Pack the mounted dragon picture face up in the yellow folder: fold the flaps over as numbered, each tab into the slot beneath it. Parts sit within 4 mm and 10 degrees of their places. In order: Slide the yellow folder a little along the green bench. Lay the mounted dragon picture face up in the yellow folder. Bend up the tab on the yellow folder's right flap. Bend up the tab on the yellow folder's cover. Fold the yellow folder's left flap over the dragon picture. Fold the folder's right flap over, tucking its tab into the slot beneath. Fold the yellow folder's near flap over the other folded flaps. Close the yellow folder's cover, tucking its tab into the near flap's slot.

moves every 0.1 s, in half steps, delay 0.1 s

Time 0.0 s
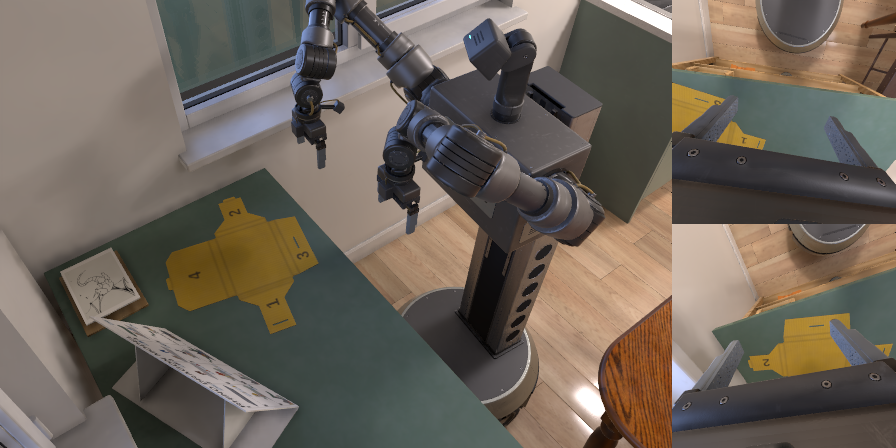C549 R475786562500600500550500413110e486688617 L528776495500600500550500414110e549681440

hold
B500500498
B500500492
B500500483
B500500474
B500500466
R502500504 B500500459
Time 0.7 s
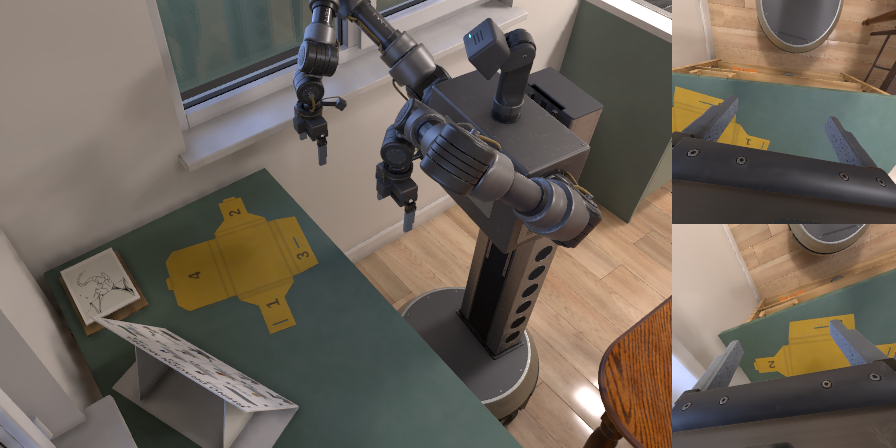C549 R476785567500600500546500411110e490688622 L527776498500600500547500412110e546681443

B500500451
R501500502 L501500502 B500500444
B500500437
B500500432
R501500502 B500500427
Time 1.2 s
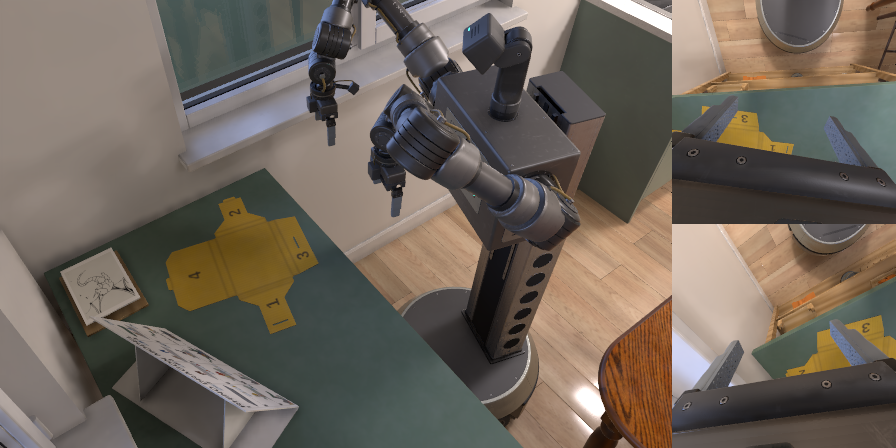C549 R485786589500600500529500404110e509689640 L523776512500600500530500405110e531681454

B500500421
B500500419
B500500415
B500500414
R502498499 L500500500 B500500411
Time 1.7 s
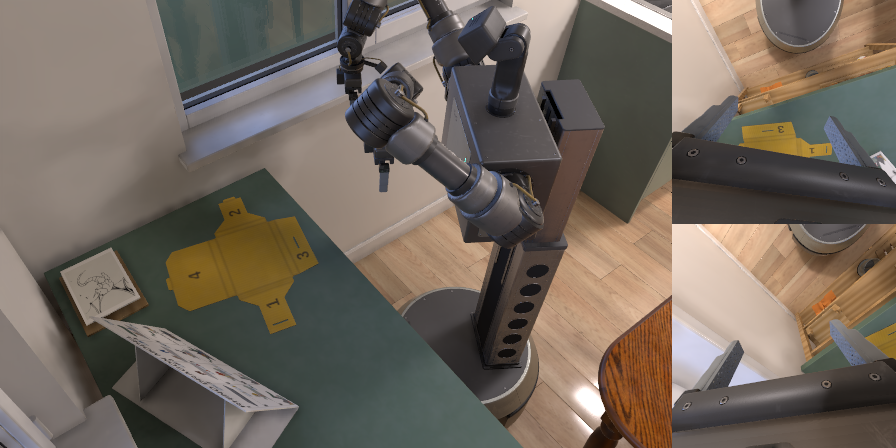C549 R506786619500600500502500400110e543689661 L521776534500600500503500400110e513681476

B500500411
B500500412
B500500414
B500500416
B500500419
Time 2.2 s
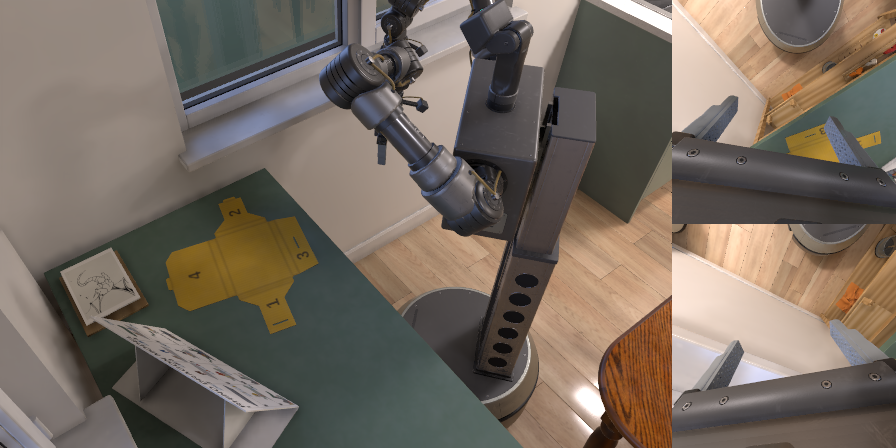C549 R539786644500600500471500404110e588689673 L527776559500600500471500404110e501681506

B500500422
B500500429
B500500432
B500500438
B500500445
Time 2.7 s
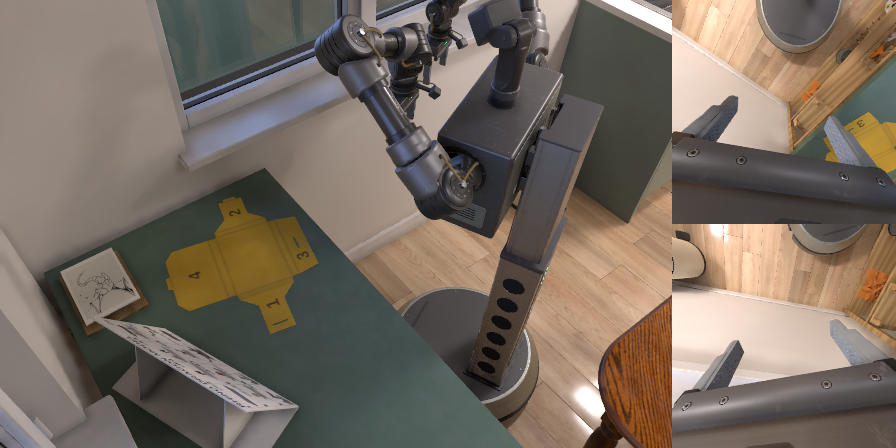C549 R572786656500600500446500416110e626689671 L537776577500600500447500415110e499681533

R497500499 B500500453
B500500459
B500500468
B500500476
L498500496 B500500485
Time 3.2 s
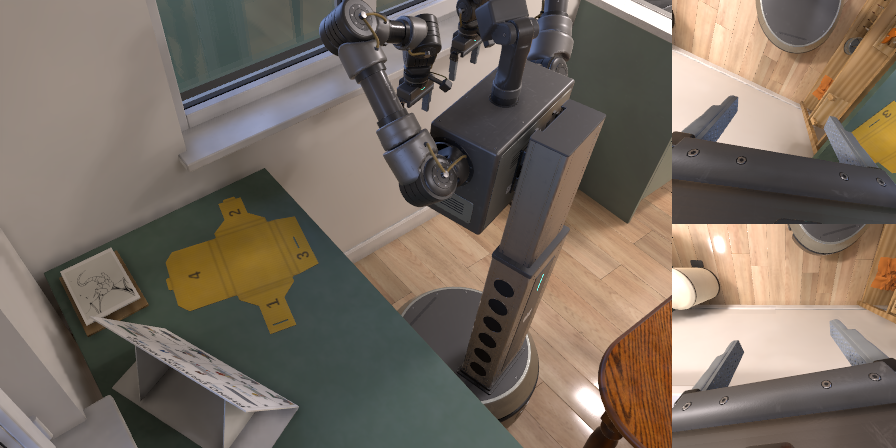C549 R593786659500600500433500426110e649689665 L546776587500600500434500425110e501681550

R497500499
hold
hold
hold
L500498500
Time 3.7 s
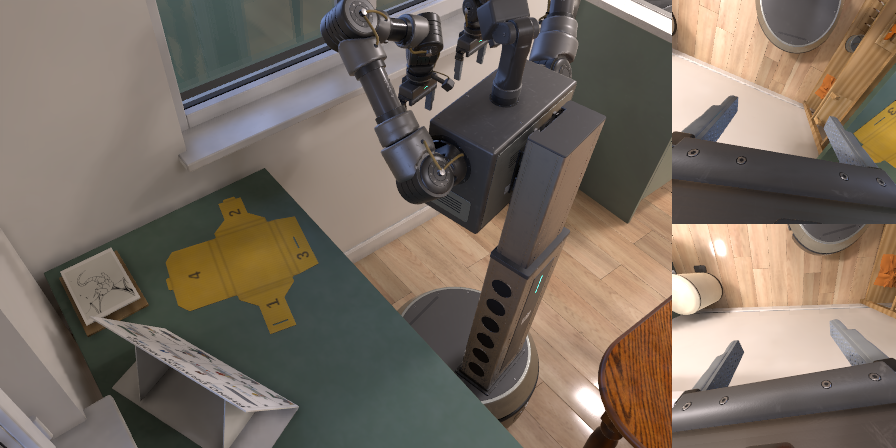C549 R596786659500600500431500427110e652689663 L548776588500600500432500427110e501681552

hold
hold
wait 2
R501498502
R504498503501496502500
R505496506501494502500
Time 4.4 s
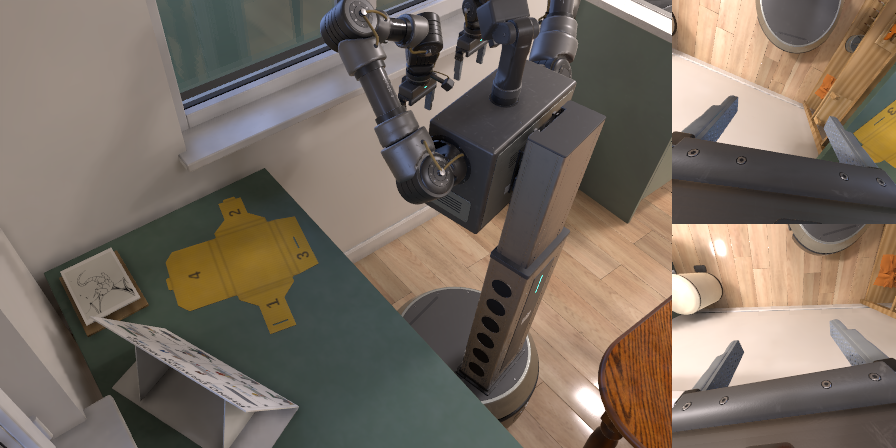C549 R596786659500600500431500427110e652689663 L547776588500600500432500427110e501681552

R509494509504492503500e517496493
R512490514504490503500e521494489
R513488516505486504500e527496488
R516488517505484504500e534498487
R519488519505482506500e537498485
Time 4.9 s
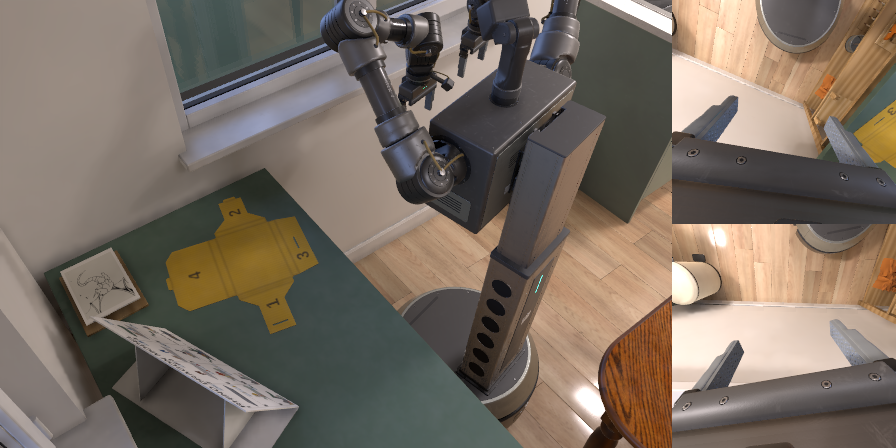C549 R599784662497600502437500422110e657688662 L547776588500600500432500427110e501681552

R520486521505478506500e543500484
R523484522508476507500e547504482
R525486521508474507500e549508481
R525486521508470507500e552510479
R527488522509468509500e553514477
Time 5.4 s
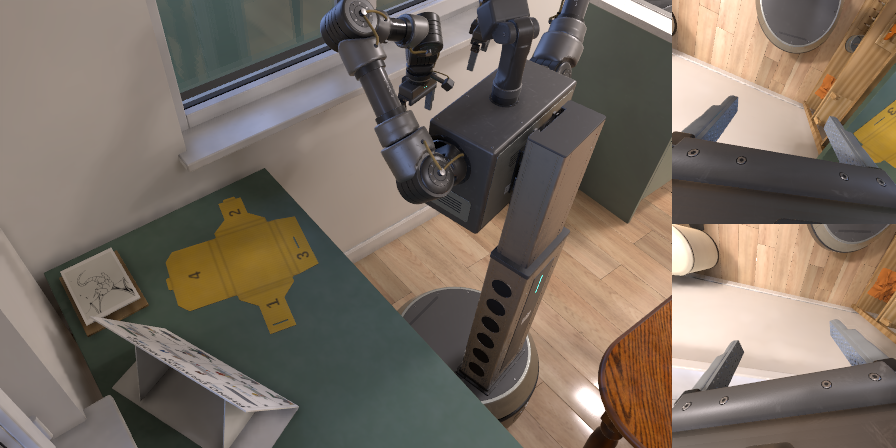C549 R604780667491599507454502411110e669689657 L548776588500600500432500427110e501681552

R527490522511466508500e556518477
R526492520513462507500e558524481
R525494516514458509500e558530481
R522496516514456509500e558534481
R518500513515454510500e555540480
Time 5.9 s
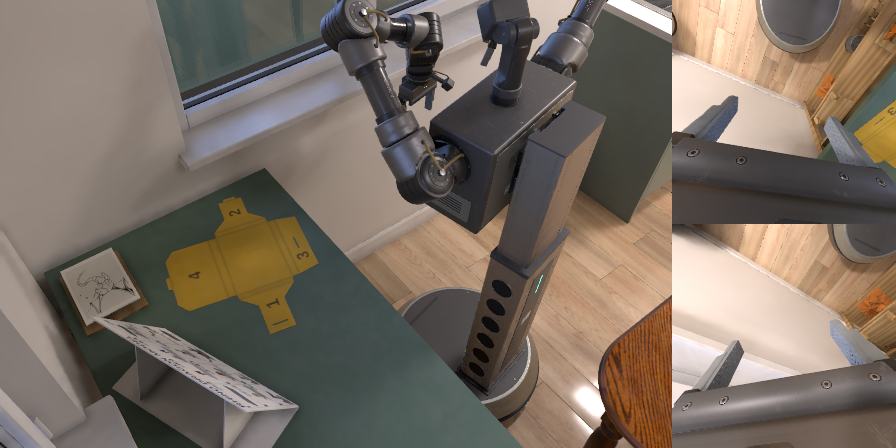C549 R611778672480597511483508402110e683695652 L548775588500600500432500427110e501681552

R515504510516452509500e550544483
R509506509518448509500
R504506507520444508500
R498510505523440508500
R491510505525440509500e535564497
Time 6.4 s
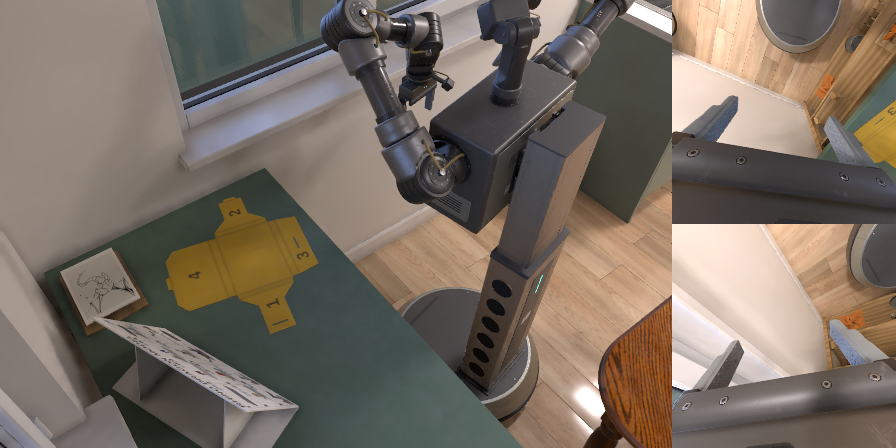C549 R614779675467593513526522406110e696707648 L548776588500600500432500427110e501681552

R483512502528436510500e526568502
R476512501530434509500e518568509
R470510500531432508500e509564513
R462508497536430508500e502562517
R457506496540428508500e494556519
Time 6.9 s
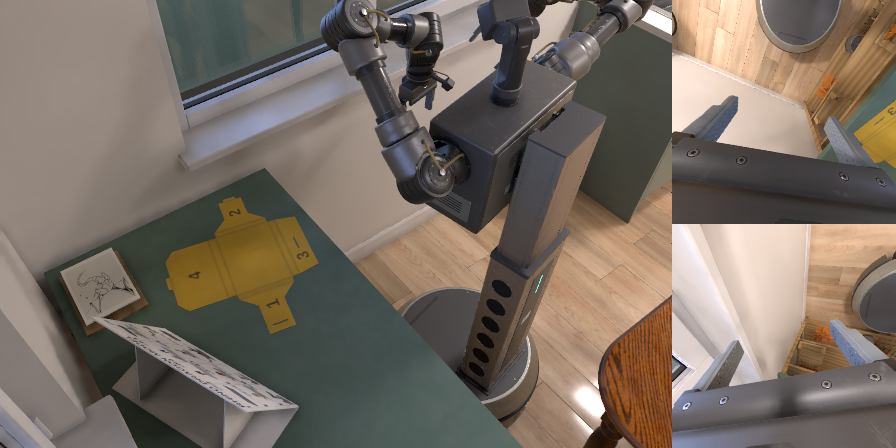C549 R609782675452587512567545441110e702723649 L548775588500600500432500427110e501681552

R452504494542428507500e488554524
R448498491546426505500e482548530
R445496490548428506500e476542531
R443492491550428505500e470534534
R441488491553426506500e467526536
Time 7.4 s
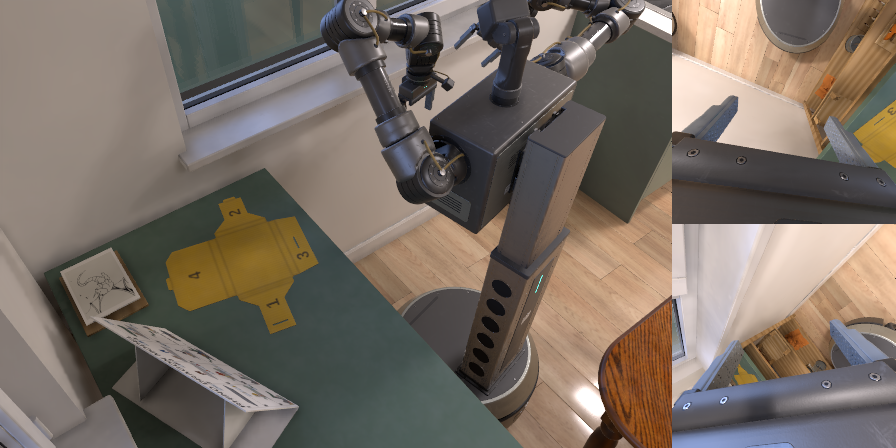C549 R597782674440580508580559511110e698736656 L548775588500600500432500427110e501681552

R443484490556426504500
R443480491558428503500
R445478490559430501500e458504531
R450476490559432501500e459492530 Le499500503
R452474491561434500500e460482528 Le499502503
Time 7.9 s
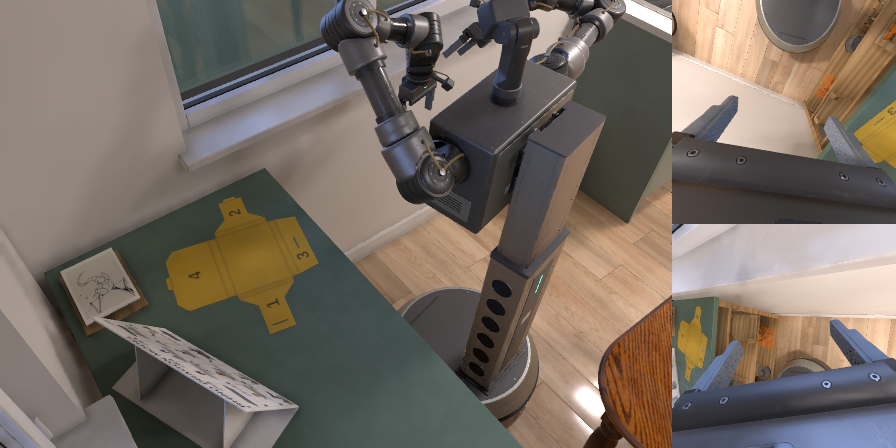C549 R583779672434575505548538579110e688740664 L548775588500600500432500427110e501681552

R458472493562436497500e460476523
R461470494561438495500e460472523
R466470495561440495500e468466517
R470470498558444494500e471462513
R476470501558448494500e472460508
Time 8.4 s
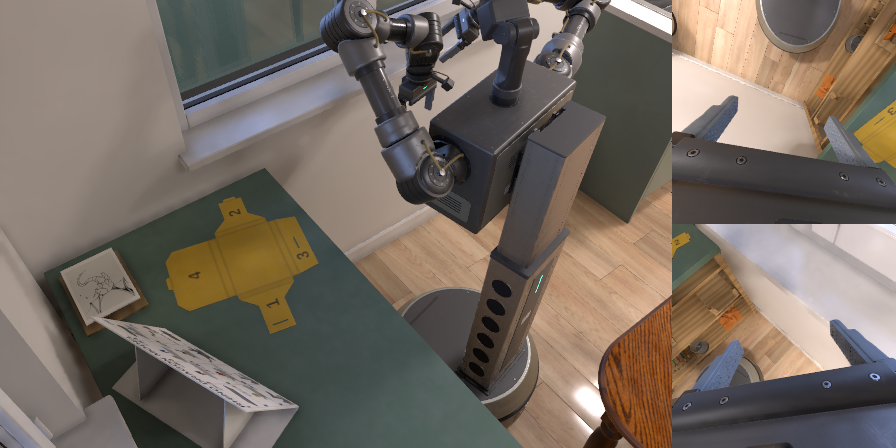C549 R572772670432573507496487599110e679734670 L547776588500600500432500427110e501681552

R479470502557450493500e474460507
R483470502554454492500e477460503
R487470505551458489500e480456501
R489470506548462488500e484456499
R493472508546466489500e486460496
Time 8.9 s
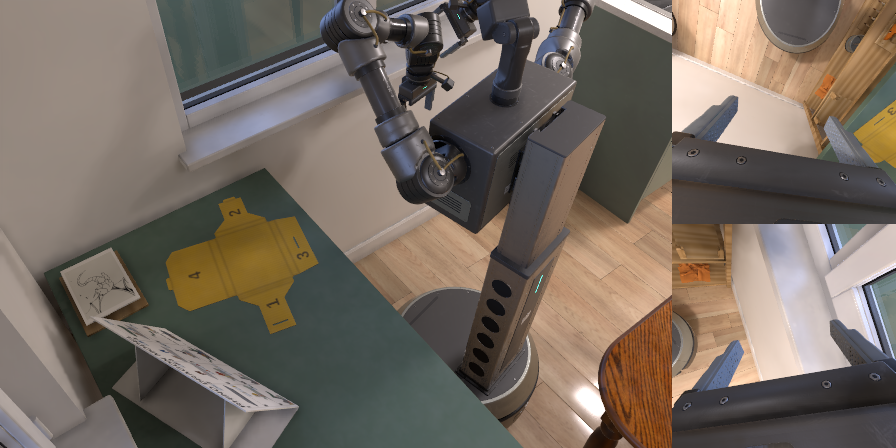C549 R567764671433573514455446571110e673724672 L548776588500600500432500427110e501681552

R496474509542468489500e490464494
R497474508537472489500e492464493
R497476508536474490500e494464492
R499480507531478490500e495468491
R500480509529480491500e497472490
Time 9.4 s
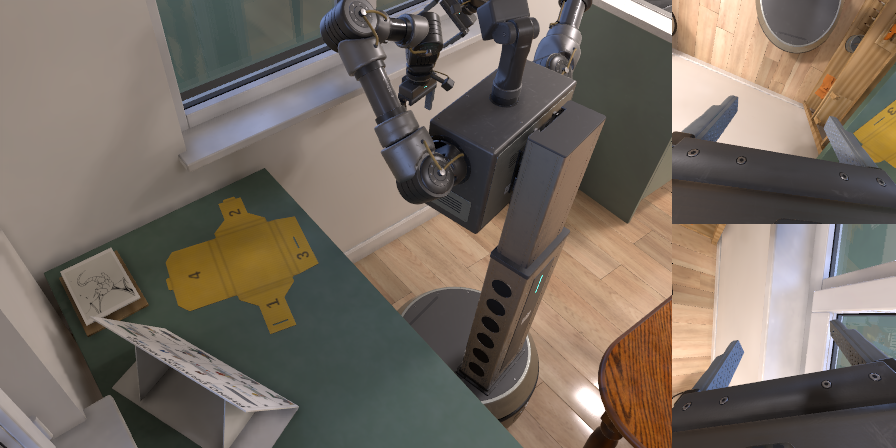C549 R566758673435573522435432534110e670714670 L548775588500600500432500427110e501681552

R502482508523484492500e498478492
R503484505520488494500e499482494
R503490505515490494500e499486494
R502492504512492496500
R501494502507496496500
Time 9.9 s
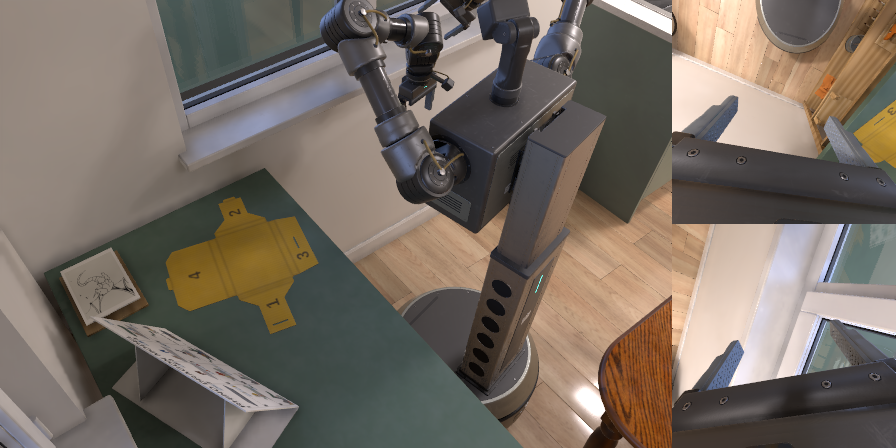C549 R566754675436572528427432510110e670709668 L548776588500600500432500427110e501681552

R500496500
hold
hold
R497500499501500502460 L497500499500494500490
R484500491500502504460 L479502500504460498500
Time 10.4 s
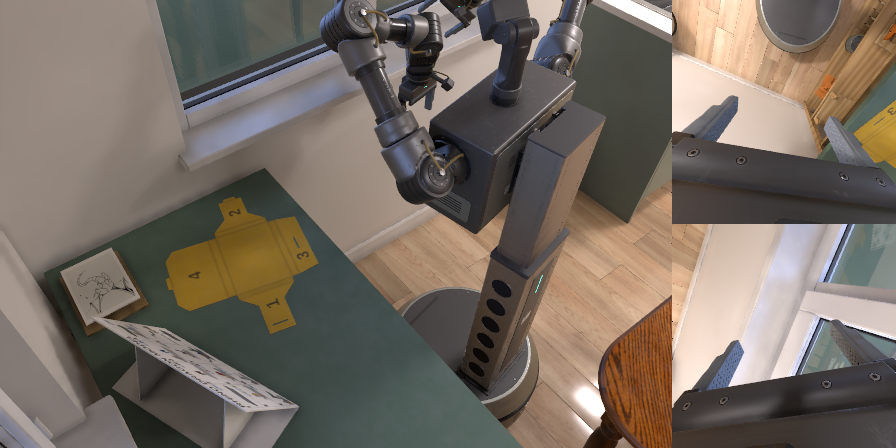C549 R567753675437572529426433507110e669708668 L547776588500600500432500427110e501681552

R468500483498506505460 L461502498508424498500
R457500478498508505460 L447504498511404494500e453508471
R454498477501508506460 L444504498510400493500
R457498478501508506463 L447504498509400491500
R461498478499508507500 L452502498508400489500
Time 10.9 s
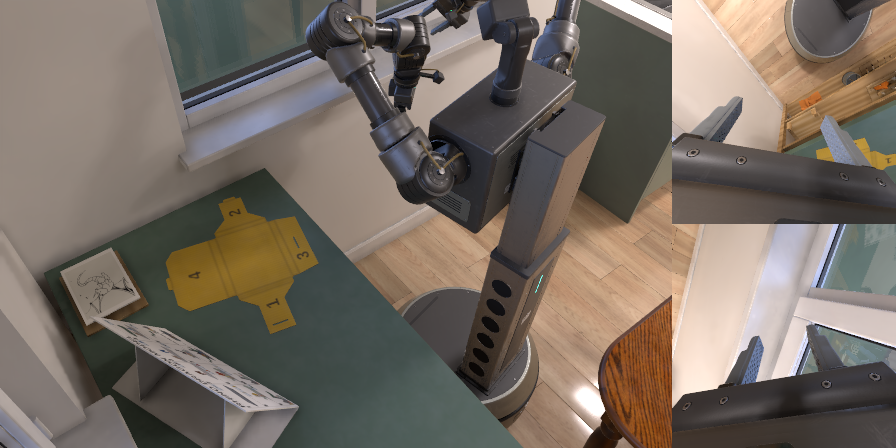C549 R559753671436569532430430510048e661703669 L538776588502600506486506401100e492683547

R462500479499508507500e448466496 L451502501508402485500
R459500478499508507500e444464493 L448504500507400483500
R457498478499508507500 L447504498504402482500
R456498476499508507500 L449502498503402480500
R459500478499508507500 L450502499501402477500e454522452
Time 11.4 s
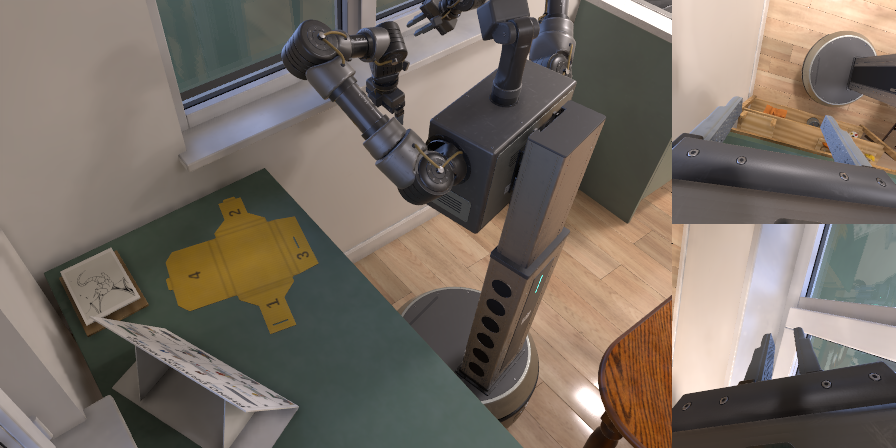C549 R549753666434566537435426516026e647694668 L525777588505599515568507427100e478688537

R460500480499508507500 L450502499500402475500e455522449
R459498478500508509500 L448504500499402473500e456526451
R459498478499508507500 L449504498497404472500e459530452
R458500477499508507500 L447504498493402470500e461532453
R459500478499508507500 L449504498492404468500e464534453
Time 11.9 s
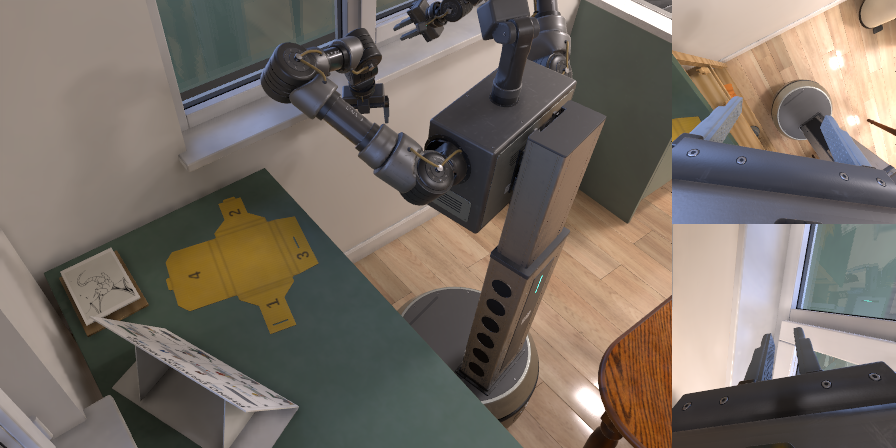C549 R538753661433561541441422521026e631687665 L512778587512597522599487503100e467695525

R459500478501508506500 L450502499490404469500e468530456
R459500478501508506500 L450502499489406467500e470532457
R459498478499508507500 L450502499486408465500e474532459
R459498478499508507500 L450504499483408464500
R459500478499508507500 L448504500481408465500
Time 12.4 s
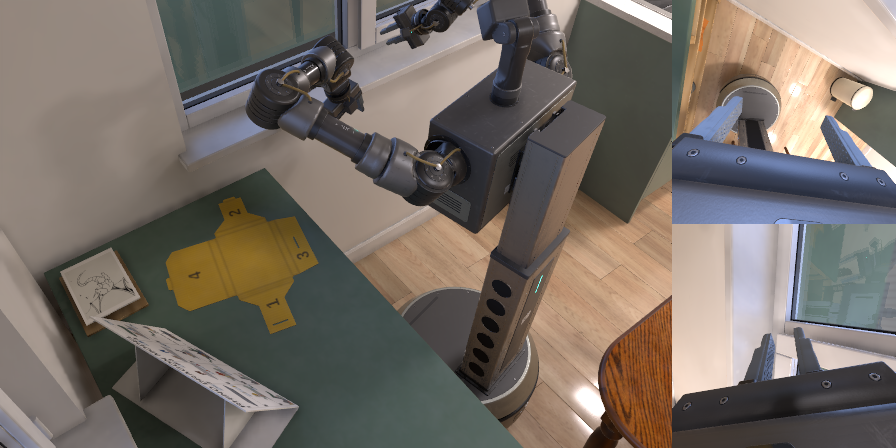C549 R528753655432558546447419525026e614681658 L500779587520595526557467575100e459703514

R459500478499508507500 L448502500479408464500
R462500479499508507500 L450502499476410463500
R463498481501508506500 L450504499474410464500
R477498487e465490471 L450504499470412464500e492518489
R490498494499502503500e485492485 L453504500471416466500
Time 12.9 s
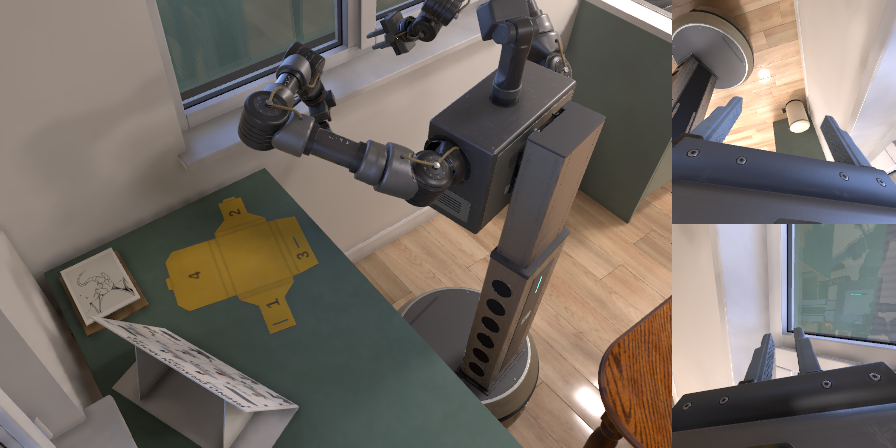C549 R518753650432554550454416529026e599679650 L486780587529592527475480595100e454712507

Re500496496 L471500502480446479500
L491500500491478491500
hold
hold
R500500500 L500500500
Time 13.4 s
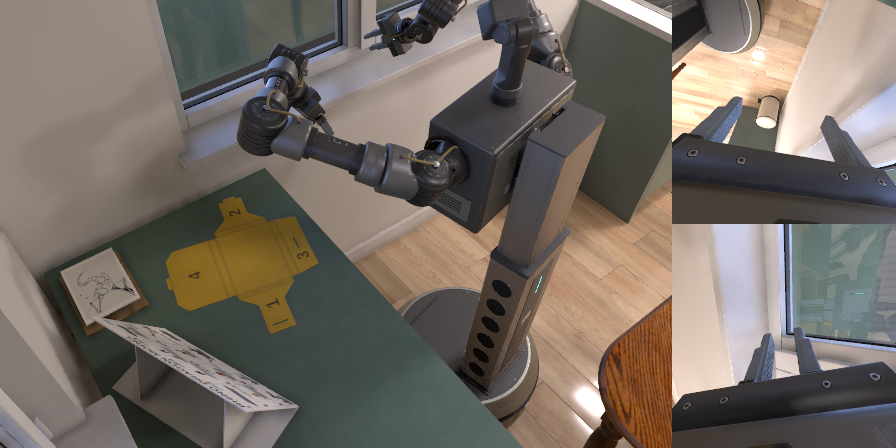C549 R516752649432553551456415529026e597678648 L480780587534591526438501578100e453714506

B502500503
B506500513
B513500529
R495502498 B519501545
L494504497 B525501557
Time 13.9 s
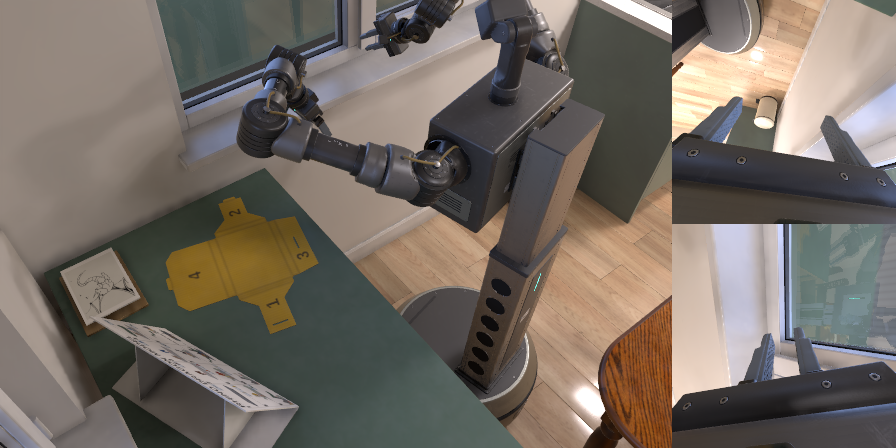C549 R511752648430553548455415528026e591678650 L477780584532591527436500576100e452714502

R491502496502500499500 L493502495 B530502567
B533502573
B534502576
L502500499 B534502576
B533502575
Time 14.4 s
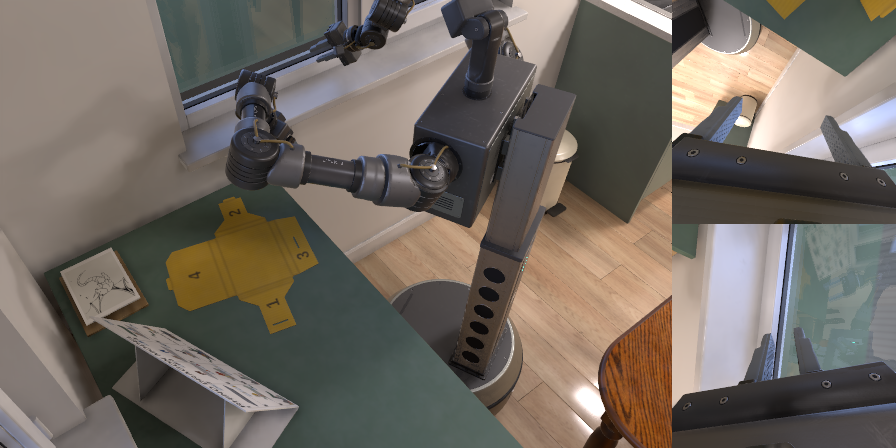C549 R473753632421553531449415516026e551678652 L454780562525591534420500559100e451714477

B529502566
B525502555
B520501543
L504498503 B513501527
R505498506 B506501513
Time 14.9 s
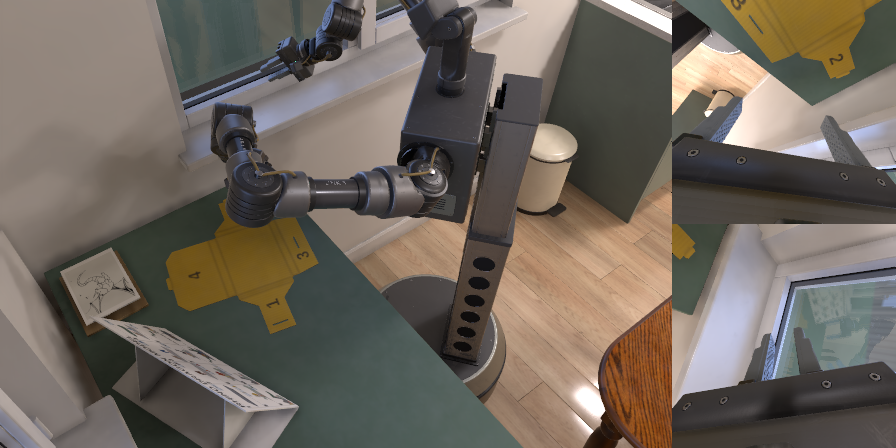C549 R441753610416553513447415504026e513678647 L439780537517590539408500540100e454714454

R505498506 L504498507 B501500508
B499500514
L503498501 B499500528
L499500494 B500500541
R498500492 B500500551
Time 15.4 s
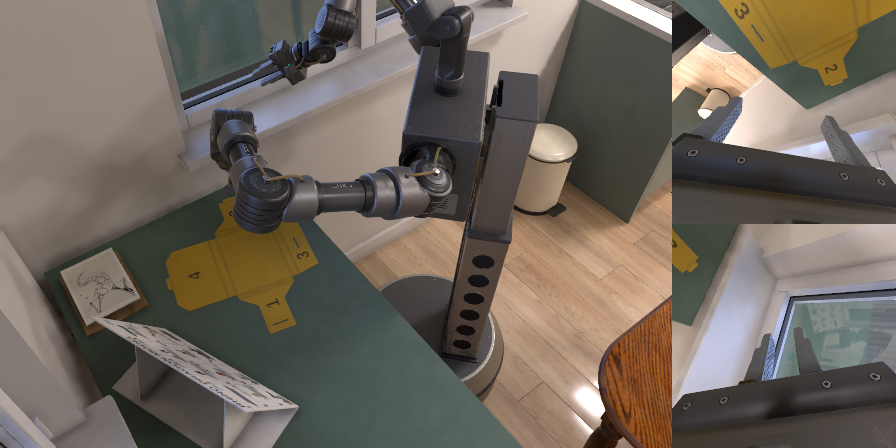C549 R437753603415553507447415501026e506678644 L439780531515591539406500534100e459714448

R497500495 L499500494 B500500560
B500500568
R502498499 B500500575
B500500579
B500500583
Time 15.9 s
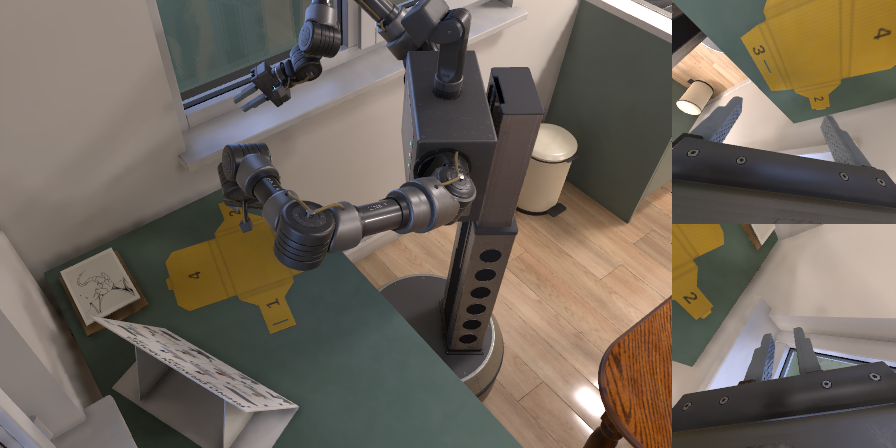C549 R427753572416553489448415490026e486678627 L445780502506591542401500513100e482714425

B500500583
L502500499 B500500582
B500500579
B500500574
B500500567
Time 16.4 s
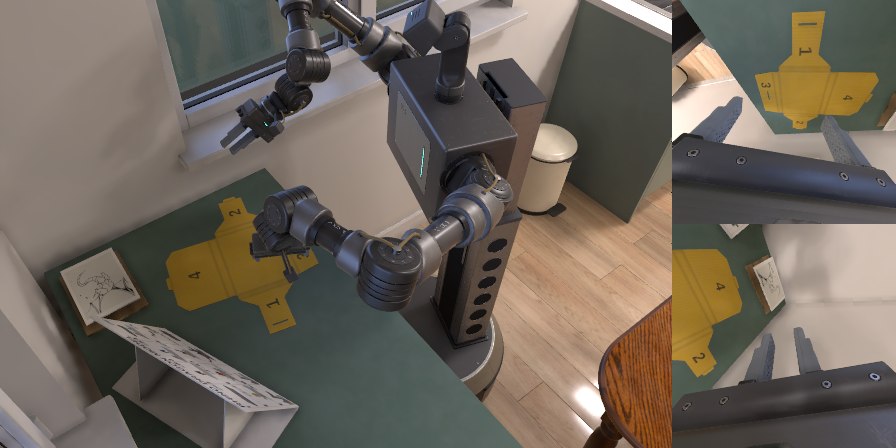C549 R425753528423553465453415475026e465678598 L463780466493591542401500484100e521714404

L499500503 B500500560
B500500550
R500500504 B500500539
B500500526
L497500504 B500500515
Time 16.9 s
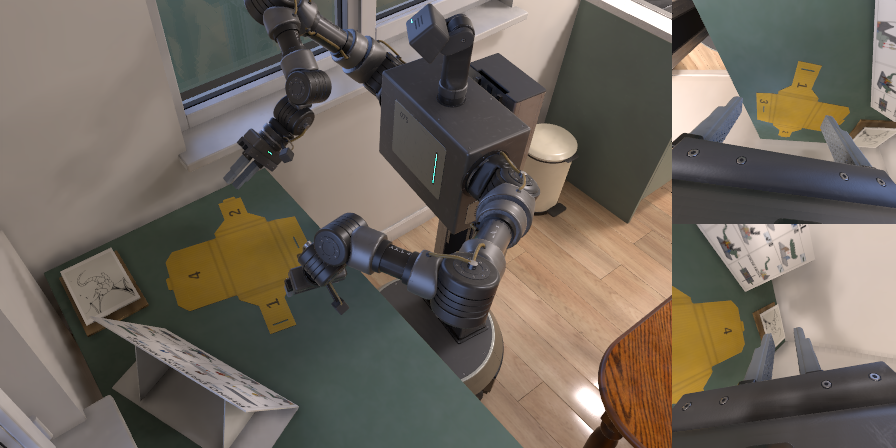C549 R431753499431553451459415466026e457678576 L480780446485590540406500465100e550714397

R498500505 L496500505
R497500504
hold
hold
hold
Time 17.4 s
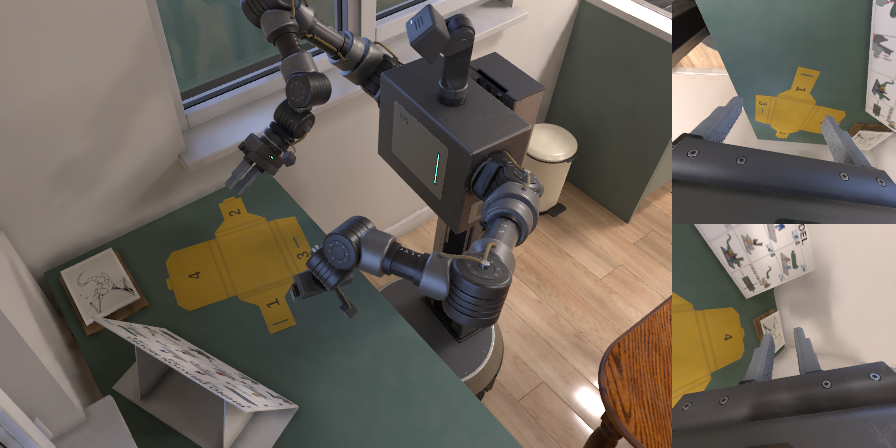C549 R432753497433553449460415465026e456678574 L482780445484591539407500462100e553714397

hold
R500508500e500508500 L500506500e500508500
R498520501e500520500 L500520500e500520500
R500534500e500534500 L500536500e500536500
R500546500e499544498 L500546500e500544500
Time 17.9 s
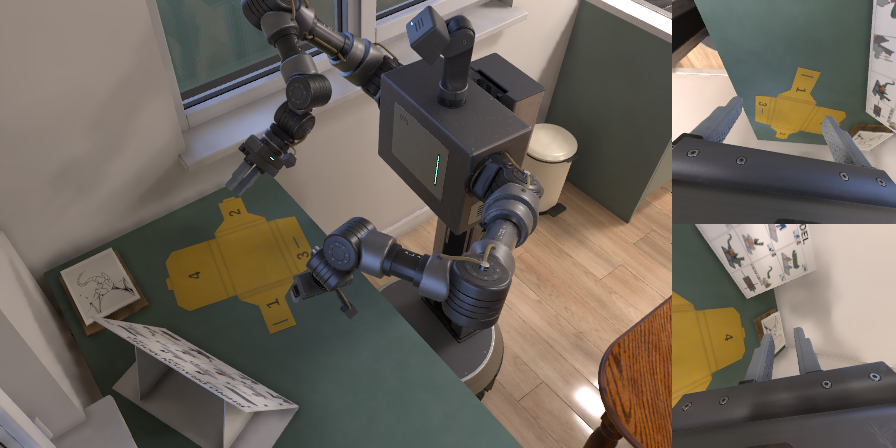C549 R432754497433553449460415465026e455680574 L482782445484591539407500462100e553716397

R500558500e496552493 L500556500e499552498
R500554500e497550495 L500552500e499550498
R500546500e499546498 L500546500e500546500
R501544502e500544500 L501544502e500544500
R501540502e501542502 L501542502e500542500
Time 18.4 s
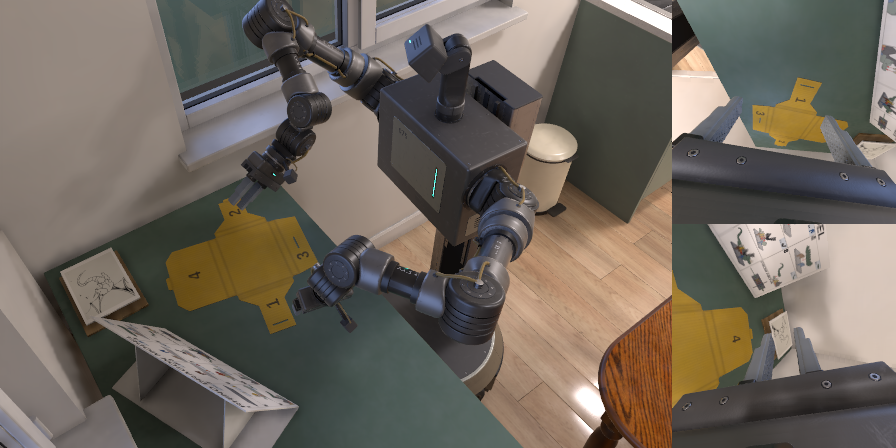C549 R432767496433553449460415465026e455692573 L482795444484591539407500462100e553728397

R500542500e500544500 L500544500e500544500
R500542500e500544500 L500542500e500544500
R500544500e500544500 L500544500e500544500
R500544500e500544500 L500542500e500544500
R500542500e500544500 L500542500e500542500
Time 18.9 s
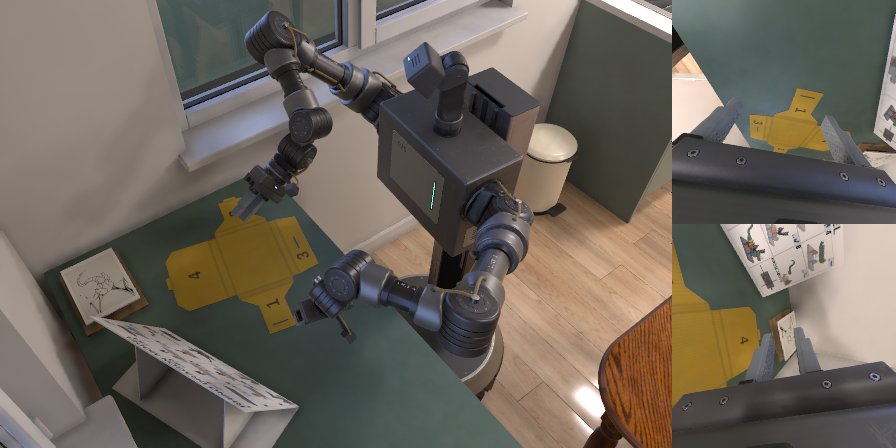C549 R432778497432553449460415465026e455702573 L482806445484591539407500462100e553739396

R501538502e501540502 L501538502e501540502
R500528500e505536509 L500528500e501534502
R500516500e505522509 L500514500
hold
hold
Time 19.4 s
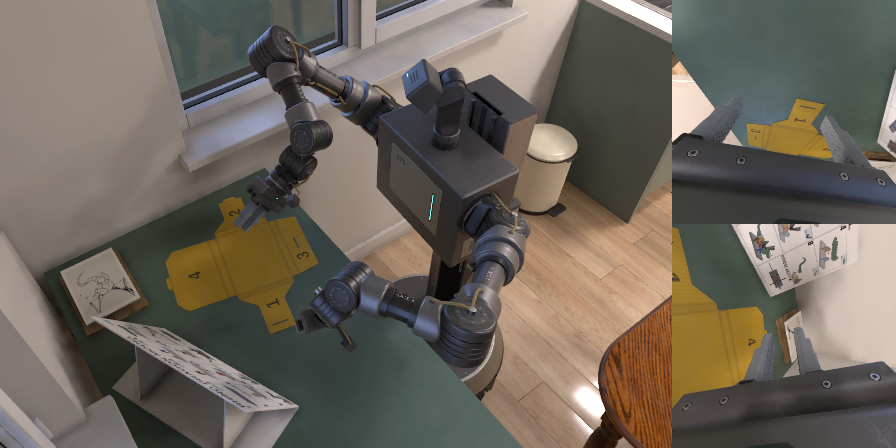C549 R432787496433553449460415465026e456712574 L482814444484591539407500462100e553748397

hold
hold
L500502500
R486508503 L490506512
R449526506 L468514537
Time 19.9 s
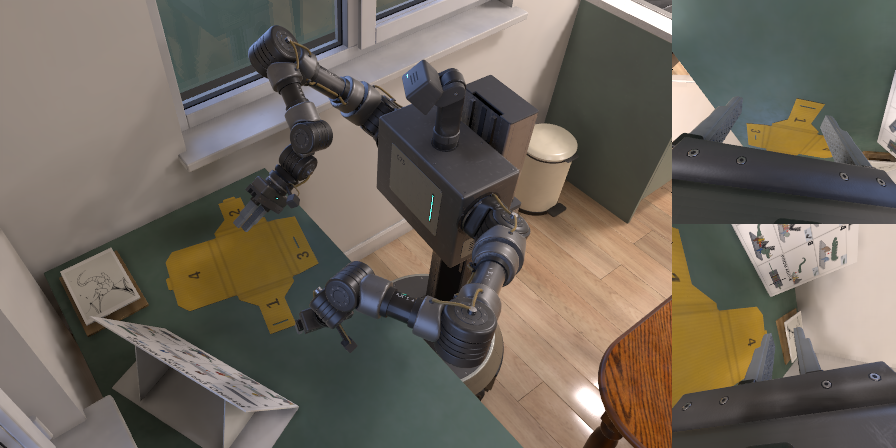C549 R432786496433553449460415465026e456712574 L482814444484591539407500462100e553748397

R412542508498502501500 L443524564
R391554512 L429530576
R393552511497502499500 L430530578
R397550511497502499500e449578554 L435526575e423510552
R398548508498502501500e459572546 L437526574e425510555
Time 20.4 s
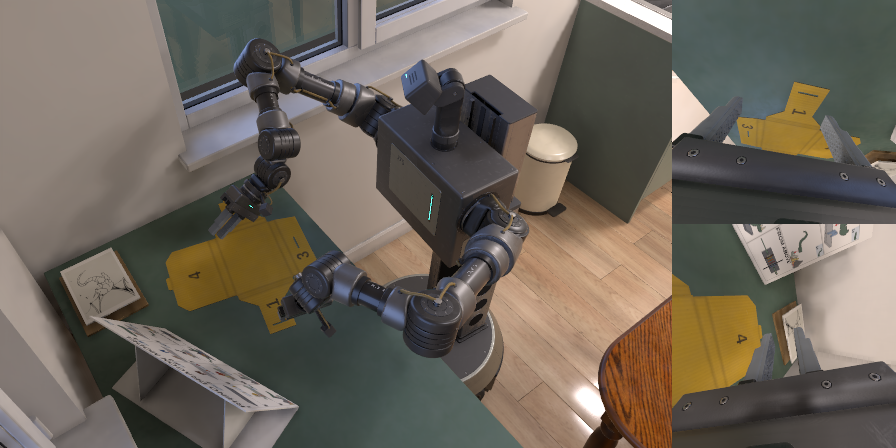C549 R412796498432553449460415466026e442727584 L469819459485591539407501462100e537751405

R396548509496502502500e465570541 L434528573e428514561
R395550510 L434530573500498500500e431520561
R396550509 L439532568e439522559
R397548507498502501500 L448536564e445524558
R401546505 L455544556
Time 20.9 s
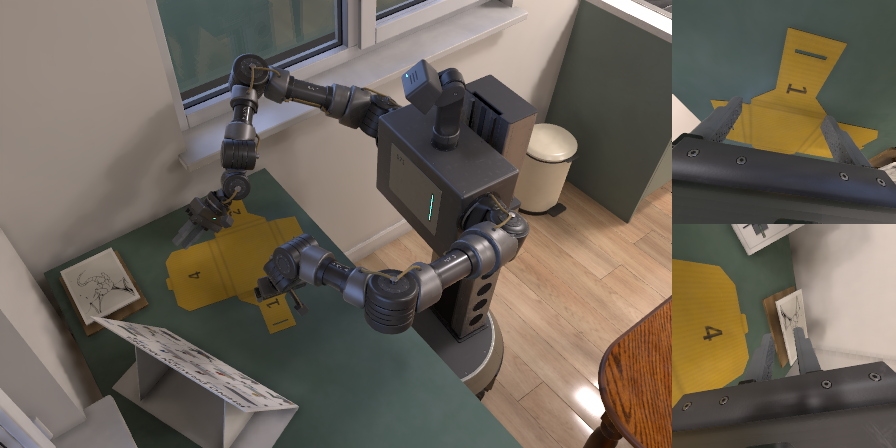C549 R386809501431552450459415468026e434744593 L453827477485591539408501462100e519755420

R403544504496502502500 L462546547
R403544504 L470546538
R403544504 L481540528
R406540502498500501500 L489536517
R421534501498502501500 L493530508
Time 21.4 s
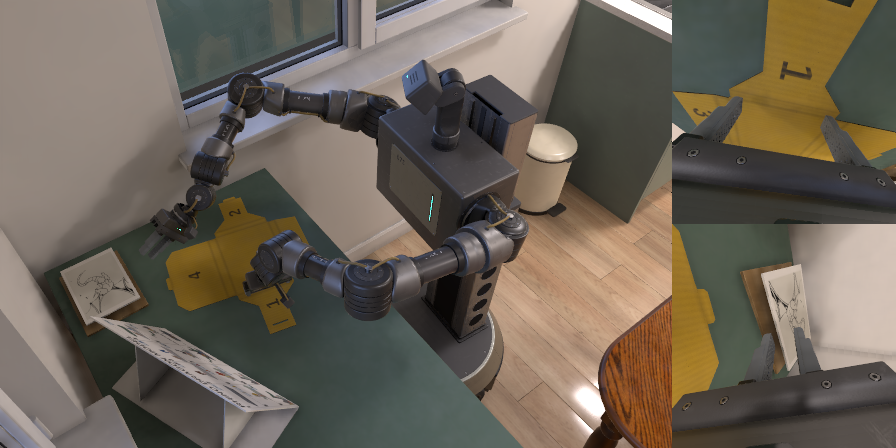C549 R361821502430551450459414470026e430758591 L444838489485591539408501462100e509762432

R454520499 L497526504
L500518500
L503514501
hold
hold
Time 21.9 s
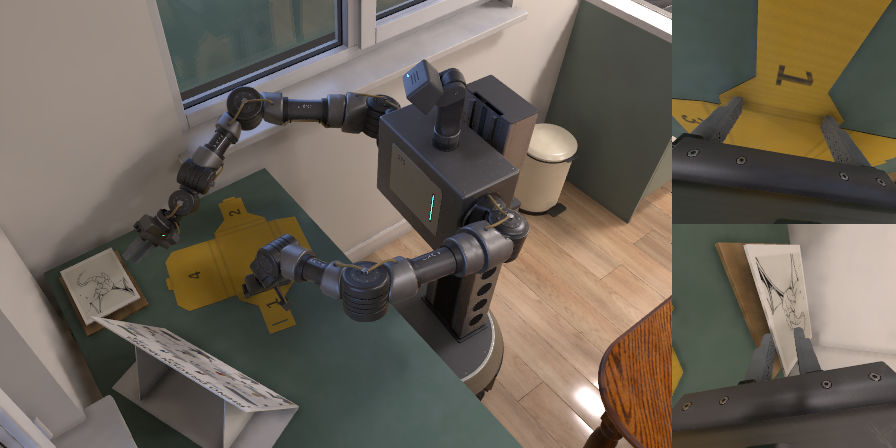C549 R350825503429550451459413471026e429764587 L443842490484590539408500461100e508765433

hold
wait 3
R498502496
hold
R497502499
hold
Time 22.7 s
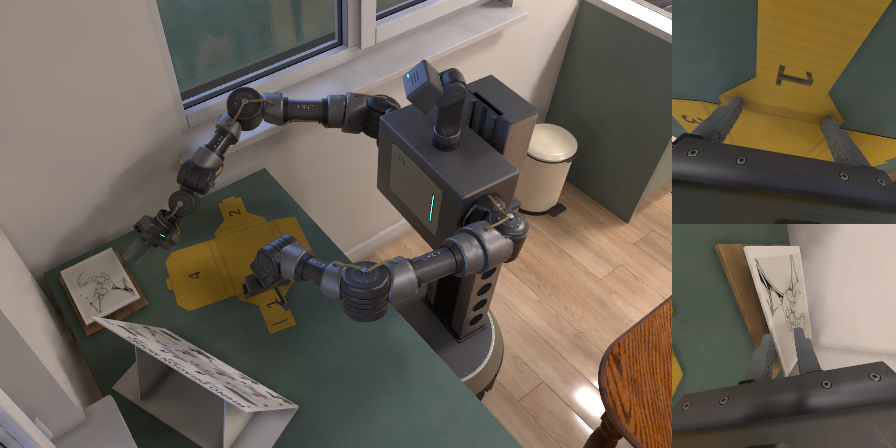C549 R350825502429550451459413471026e429764586 L443842490484590539408500461100e508765433

hold
L509512491
L520512478
L533514464
L541514454497498499500
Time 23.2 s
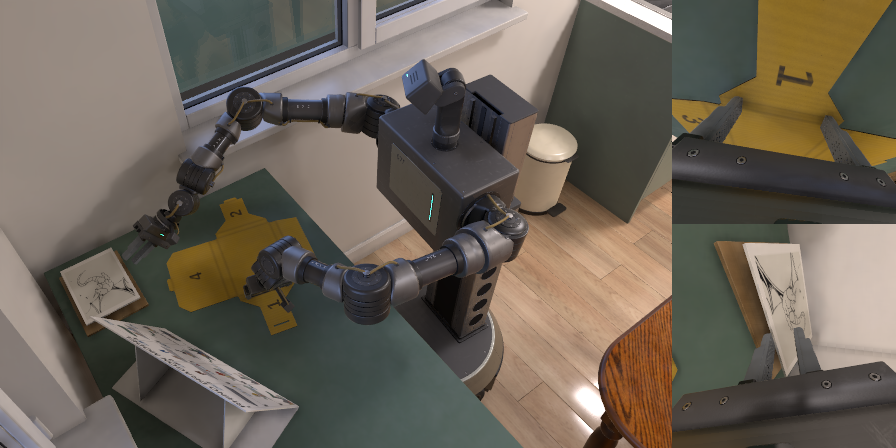C549 R350825503429550451459413471026e429764586 L445842488484590540408500462100e509766431

R502500495 L545514444e537498446
L549514438e543496444
L546514442
L543514448
L535514459
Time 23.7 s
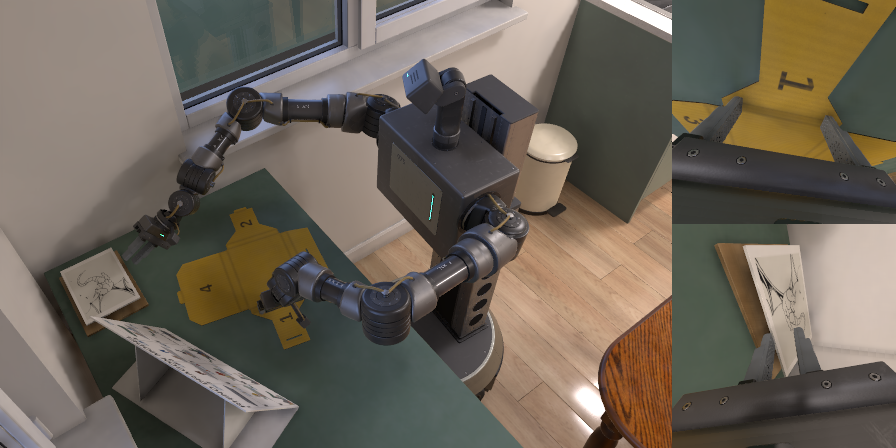C549 R350825502429550451459413471026e429764586 L455842476483590540408500460100e518765418

R498500501 L530514466
L517516477
L510520488
L504522495
hold
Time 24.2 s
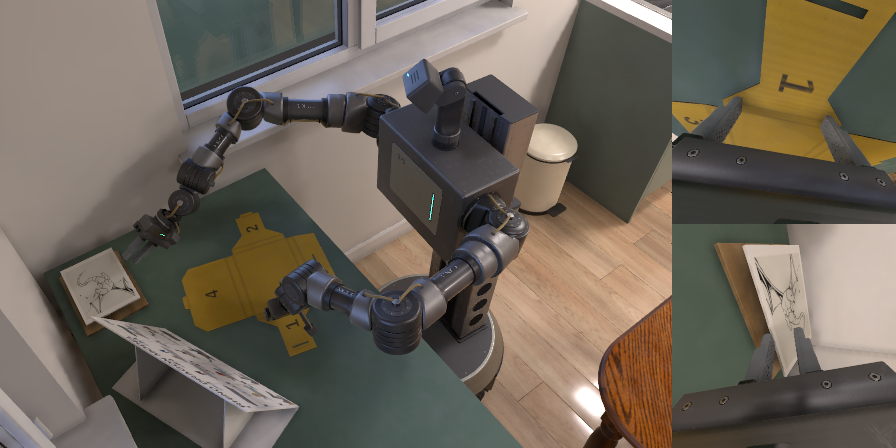C549 R350825503429550451459413471026e429764586 L459842472483590540408500460100e523765413

hold
R493522495494500505500
R488538490490500512500
R486546491492500511500
R485534488494500510500
R482524487
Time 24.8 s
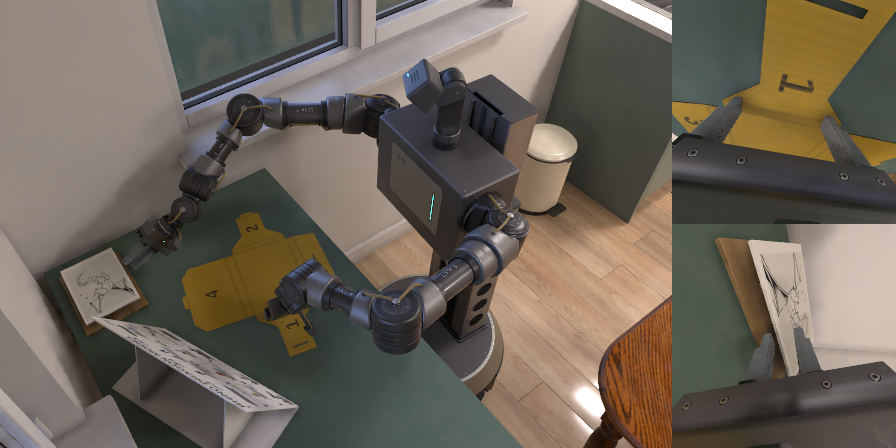C549 R349831501426544448464410475026e428770586 L459842472483590540408500460100e523765413

R481518485
R477512483
R477508483
R476506481
R477502483
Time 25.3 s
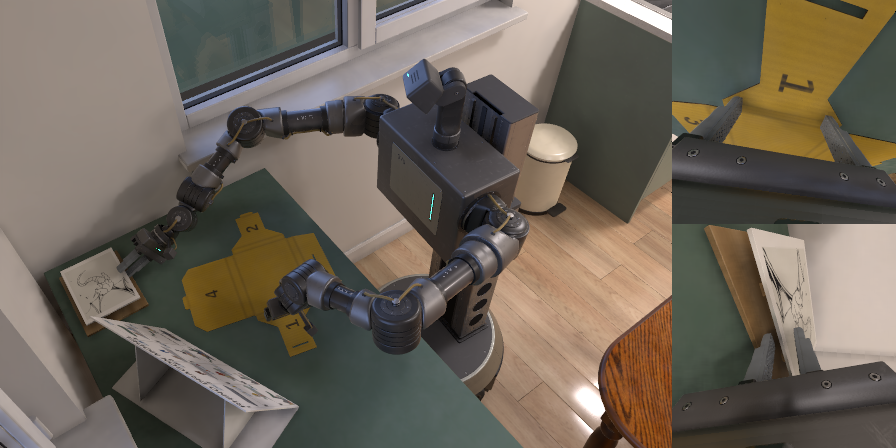C549 R344834498425541448466409476026e429776580 L459842472483590540408500460100e523765413

R485496488
R493490495
R496486497
R496486497
R496486497
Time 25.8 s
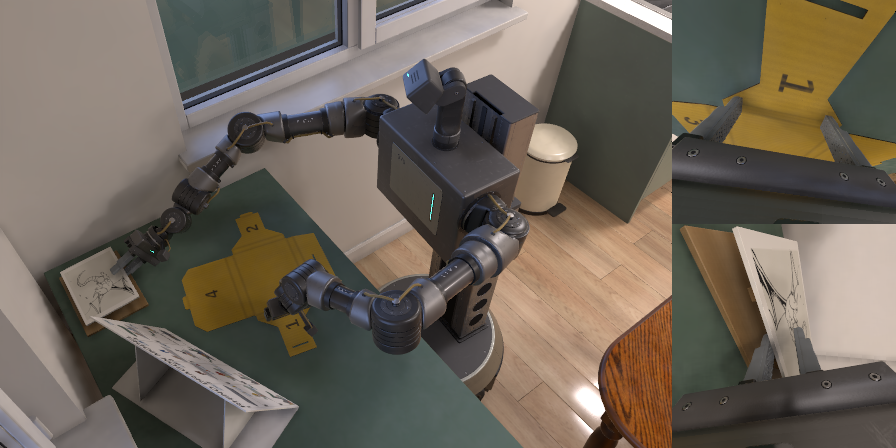C549 R341833496425541448466409476026e429777576 L459842472483590540408500460100e523765413

R498486496500500500495
R498484496
R496484497500500500495
R495482498
R494484497500500500495
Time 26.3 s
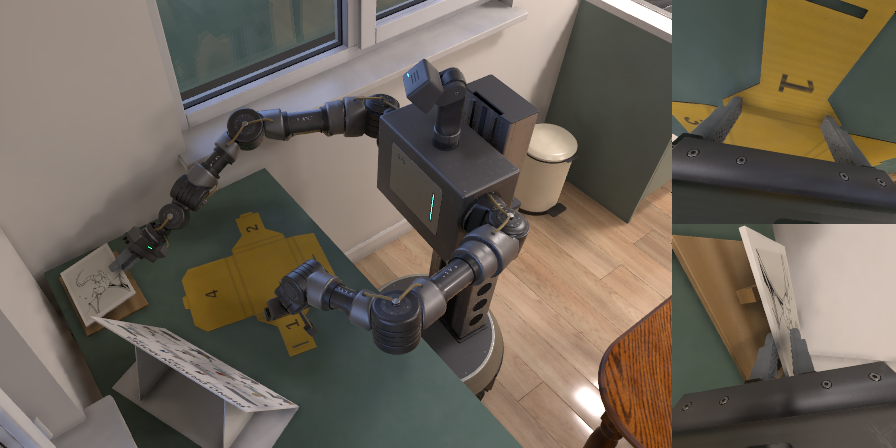C549 R340828496425541448467409477017e429774576 L459842472483590540408500460100e523765413

R493482495
R495484494500500500497
hold
R498498496500500500497
hold
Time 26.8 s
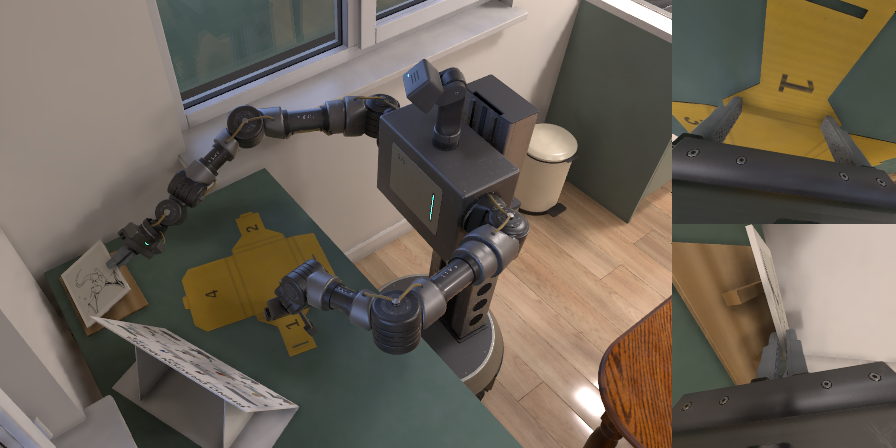C549 R339824495425541448467409477008e429772576 L459842472483590540408500460100e523765413

hold
hold
R499502498500500500497
R498504496
hold
R498504496500500500505
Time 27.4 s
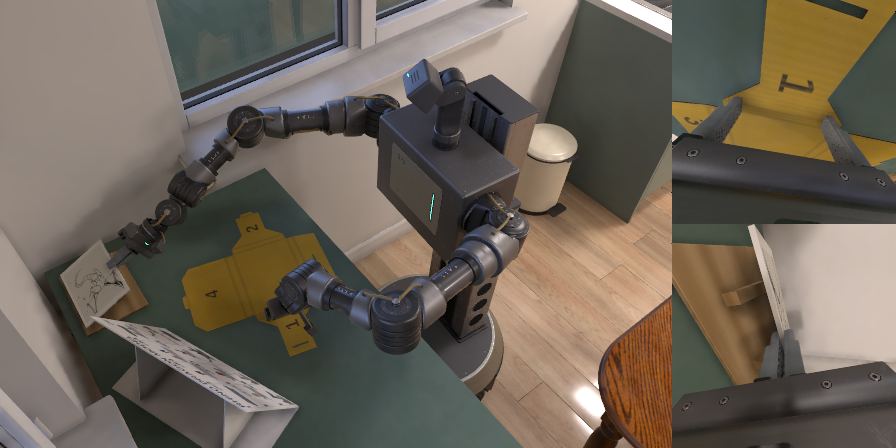C549 R339824495425540448467409477004e429772576 L459842472483590540408500460100e523765413

hold
hold
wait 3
R502476499505500493500 L503520496
R505452502510500488500
R517440502510500485500 L502520499
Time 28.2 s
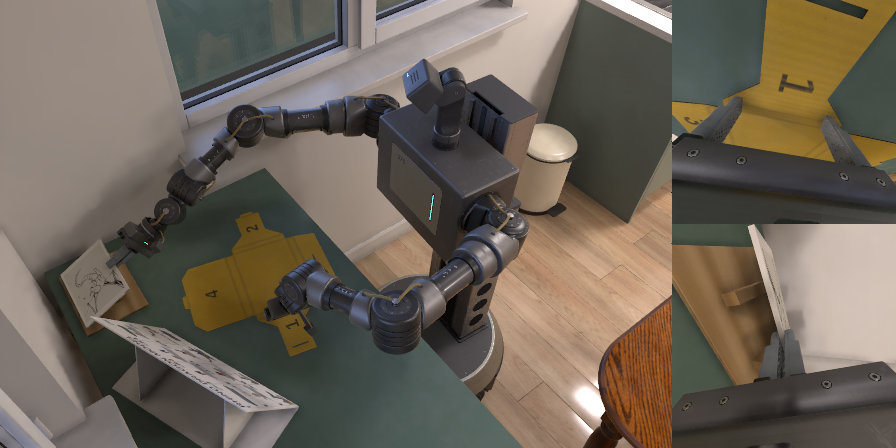C549 R340821495426543448465410475004e429771576 L459842472483590539408500460100e523765413

R533452503510500485500
R552464504509502486500
R568474505507506487500
R586484504508506489500e510442524
R597488503508506489500e513444520
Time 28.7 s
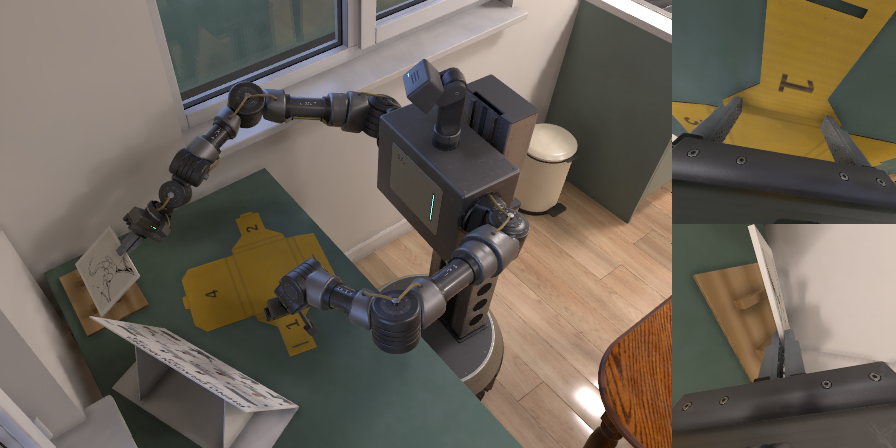C549 R352810496431555453454416470004e431756579 L459842472483590539408500460100e523765413

R599492504508506489500e513452516
R599492504505506488500e514456509
R599492504506506490500e514458501 L500520500
R599492504508506489500e517458493
R599494504508506489500
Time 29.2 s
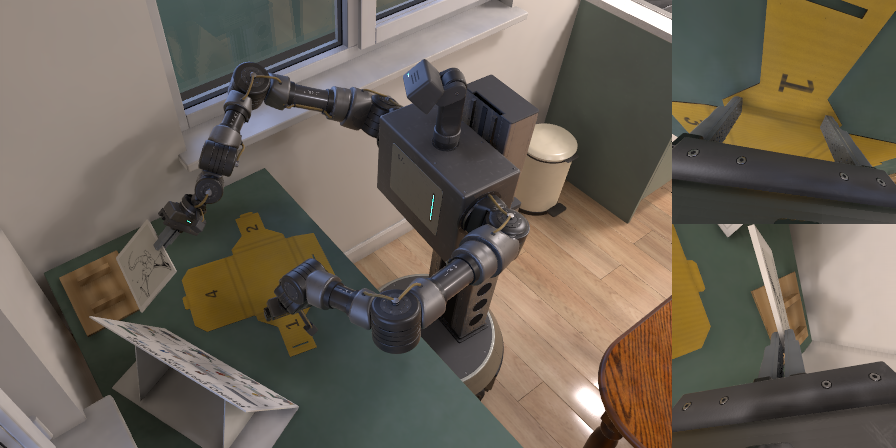C549 R378807498433563460446422468004e434743583 L459842472483591539408500460100e522765413

R595498504508508489500
R594504502506506490500
R590506503504506491500
R590512504503506492500
R588512504503506492500
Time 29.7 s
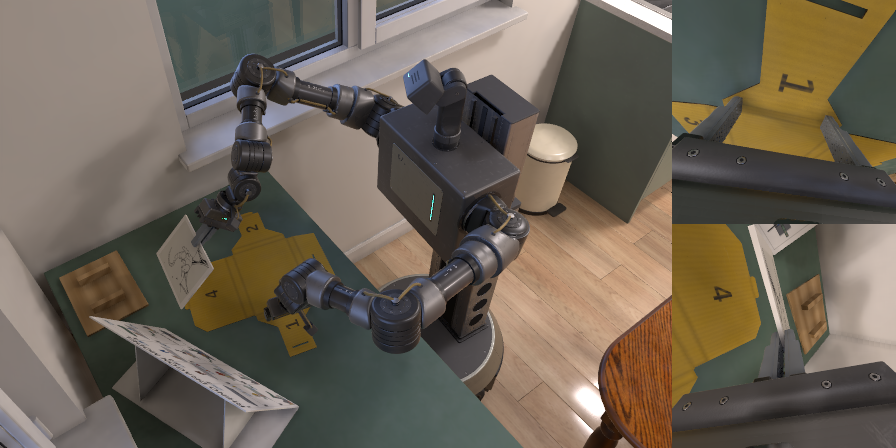C549 R402806500436570467438428467004e438735579 L459842472483591539408500460100e522765414

R585516503504506491500e523472458
R585516503504506491500e526470455
R587516502505506493500e533462451
R585514503503504494500e545456447
R586514504505504493500e548456445
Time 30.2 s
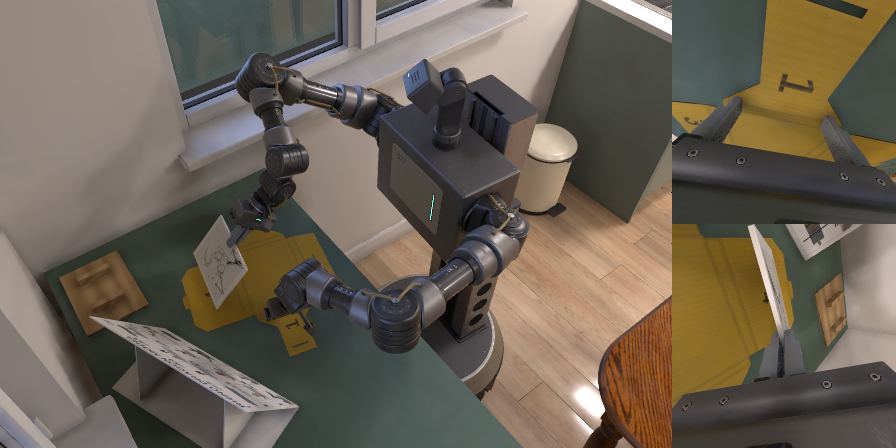C549 R425809501439574471433433469004e444728569 L459842472483591539408500460100e522765414

R584514505504506491500e554456444
R583514504504506491500e561456443
R579514504503506494500e558464447
R549510503e533482469
R517506502501502497500
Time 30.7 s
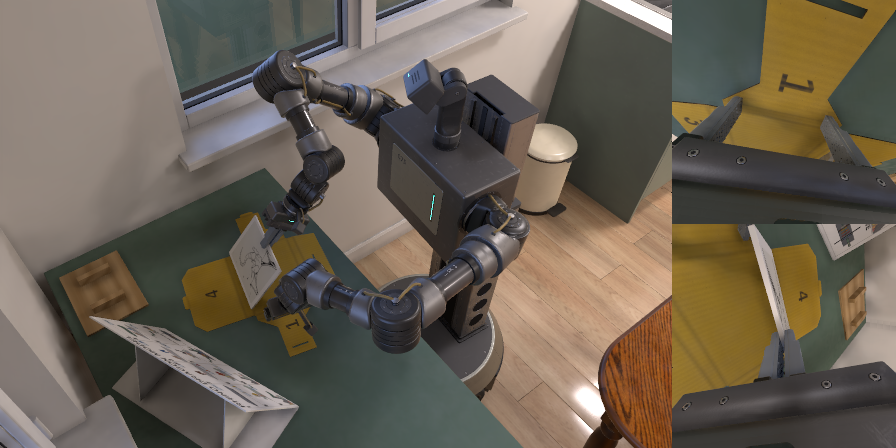C549 R446812502442578476428438470004e459717555 L459842472483591539408500460100e522765414

R497502499
hold
hold
hold
R500512500500500500490
R503522501
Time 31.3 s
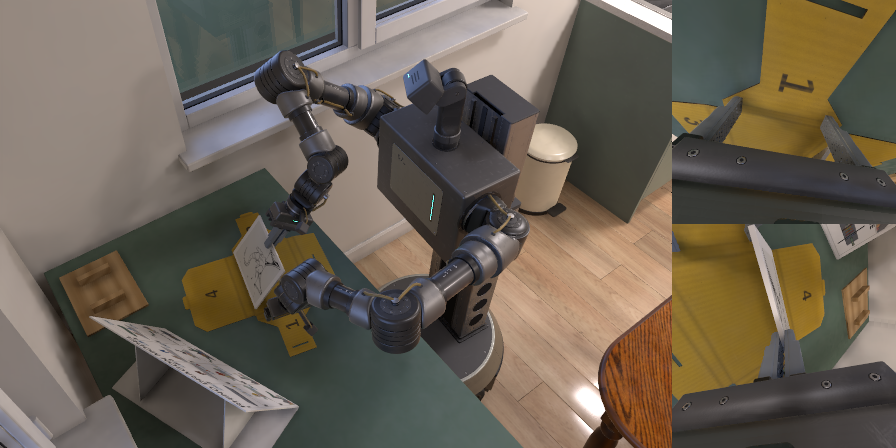C549 R447812502443579477427438470004e460716554 L459842472483591539408500460100e522765414

R503526501
R500520500
R498512501
R497506499502500499540
R497502499502500499540
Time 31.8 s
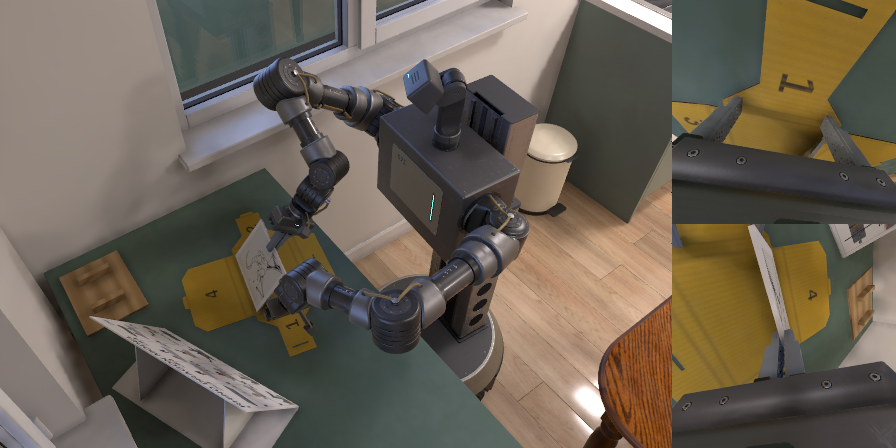C549 R448816503443579477427438470004e459719550 L459842472483591539408500460100e522765414

R498502496500500500540
R497502499500500500538
R497502499
hold
hold
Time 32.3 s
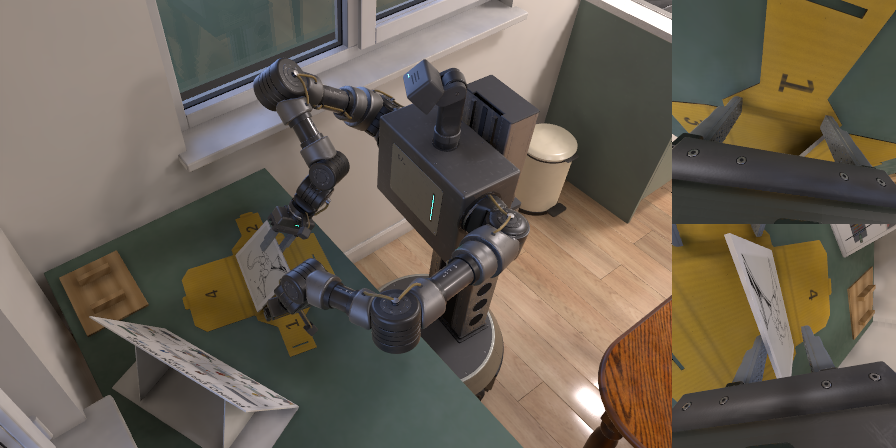C549 R448817503443579477427438470048e459719550 L459842472483591539408500460100e522765414

hold
R499504498
R505514502497500504500
R514524506497500506500
R518530509497500508500
R518530509497500508500e540504443
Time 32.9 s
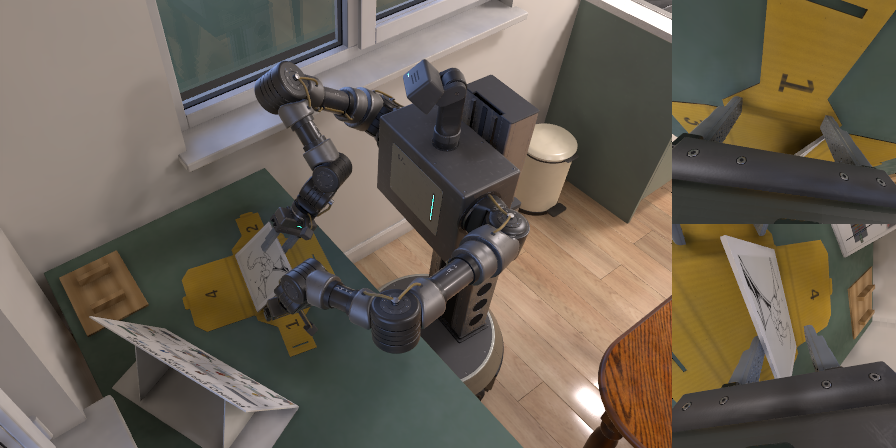C549 R449819503441577476429436471050e461720547 L459842472483591539408500460100e522765414

R517532507497500508500e552504436
R516534505496500509500e551508434
R514536504497500506500e543524439
R512536505497500506500e535534441
R509536504498500505500e528538447
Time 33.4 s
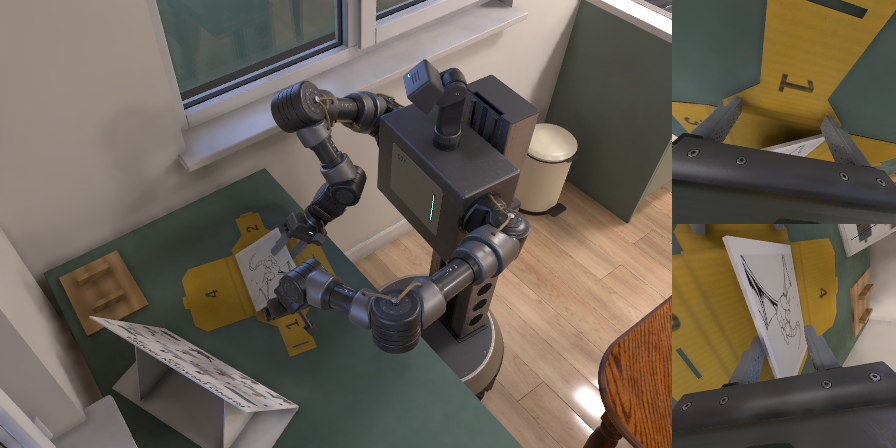C549 R454826505436572474434430473050e472723532 L459842472483591539408500460100e522765414

R509538504500500504500
R506538503499500503500
R506538503e502546470
R506526503e491538482
R509512504e494524489
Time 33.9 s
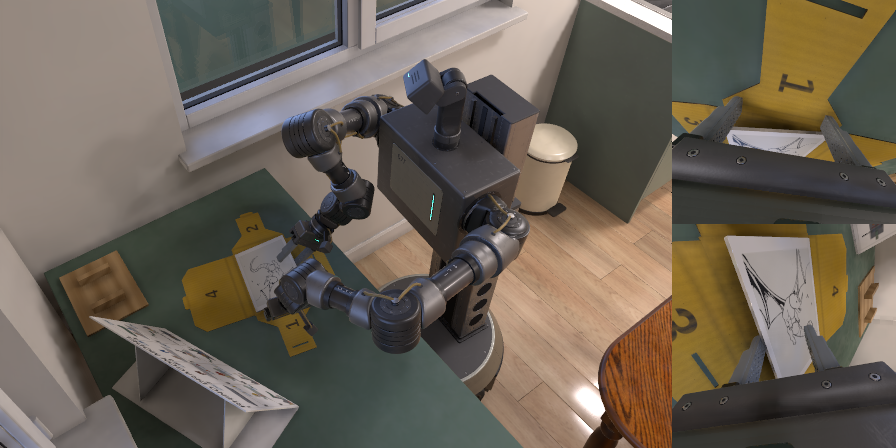C549 R457835507433569473436428474050e477733520 L459842472483591539408500460100e522765414

R512502505e503512492
R514502506e503512492
R509502504
hold
hold
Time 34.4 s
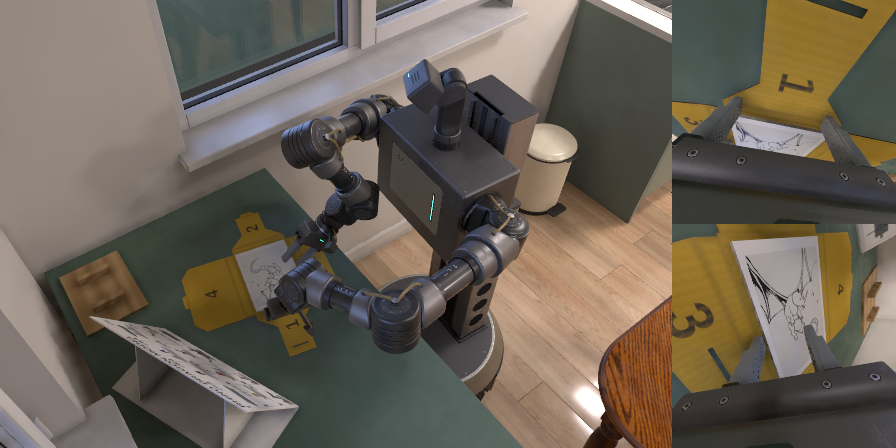C549 R460836508433569473436428474050e476738518 L459842472483591539408500460100e522765414

hold
R490492507507500487500e464464548
R486482516512502476480e429434596
R478478532518504470500e413432623
R472482546522506473500
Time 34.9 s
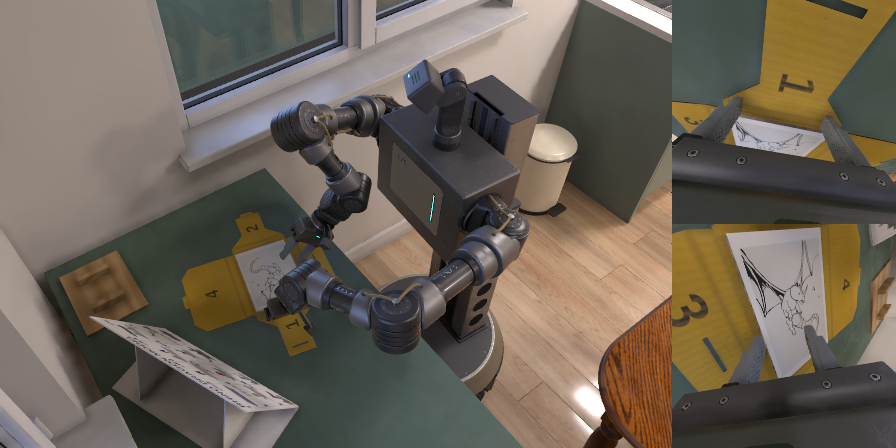C549 R458834510440577477429436471050e470731526 L459842472483590539408500460100e522765414

R465486559524506474500
R460490566524508474479
R454492572526508473500
R451494574525508475500
R446496574526506480500e466498590
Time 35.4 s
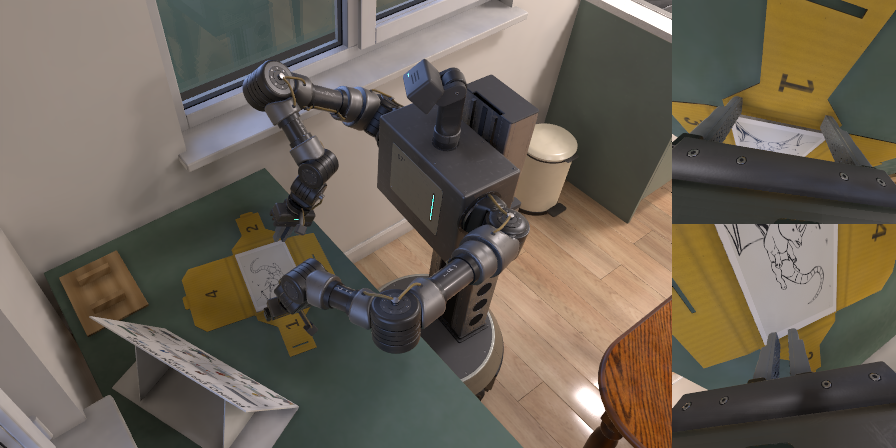C549 R449831526459591498415461465012e451724556 L459842472483591539408500460100e522765414

R443498573525504482500e475500577
R438500571525502482500e478506566
R434502573525502482500e479510559
R434502571523502483500
R434502571523504483500
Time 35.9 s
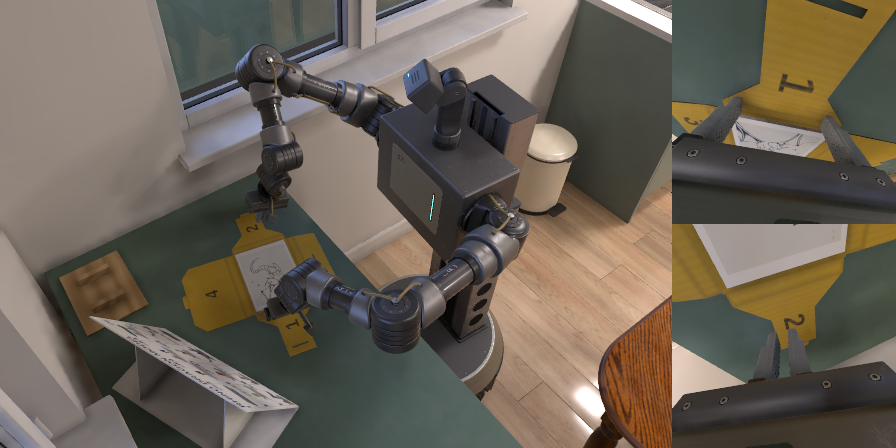C549 R435830545474595519409483461012e444725576 L459842472483591539408500460100e522765414

R434502571523504483500
R440502566523502483500
R460502544515500490500
R483502516
hold
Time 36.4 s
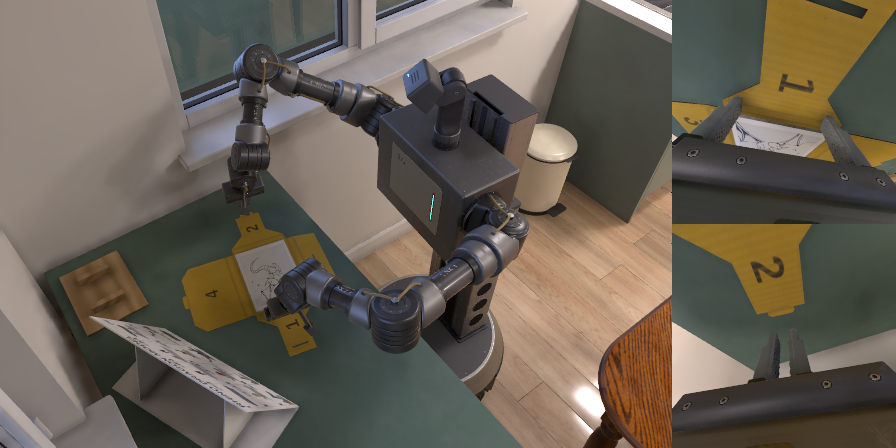C549 R422830560486593534408500462012e441729583 L459842472483591539408500461100e522765414

hold
R495520507 L500524500
R491536518 L500528500
R490546523 L500530500
R489542522500502500500 L500534500
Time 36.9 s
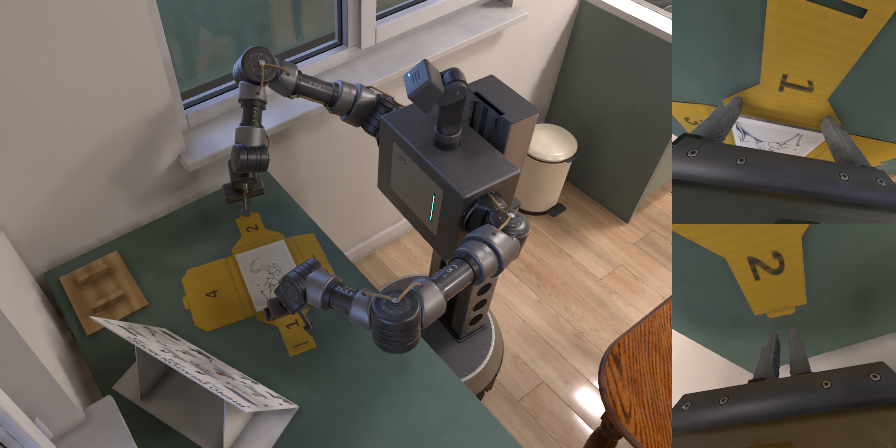C549 R421834562485593534408500461012e440731584 L459842472483590539408500461100e522765414

R492538515e484534513
R493532508e485532510
R495528503e488526504
R496522497e492518497
R498514492
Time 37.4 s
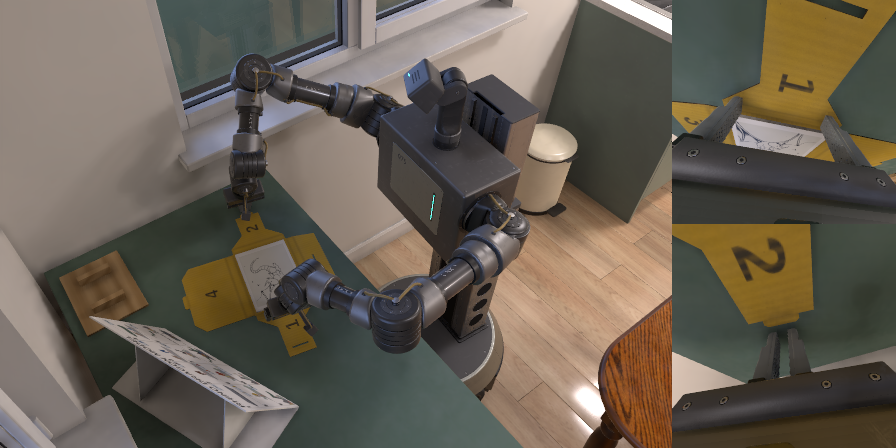C549 R420842565486593535407500462012e436739587 L459842472483590539408500461100e522765414

R500508487
R504508478
R506508472
hold
R501508484 L502534499
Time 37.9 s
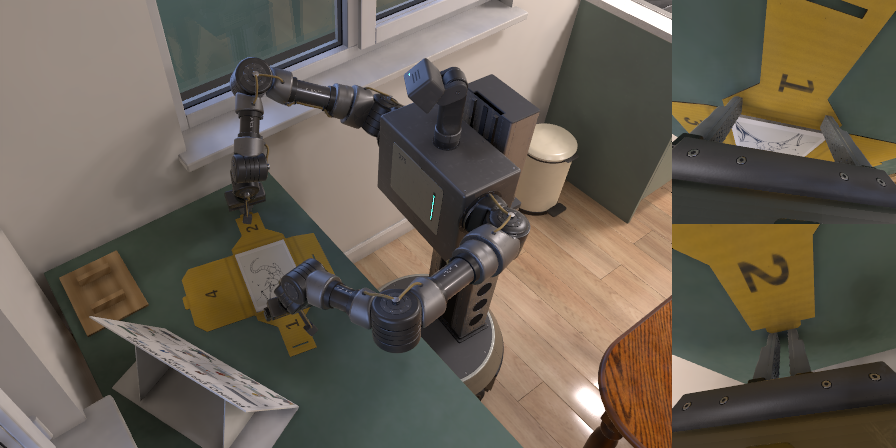C549 R421842563485592536407500462012e436739584 L459842472483590539408500461100e522765414

hold
hold
R500506482
R501504481
R500502479
R502500478
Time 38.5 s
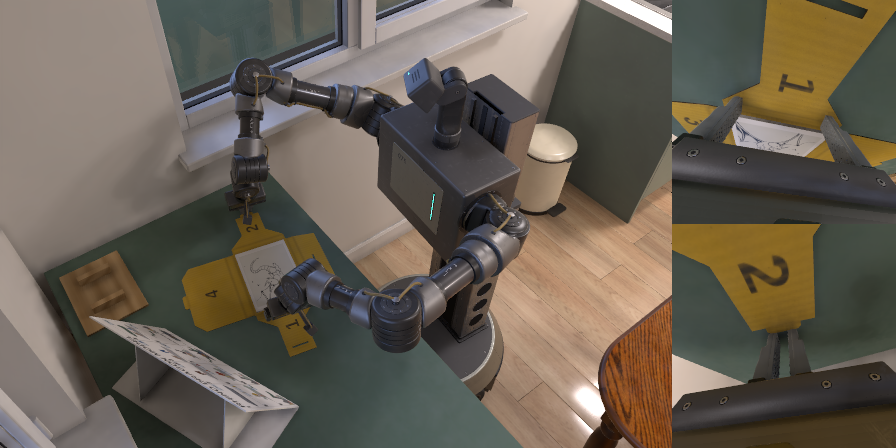C549 R421842563485592536407500463012e436740583 L459842472483591539408500461100e522765413

R502498478
R501498481
R497498490
R494500501
R493508504 L500534500
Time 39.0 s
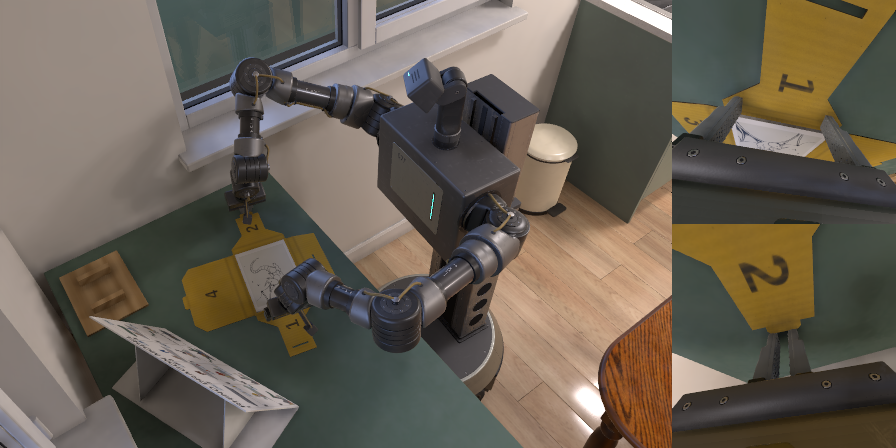C549 R421842563485592536407500462012e436739583 L459842472483590539408500460100e522765413

R495512503
R497512495
R500506487
R501506484
R502504483
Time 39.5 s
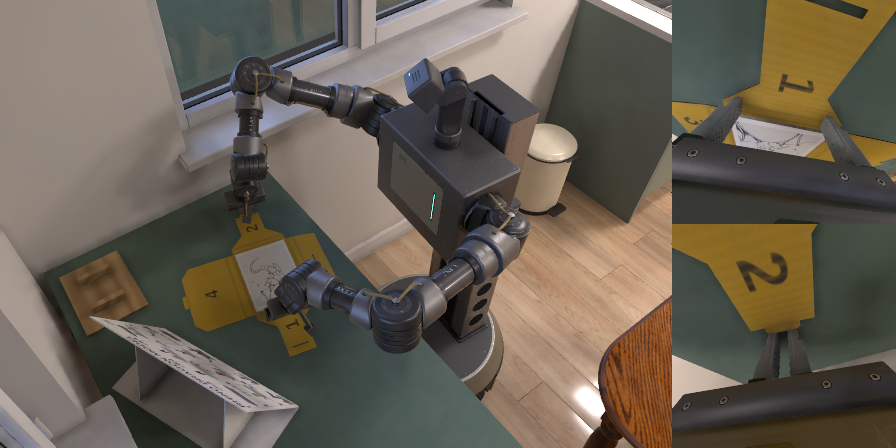C549 R421842563485593535407500462012e435740585 L459842472483590539408500460100e522765413

R504500482
R503496480
R503496480
R503498480
R502500478 L500534500
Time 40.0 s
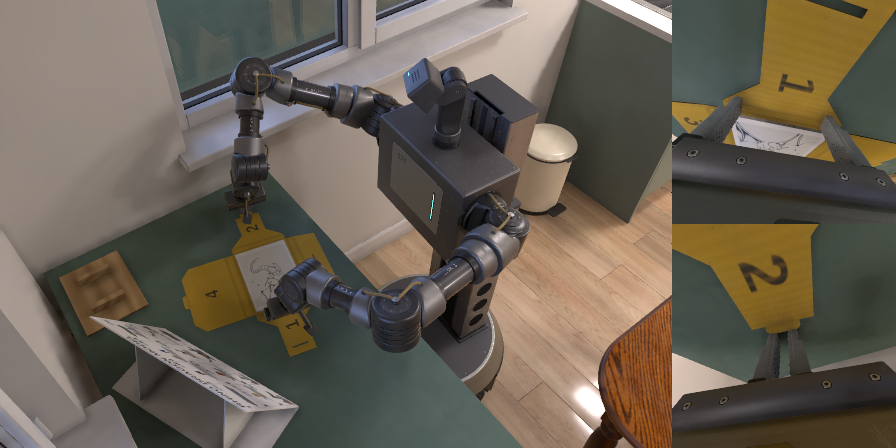C549 R421841563485592536407499463012e436739583 L459842472483591539408500461100e522765414

R502502478
R501506481
R500508487
R499504494
R499502494
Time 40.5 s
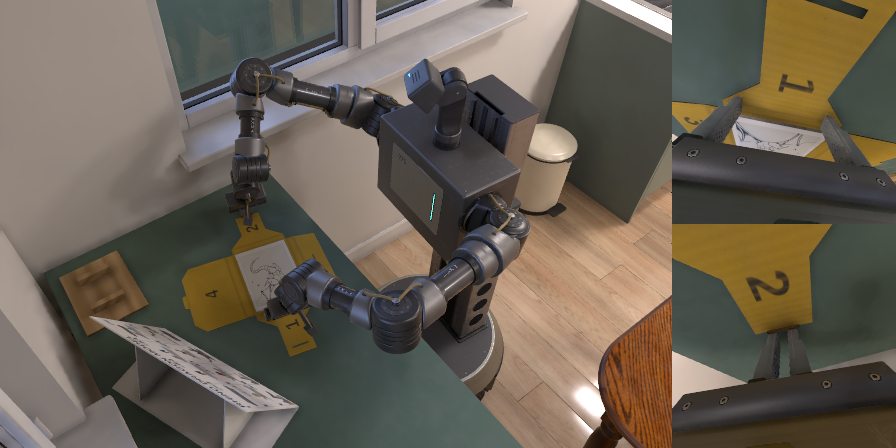C549 R422841560485593535407500462012e436739582 L459842472483590540408500461100e522765413

R497504495
R496506493
R497508495
R499508494
hold
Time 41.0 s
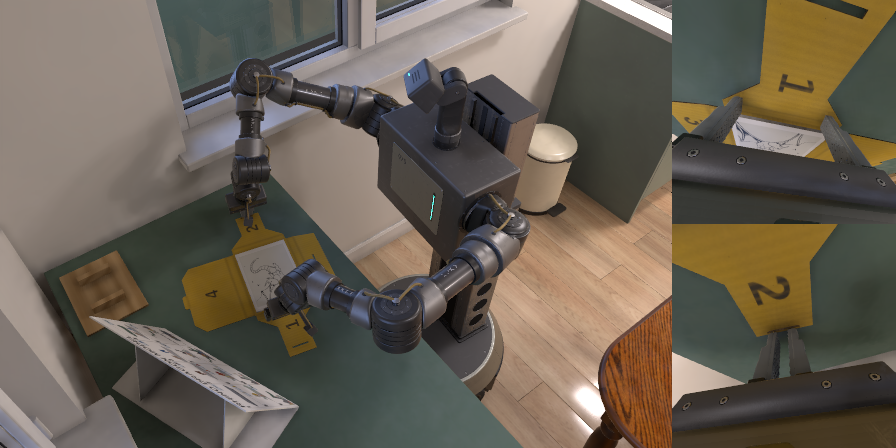C549 R423841559486593534407500462012e436739582 L459842472483590540408500461100e522765413

hold
hold
hold
hold
R493504499
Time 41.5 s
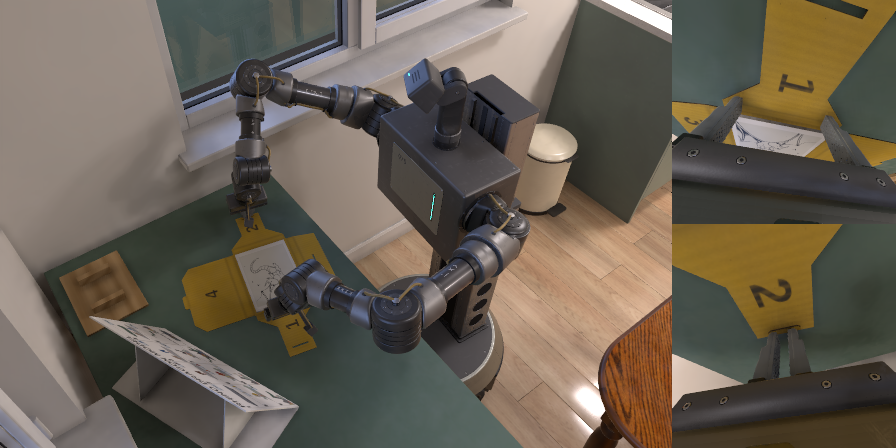C549 R423841559485593534407500462012e436739581 L459842472483590539408500461100e522765413

hold
hold
hold
R496508497
hold
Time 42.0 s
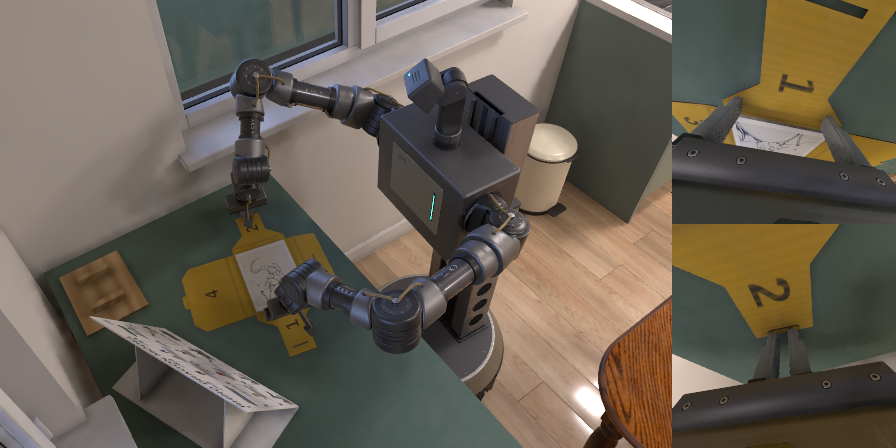C549 R423841559486593534407500462012e436739582 L459842472483590539408500461100e522765413

R495494494
R491476487500502500500
R486468473495510503500
R484472461488520504500
R480482449485528506500
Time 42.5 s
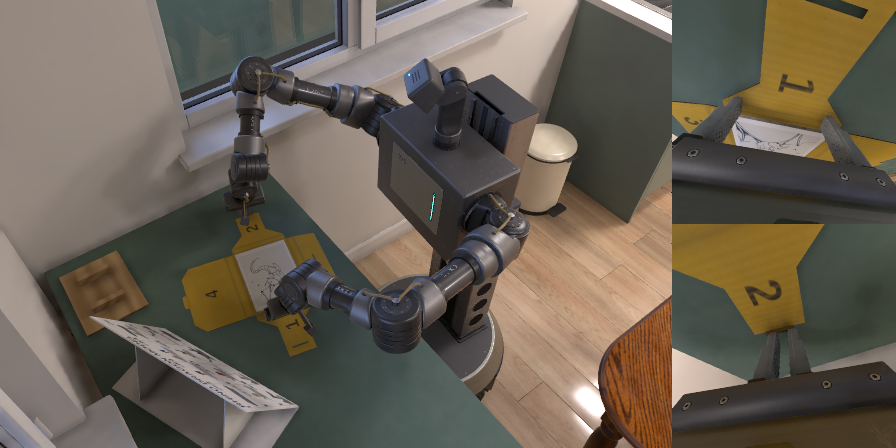C549 R422837556486593533406497466012e437737581 L459842472483590539408500461100e522765413

R477488440483532507500e505496484
R476492433483532507500e504500478
R475492432481532508500e503502480
R474492433481532508500
R474492434481532508500
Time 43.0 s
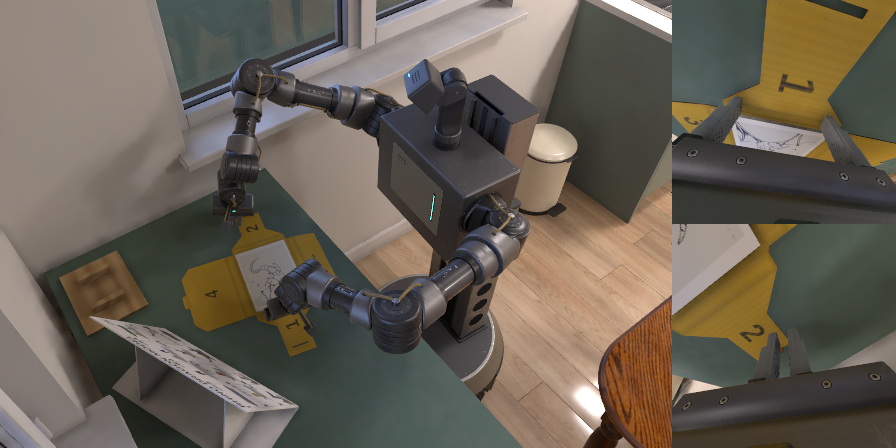C549 R417833540487597522401488495012e438736577 L459842472483590540408500461100e522765413

R474492434481534508500
R476492433481532508500
R474494434481532508500
R472494434481532508500
R470498434481532508500
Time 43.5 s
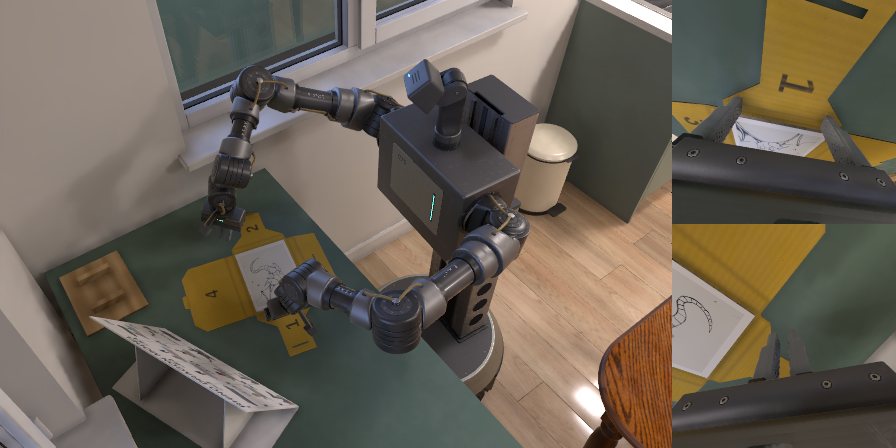C549 R411830524485598510405483525012e438738572 L459842472483590539408500461100e522765413

R470500434481532508500
R466504436481532508500
R465506437483532507500
R464508440483532507500
R466508439481532508500
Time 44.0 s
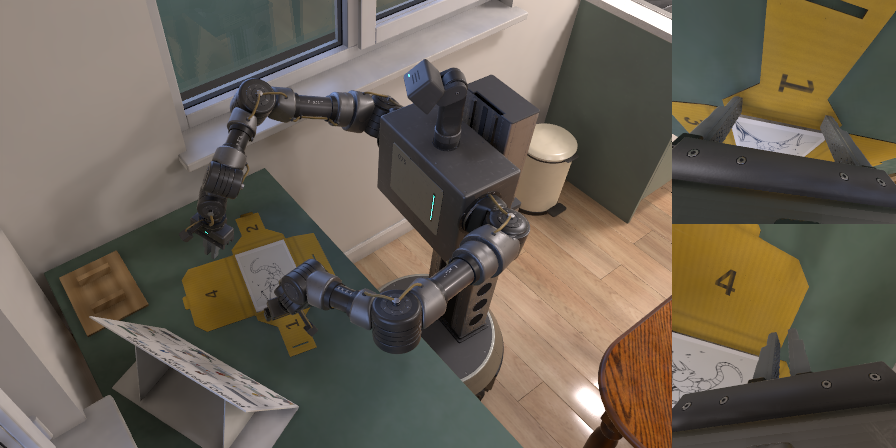C549 R404829509480598499417484554012e438743564 L459842472483590539408500461100e522765413

R466508439481532508500
R464508440481534508500
R463508438481532508500
R463510438481532508500
R464510440482532509500
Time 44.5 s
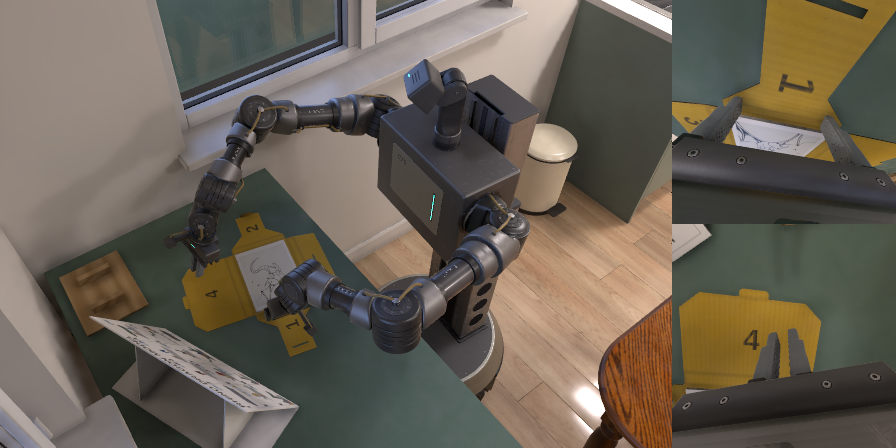C549 R396830494473596490437490577012e439749555 L459842472483590539408500461100e522765413

R467510441481532508500
R466508439481534508500
R467508443483530507500
R478506462489520506500
hold
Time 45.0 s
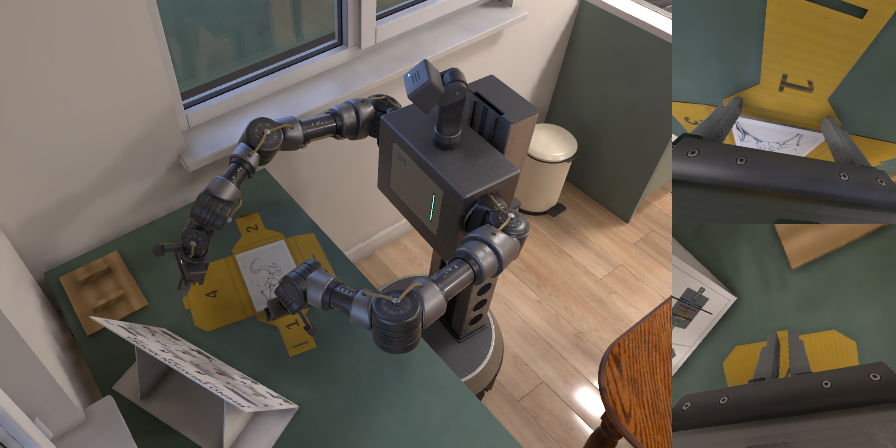C549 R389832479463592485461499592012e444757543 L459842472483590540408500461100e522765413

hold
hold
hold
R487520493 L500536500
R479536491 L500538500
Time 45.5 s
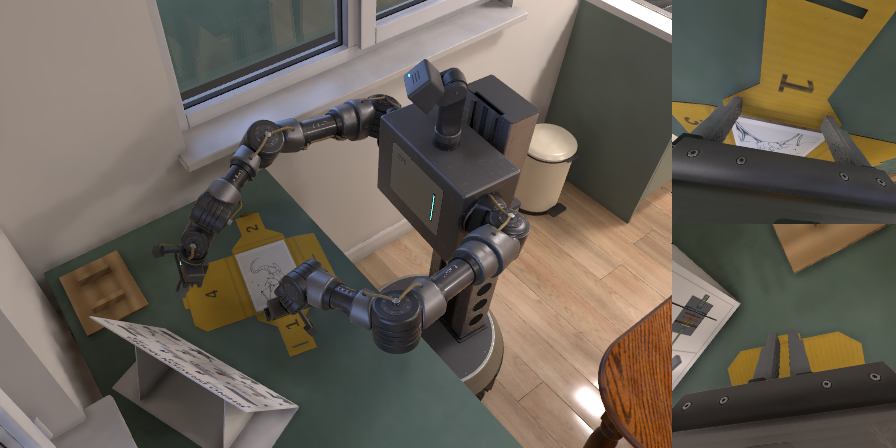C549 R388832479462591485462500593012e444758541 L459842472483590539408500461100e522765413

R477544490 L500540500
R479538491
R486534494
R490530494
R492526497
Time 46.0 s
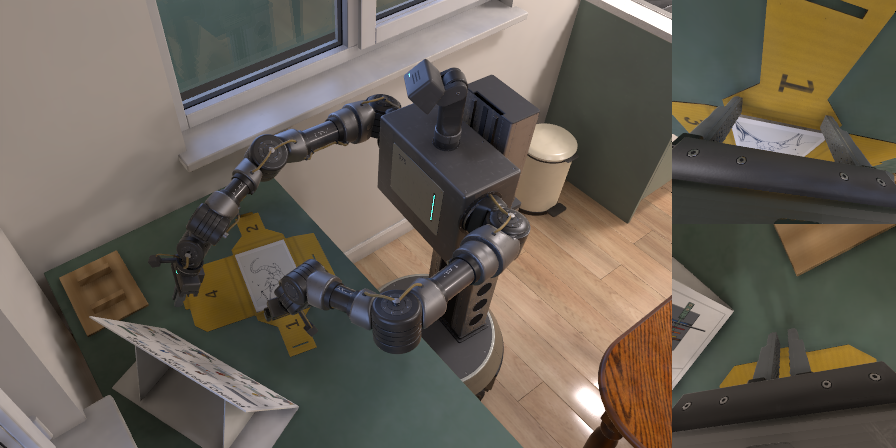C549 R384840477462591485462500593012e446765536 L459842472483590540408500461100e522765413

R495522498
R500516500
R505510502
R512508505
R514508506
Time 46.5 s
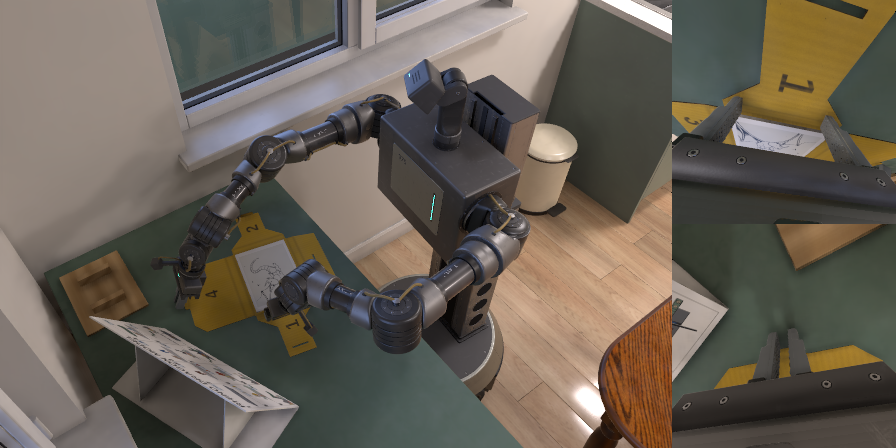C549 R385842478462591484462500593012e445767537 L459842472483590540408500461100e522765413

R511508503
hold
hold
R511506499
R512504501
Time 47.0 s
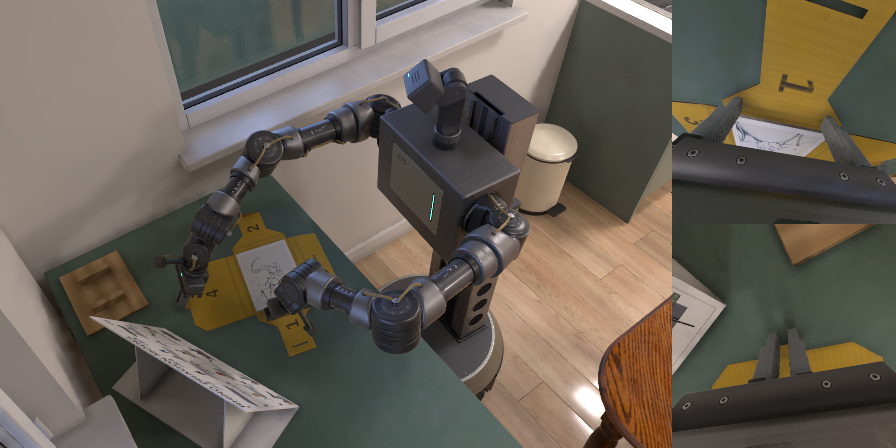C549 R386842479460590484463500593012e443765541 L459842472484590540408500461100e522765413

R513504500
R513504500
R512504498
hold
R501506493
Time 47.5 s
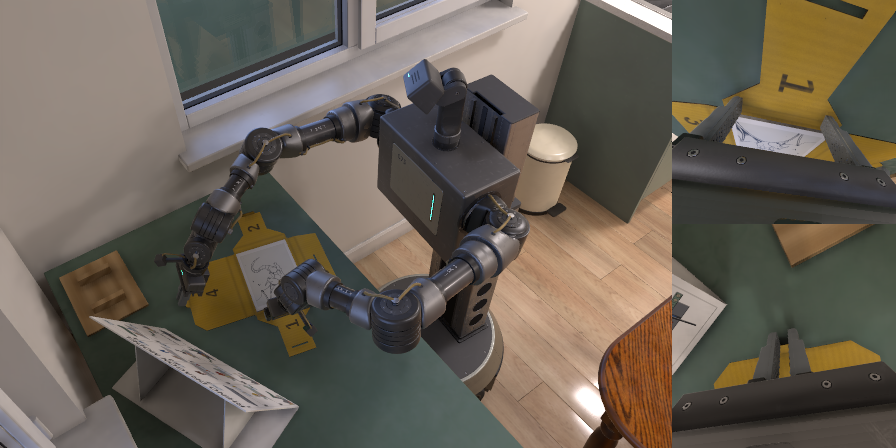C549 R386841479460590484463500593012e443764541 L459842472484590540408500462100e522765413

R492508489
R489512488
R490516494
R498516501
R506510503
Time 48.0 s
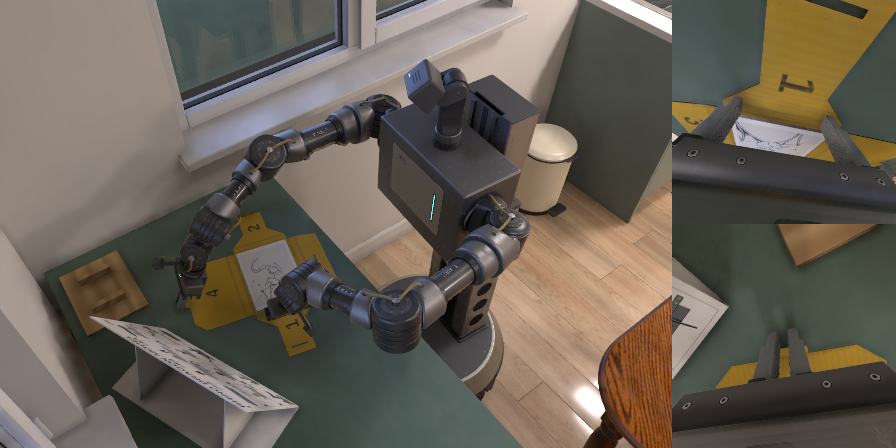C549 R386842478462591485462500593012e445767538 L459842472484590540408500462100e522765414

R509506504
R508504503
R510502502
R511502503
R511502503
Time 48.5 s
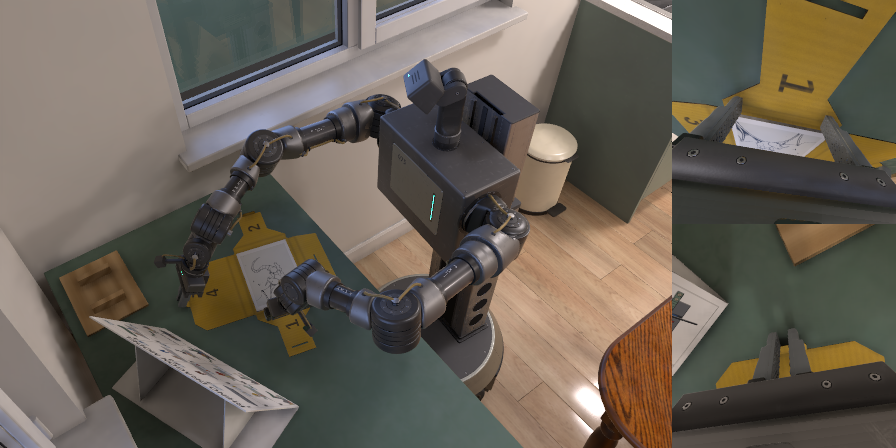C549 R387841478461591484463500593012e443765541 L459842472484590540407500462100e522765414

R510504502
R507508501
R504510500
R504510500
R505510502
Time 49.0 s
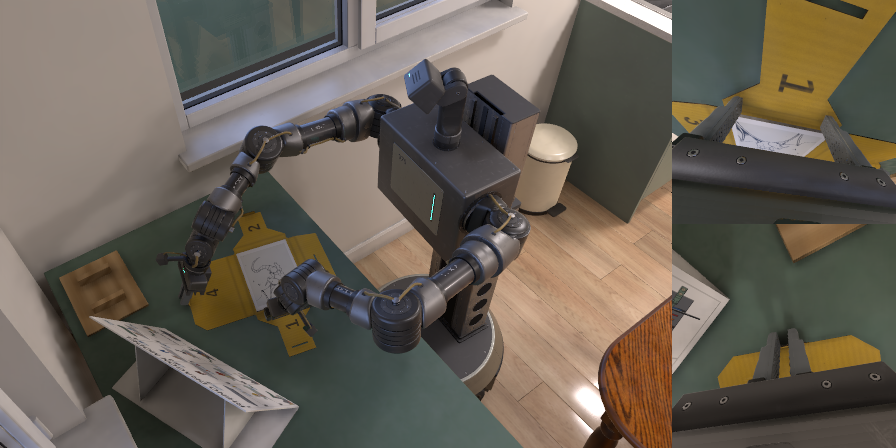C549 R388840479461591484463500593012e443763542 L459842472484590540407500462100e522765414

R504510500
R503508501
R502508499
R502508499
R502510499
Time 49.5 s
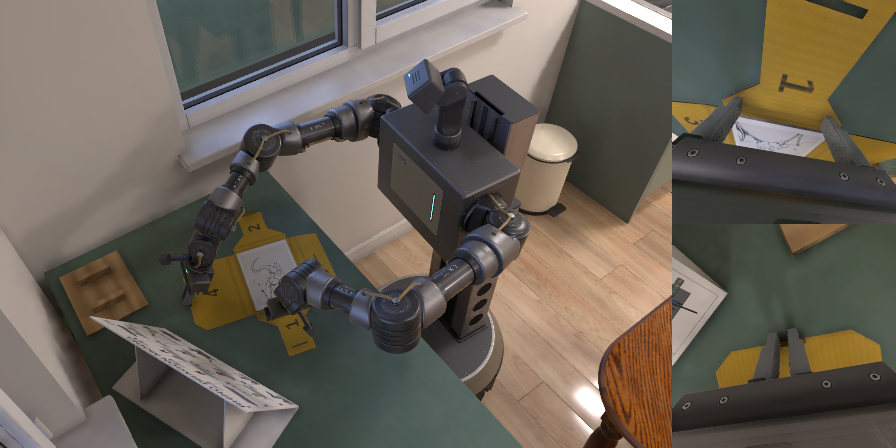C549 R390840480462591484462500593012e442763543 L459842472484590540407500462100e522765414

R500512500
R497516499
R496514500
R496498502
R500480504500498500540e498472513
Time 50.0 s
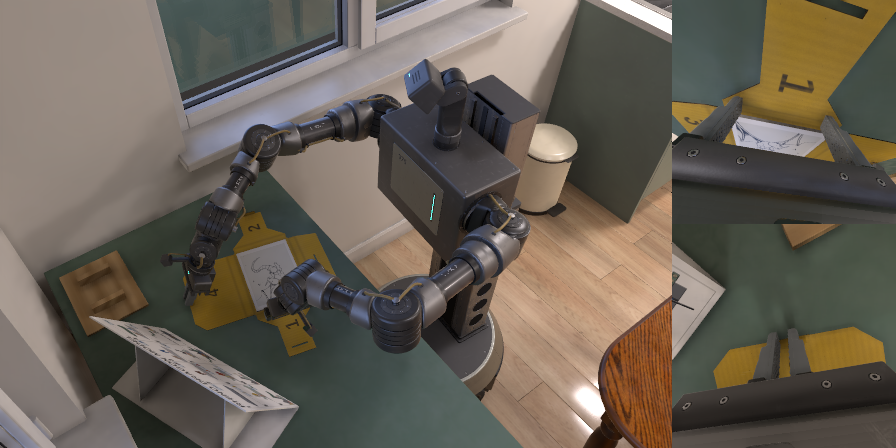C549 R391841480462591485462500593012e442763544 L459842472484590540407500462100e522765414

R506470511500488500540
R513474516500476500540
R517484523497468499537
R524494528497464499500
R528498532497462499500
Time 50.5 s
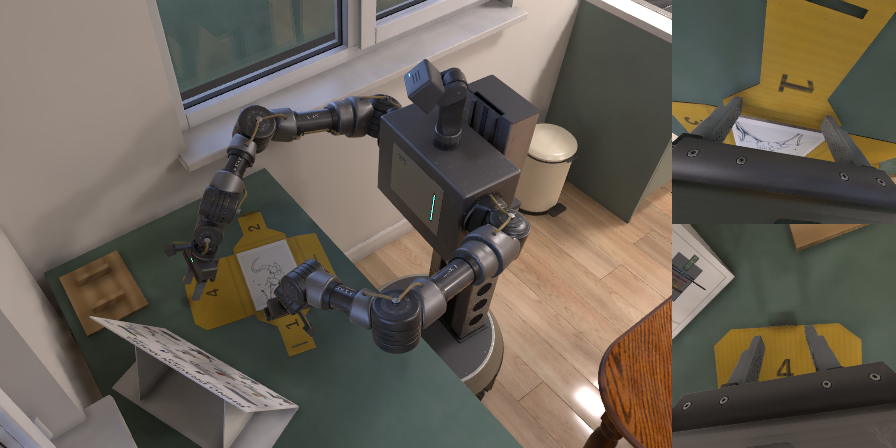C549 R395835484465591477447501585056e439756553 L459842472484590540407500462100e522765414

R528498532497460499500
R528496532497460499500
R527496531498462501500
R529496530498462501500
R528498532497462499500
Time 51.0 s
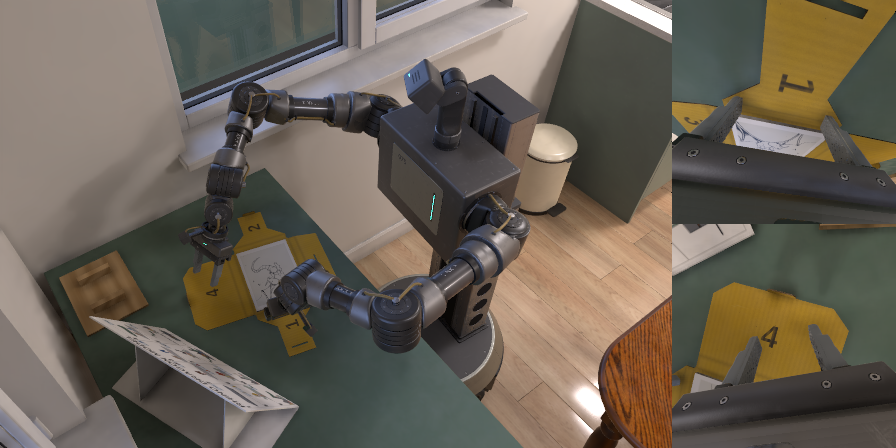C549 R403833493473590465422501562060e433752573 L459842472484590540407500462100e522765414

R528498532497462499500
R525496530497464499500
R516500518499476498500
hold
hold
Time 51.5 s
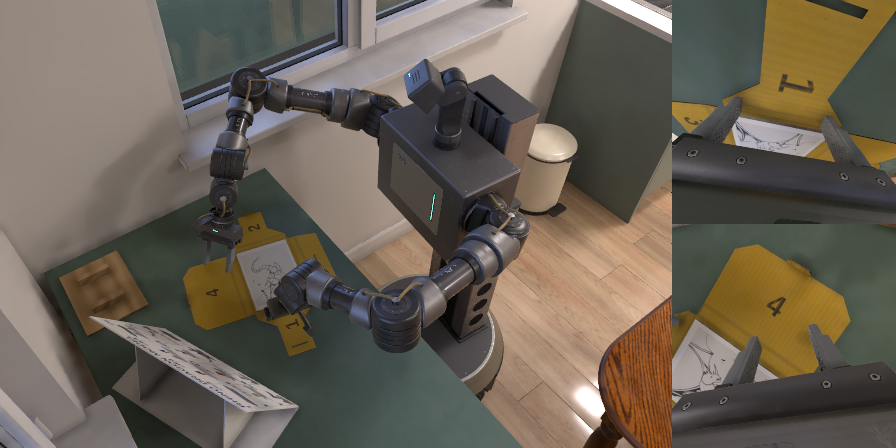C549 R410831500484589457408502539060e432751587 L459842472484590540407500462100e522765414

hold
hold
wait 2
R494506497
hold
R495506498
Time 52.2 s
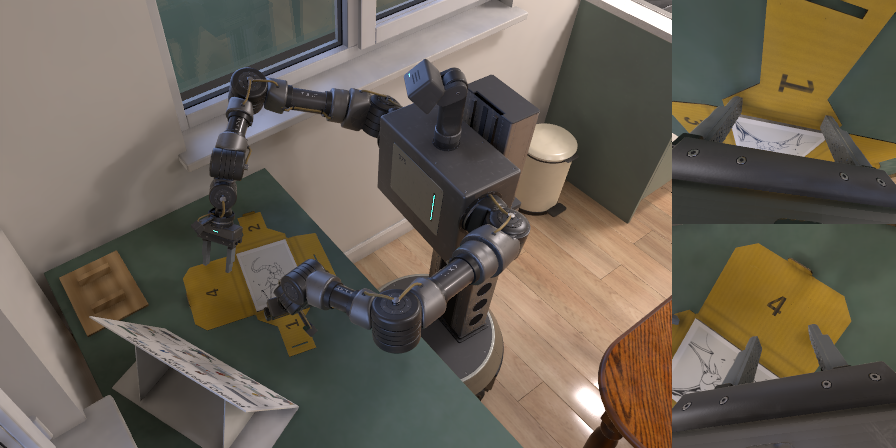C549 R410831500484589457408502539060e432751587 L459842472484590540407500462100e522765414

R495506498
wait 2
R498508496500486500500 L499528498497498499500
R501512497498470501500 L499516498497500499500
R502514499498462501500 L500502500497502499500
R504512498498464501500e498502505 L501490497497504499488
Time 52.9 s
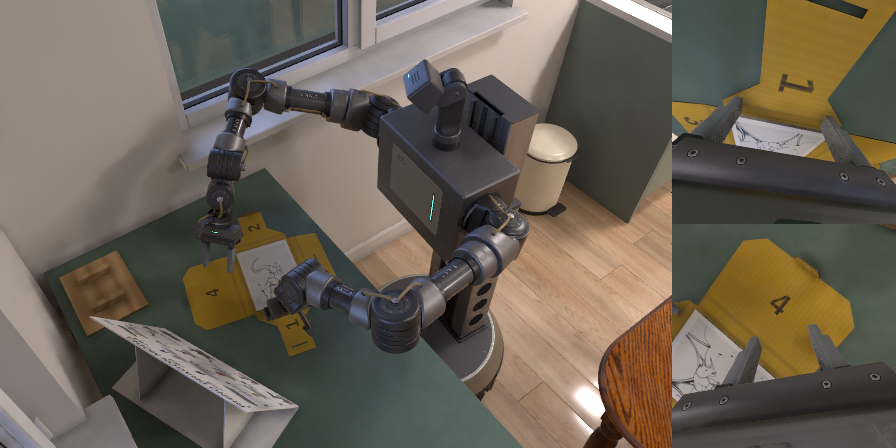C549 R410833500489589455404502527060e431752588 L459842472484591539407500462100e522765414

R507510496498464501500 L507476483495502498500
R510508497496464502500 L514466466489500497500
R510510502496464502500 L520470449480500492500
R507510501496464502500 L524476438471500488500e500440518
R507512501498464501500 L525482428466500486500
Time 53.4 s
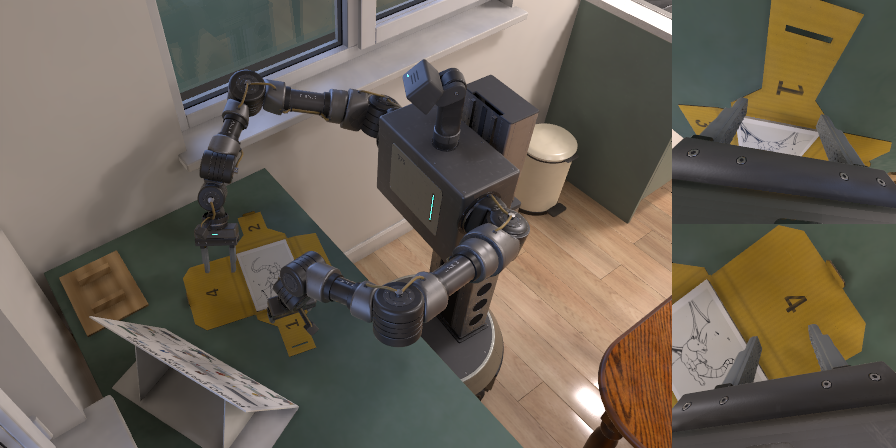C549 R412835499503588452400501496060e431753589 L462836464488595530407500463088e523758414

R509512500497464499500 L529486422466500486500
R509512500497464499500 L531488418466500486500
R507512501498466501500 L530490423466500486500
R504514500498476501500 L518494452477500492500
R503518501 L508498480
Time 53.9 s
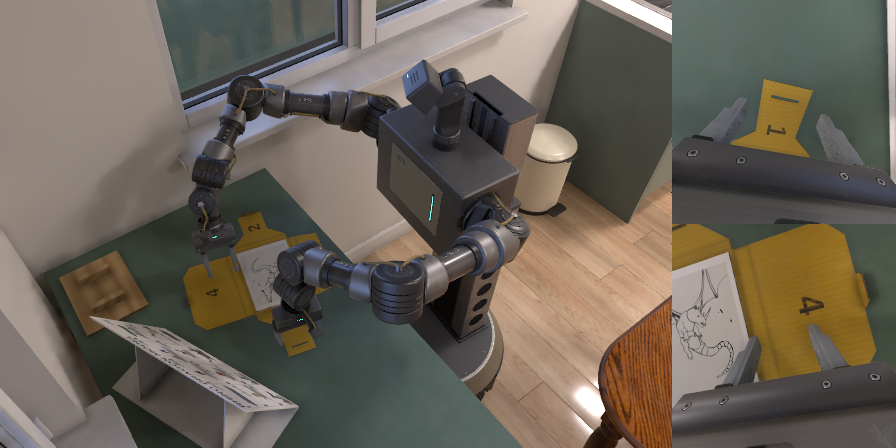C549 R414838499517587453406500465060e431755586 L469833445499600502407500463088e523746419

R500522500 L501500497
R500522500
R500524500
R500522500
hold
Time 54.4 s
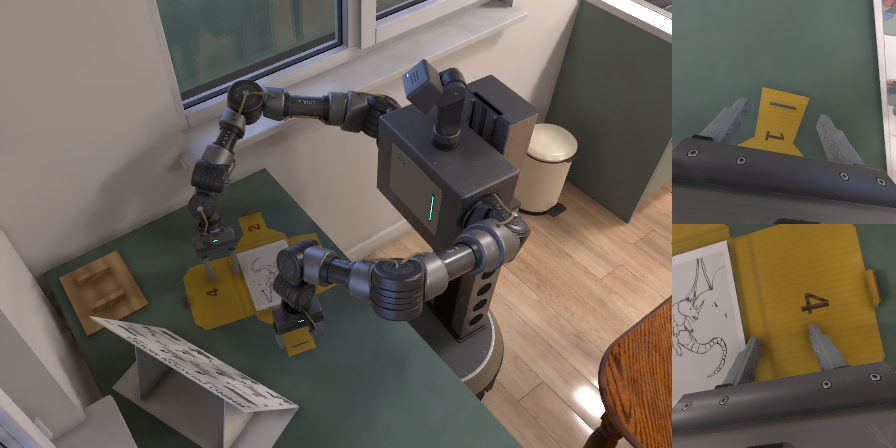C549 R414842499518586453407500463060e430758585 L469832444500600500407500463088e523745420

R501522502
hold
hold
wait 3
L495504498
hold
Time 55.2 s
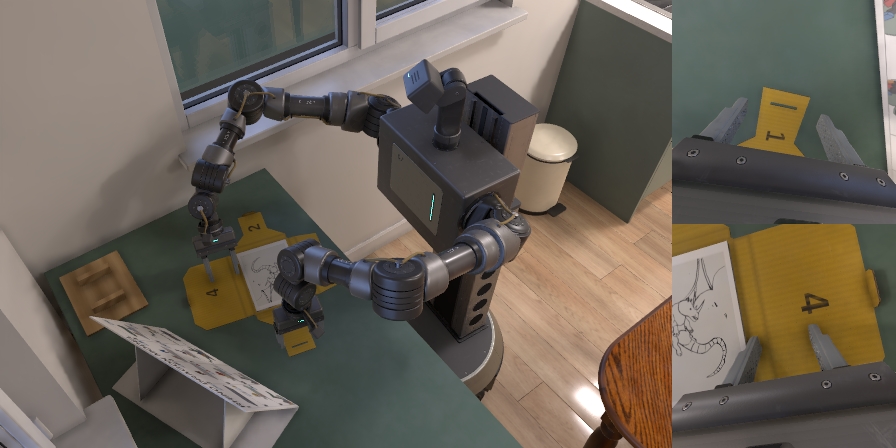C549 R414842499519586452407500463060e430758585 L469832444500600500407500463088e523745420

hold
hold
L500520491
L501536486499502498500
L503544485
L502538487
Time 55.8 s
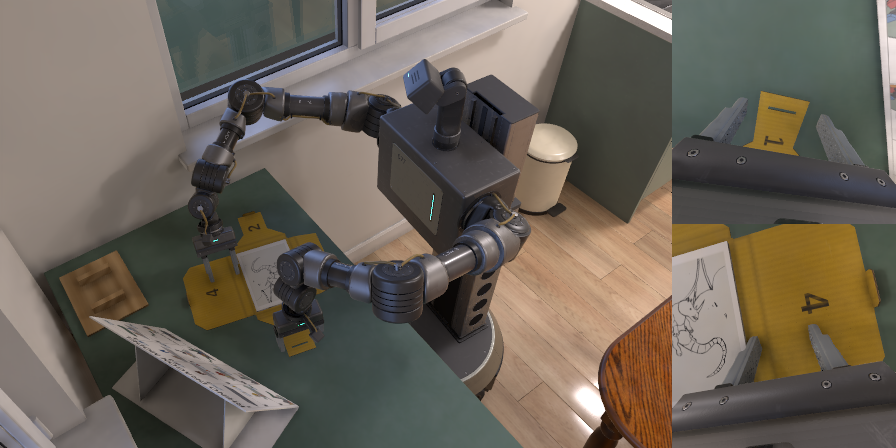C549 R414842499519586452407500463060e430758585 L469836443500600500407500464088e522748419

L500530491
L499526494e502510495
L498520496e499506498
L497516499e499506498
L497512499e501506497
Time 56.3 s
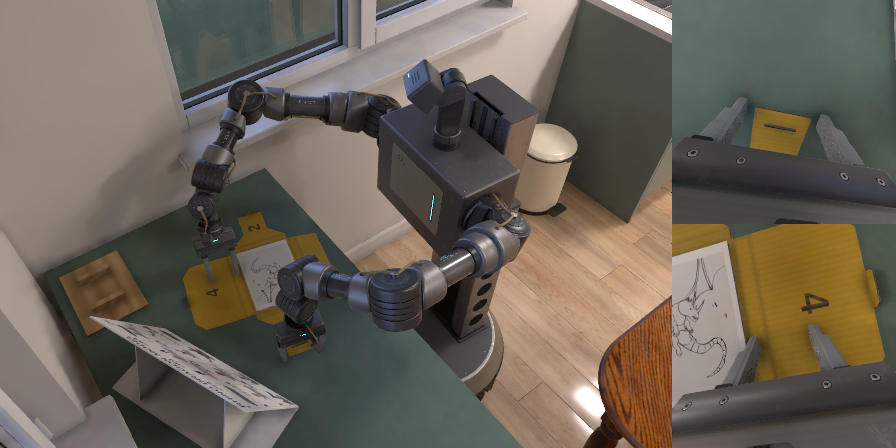C549 R414842499519586452407500463060e430758585 L470843441500600500407500464088e522752418

Le500502500
hold
L497508499500500500495
hold
hold
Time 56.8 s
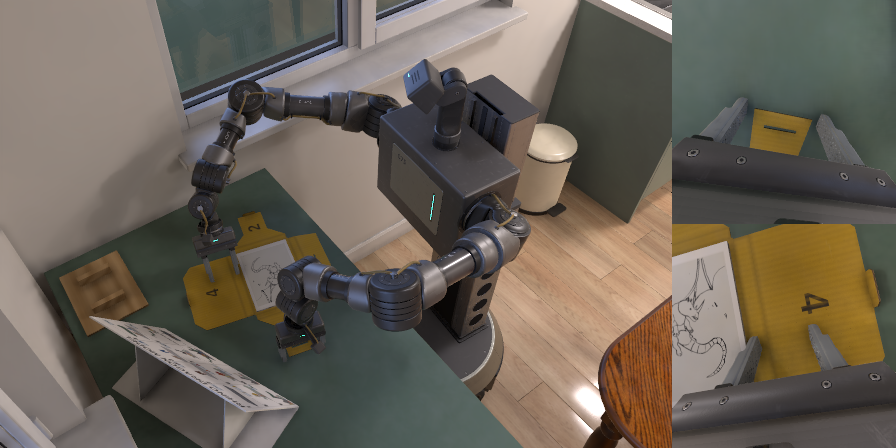C549 R414842499519586452407500463060e430758585 L470844441500600500407500464088e522752418

L497508499500500500495
hold
L496508497500500500495
hold
L496508497500500500495
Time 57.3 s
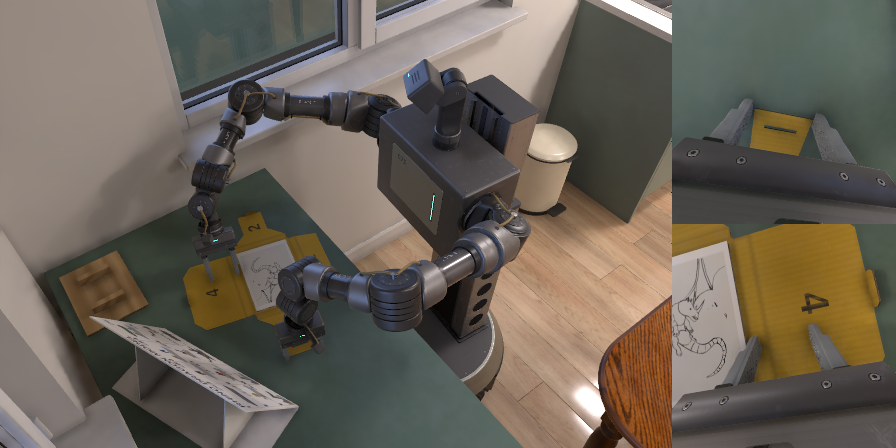C549 R414842499518586452407500463060e430758585 L470844441500600500407500464075e522752418

hold
R500522500 L497508499500500500495
hold
L497508499500500500495
L497500499
L496486500500500500504
L495468503
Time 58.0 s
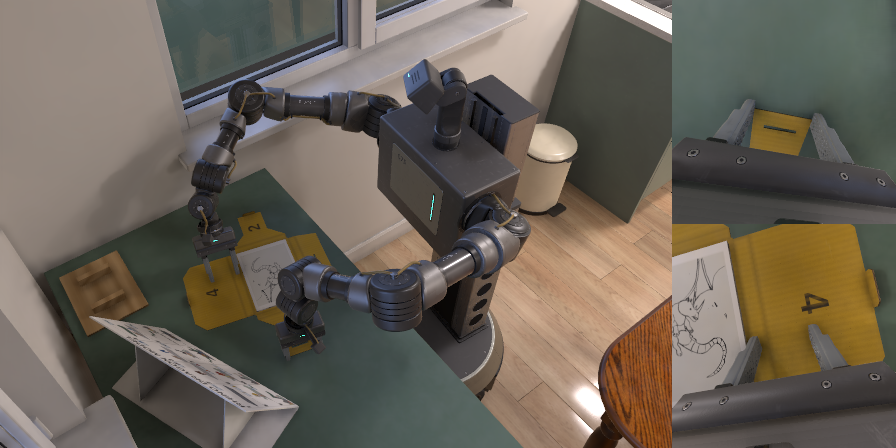C549 R414842499519586453407500463060e430758585 L470843441500600500407500464071e522752418

L494452505
L491444514
L489436522503500501500e507446521
L485432531504500503500e506438529
L480430540506500503500e504446529
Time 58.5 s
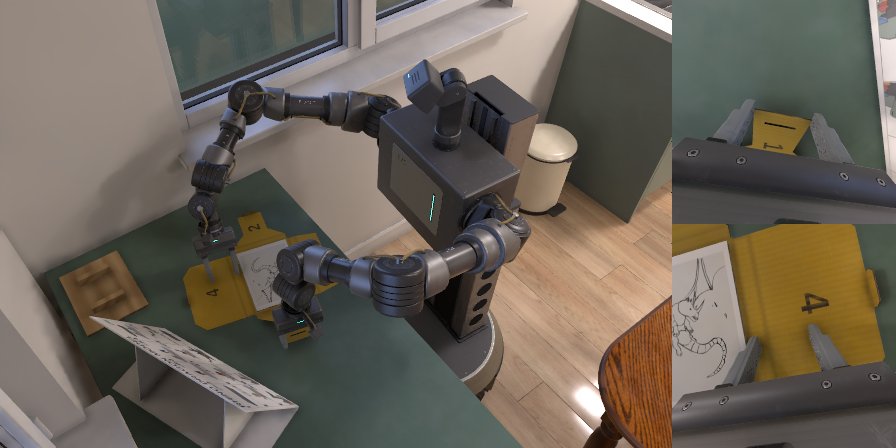C549 R414842499519586453407500463060e430758585 L469830444500600500407500464071e523744421

L478436548508500503500e501460527
L473442557509500504500
L470450563512500505500
L468460569512502505500
L467470574514502504500
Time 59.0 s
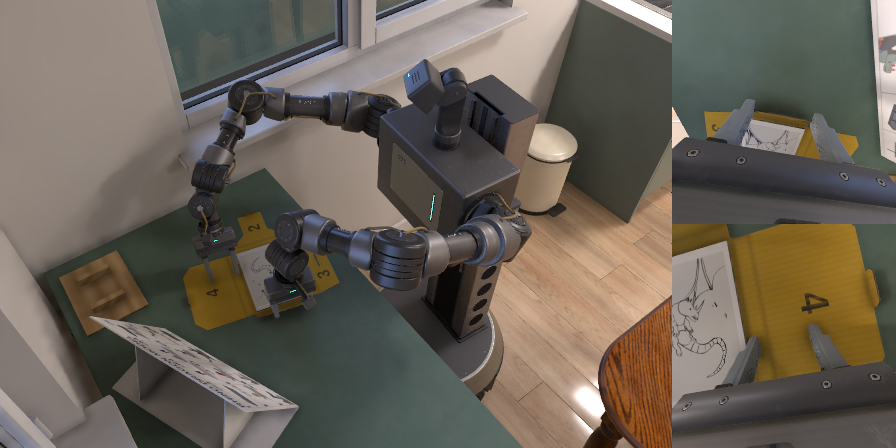C549 R414842499519586453407500463060e430758585 L464814457497600506407500463071e522733428

L466480577514502504500
L465492579511500503500
L465502579509500504500
L465512579508500503500
L467520579508500503500
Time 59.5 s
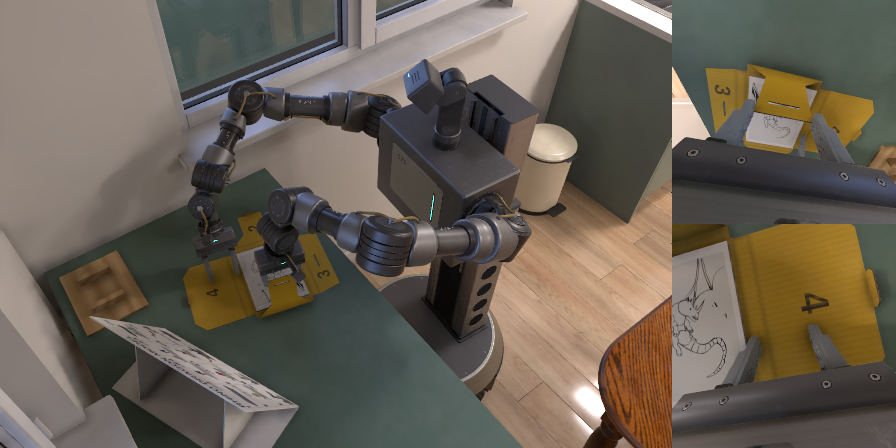C549 R414842499519586453407500463060e430758585 L457810476494599514407500463071e517733437

L466528577e468520546
L468532573507502501500e469522544
L474528559505502502500
L485516531505500502500
hold
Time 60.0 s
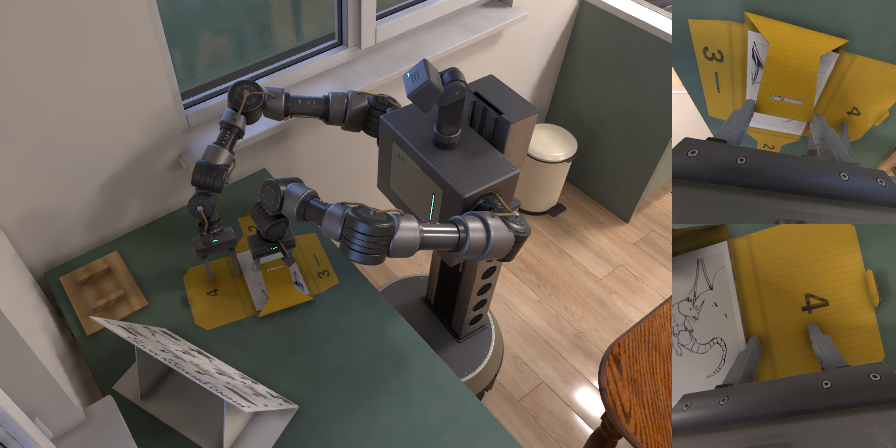C549 R414842499519586453407500463060e430758585 L450816493493598518407500464071e508738448

hold
hold
L491512516
L485522533503500501500
L480530540
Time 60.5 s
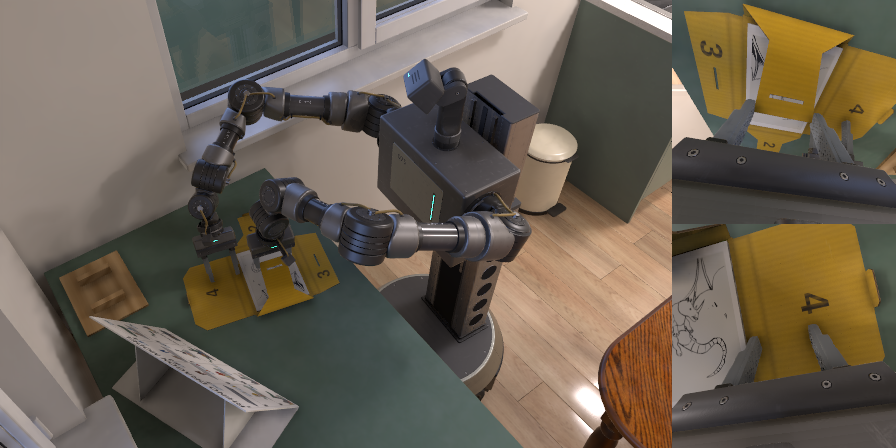C549 R414842499519586453407500463060e430758585 L449818495492598519407500464071e508740449

L482528539505500502500
L485526533
L487526527
L489526522
L490522519503502501500
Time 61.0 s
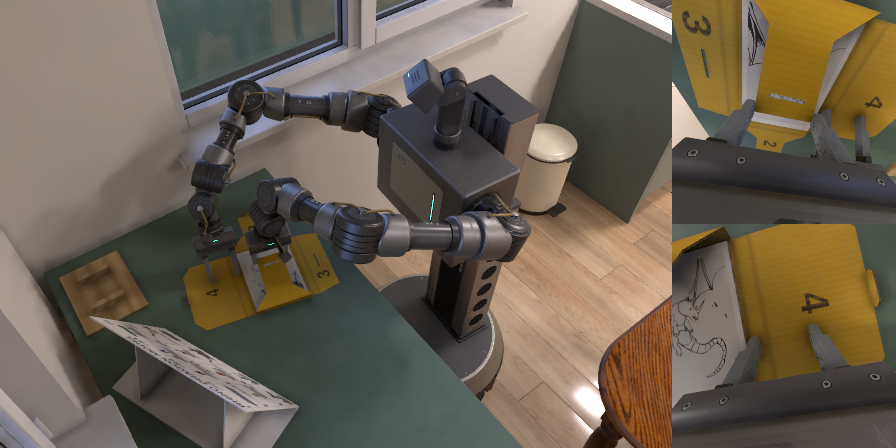C549 R414842499519586453407500463060e430758585 L446824503492597521407500463071e504745454

L493514513
L495508507503500501515
hold
L496502502
hold
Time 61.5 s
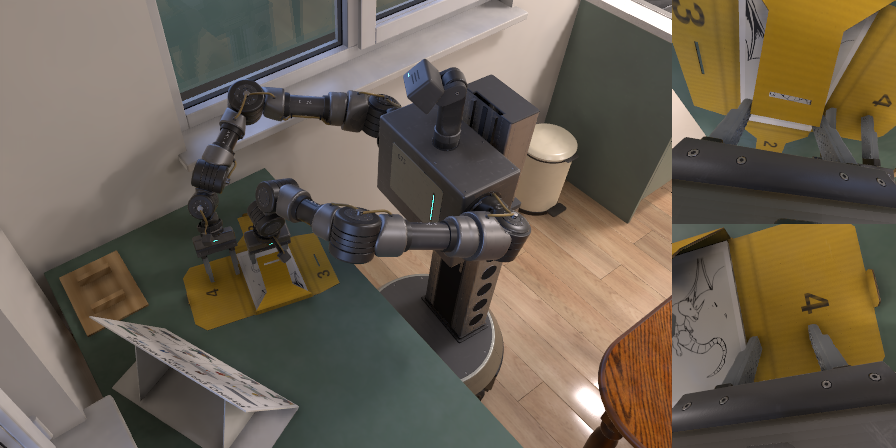C549 R414842499519586453407500463060e430758585 L445826506491597522407500464083e502747456

L500500491503500501500
L512486462508500503500
L524470429516500505500
L530464407522500507500e561492371
L534472401523500508500
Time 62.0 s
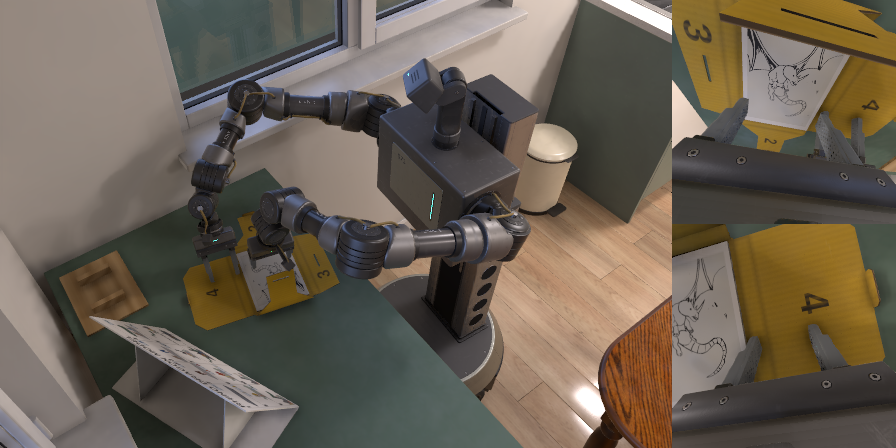C549 R414842499519586452407500463060e430758585 L448822497488595529407500464086e506747445

L535484403523500508500
L536496404524500508500
L535510403524502508500
L536520404521502509500
L538526414515500510500
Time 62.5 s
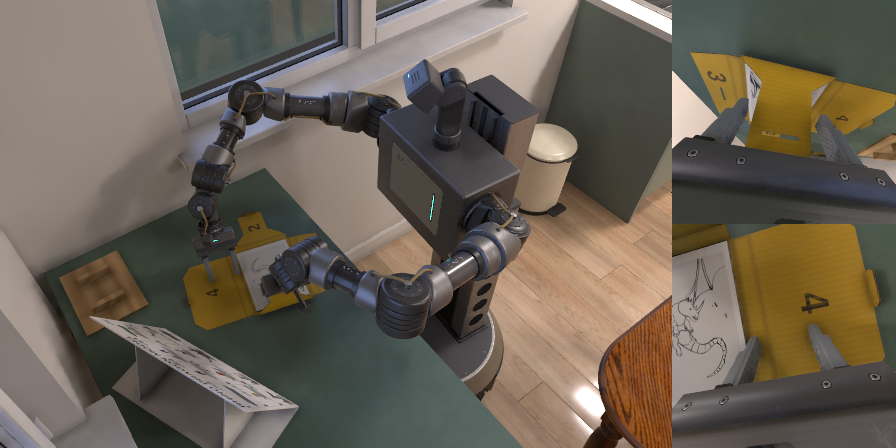C549 R414842499519586453407500463060e430758585 L458820472481586547407499464086e525752414

L543530428508500511500e578528434
L554532451501500515500e578524443
L560530480495500521500
L555528519493500522500
L540522549493500517500
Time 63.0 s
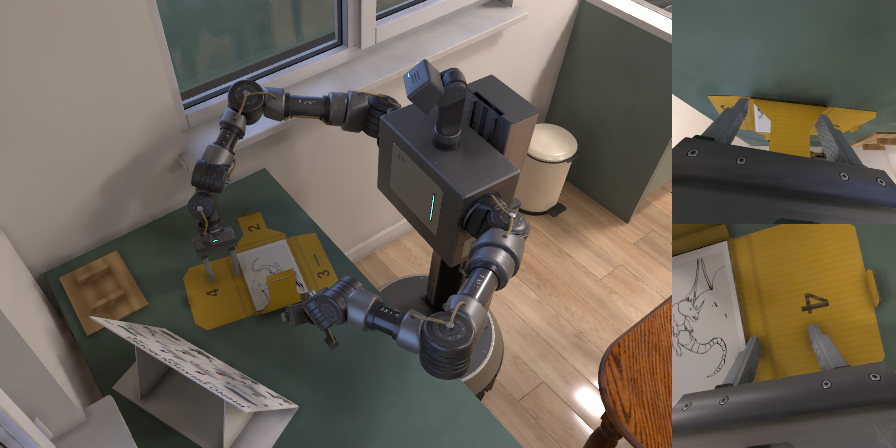C549 R414842499519586453407500463060e430758585 L471827460469581549408487464086e545760397

L513518572496500509500
L492514583
L476516583
L470518581e428506544
L469524570e436506542
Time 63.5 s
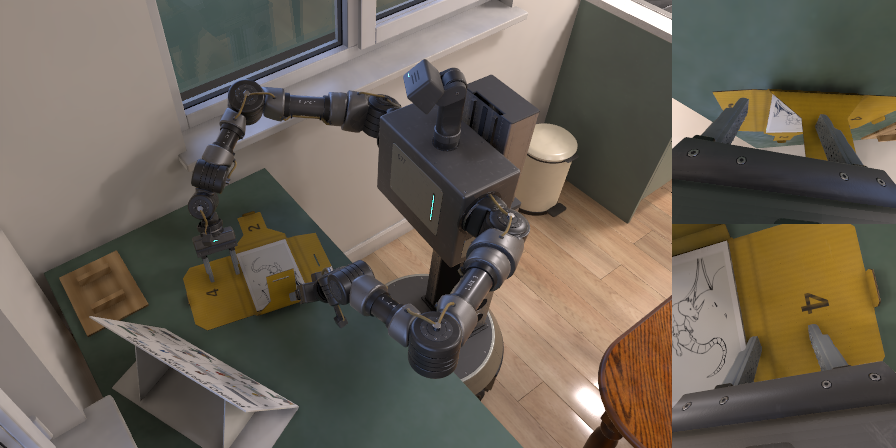C549 R414842499519586453407500463060e430758585 L473831479464580547409480464086e540764399

L474526559
L480530547
L482530539
L485528528
L490524519
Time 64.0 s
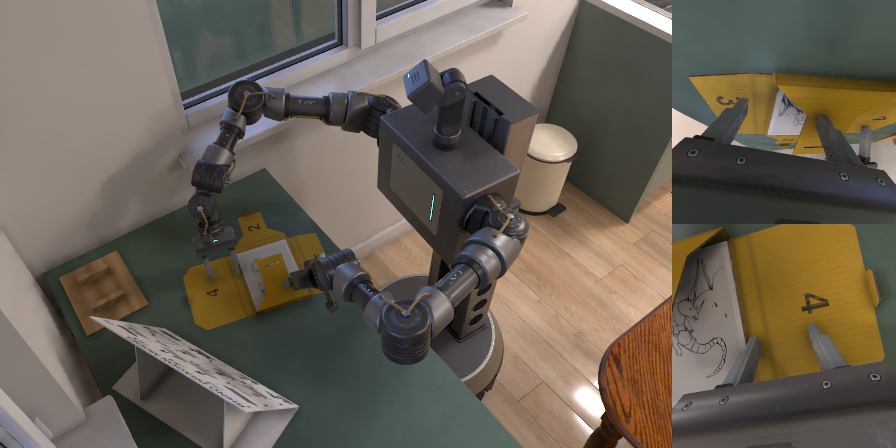C549 R414842499519586453407500463060e430758585 L468837492464581547409480464086e527767409

L494522510
L497520504
L497516504
L496516502
hold
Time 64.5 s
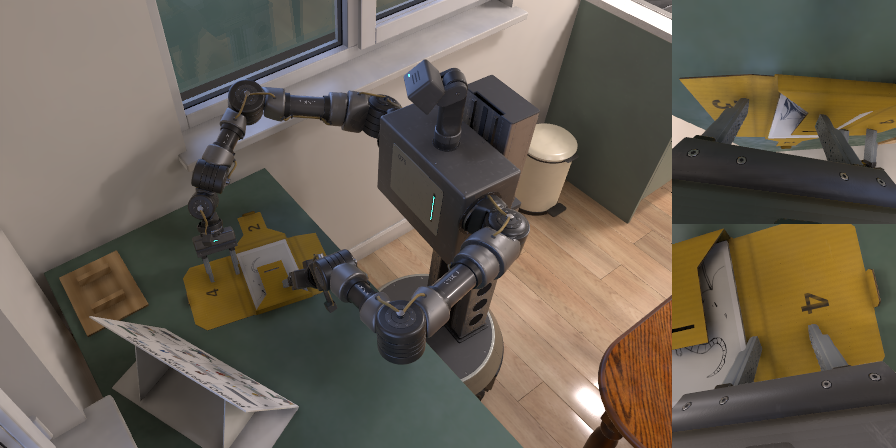C549 R414842499519586453407500463060e430758585 L467839494465580548409481464085e525770411

hold
R500516500
R500508500 L498516501499498503500
R500500500 L498514501499496503500
R500492504503502501528 L497514499498494501500
R501478524505502502500
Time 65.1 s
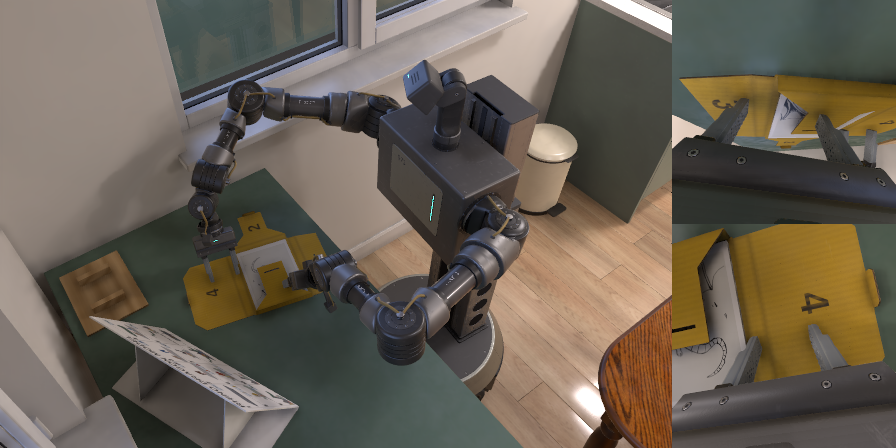C549 R414842499518586453407500463060e430758585 L467840494465580548409481464085e525770410

R500464547511500503500
R500466572517500507500 L498514501497498504500
R502474585523500510500e511454535
R507484596528500510500e512462539
R511488598528500510500e509478543
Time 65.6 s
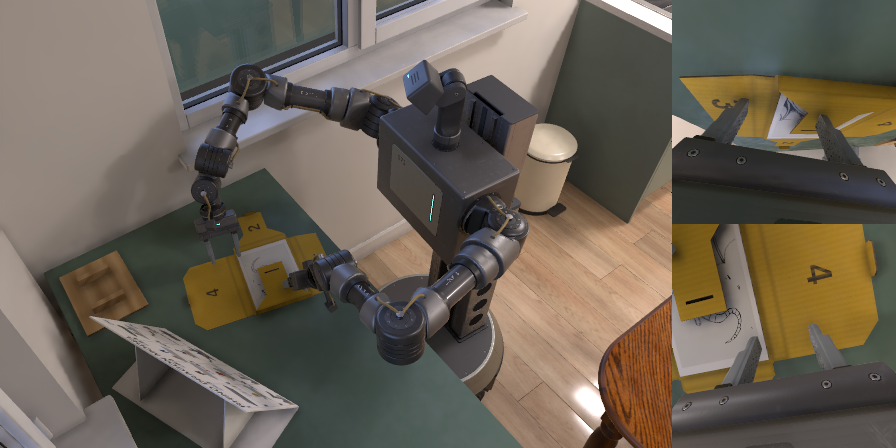C549 R415835513514592463407499464067e432749592 L467840494464580548409482463086e525770410

R517494602527500508500e509482547
R523496603525500509500
R527500603525500509500e511484546
R529502602527500508500e509496547
R527502599527500508500
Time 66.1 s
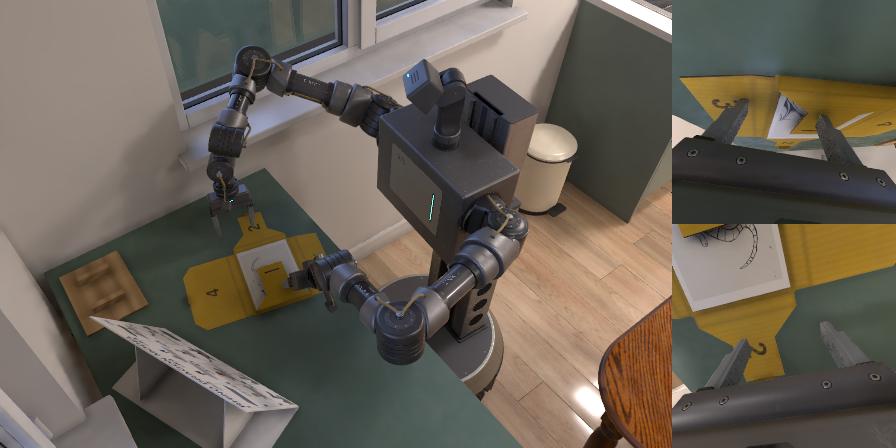C549 R420833538505599484407499464088e435743604 L467840494464580548409482462086e525770410

R525502595524500508500
R517500561516500505500
R508502528
hold
hold
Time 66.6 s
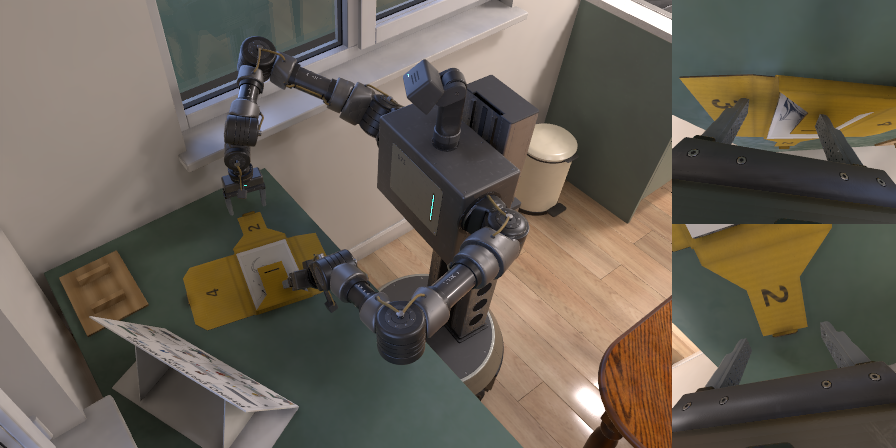C549 R425832556500600500407500464088e437742612 L467840494464580547409482462085e525770410

hold
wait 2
R500500500
R501498502
R501498502
hold
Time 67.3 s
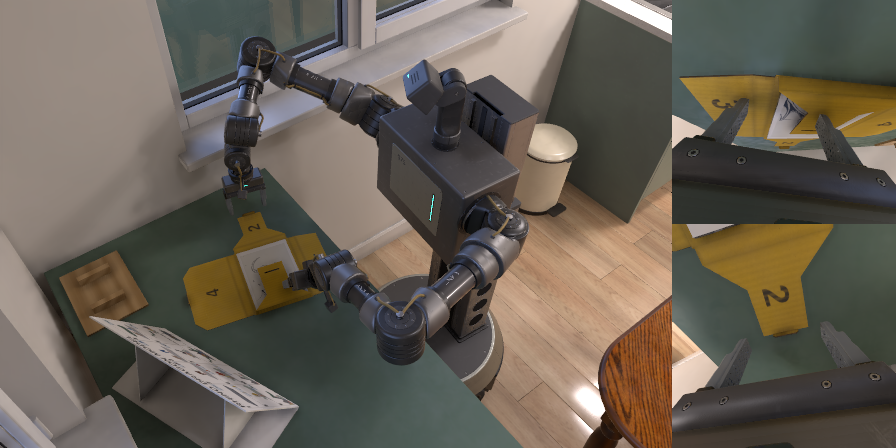C549 R425832556500600500407500464088e437742612 L467840494464580548409482462085e525770410

hold
R497520506
R493536513
R491542514
R492536511
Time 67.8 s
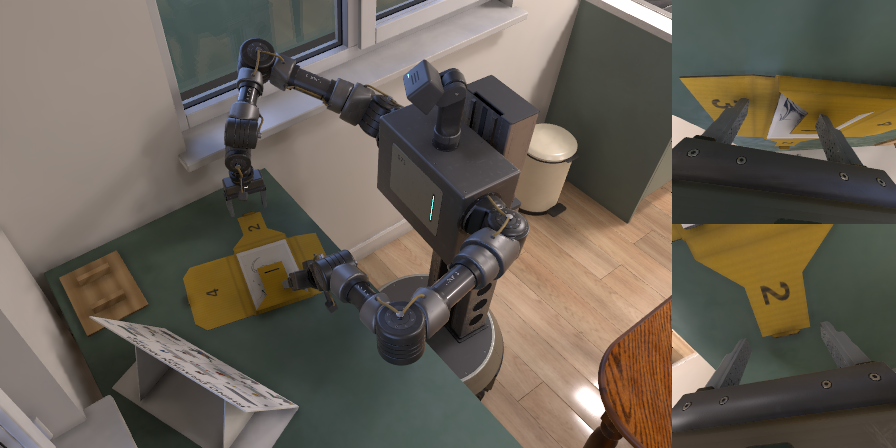C549 R425836558500600500407500464088e436744613 L467840494464580548409482462085e525770410

R495530507
R498524505
R499520503
R499518503
R498512501
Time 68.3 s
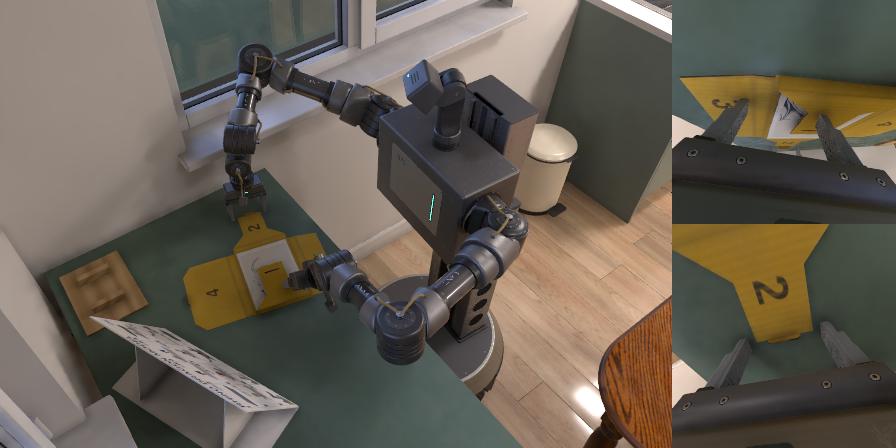C549 R424843559500600500407500464088e435749614 L467840494464580548409482462085e525770410

hold
R498504501500500500495
hold
hold
R497504499500500500495
hold
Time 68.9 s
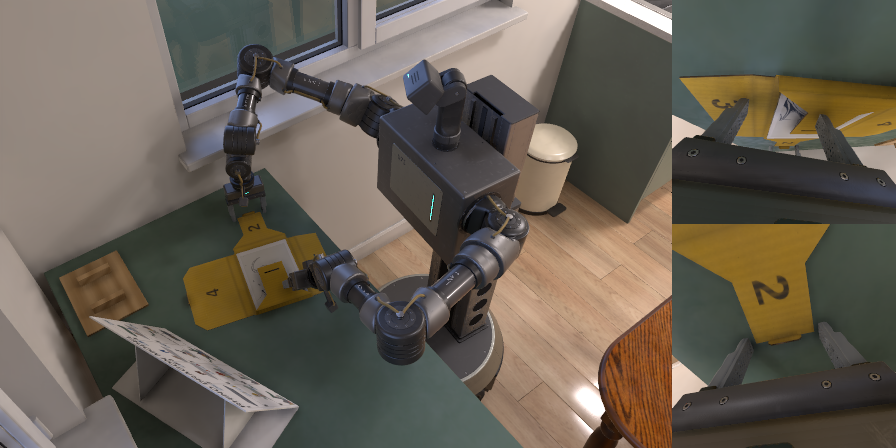C549 R424843559500600500407500464083e435749614 L467840494464580548409482462085e525770410

R498504501500500500495
hold
R498504501500500500495
hold
R497504499500500500495
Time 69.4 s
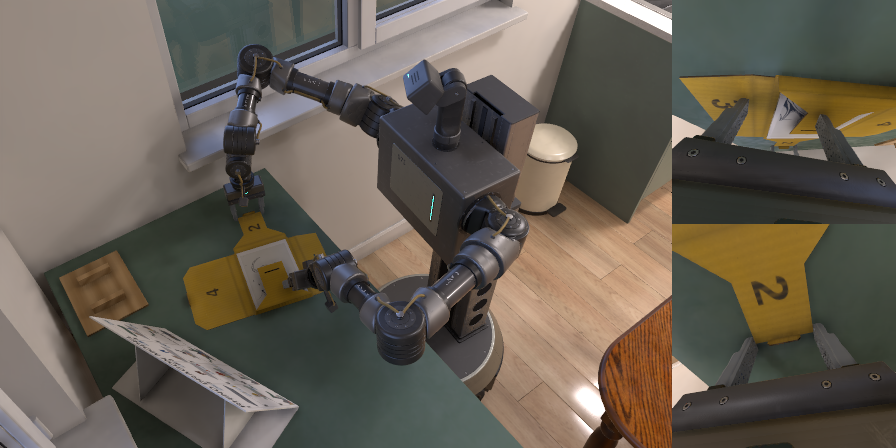C549 R424843559500600500407500464071e435749614 L467840494464580548409482462086e525770410

hold
R497504499500500500495
R497498499
R499484498
R500466496
R502454490e510466497
R504446482
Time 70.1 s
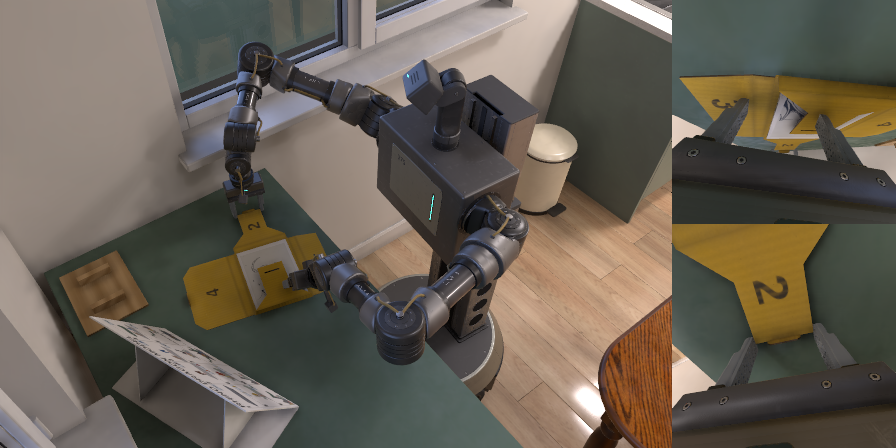C549 R424839559500600500407500464071e435747614 L467840494464580547409482462086e525770410

R509440475497500499500
R513438464495500498500
R515438456494500497500
R519444447491500496500
R521450441488500495500
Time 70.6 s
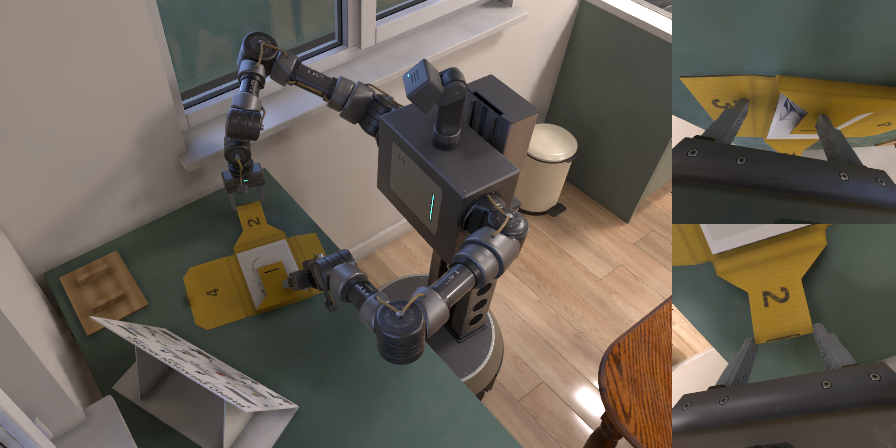C549 R427824552500600498407500464071e438738611 L467840494464580547409482462086e525770410

R523460436488500495500
R525470432488498495500e505482470
R525480428488498495500
R527490427488498495500
R527498427489500497500
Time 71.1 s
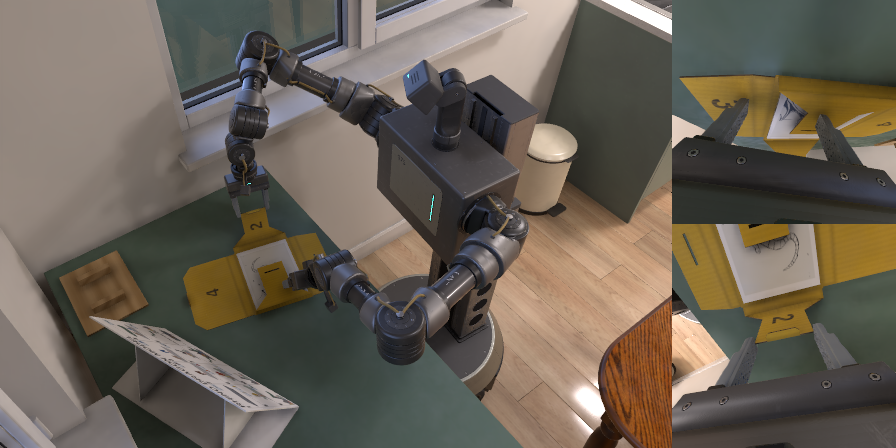C549 R433815536504599489407500464071e439733604 L467840494464580548409482462086e525770410

R527508427491500496500
R525518428491500496500
R525526432
R523534436495500498500
R523540436495498498500e492520446
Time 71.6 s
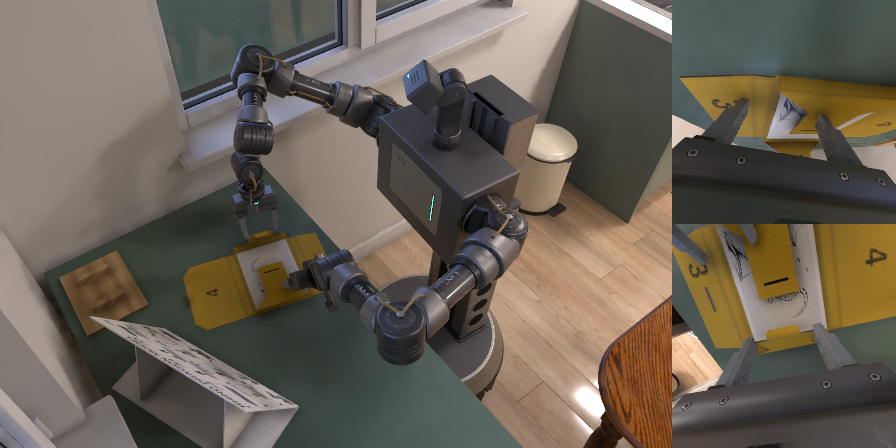C549 R440819518506598483407500464071e437736592 L467840494464580547409482462086e525770410

R517536450494498497500e493518461
R508520476e497510481
R502506495497500499500e499506498
hold
hold
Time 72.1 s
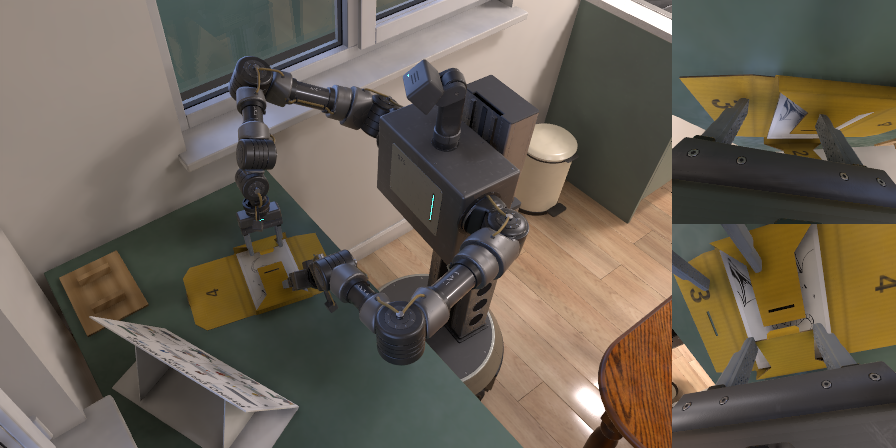C549 R443824510507598481407500464071e436739583 L467840494464580548409482462086e525770410

hold
R503518489
R507536478
R508546473
R508542476
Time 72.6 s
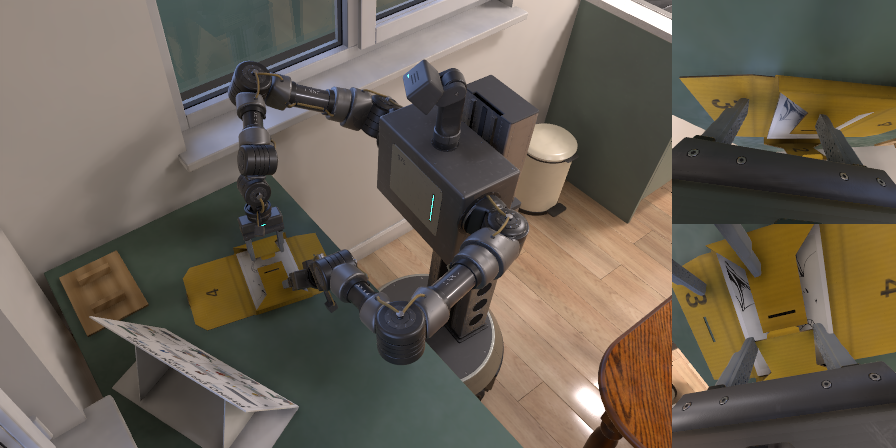C549 R444829507507598481407500464071e435741581 L467840494464580547409482462086e525770410

R505536484
R503530489
R500520496
hold
hold
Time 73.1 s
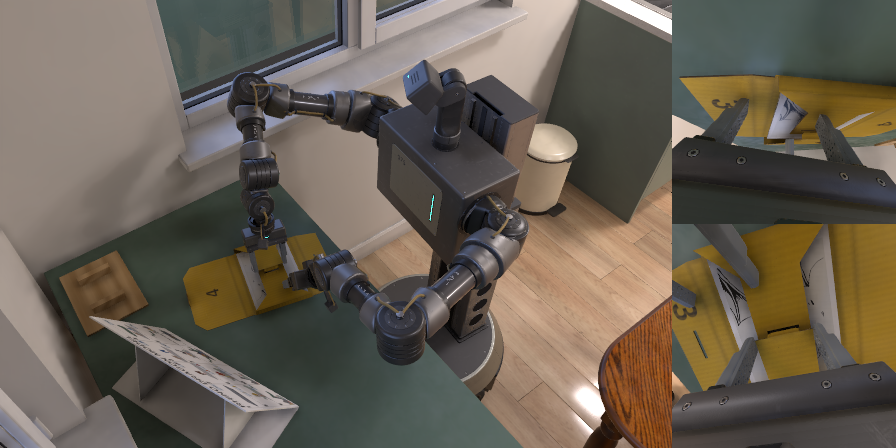C549 R446836504507598481407499464071e434746576 L467840494464580548409482462086e525770410

hold
R500504500
R499508498
R501510497502500499500
R501510497504500500500
R499510498514500504500
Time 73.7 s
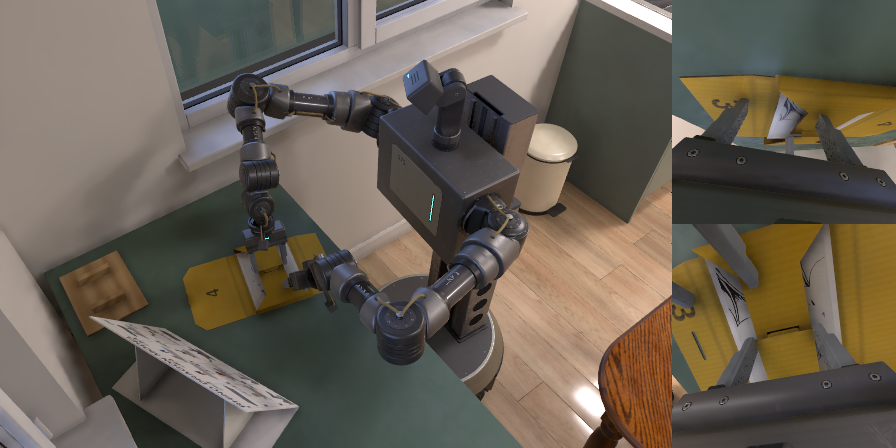C549 R446837504507598481407499464071e434747575 L467840494464580548409482462086e525770410

R500512500522500507500
R500510500524500508500
R499508498522500507500
R500506500512500505500
hold
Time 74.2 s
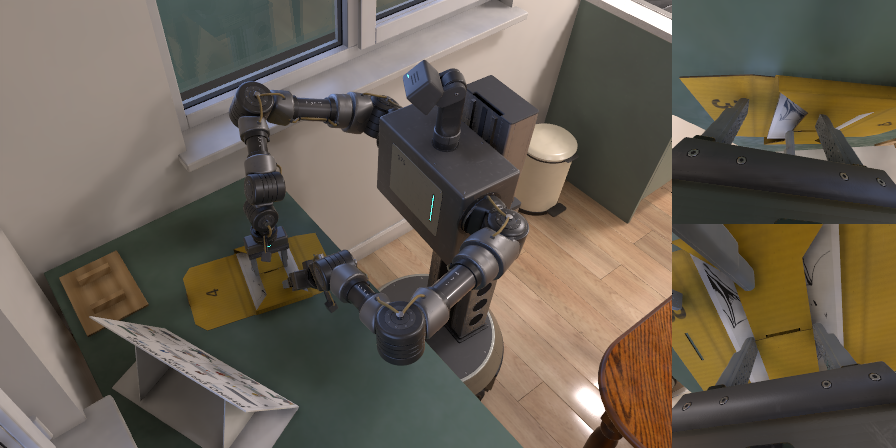C549 R446839504502600497407500464071e438745563 L467840494464580548409482462085e525770410

R498502501500500500500
hold
hold
R498502501500500500515
hold
hold
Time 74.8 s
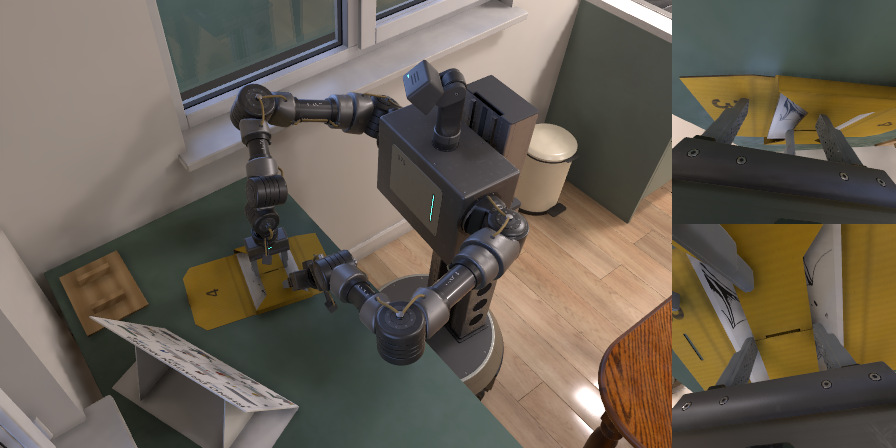C549 R446839504501600498407500464071e439745561 L467840494464580548409482462085e525770410

hold
hold
hold
R497492504496500497500 L499506503497500504500
R492480511489500497500 L502492504497502504500
R483470523480500492466 L506478508496502500460
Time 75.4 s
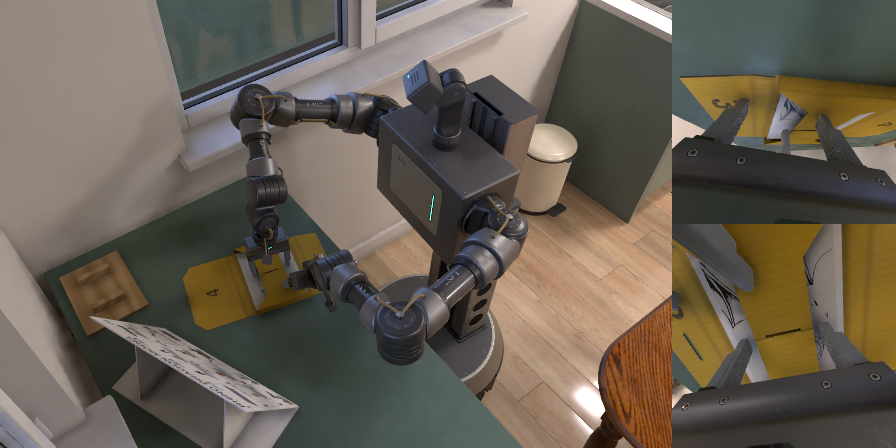C549 R446839504501600498407500464086e438745562 L467840494464580548409482462085e525770410

R474470536472500490500 L516468514492502497460
R466476547468500487500 L528470524488500490460
R461486555466500486500e479526640 L536478531482498482460e465432554
R460496553474500489500 L545486538477496478460e454424572
R464506551486500494500 L551492541474496477470
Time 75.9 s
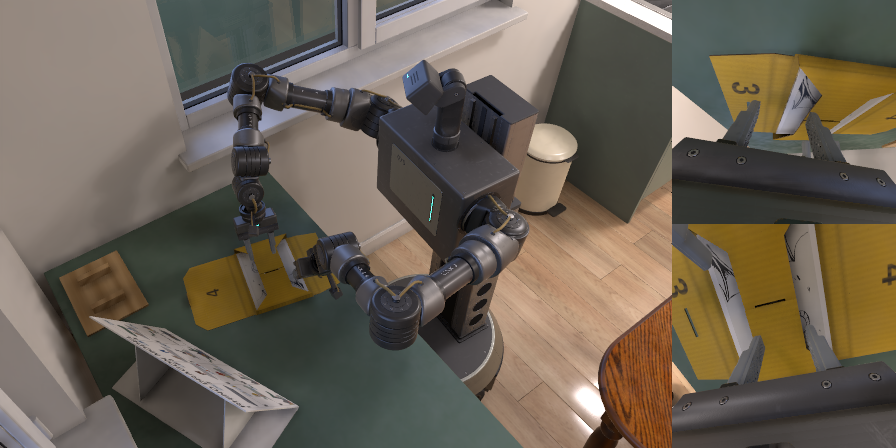C549 R439833513510596475407500464052e433747590 L472834498470586541408485464052e521760416

R471514540494500497500 L556498547474498477500
R479520529497500499500 L556502550474498477500
R487522518 L557510556476498476500
R492522511 L555518561476498476500
R497520504 L543518552484498482500
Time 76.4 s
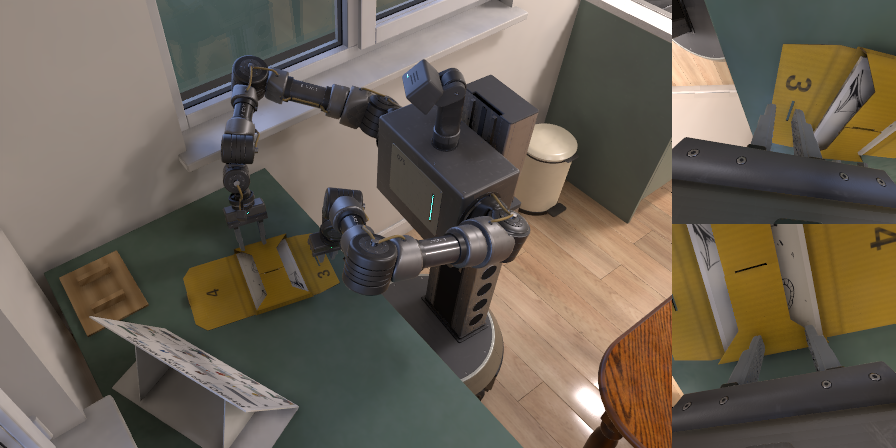C549 R432836522513594468407500464052e432752604 L485833510487597521407495464022e509747440

R500520500 L523510526491500491500
R500520500 L507504505
hold
hold
R500520500
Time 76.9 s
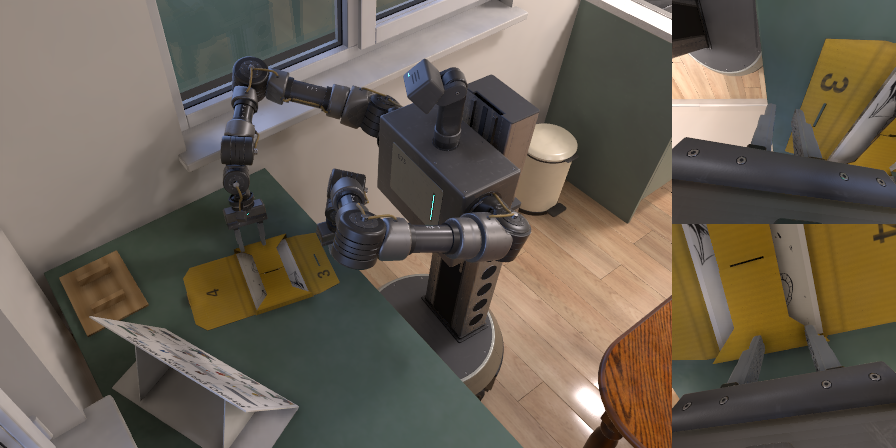C549 R432838523512594468407500464052e432753604 L492836517495599512407499464022e504746452

hold
hold
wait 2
L496498500
hold
hold
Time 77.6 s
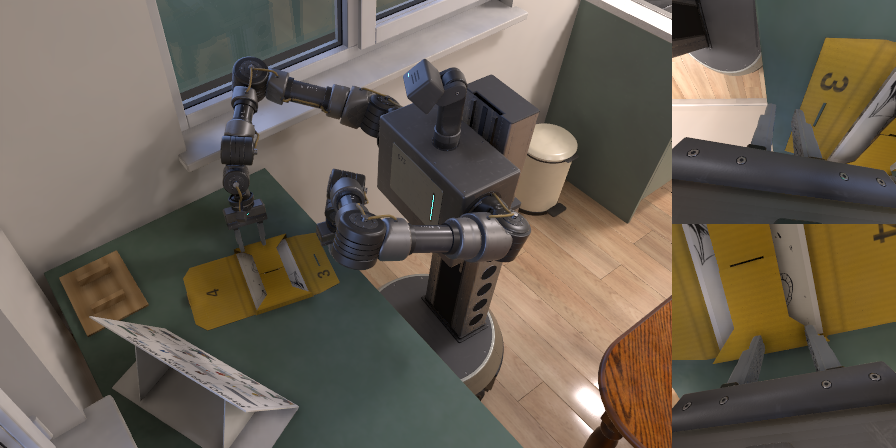C549 R432838523512594468407500464052e432753604 L491835517495599513407499464022e504746451

hold
R500522500 L499518498494500497500
R500524500 L501532497487498493500
L500536500487498493500
L497530499491500496500
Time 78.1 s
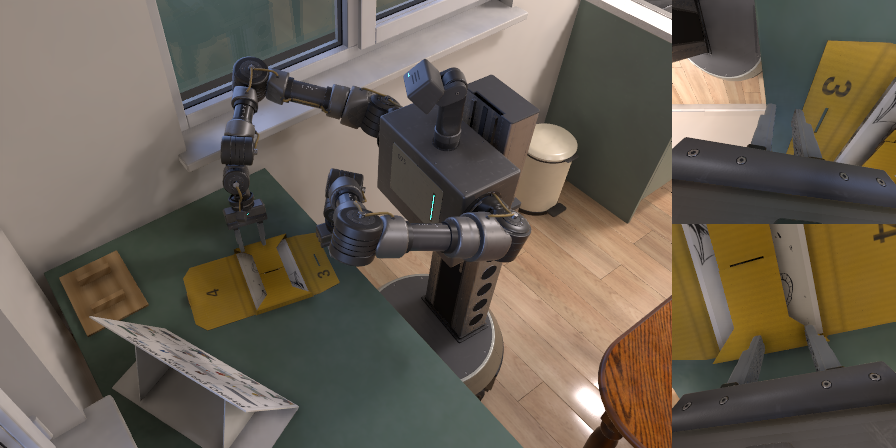C549 R432838523512594468407500464052e432753604 L492839517497600507407500463022e503747455

L496524497495500498500e494506519
L496520497
L494512497497500499500
L491506496
L488506495
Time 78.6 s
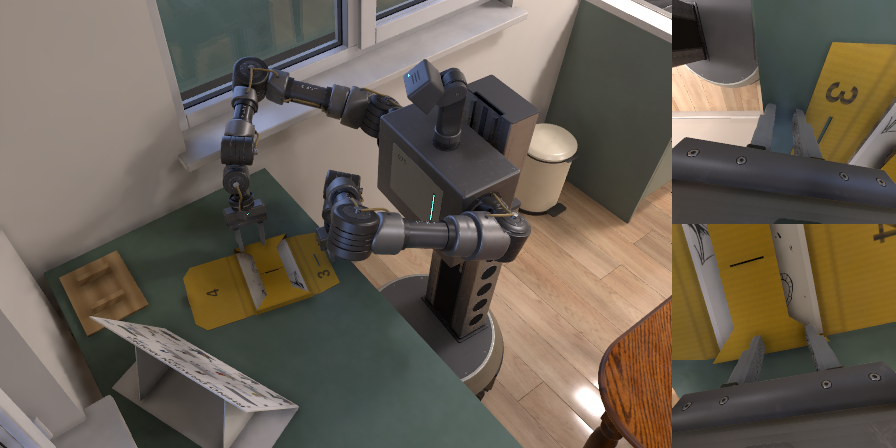C549 R432838523512594467407500464052e432753604 L492843517499600503407500463022e501749459

L486504494
hold
L489504497503500501500
L491494496514500506500
L491486496524500512500
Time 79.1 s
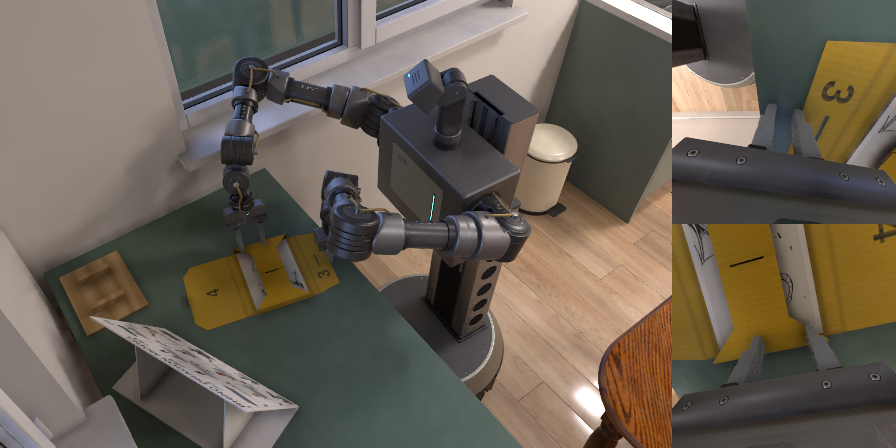C549 R432838523512594467407500464052e432753604 L490843516499600504407501463021e501749459

L491478496532500517500
L489476497531500520500
L488478495530502523500
L486480496529502525500
L485480497524502528500
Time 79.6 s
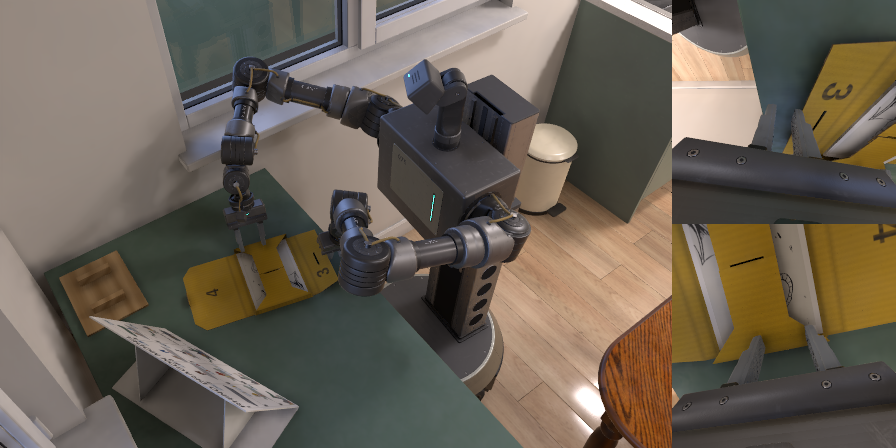C549 R432838523512594467407500464052e432753604 L490838516484594529407495464021e507753440

R500524500 L482478496516502530500
L476478497503502532500
L470478498494500535500e498470517
L459478504488498529500
L450478508489498522500
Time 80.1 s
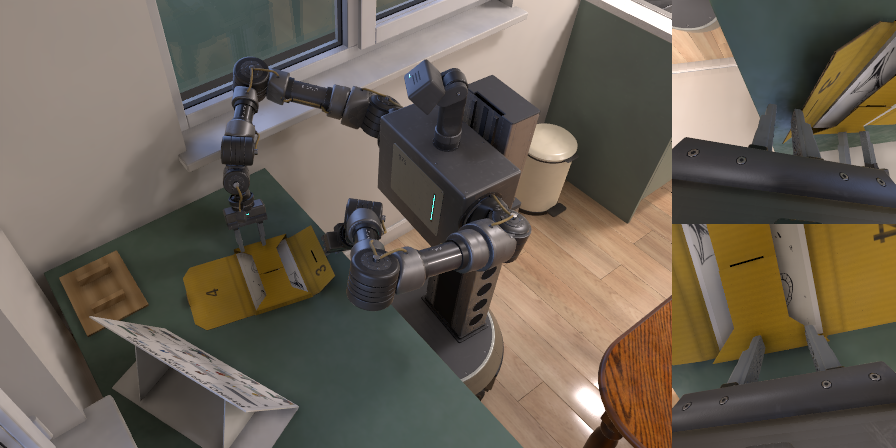C549 R432838523512594468407500464052e432753604 L487833515461585535410473465021e511754432

L441480513489498510500
L438482515489498501500
L434488517489496497500
L435496518489494497500
L442508515489494497500
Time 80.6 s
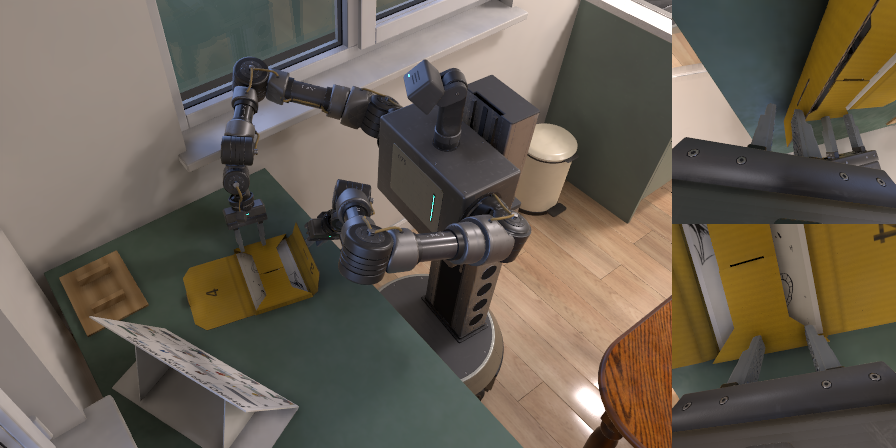C549 R432838523512594467407500464052e432753604 L473829518457587525412466466021e507747443

L449520511488496495500
L462530504488496495500
L472534499489496497500
L478534496492496497500
L481532494492498497500
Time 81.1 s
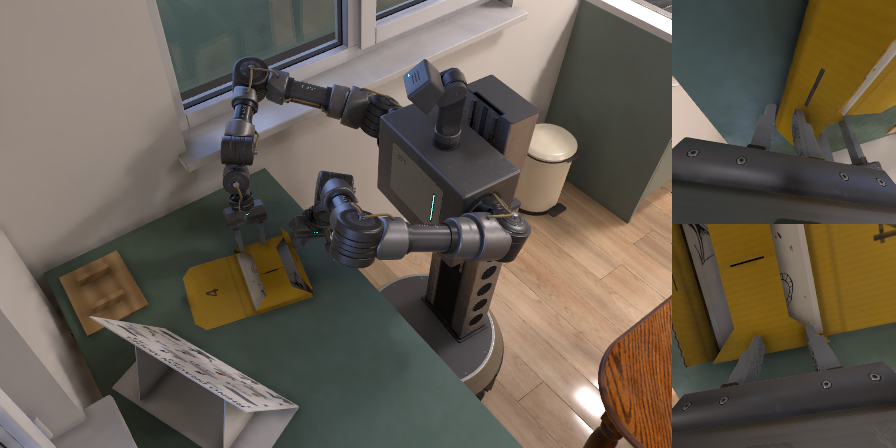C549 R432838523512594467407500464052e432753604 L464833520459590515413466466022e503748454

L485530492
L488528495
L491528496
L495526498
L497522499
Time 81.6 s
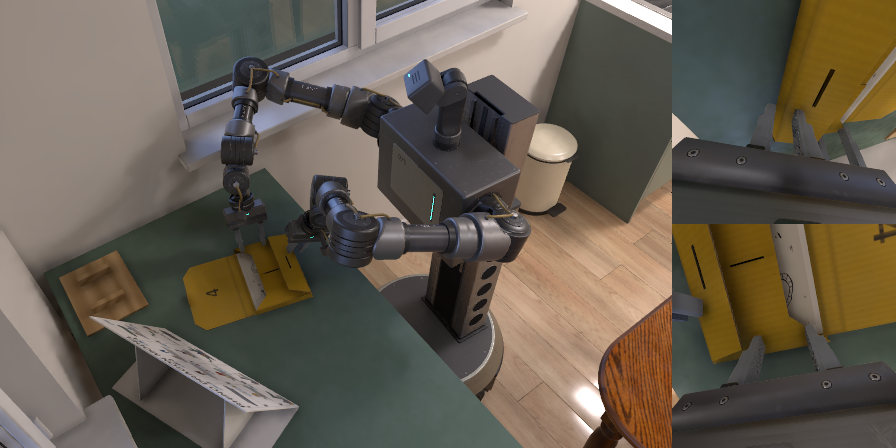C549 R432838523512594467407500464052e432753604 L461838519458590512413464466023e501751457

hold
L500516500
hold
hold
R497506495
R492490489503498501464
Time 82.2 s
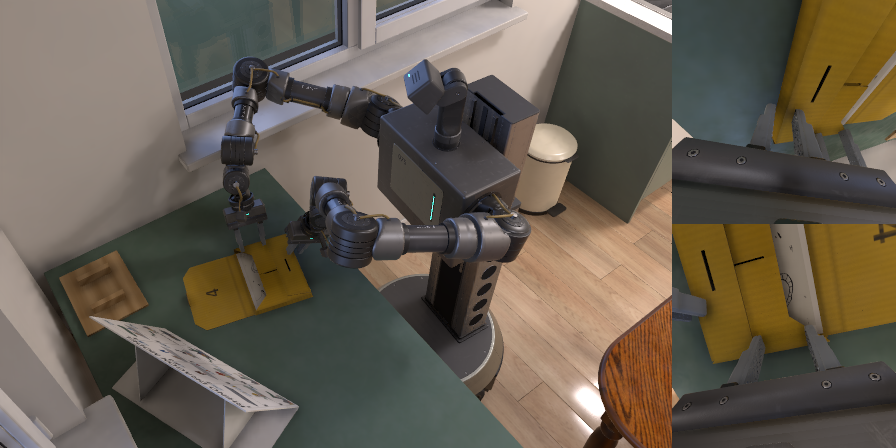C549 R432838523512594467407500464052e432753604 L461839519458590511413464466023e501752457

R474476477503498505500
R459470465504500512500
R439476453505502518500
R425486444507502521500e505472420
R418490439508502523500
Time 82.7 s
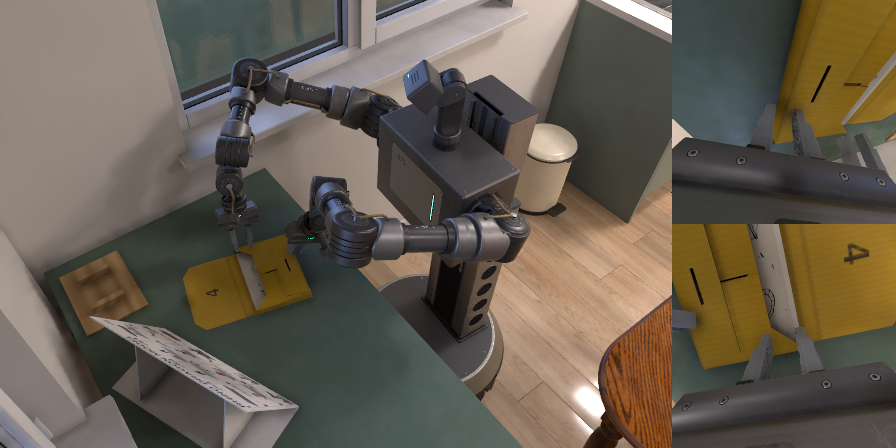C549 R424833517506595470407495464022e432749596 L461838519458590511413464466023e501752457

R416490436508502523500
R422494433508502523500
R429500429507502521500
R440508425505502518500
R449514421506502515500
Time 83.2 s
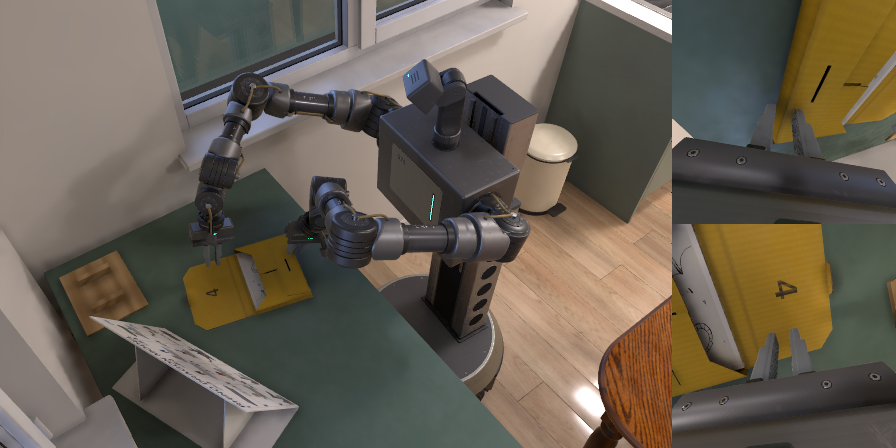C549 R405830500488596477409480464016e435746572 L461838519458590511413464466022e501751457

R454516418506502515500
R458516420506502515500
R473512449503502510500
R488506477
hold
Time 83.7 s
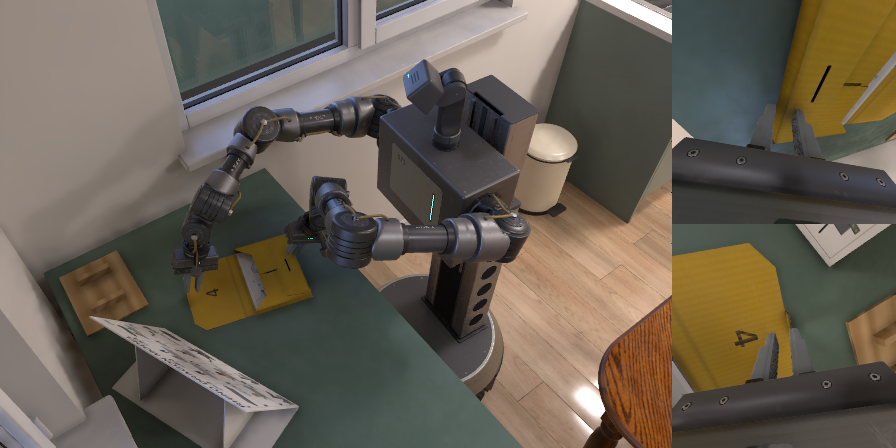C549 R395833482477595481411471464016e442752547 L461838519458590512413464466022e501751457

hold
R498504501
R495510498
R488524499500502500500
R483534498
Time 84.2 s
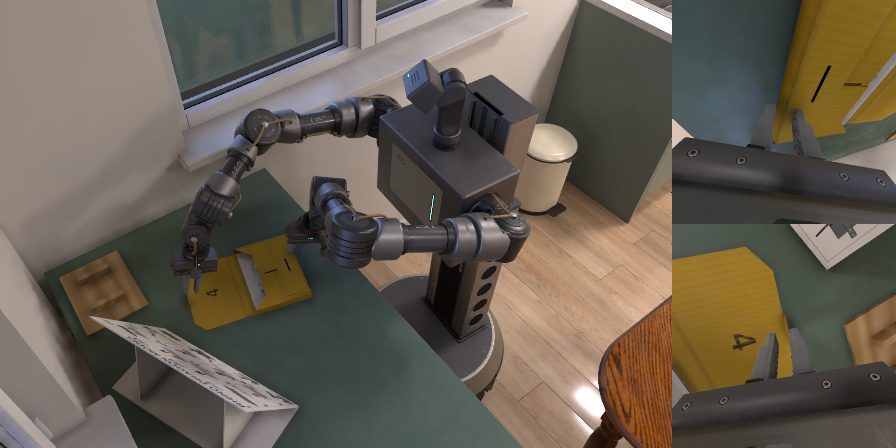C549 R394834482476595481411470465016e442753547 L461838519458590511413464466022e501751457

R485536497
R489528497
R496524500
R497516499
R497508499
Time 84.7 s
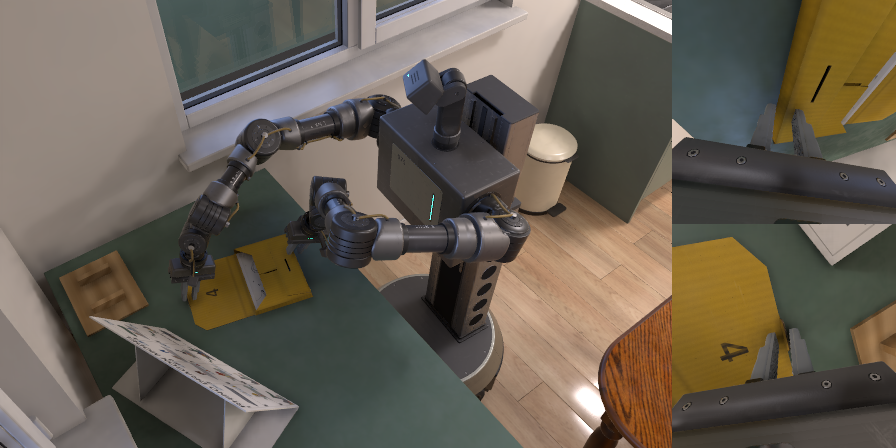C549 R392841481476595481411471465016e442759544 L461838519458590511413464466022e501751457

R497504499
hold
R498504501500500500496
hold
R498502501500500500496
R497502499500500500496
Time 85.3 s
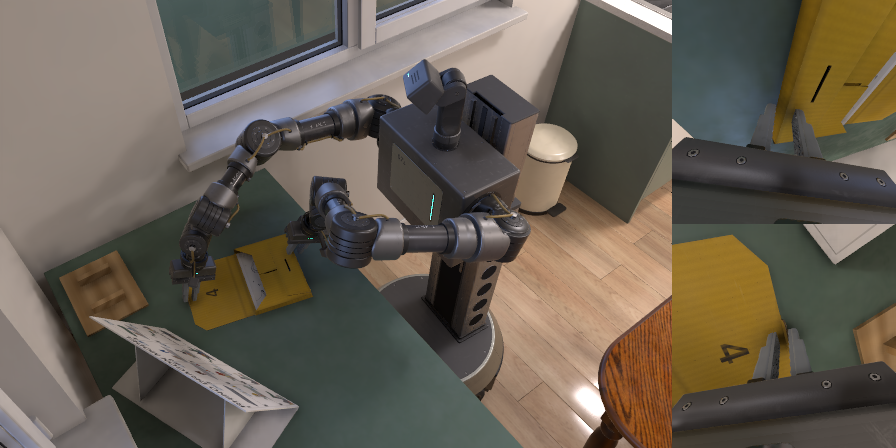C549 R392841481476595481411470465012e442759545 L461838519458590511413464466023e501751457

hold
R499502498500500500497
hold
R498504501500500500497
hold
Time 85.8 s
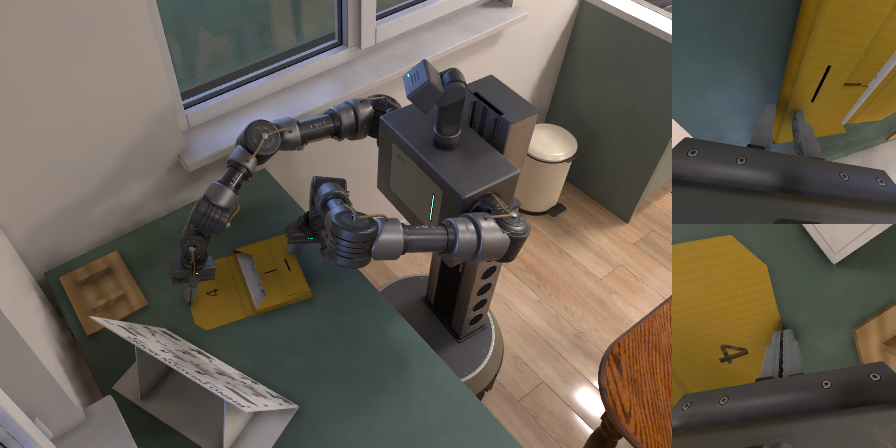C549 R392841481475595481411470465001e442759545 L461838519458590511413464466023e501751457

hold
R498500501
R500490500499500503500
R501476502497500508500
R505462502494500514500
R509454504492500520500
R514448506490500523500
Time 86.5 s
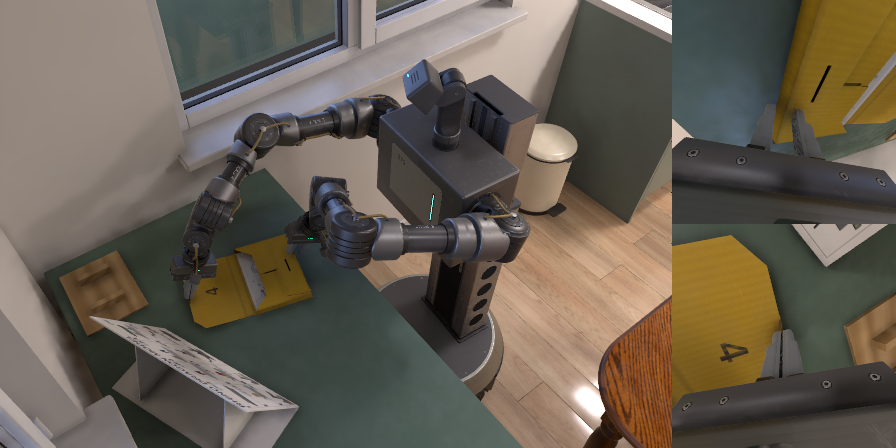C549 R392837481470593479413464466001e441755548 L461838519458590511413464466022e501751457

R518444509488500529500
R525442509487500532500
R529444512487498532500
R534446514487498532500
R537450514487500532500
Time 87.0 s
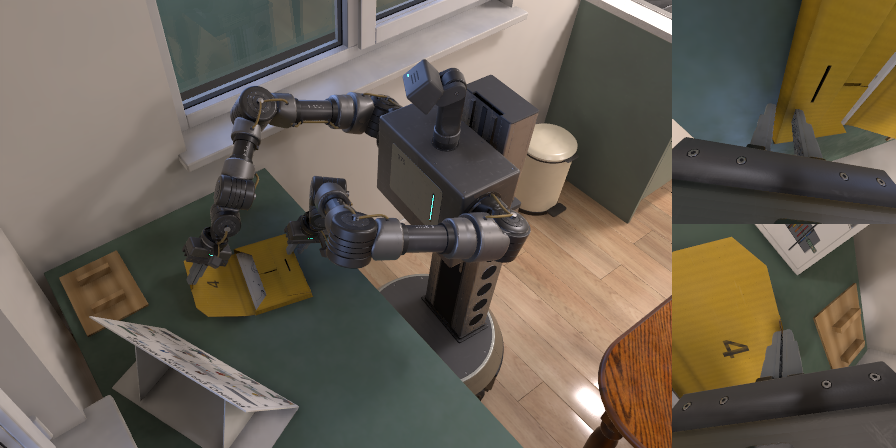C549 R397823483447579470426440471001e440743560 L461838519458590511413464466022e501751457

R542452516486500534500e517458507
R542456516487498532500
R528472510492498520500
R511490503497498508515
hold
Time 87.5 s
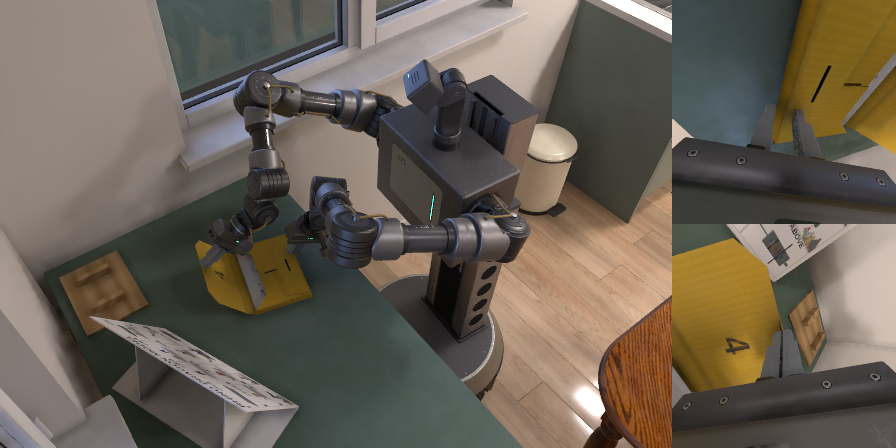C549 R406811487428559463445419479001e443734561 L461838519458590511413464466023e501752457

hold
R497502499499500498500
hold
hold
hold
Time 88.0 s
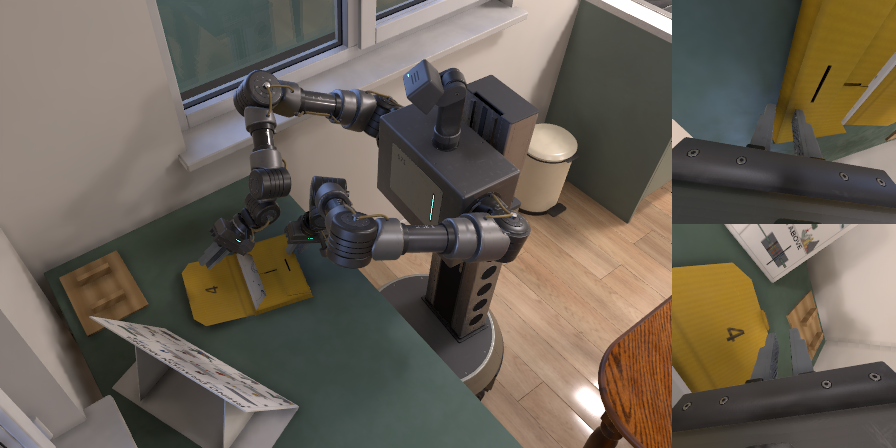C549 R406811487428558462445419479016e443734561 L460838519458590511413464466023e501751457

R476516506503498485496
R454530511507496469500
R438538515506494461500
R439538514506492461500
R441538513506492461500
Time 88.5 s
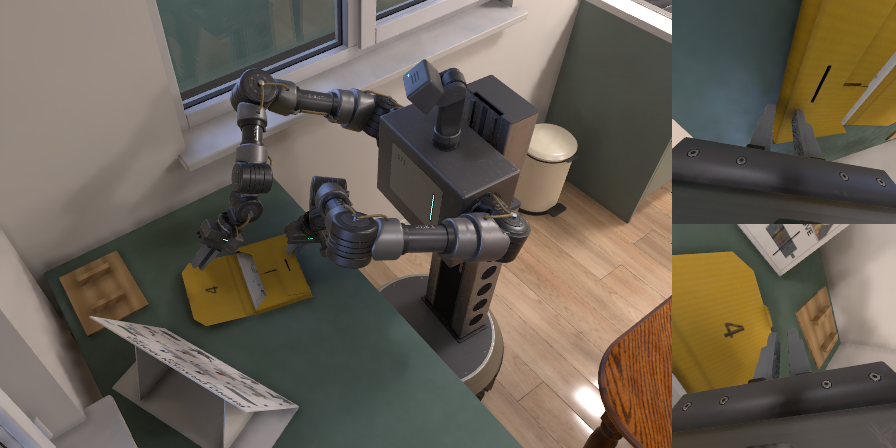C549 R399816489439570463433430475012e439738569 L460838519458590511413464466022e501751457

R443538512506492461500
R448544514507494462500
R453550514505494463500
R463556511504496464500
R470558511505496466500
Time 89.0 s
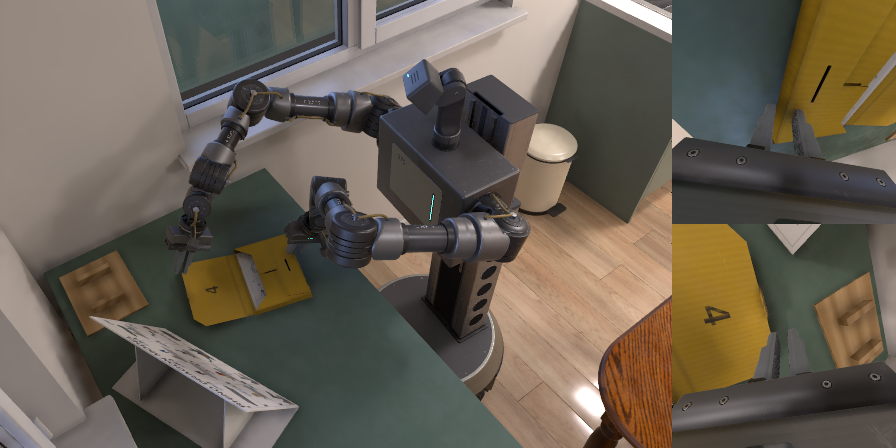C549 R386826492468588465416457467012e435748570 L460838519458590511413464466023e501751457

R479556507503498476500
R485550506502500487500
R496532505502500495500
R507512505
R509486504498500496500
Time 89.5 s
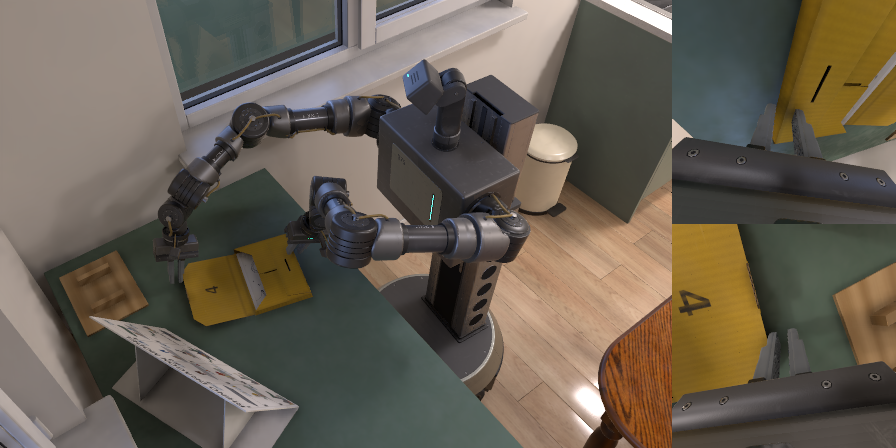C549 R381839494486593467410474465012e434759562 L460838519458590511413464466022e501751457

R512468505497500490500
R515458508497498486500
R521454509497498481500
R526450511498498479500
R532446513498498479500
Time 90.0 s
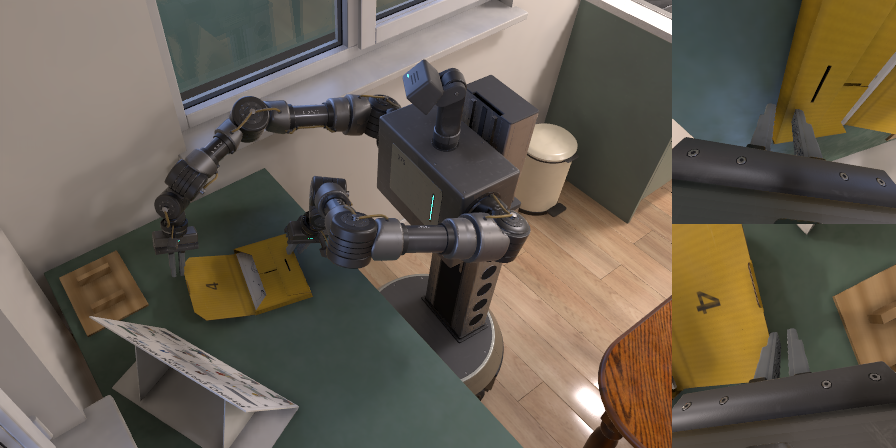C549 R384831495493593465409480465011e435755564 L460838519458590512413464466022e501751457

R541446517497498481500
R549446520497498481500
R555448523498498483500
R561452526498498483500
R568460530498500488500
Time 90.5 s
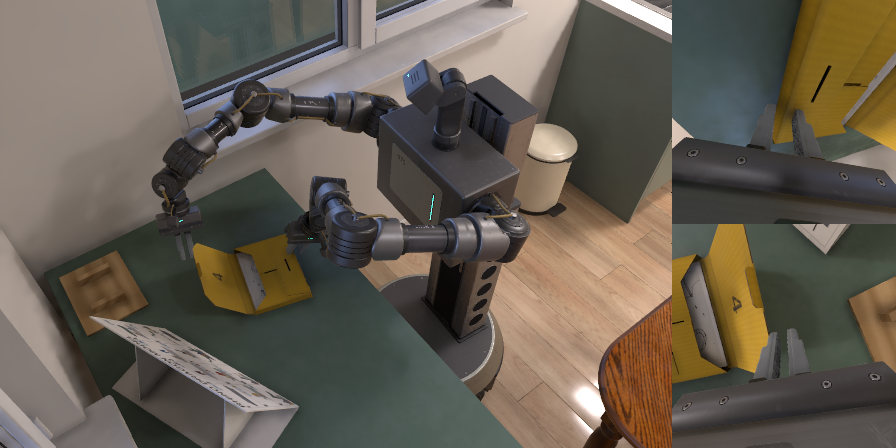C549 R394816499508592462407493464011e435746571 L461838519458590512413464466022e501751457

R570468531499500489500
R575480531
R574492529499498498500
R574510529499498503500
R569522529498500505500
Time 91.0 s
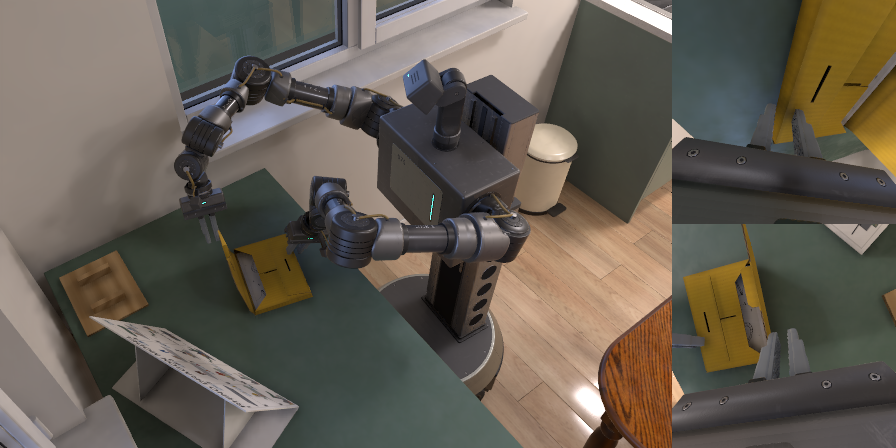C549 R412809506514591460407499464012e435741589 L461838519458590512413464466023e501752457

R566534526
R563548526e496520540
R552568522e493528526 L502514499
R536564513e491530518 L503514501
R520564508e489534506 L504514500
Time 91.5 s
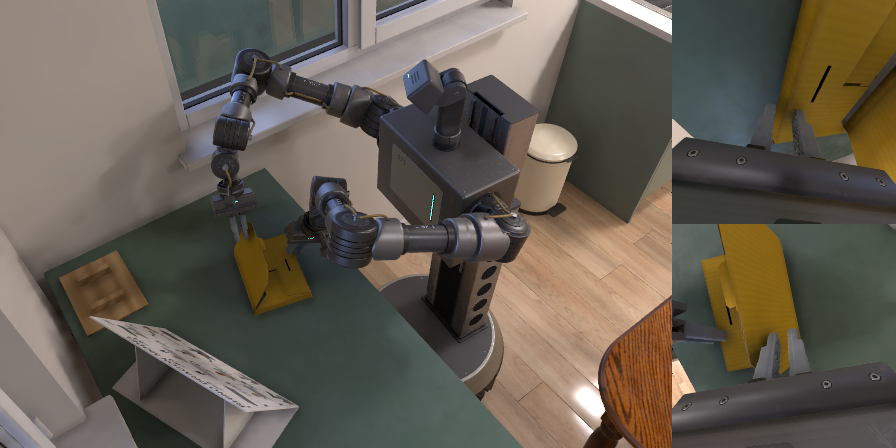C549 R429818513511591459407496464012e434745602 L461838519458590512413464466023e501752457

R504562503 L507514501
R489556497
R481548494 L508514503
R479536491 L510514502502500495500
R480528492
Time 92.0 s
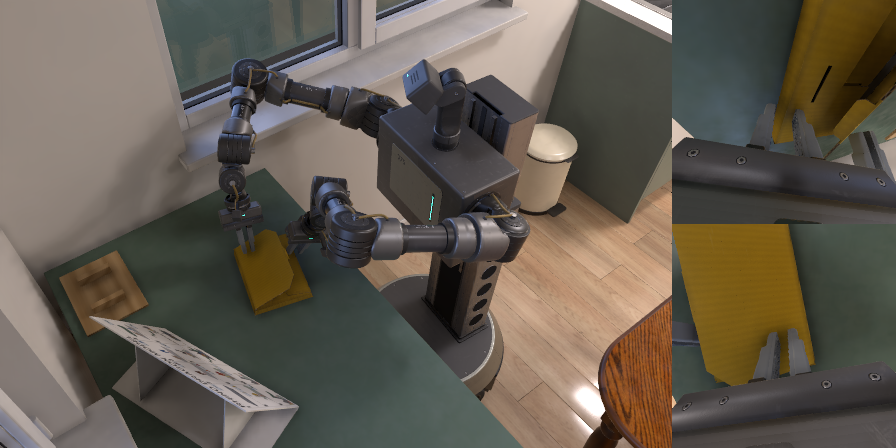C549 R430831513512591459407496464012e431753601 L461839519458590511413464466023e501751457

R486516494 L507514501
hold
hold
hold
hold
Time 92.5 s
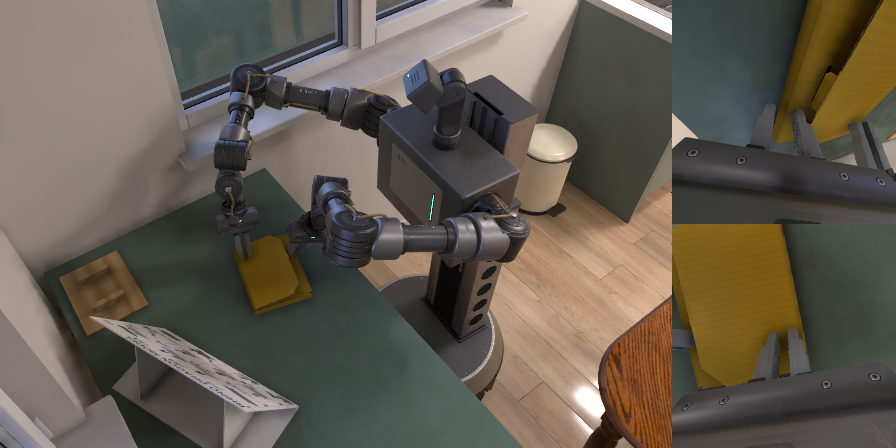C549 R428835512512591460407497464012e431755600 L462838520458590512413464466023e501751457

L505514502
L507514501
L508514503
L507514501
L507514501
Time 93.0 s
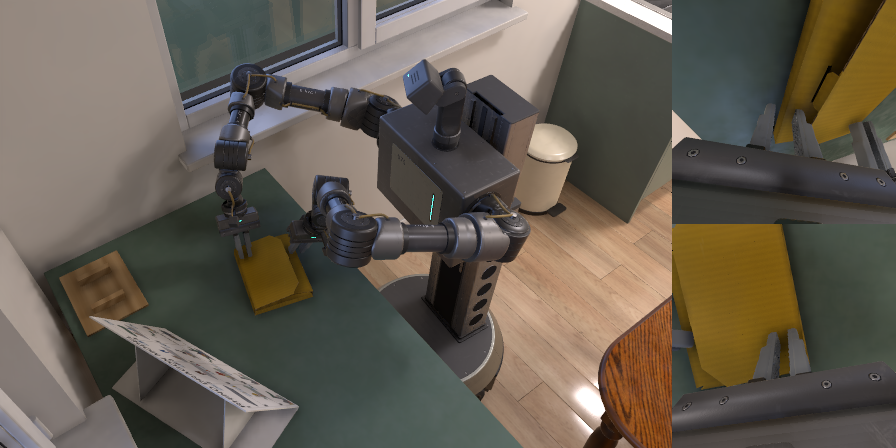C549 R428835512512591460407497464012e431755600 L462838520458590511413464466023e501751457

L507514501
hold
hold
hold
R496504497
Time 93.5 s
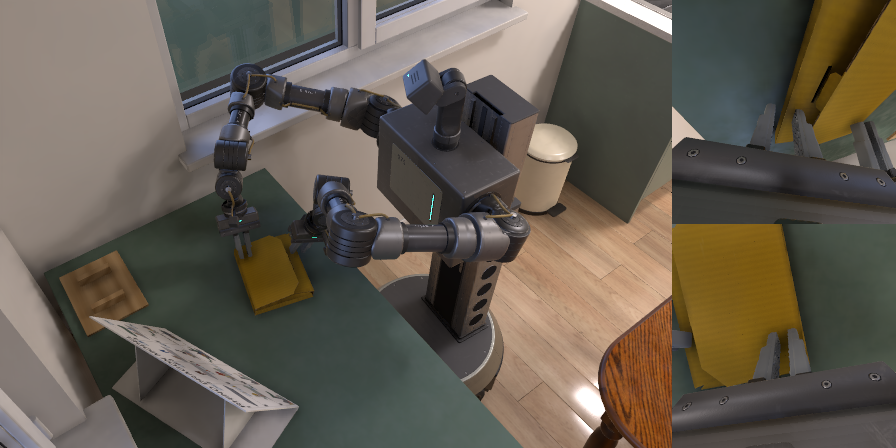C549 R428835512512591460407497464012e431755600 L463839520458590512413464466023e501751457

R496506497
R496506497
R496506497
L502514499
L501514497
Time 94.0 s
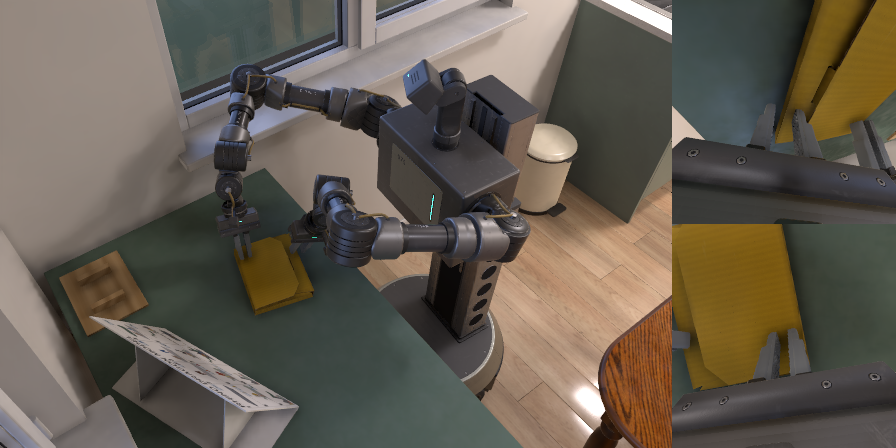C549 R428836512512591460407497464012e431756599 L463839520458590512413464466023e501751457

L499514498e500500500
R497504499 L498514496e500502500
R497506499
hold
R495508498 L498514496
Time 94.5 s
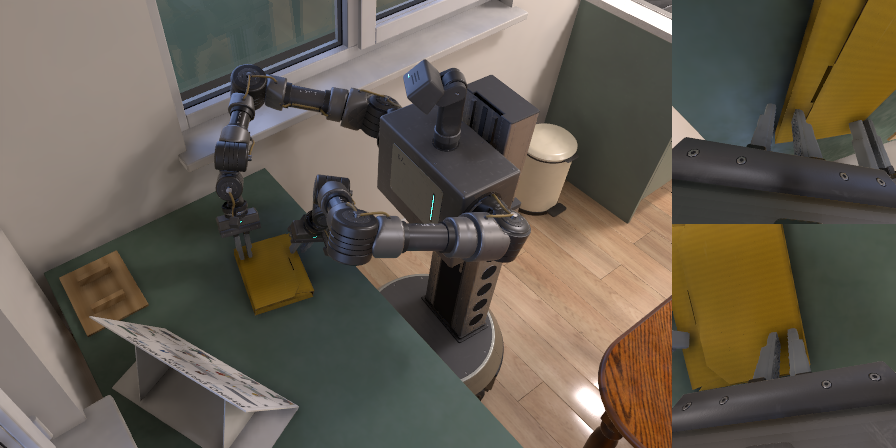C549 R428836512512591459407496464012e431756600 L463839520459590512413465466022e501750457

hold
R496510497
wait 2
R494510497 L495514496
R492510497 L494514497
R491510496 L493514495
R488510495 L490514494
R488510495 L490514494
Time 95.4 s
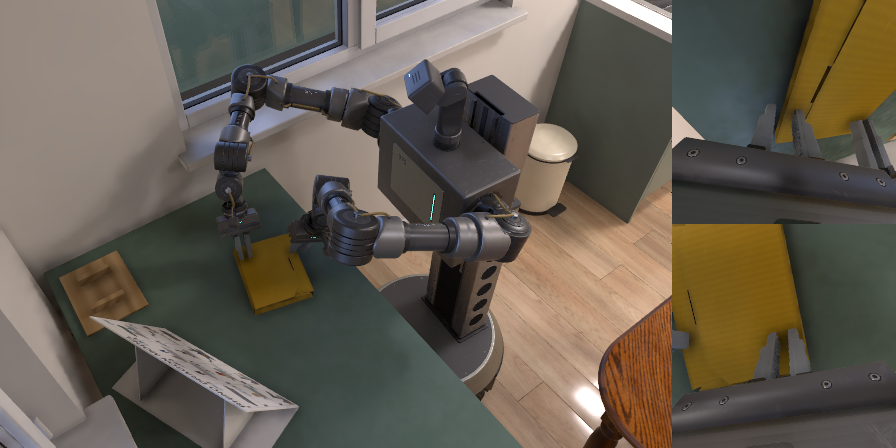C549 R428836512512591459407496464012e431757599 L462838520459590512413465466022e501751457

R489510497 L490514494
hold
hold
hold
R496490502 L499496494
R501470506501500502540 L505478493501500497540
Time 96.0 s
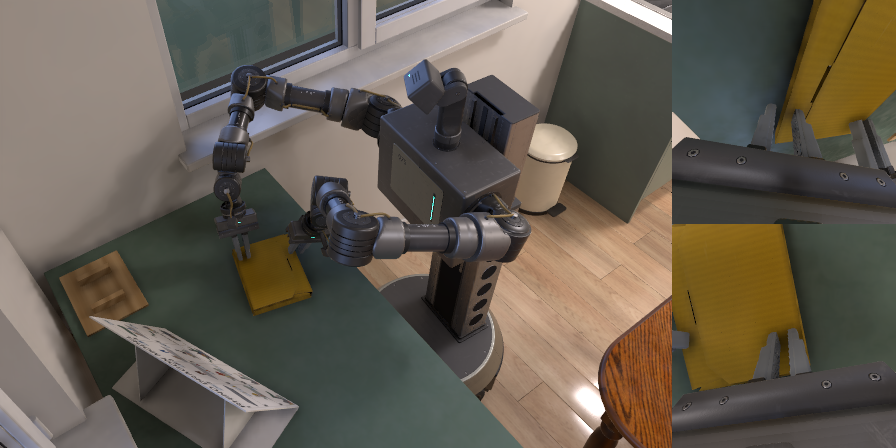C549 R427836512512591459407496464012e430757599 L462838520459590512413465466022e501751457

R507448514502500504540 L513458486504500498540
R518434525506500508540 L526446477505502497540
R522426534510500511540e520436517 L537440463506502495538
R523424540515502512540 L540442452510502493500
R522424547516502514535 L541442445511502492500
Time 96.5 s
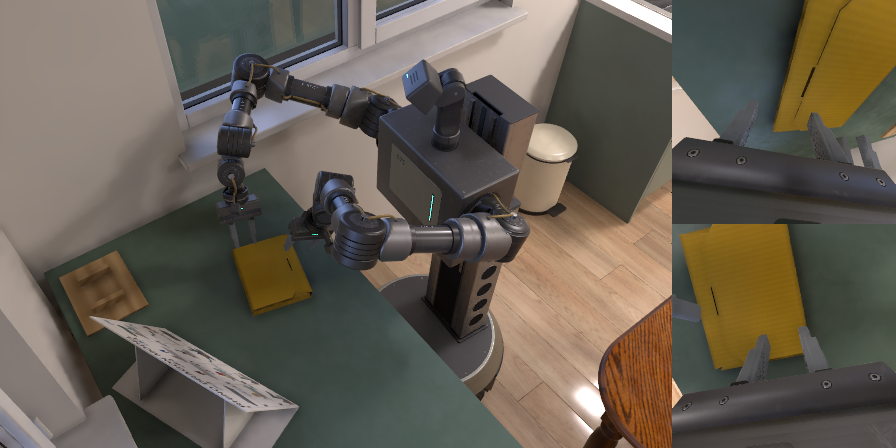C549 R429824517508593463407494464045e433747603 L466828515462591515412468466070e506744449

R522426547515502512500 L544440443511502490500
R516452530509500509500 L546438442509502491500
R507480512 L544442445510502493500e566470427
L528464463
R497502499502500499500
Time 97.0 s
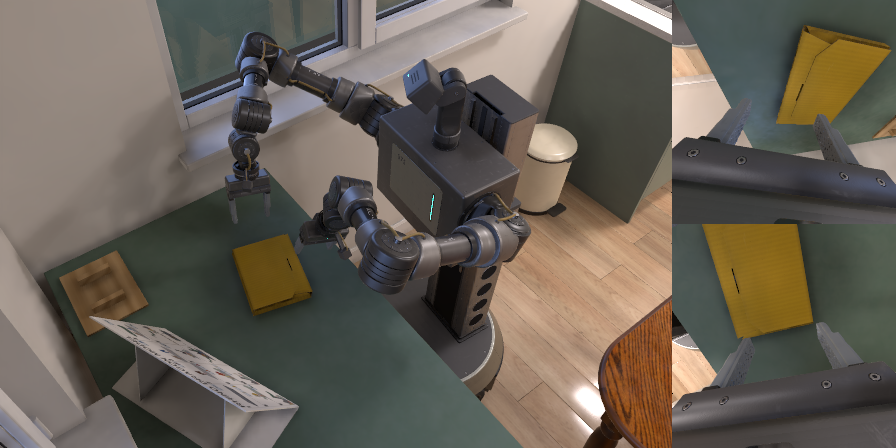C549 R434810525499596472408489464080e439735606 L477813501468592524409478465080e520736429

hold
hold
hold
R502500499
hold
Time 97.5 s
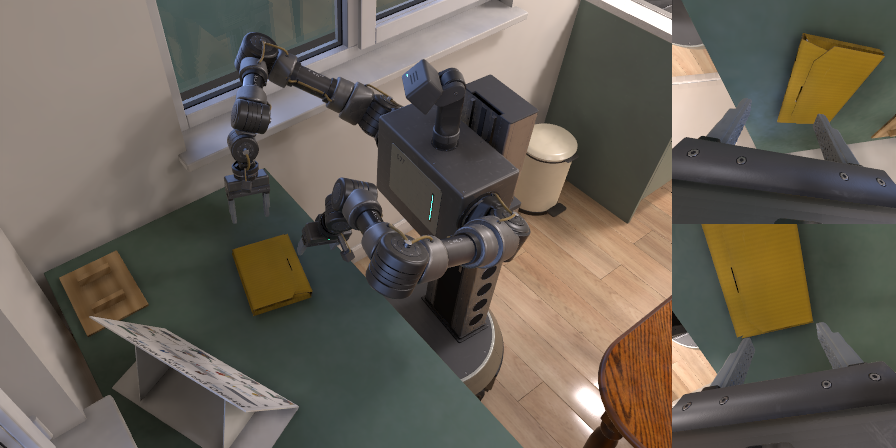C549 R433810525500596472407489464080e439735606 L478811499469592525409479464080e523735426

R504498498 L502500499
L504500500
hold
hold
hold
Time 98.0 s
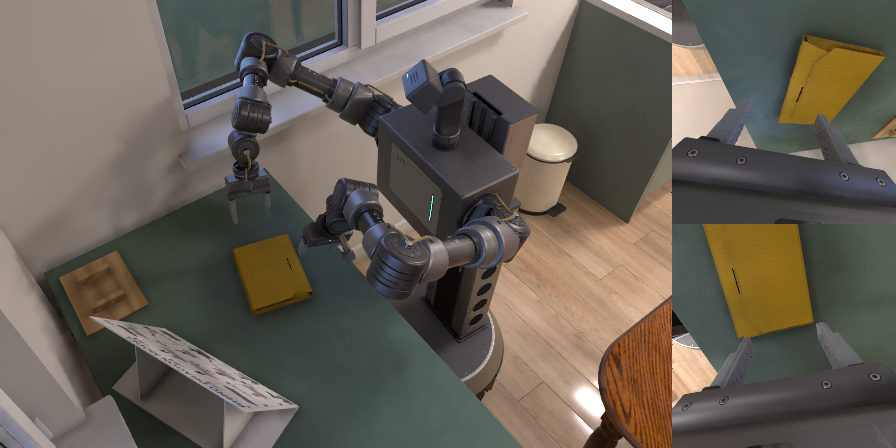C549 R434810525500596472407489464080e439735606 L479812499469592525409479465080e523735426

hold
hold
L500500500
hold
hold
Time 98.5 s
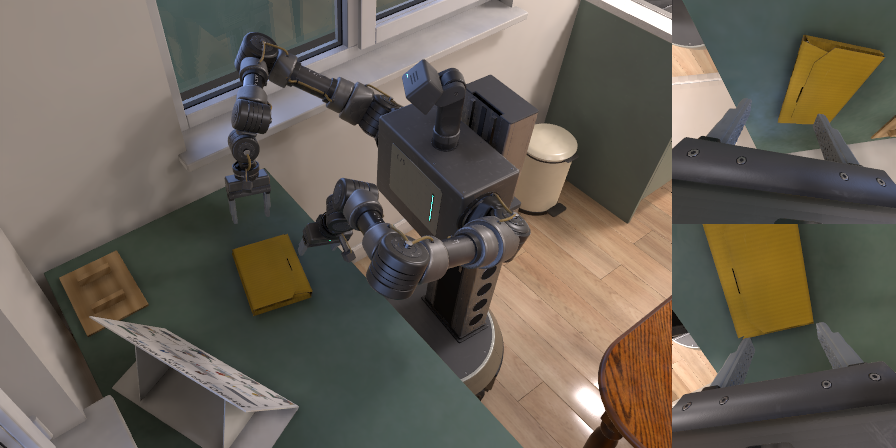C549 R434810525500596472407489464080e439735606 L479811499469592525409479464080e523735426

hold
hold
hold
hold
hold
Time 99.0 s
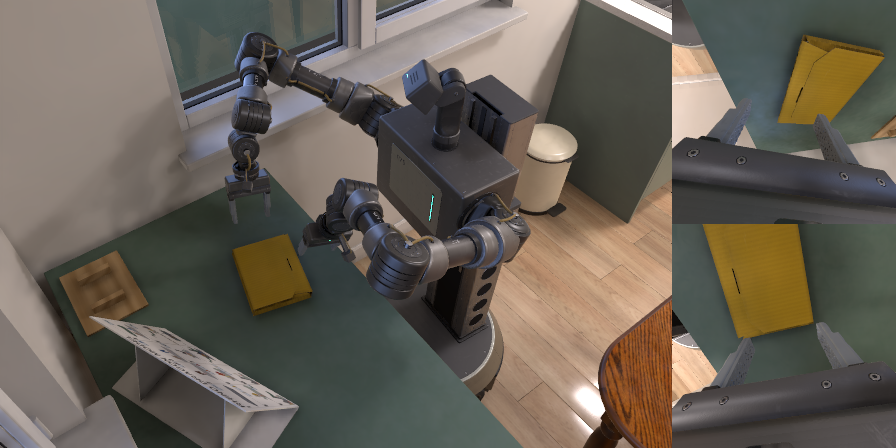C549 R434810525500596472407489464080e439735606 L479811499469592525409479464080e523735426

done
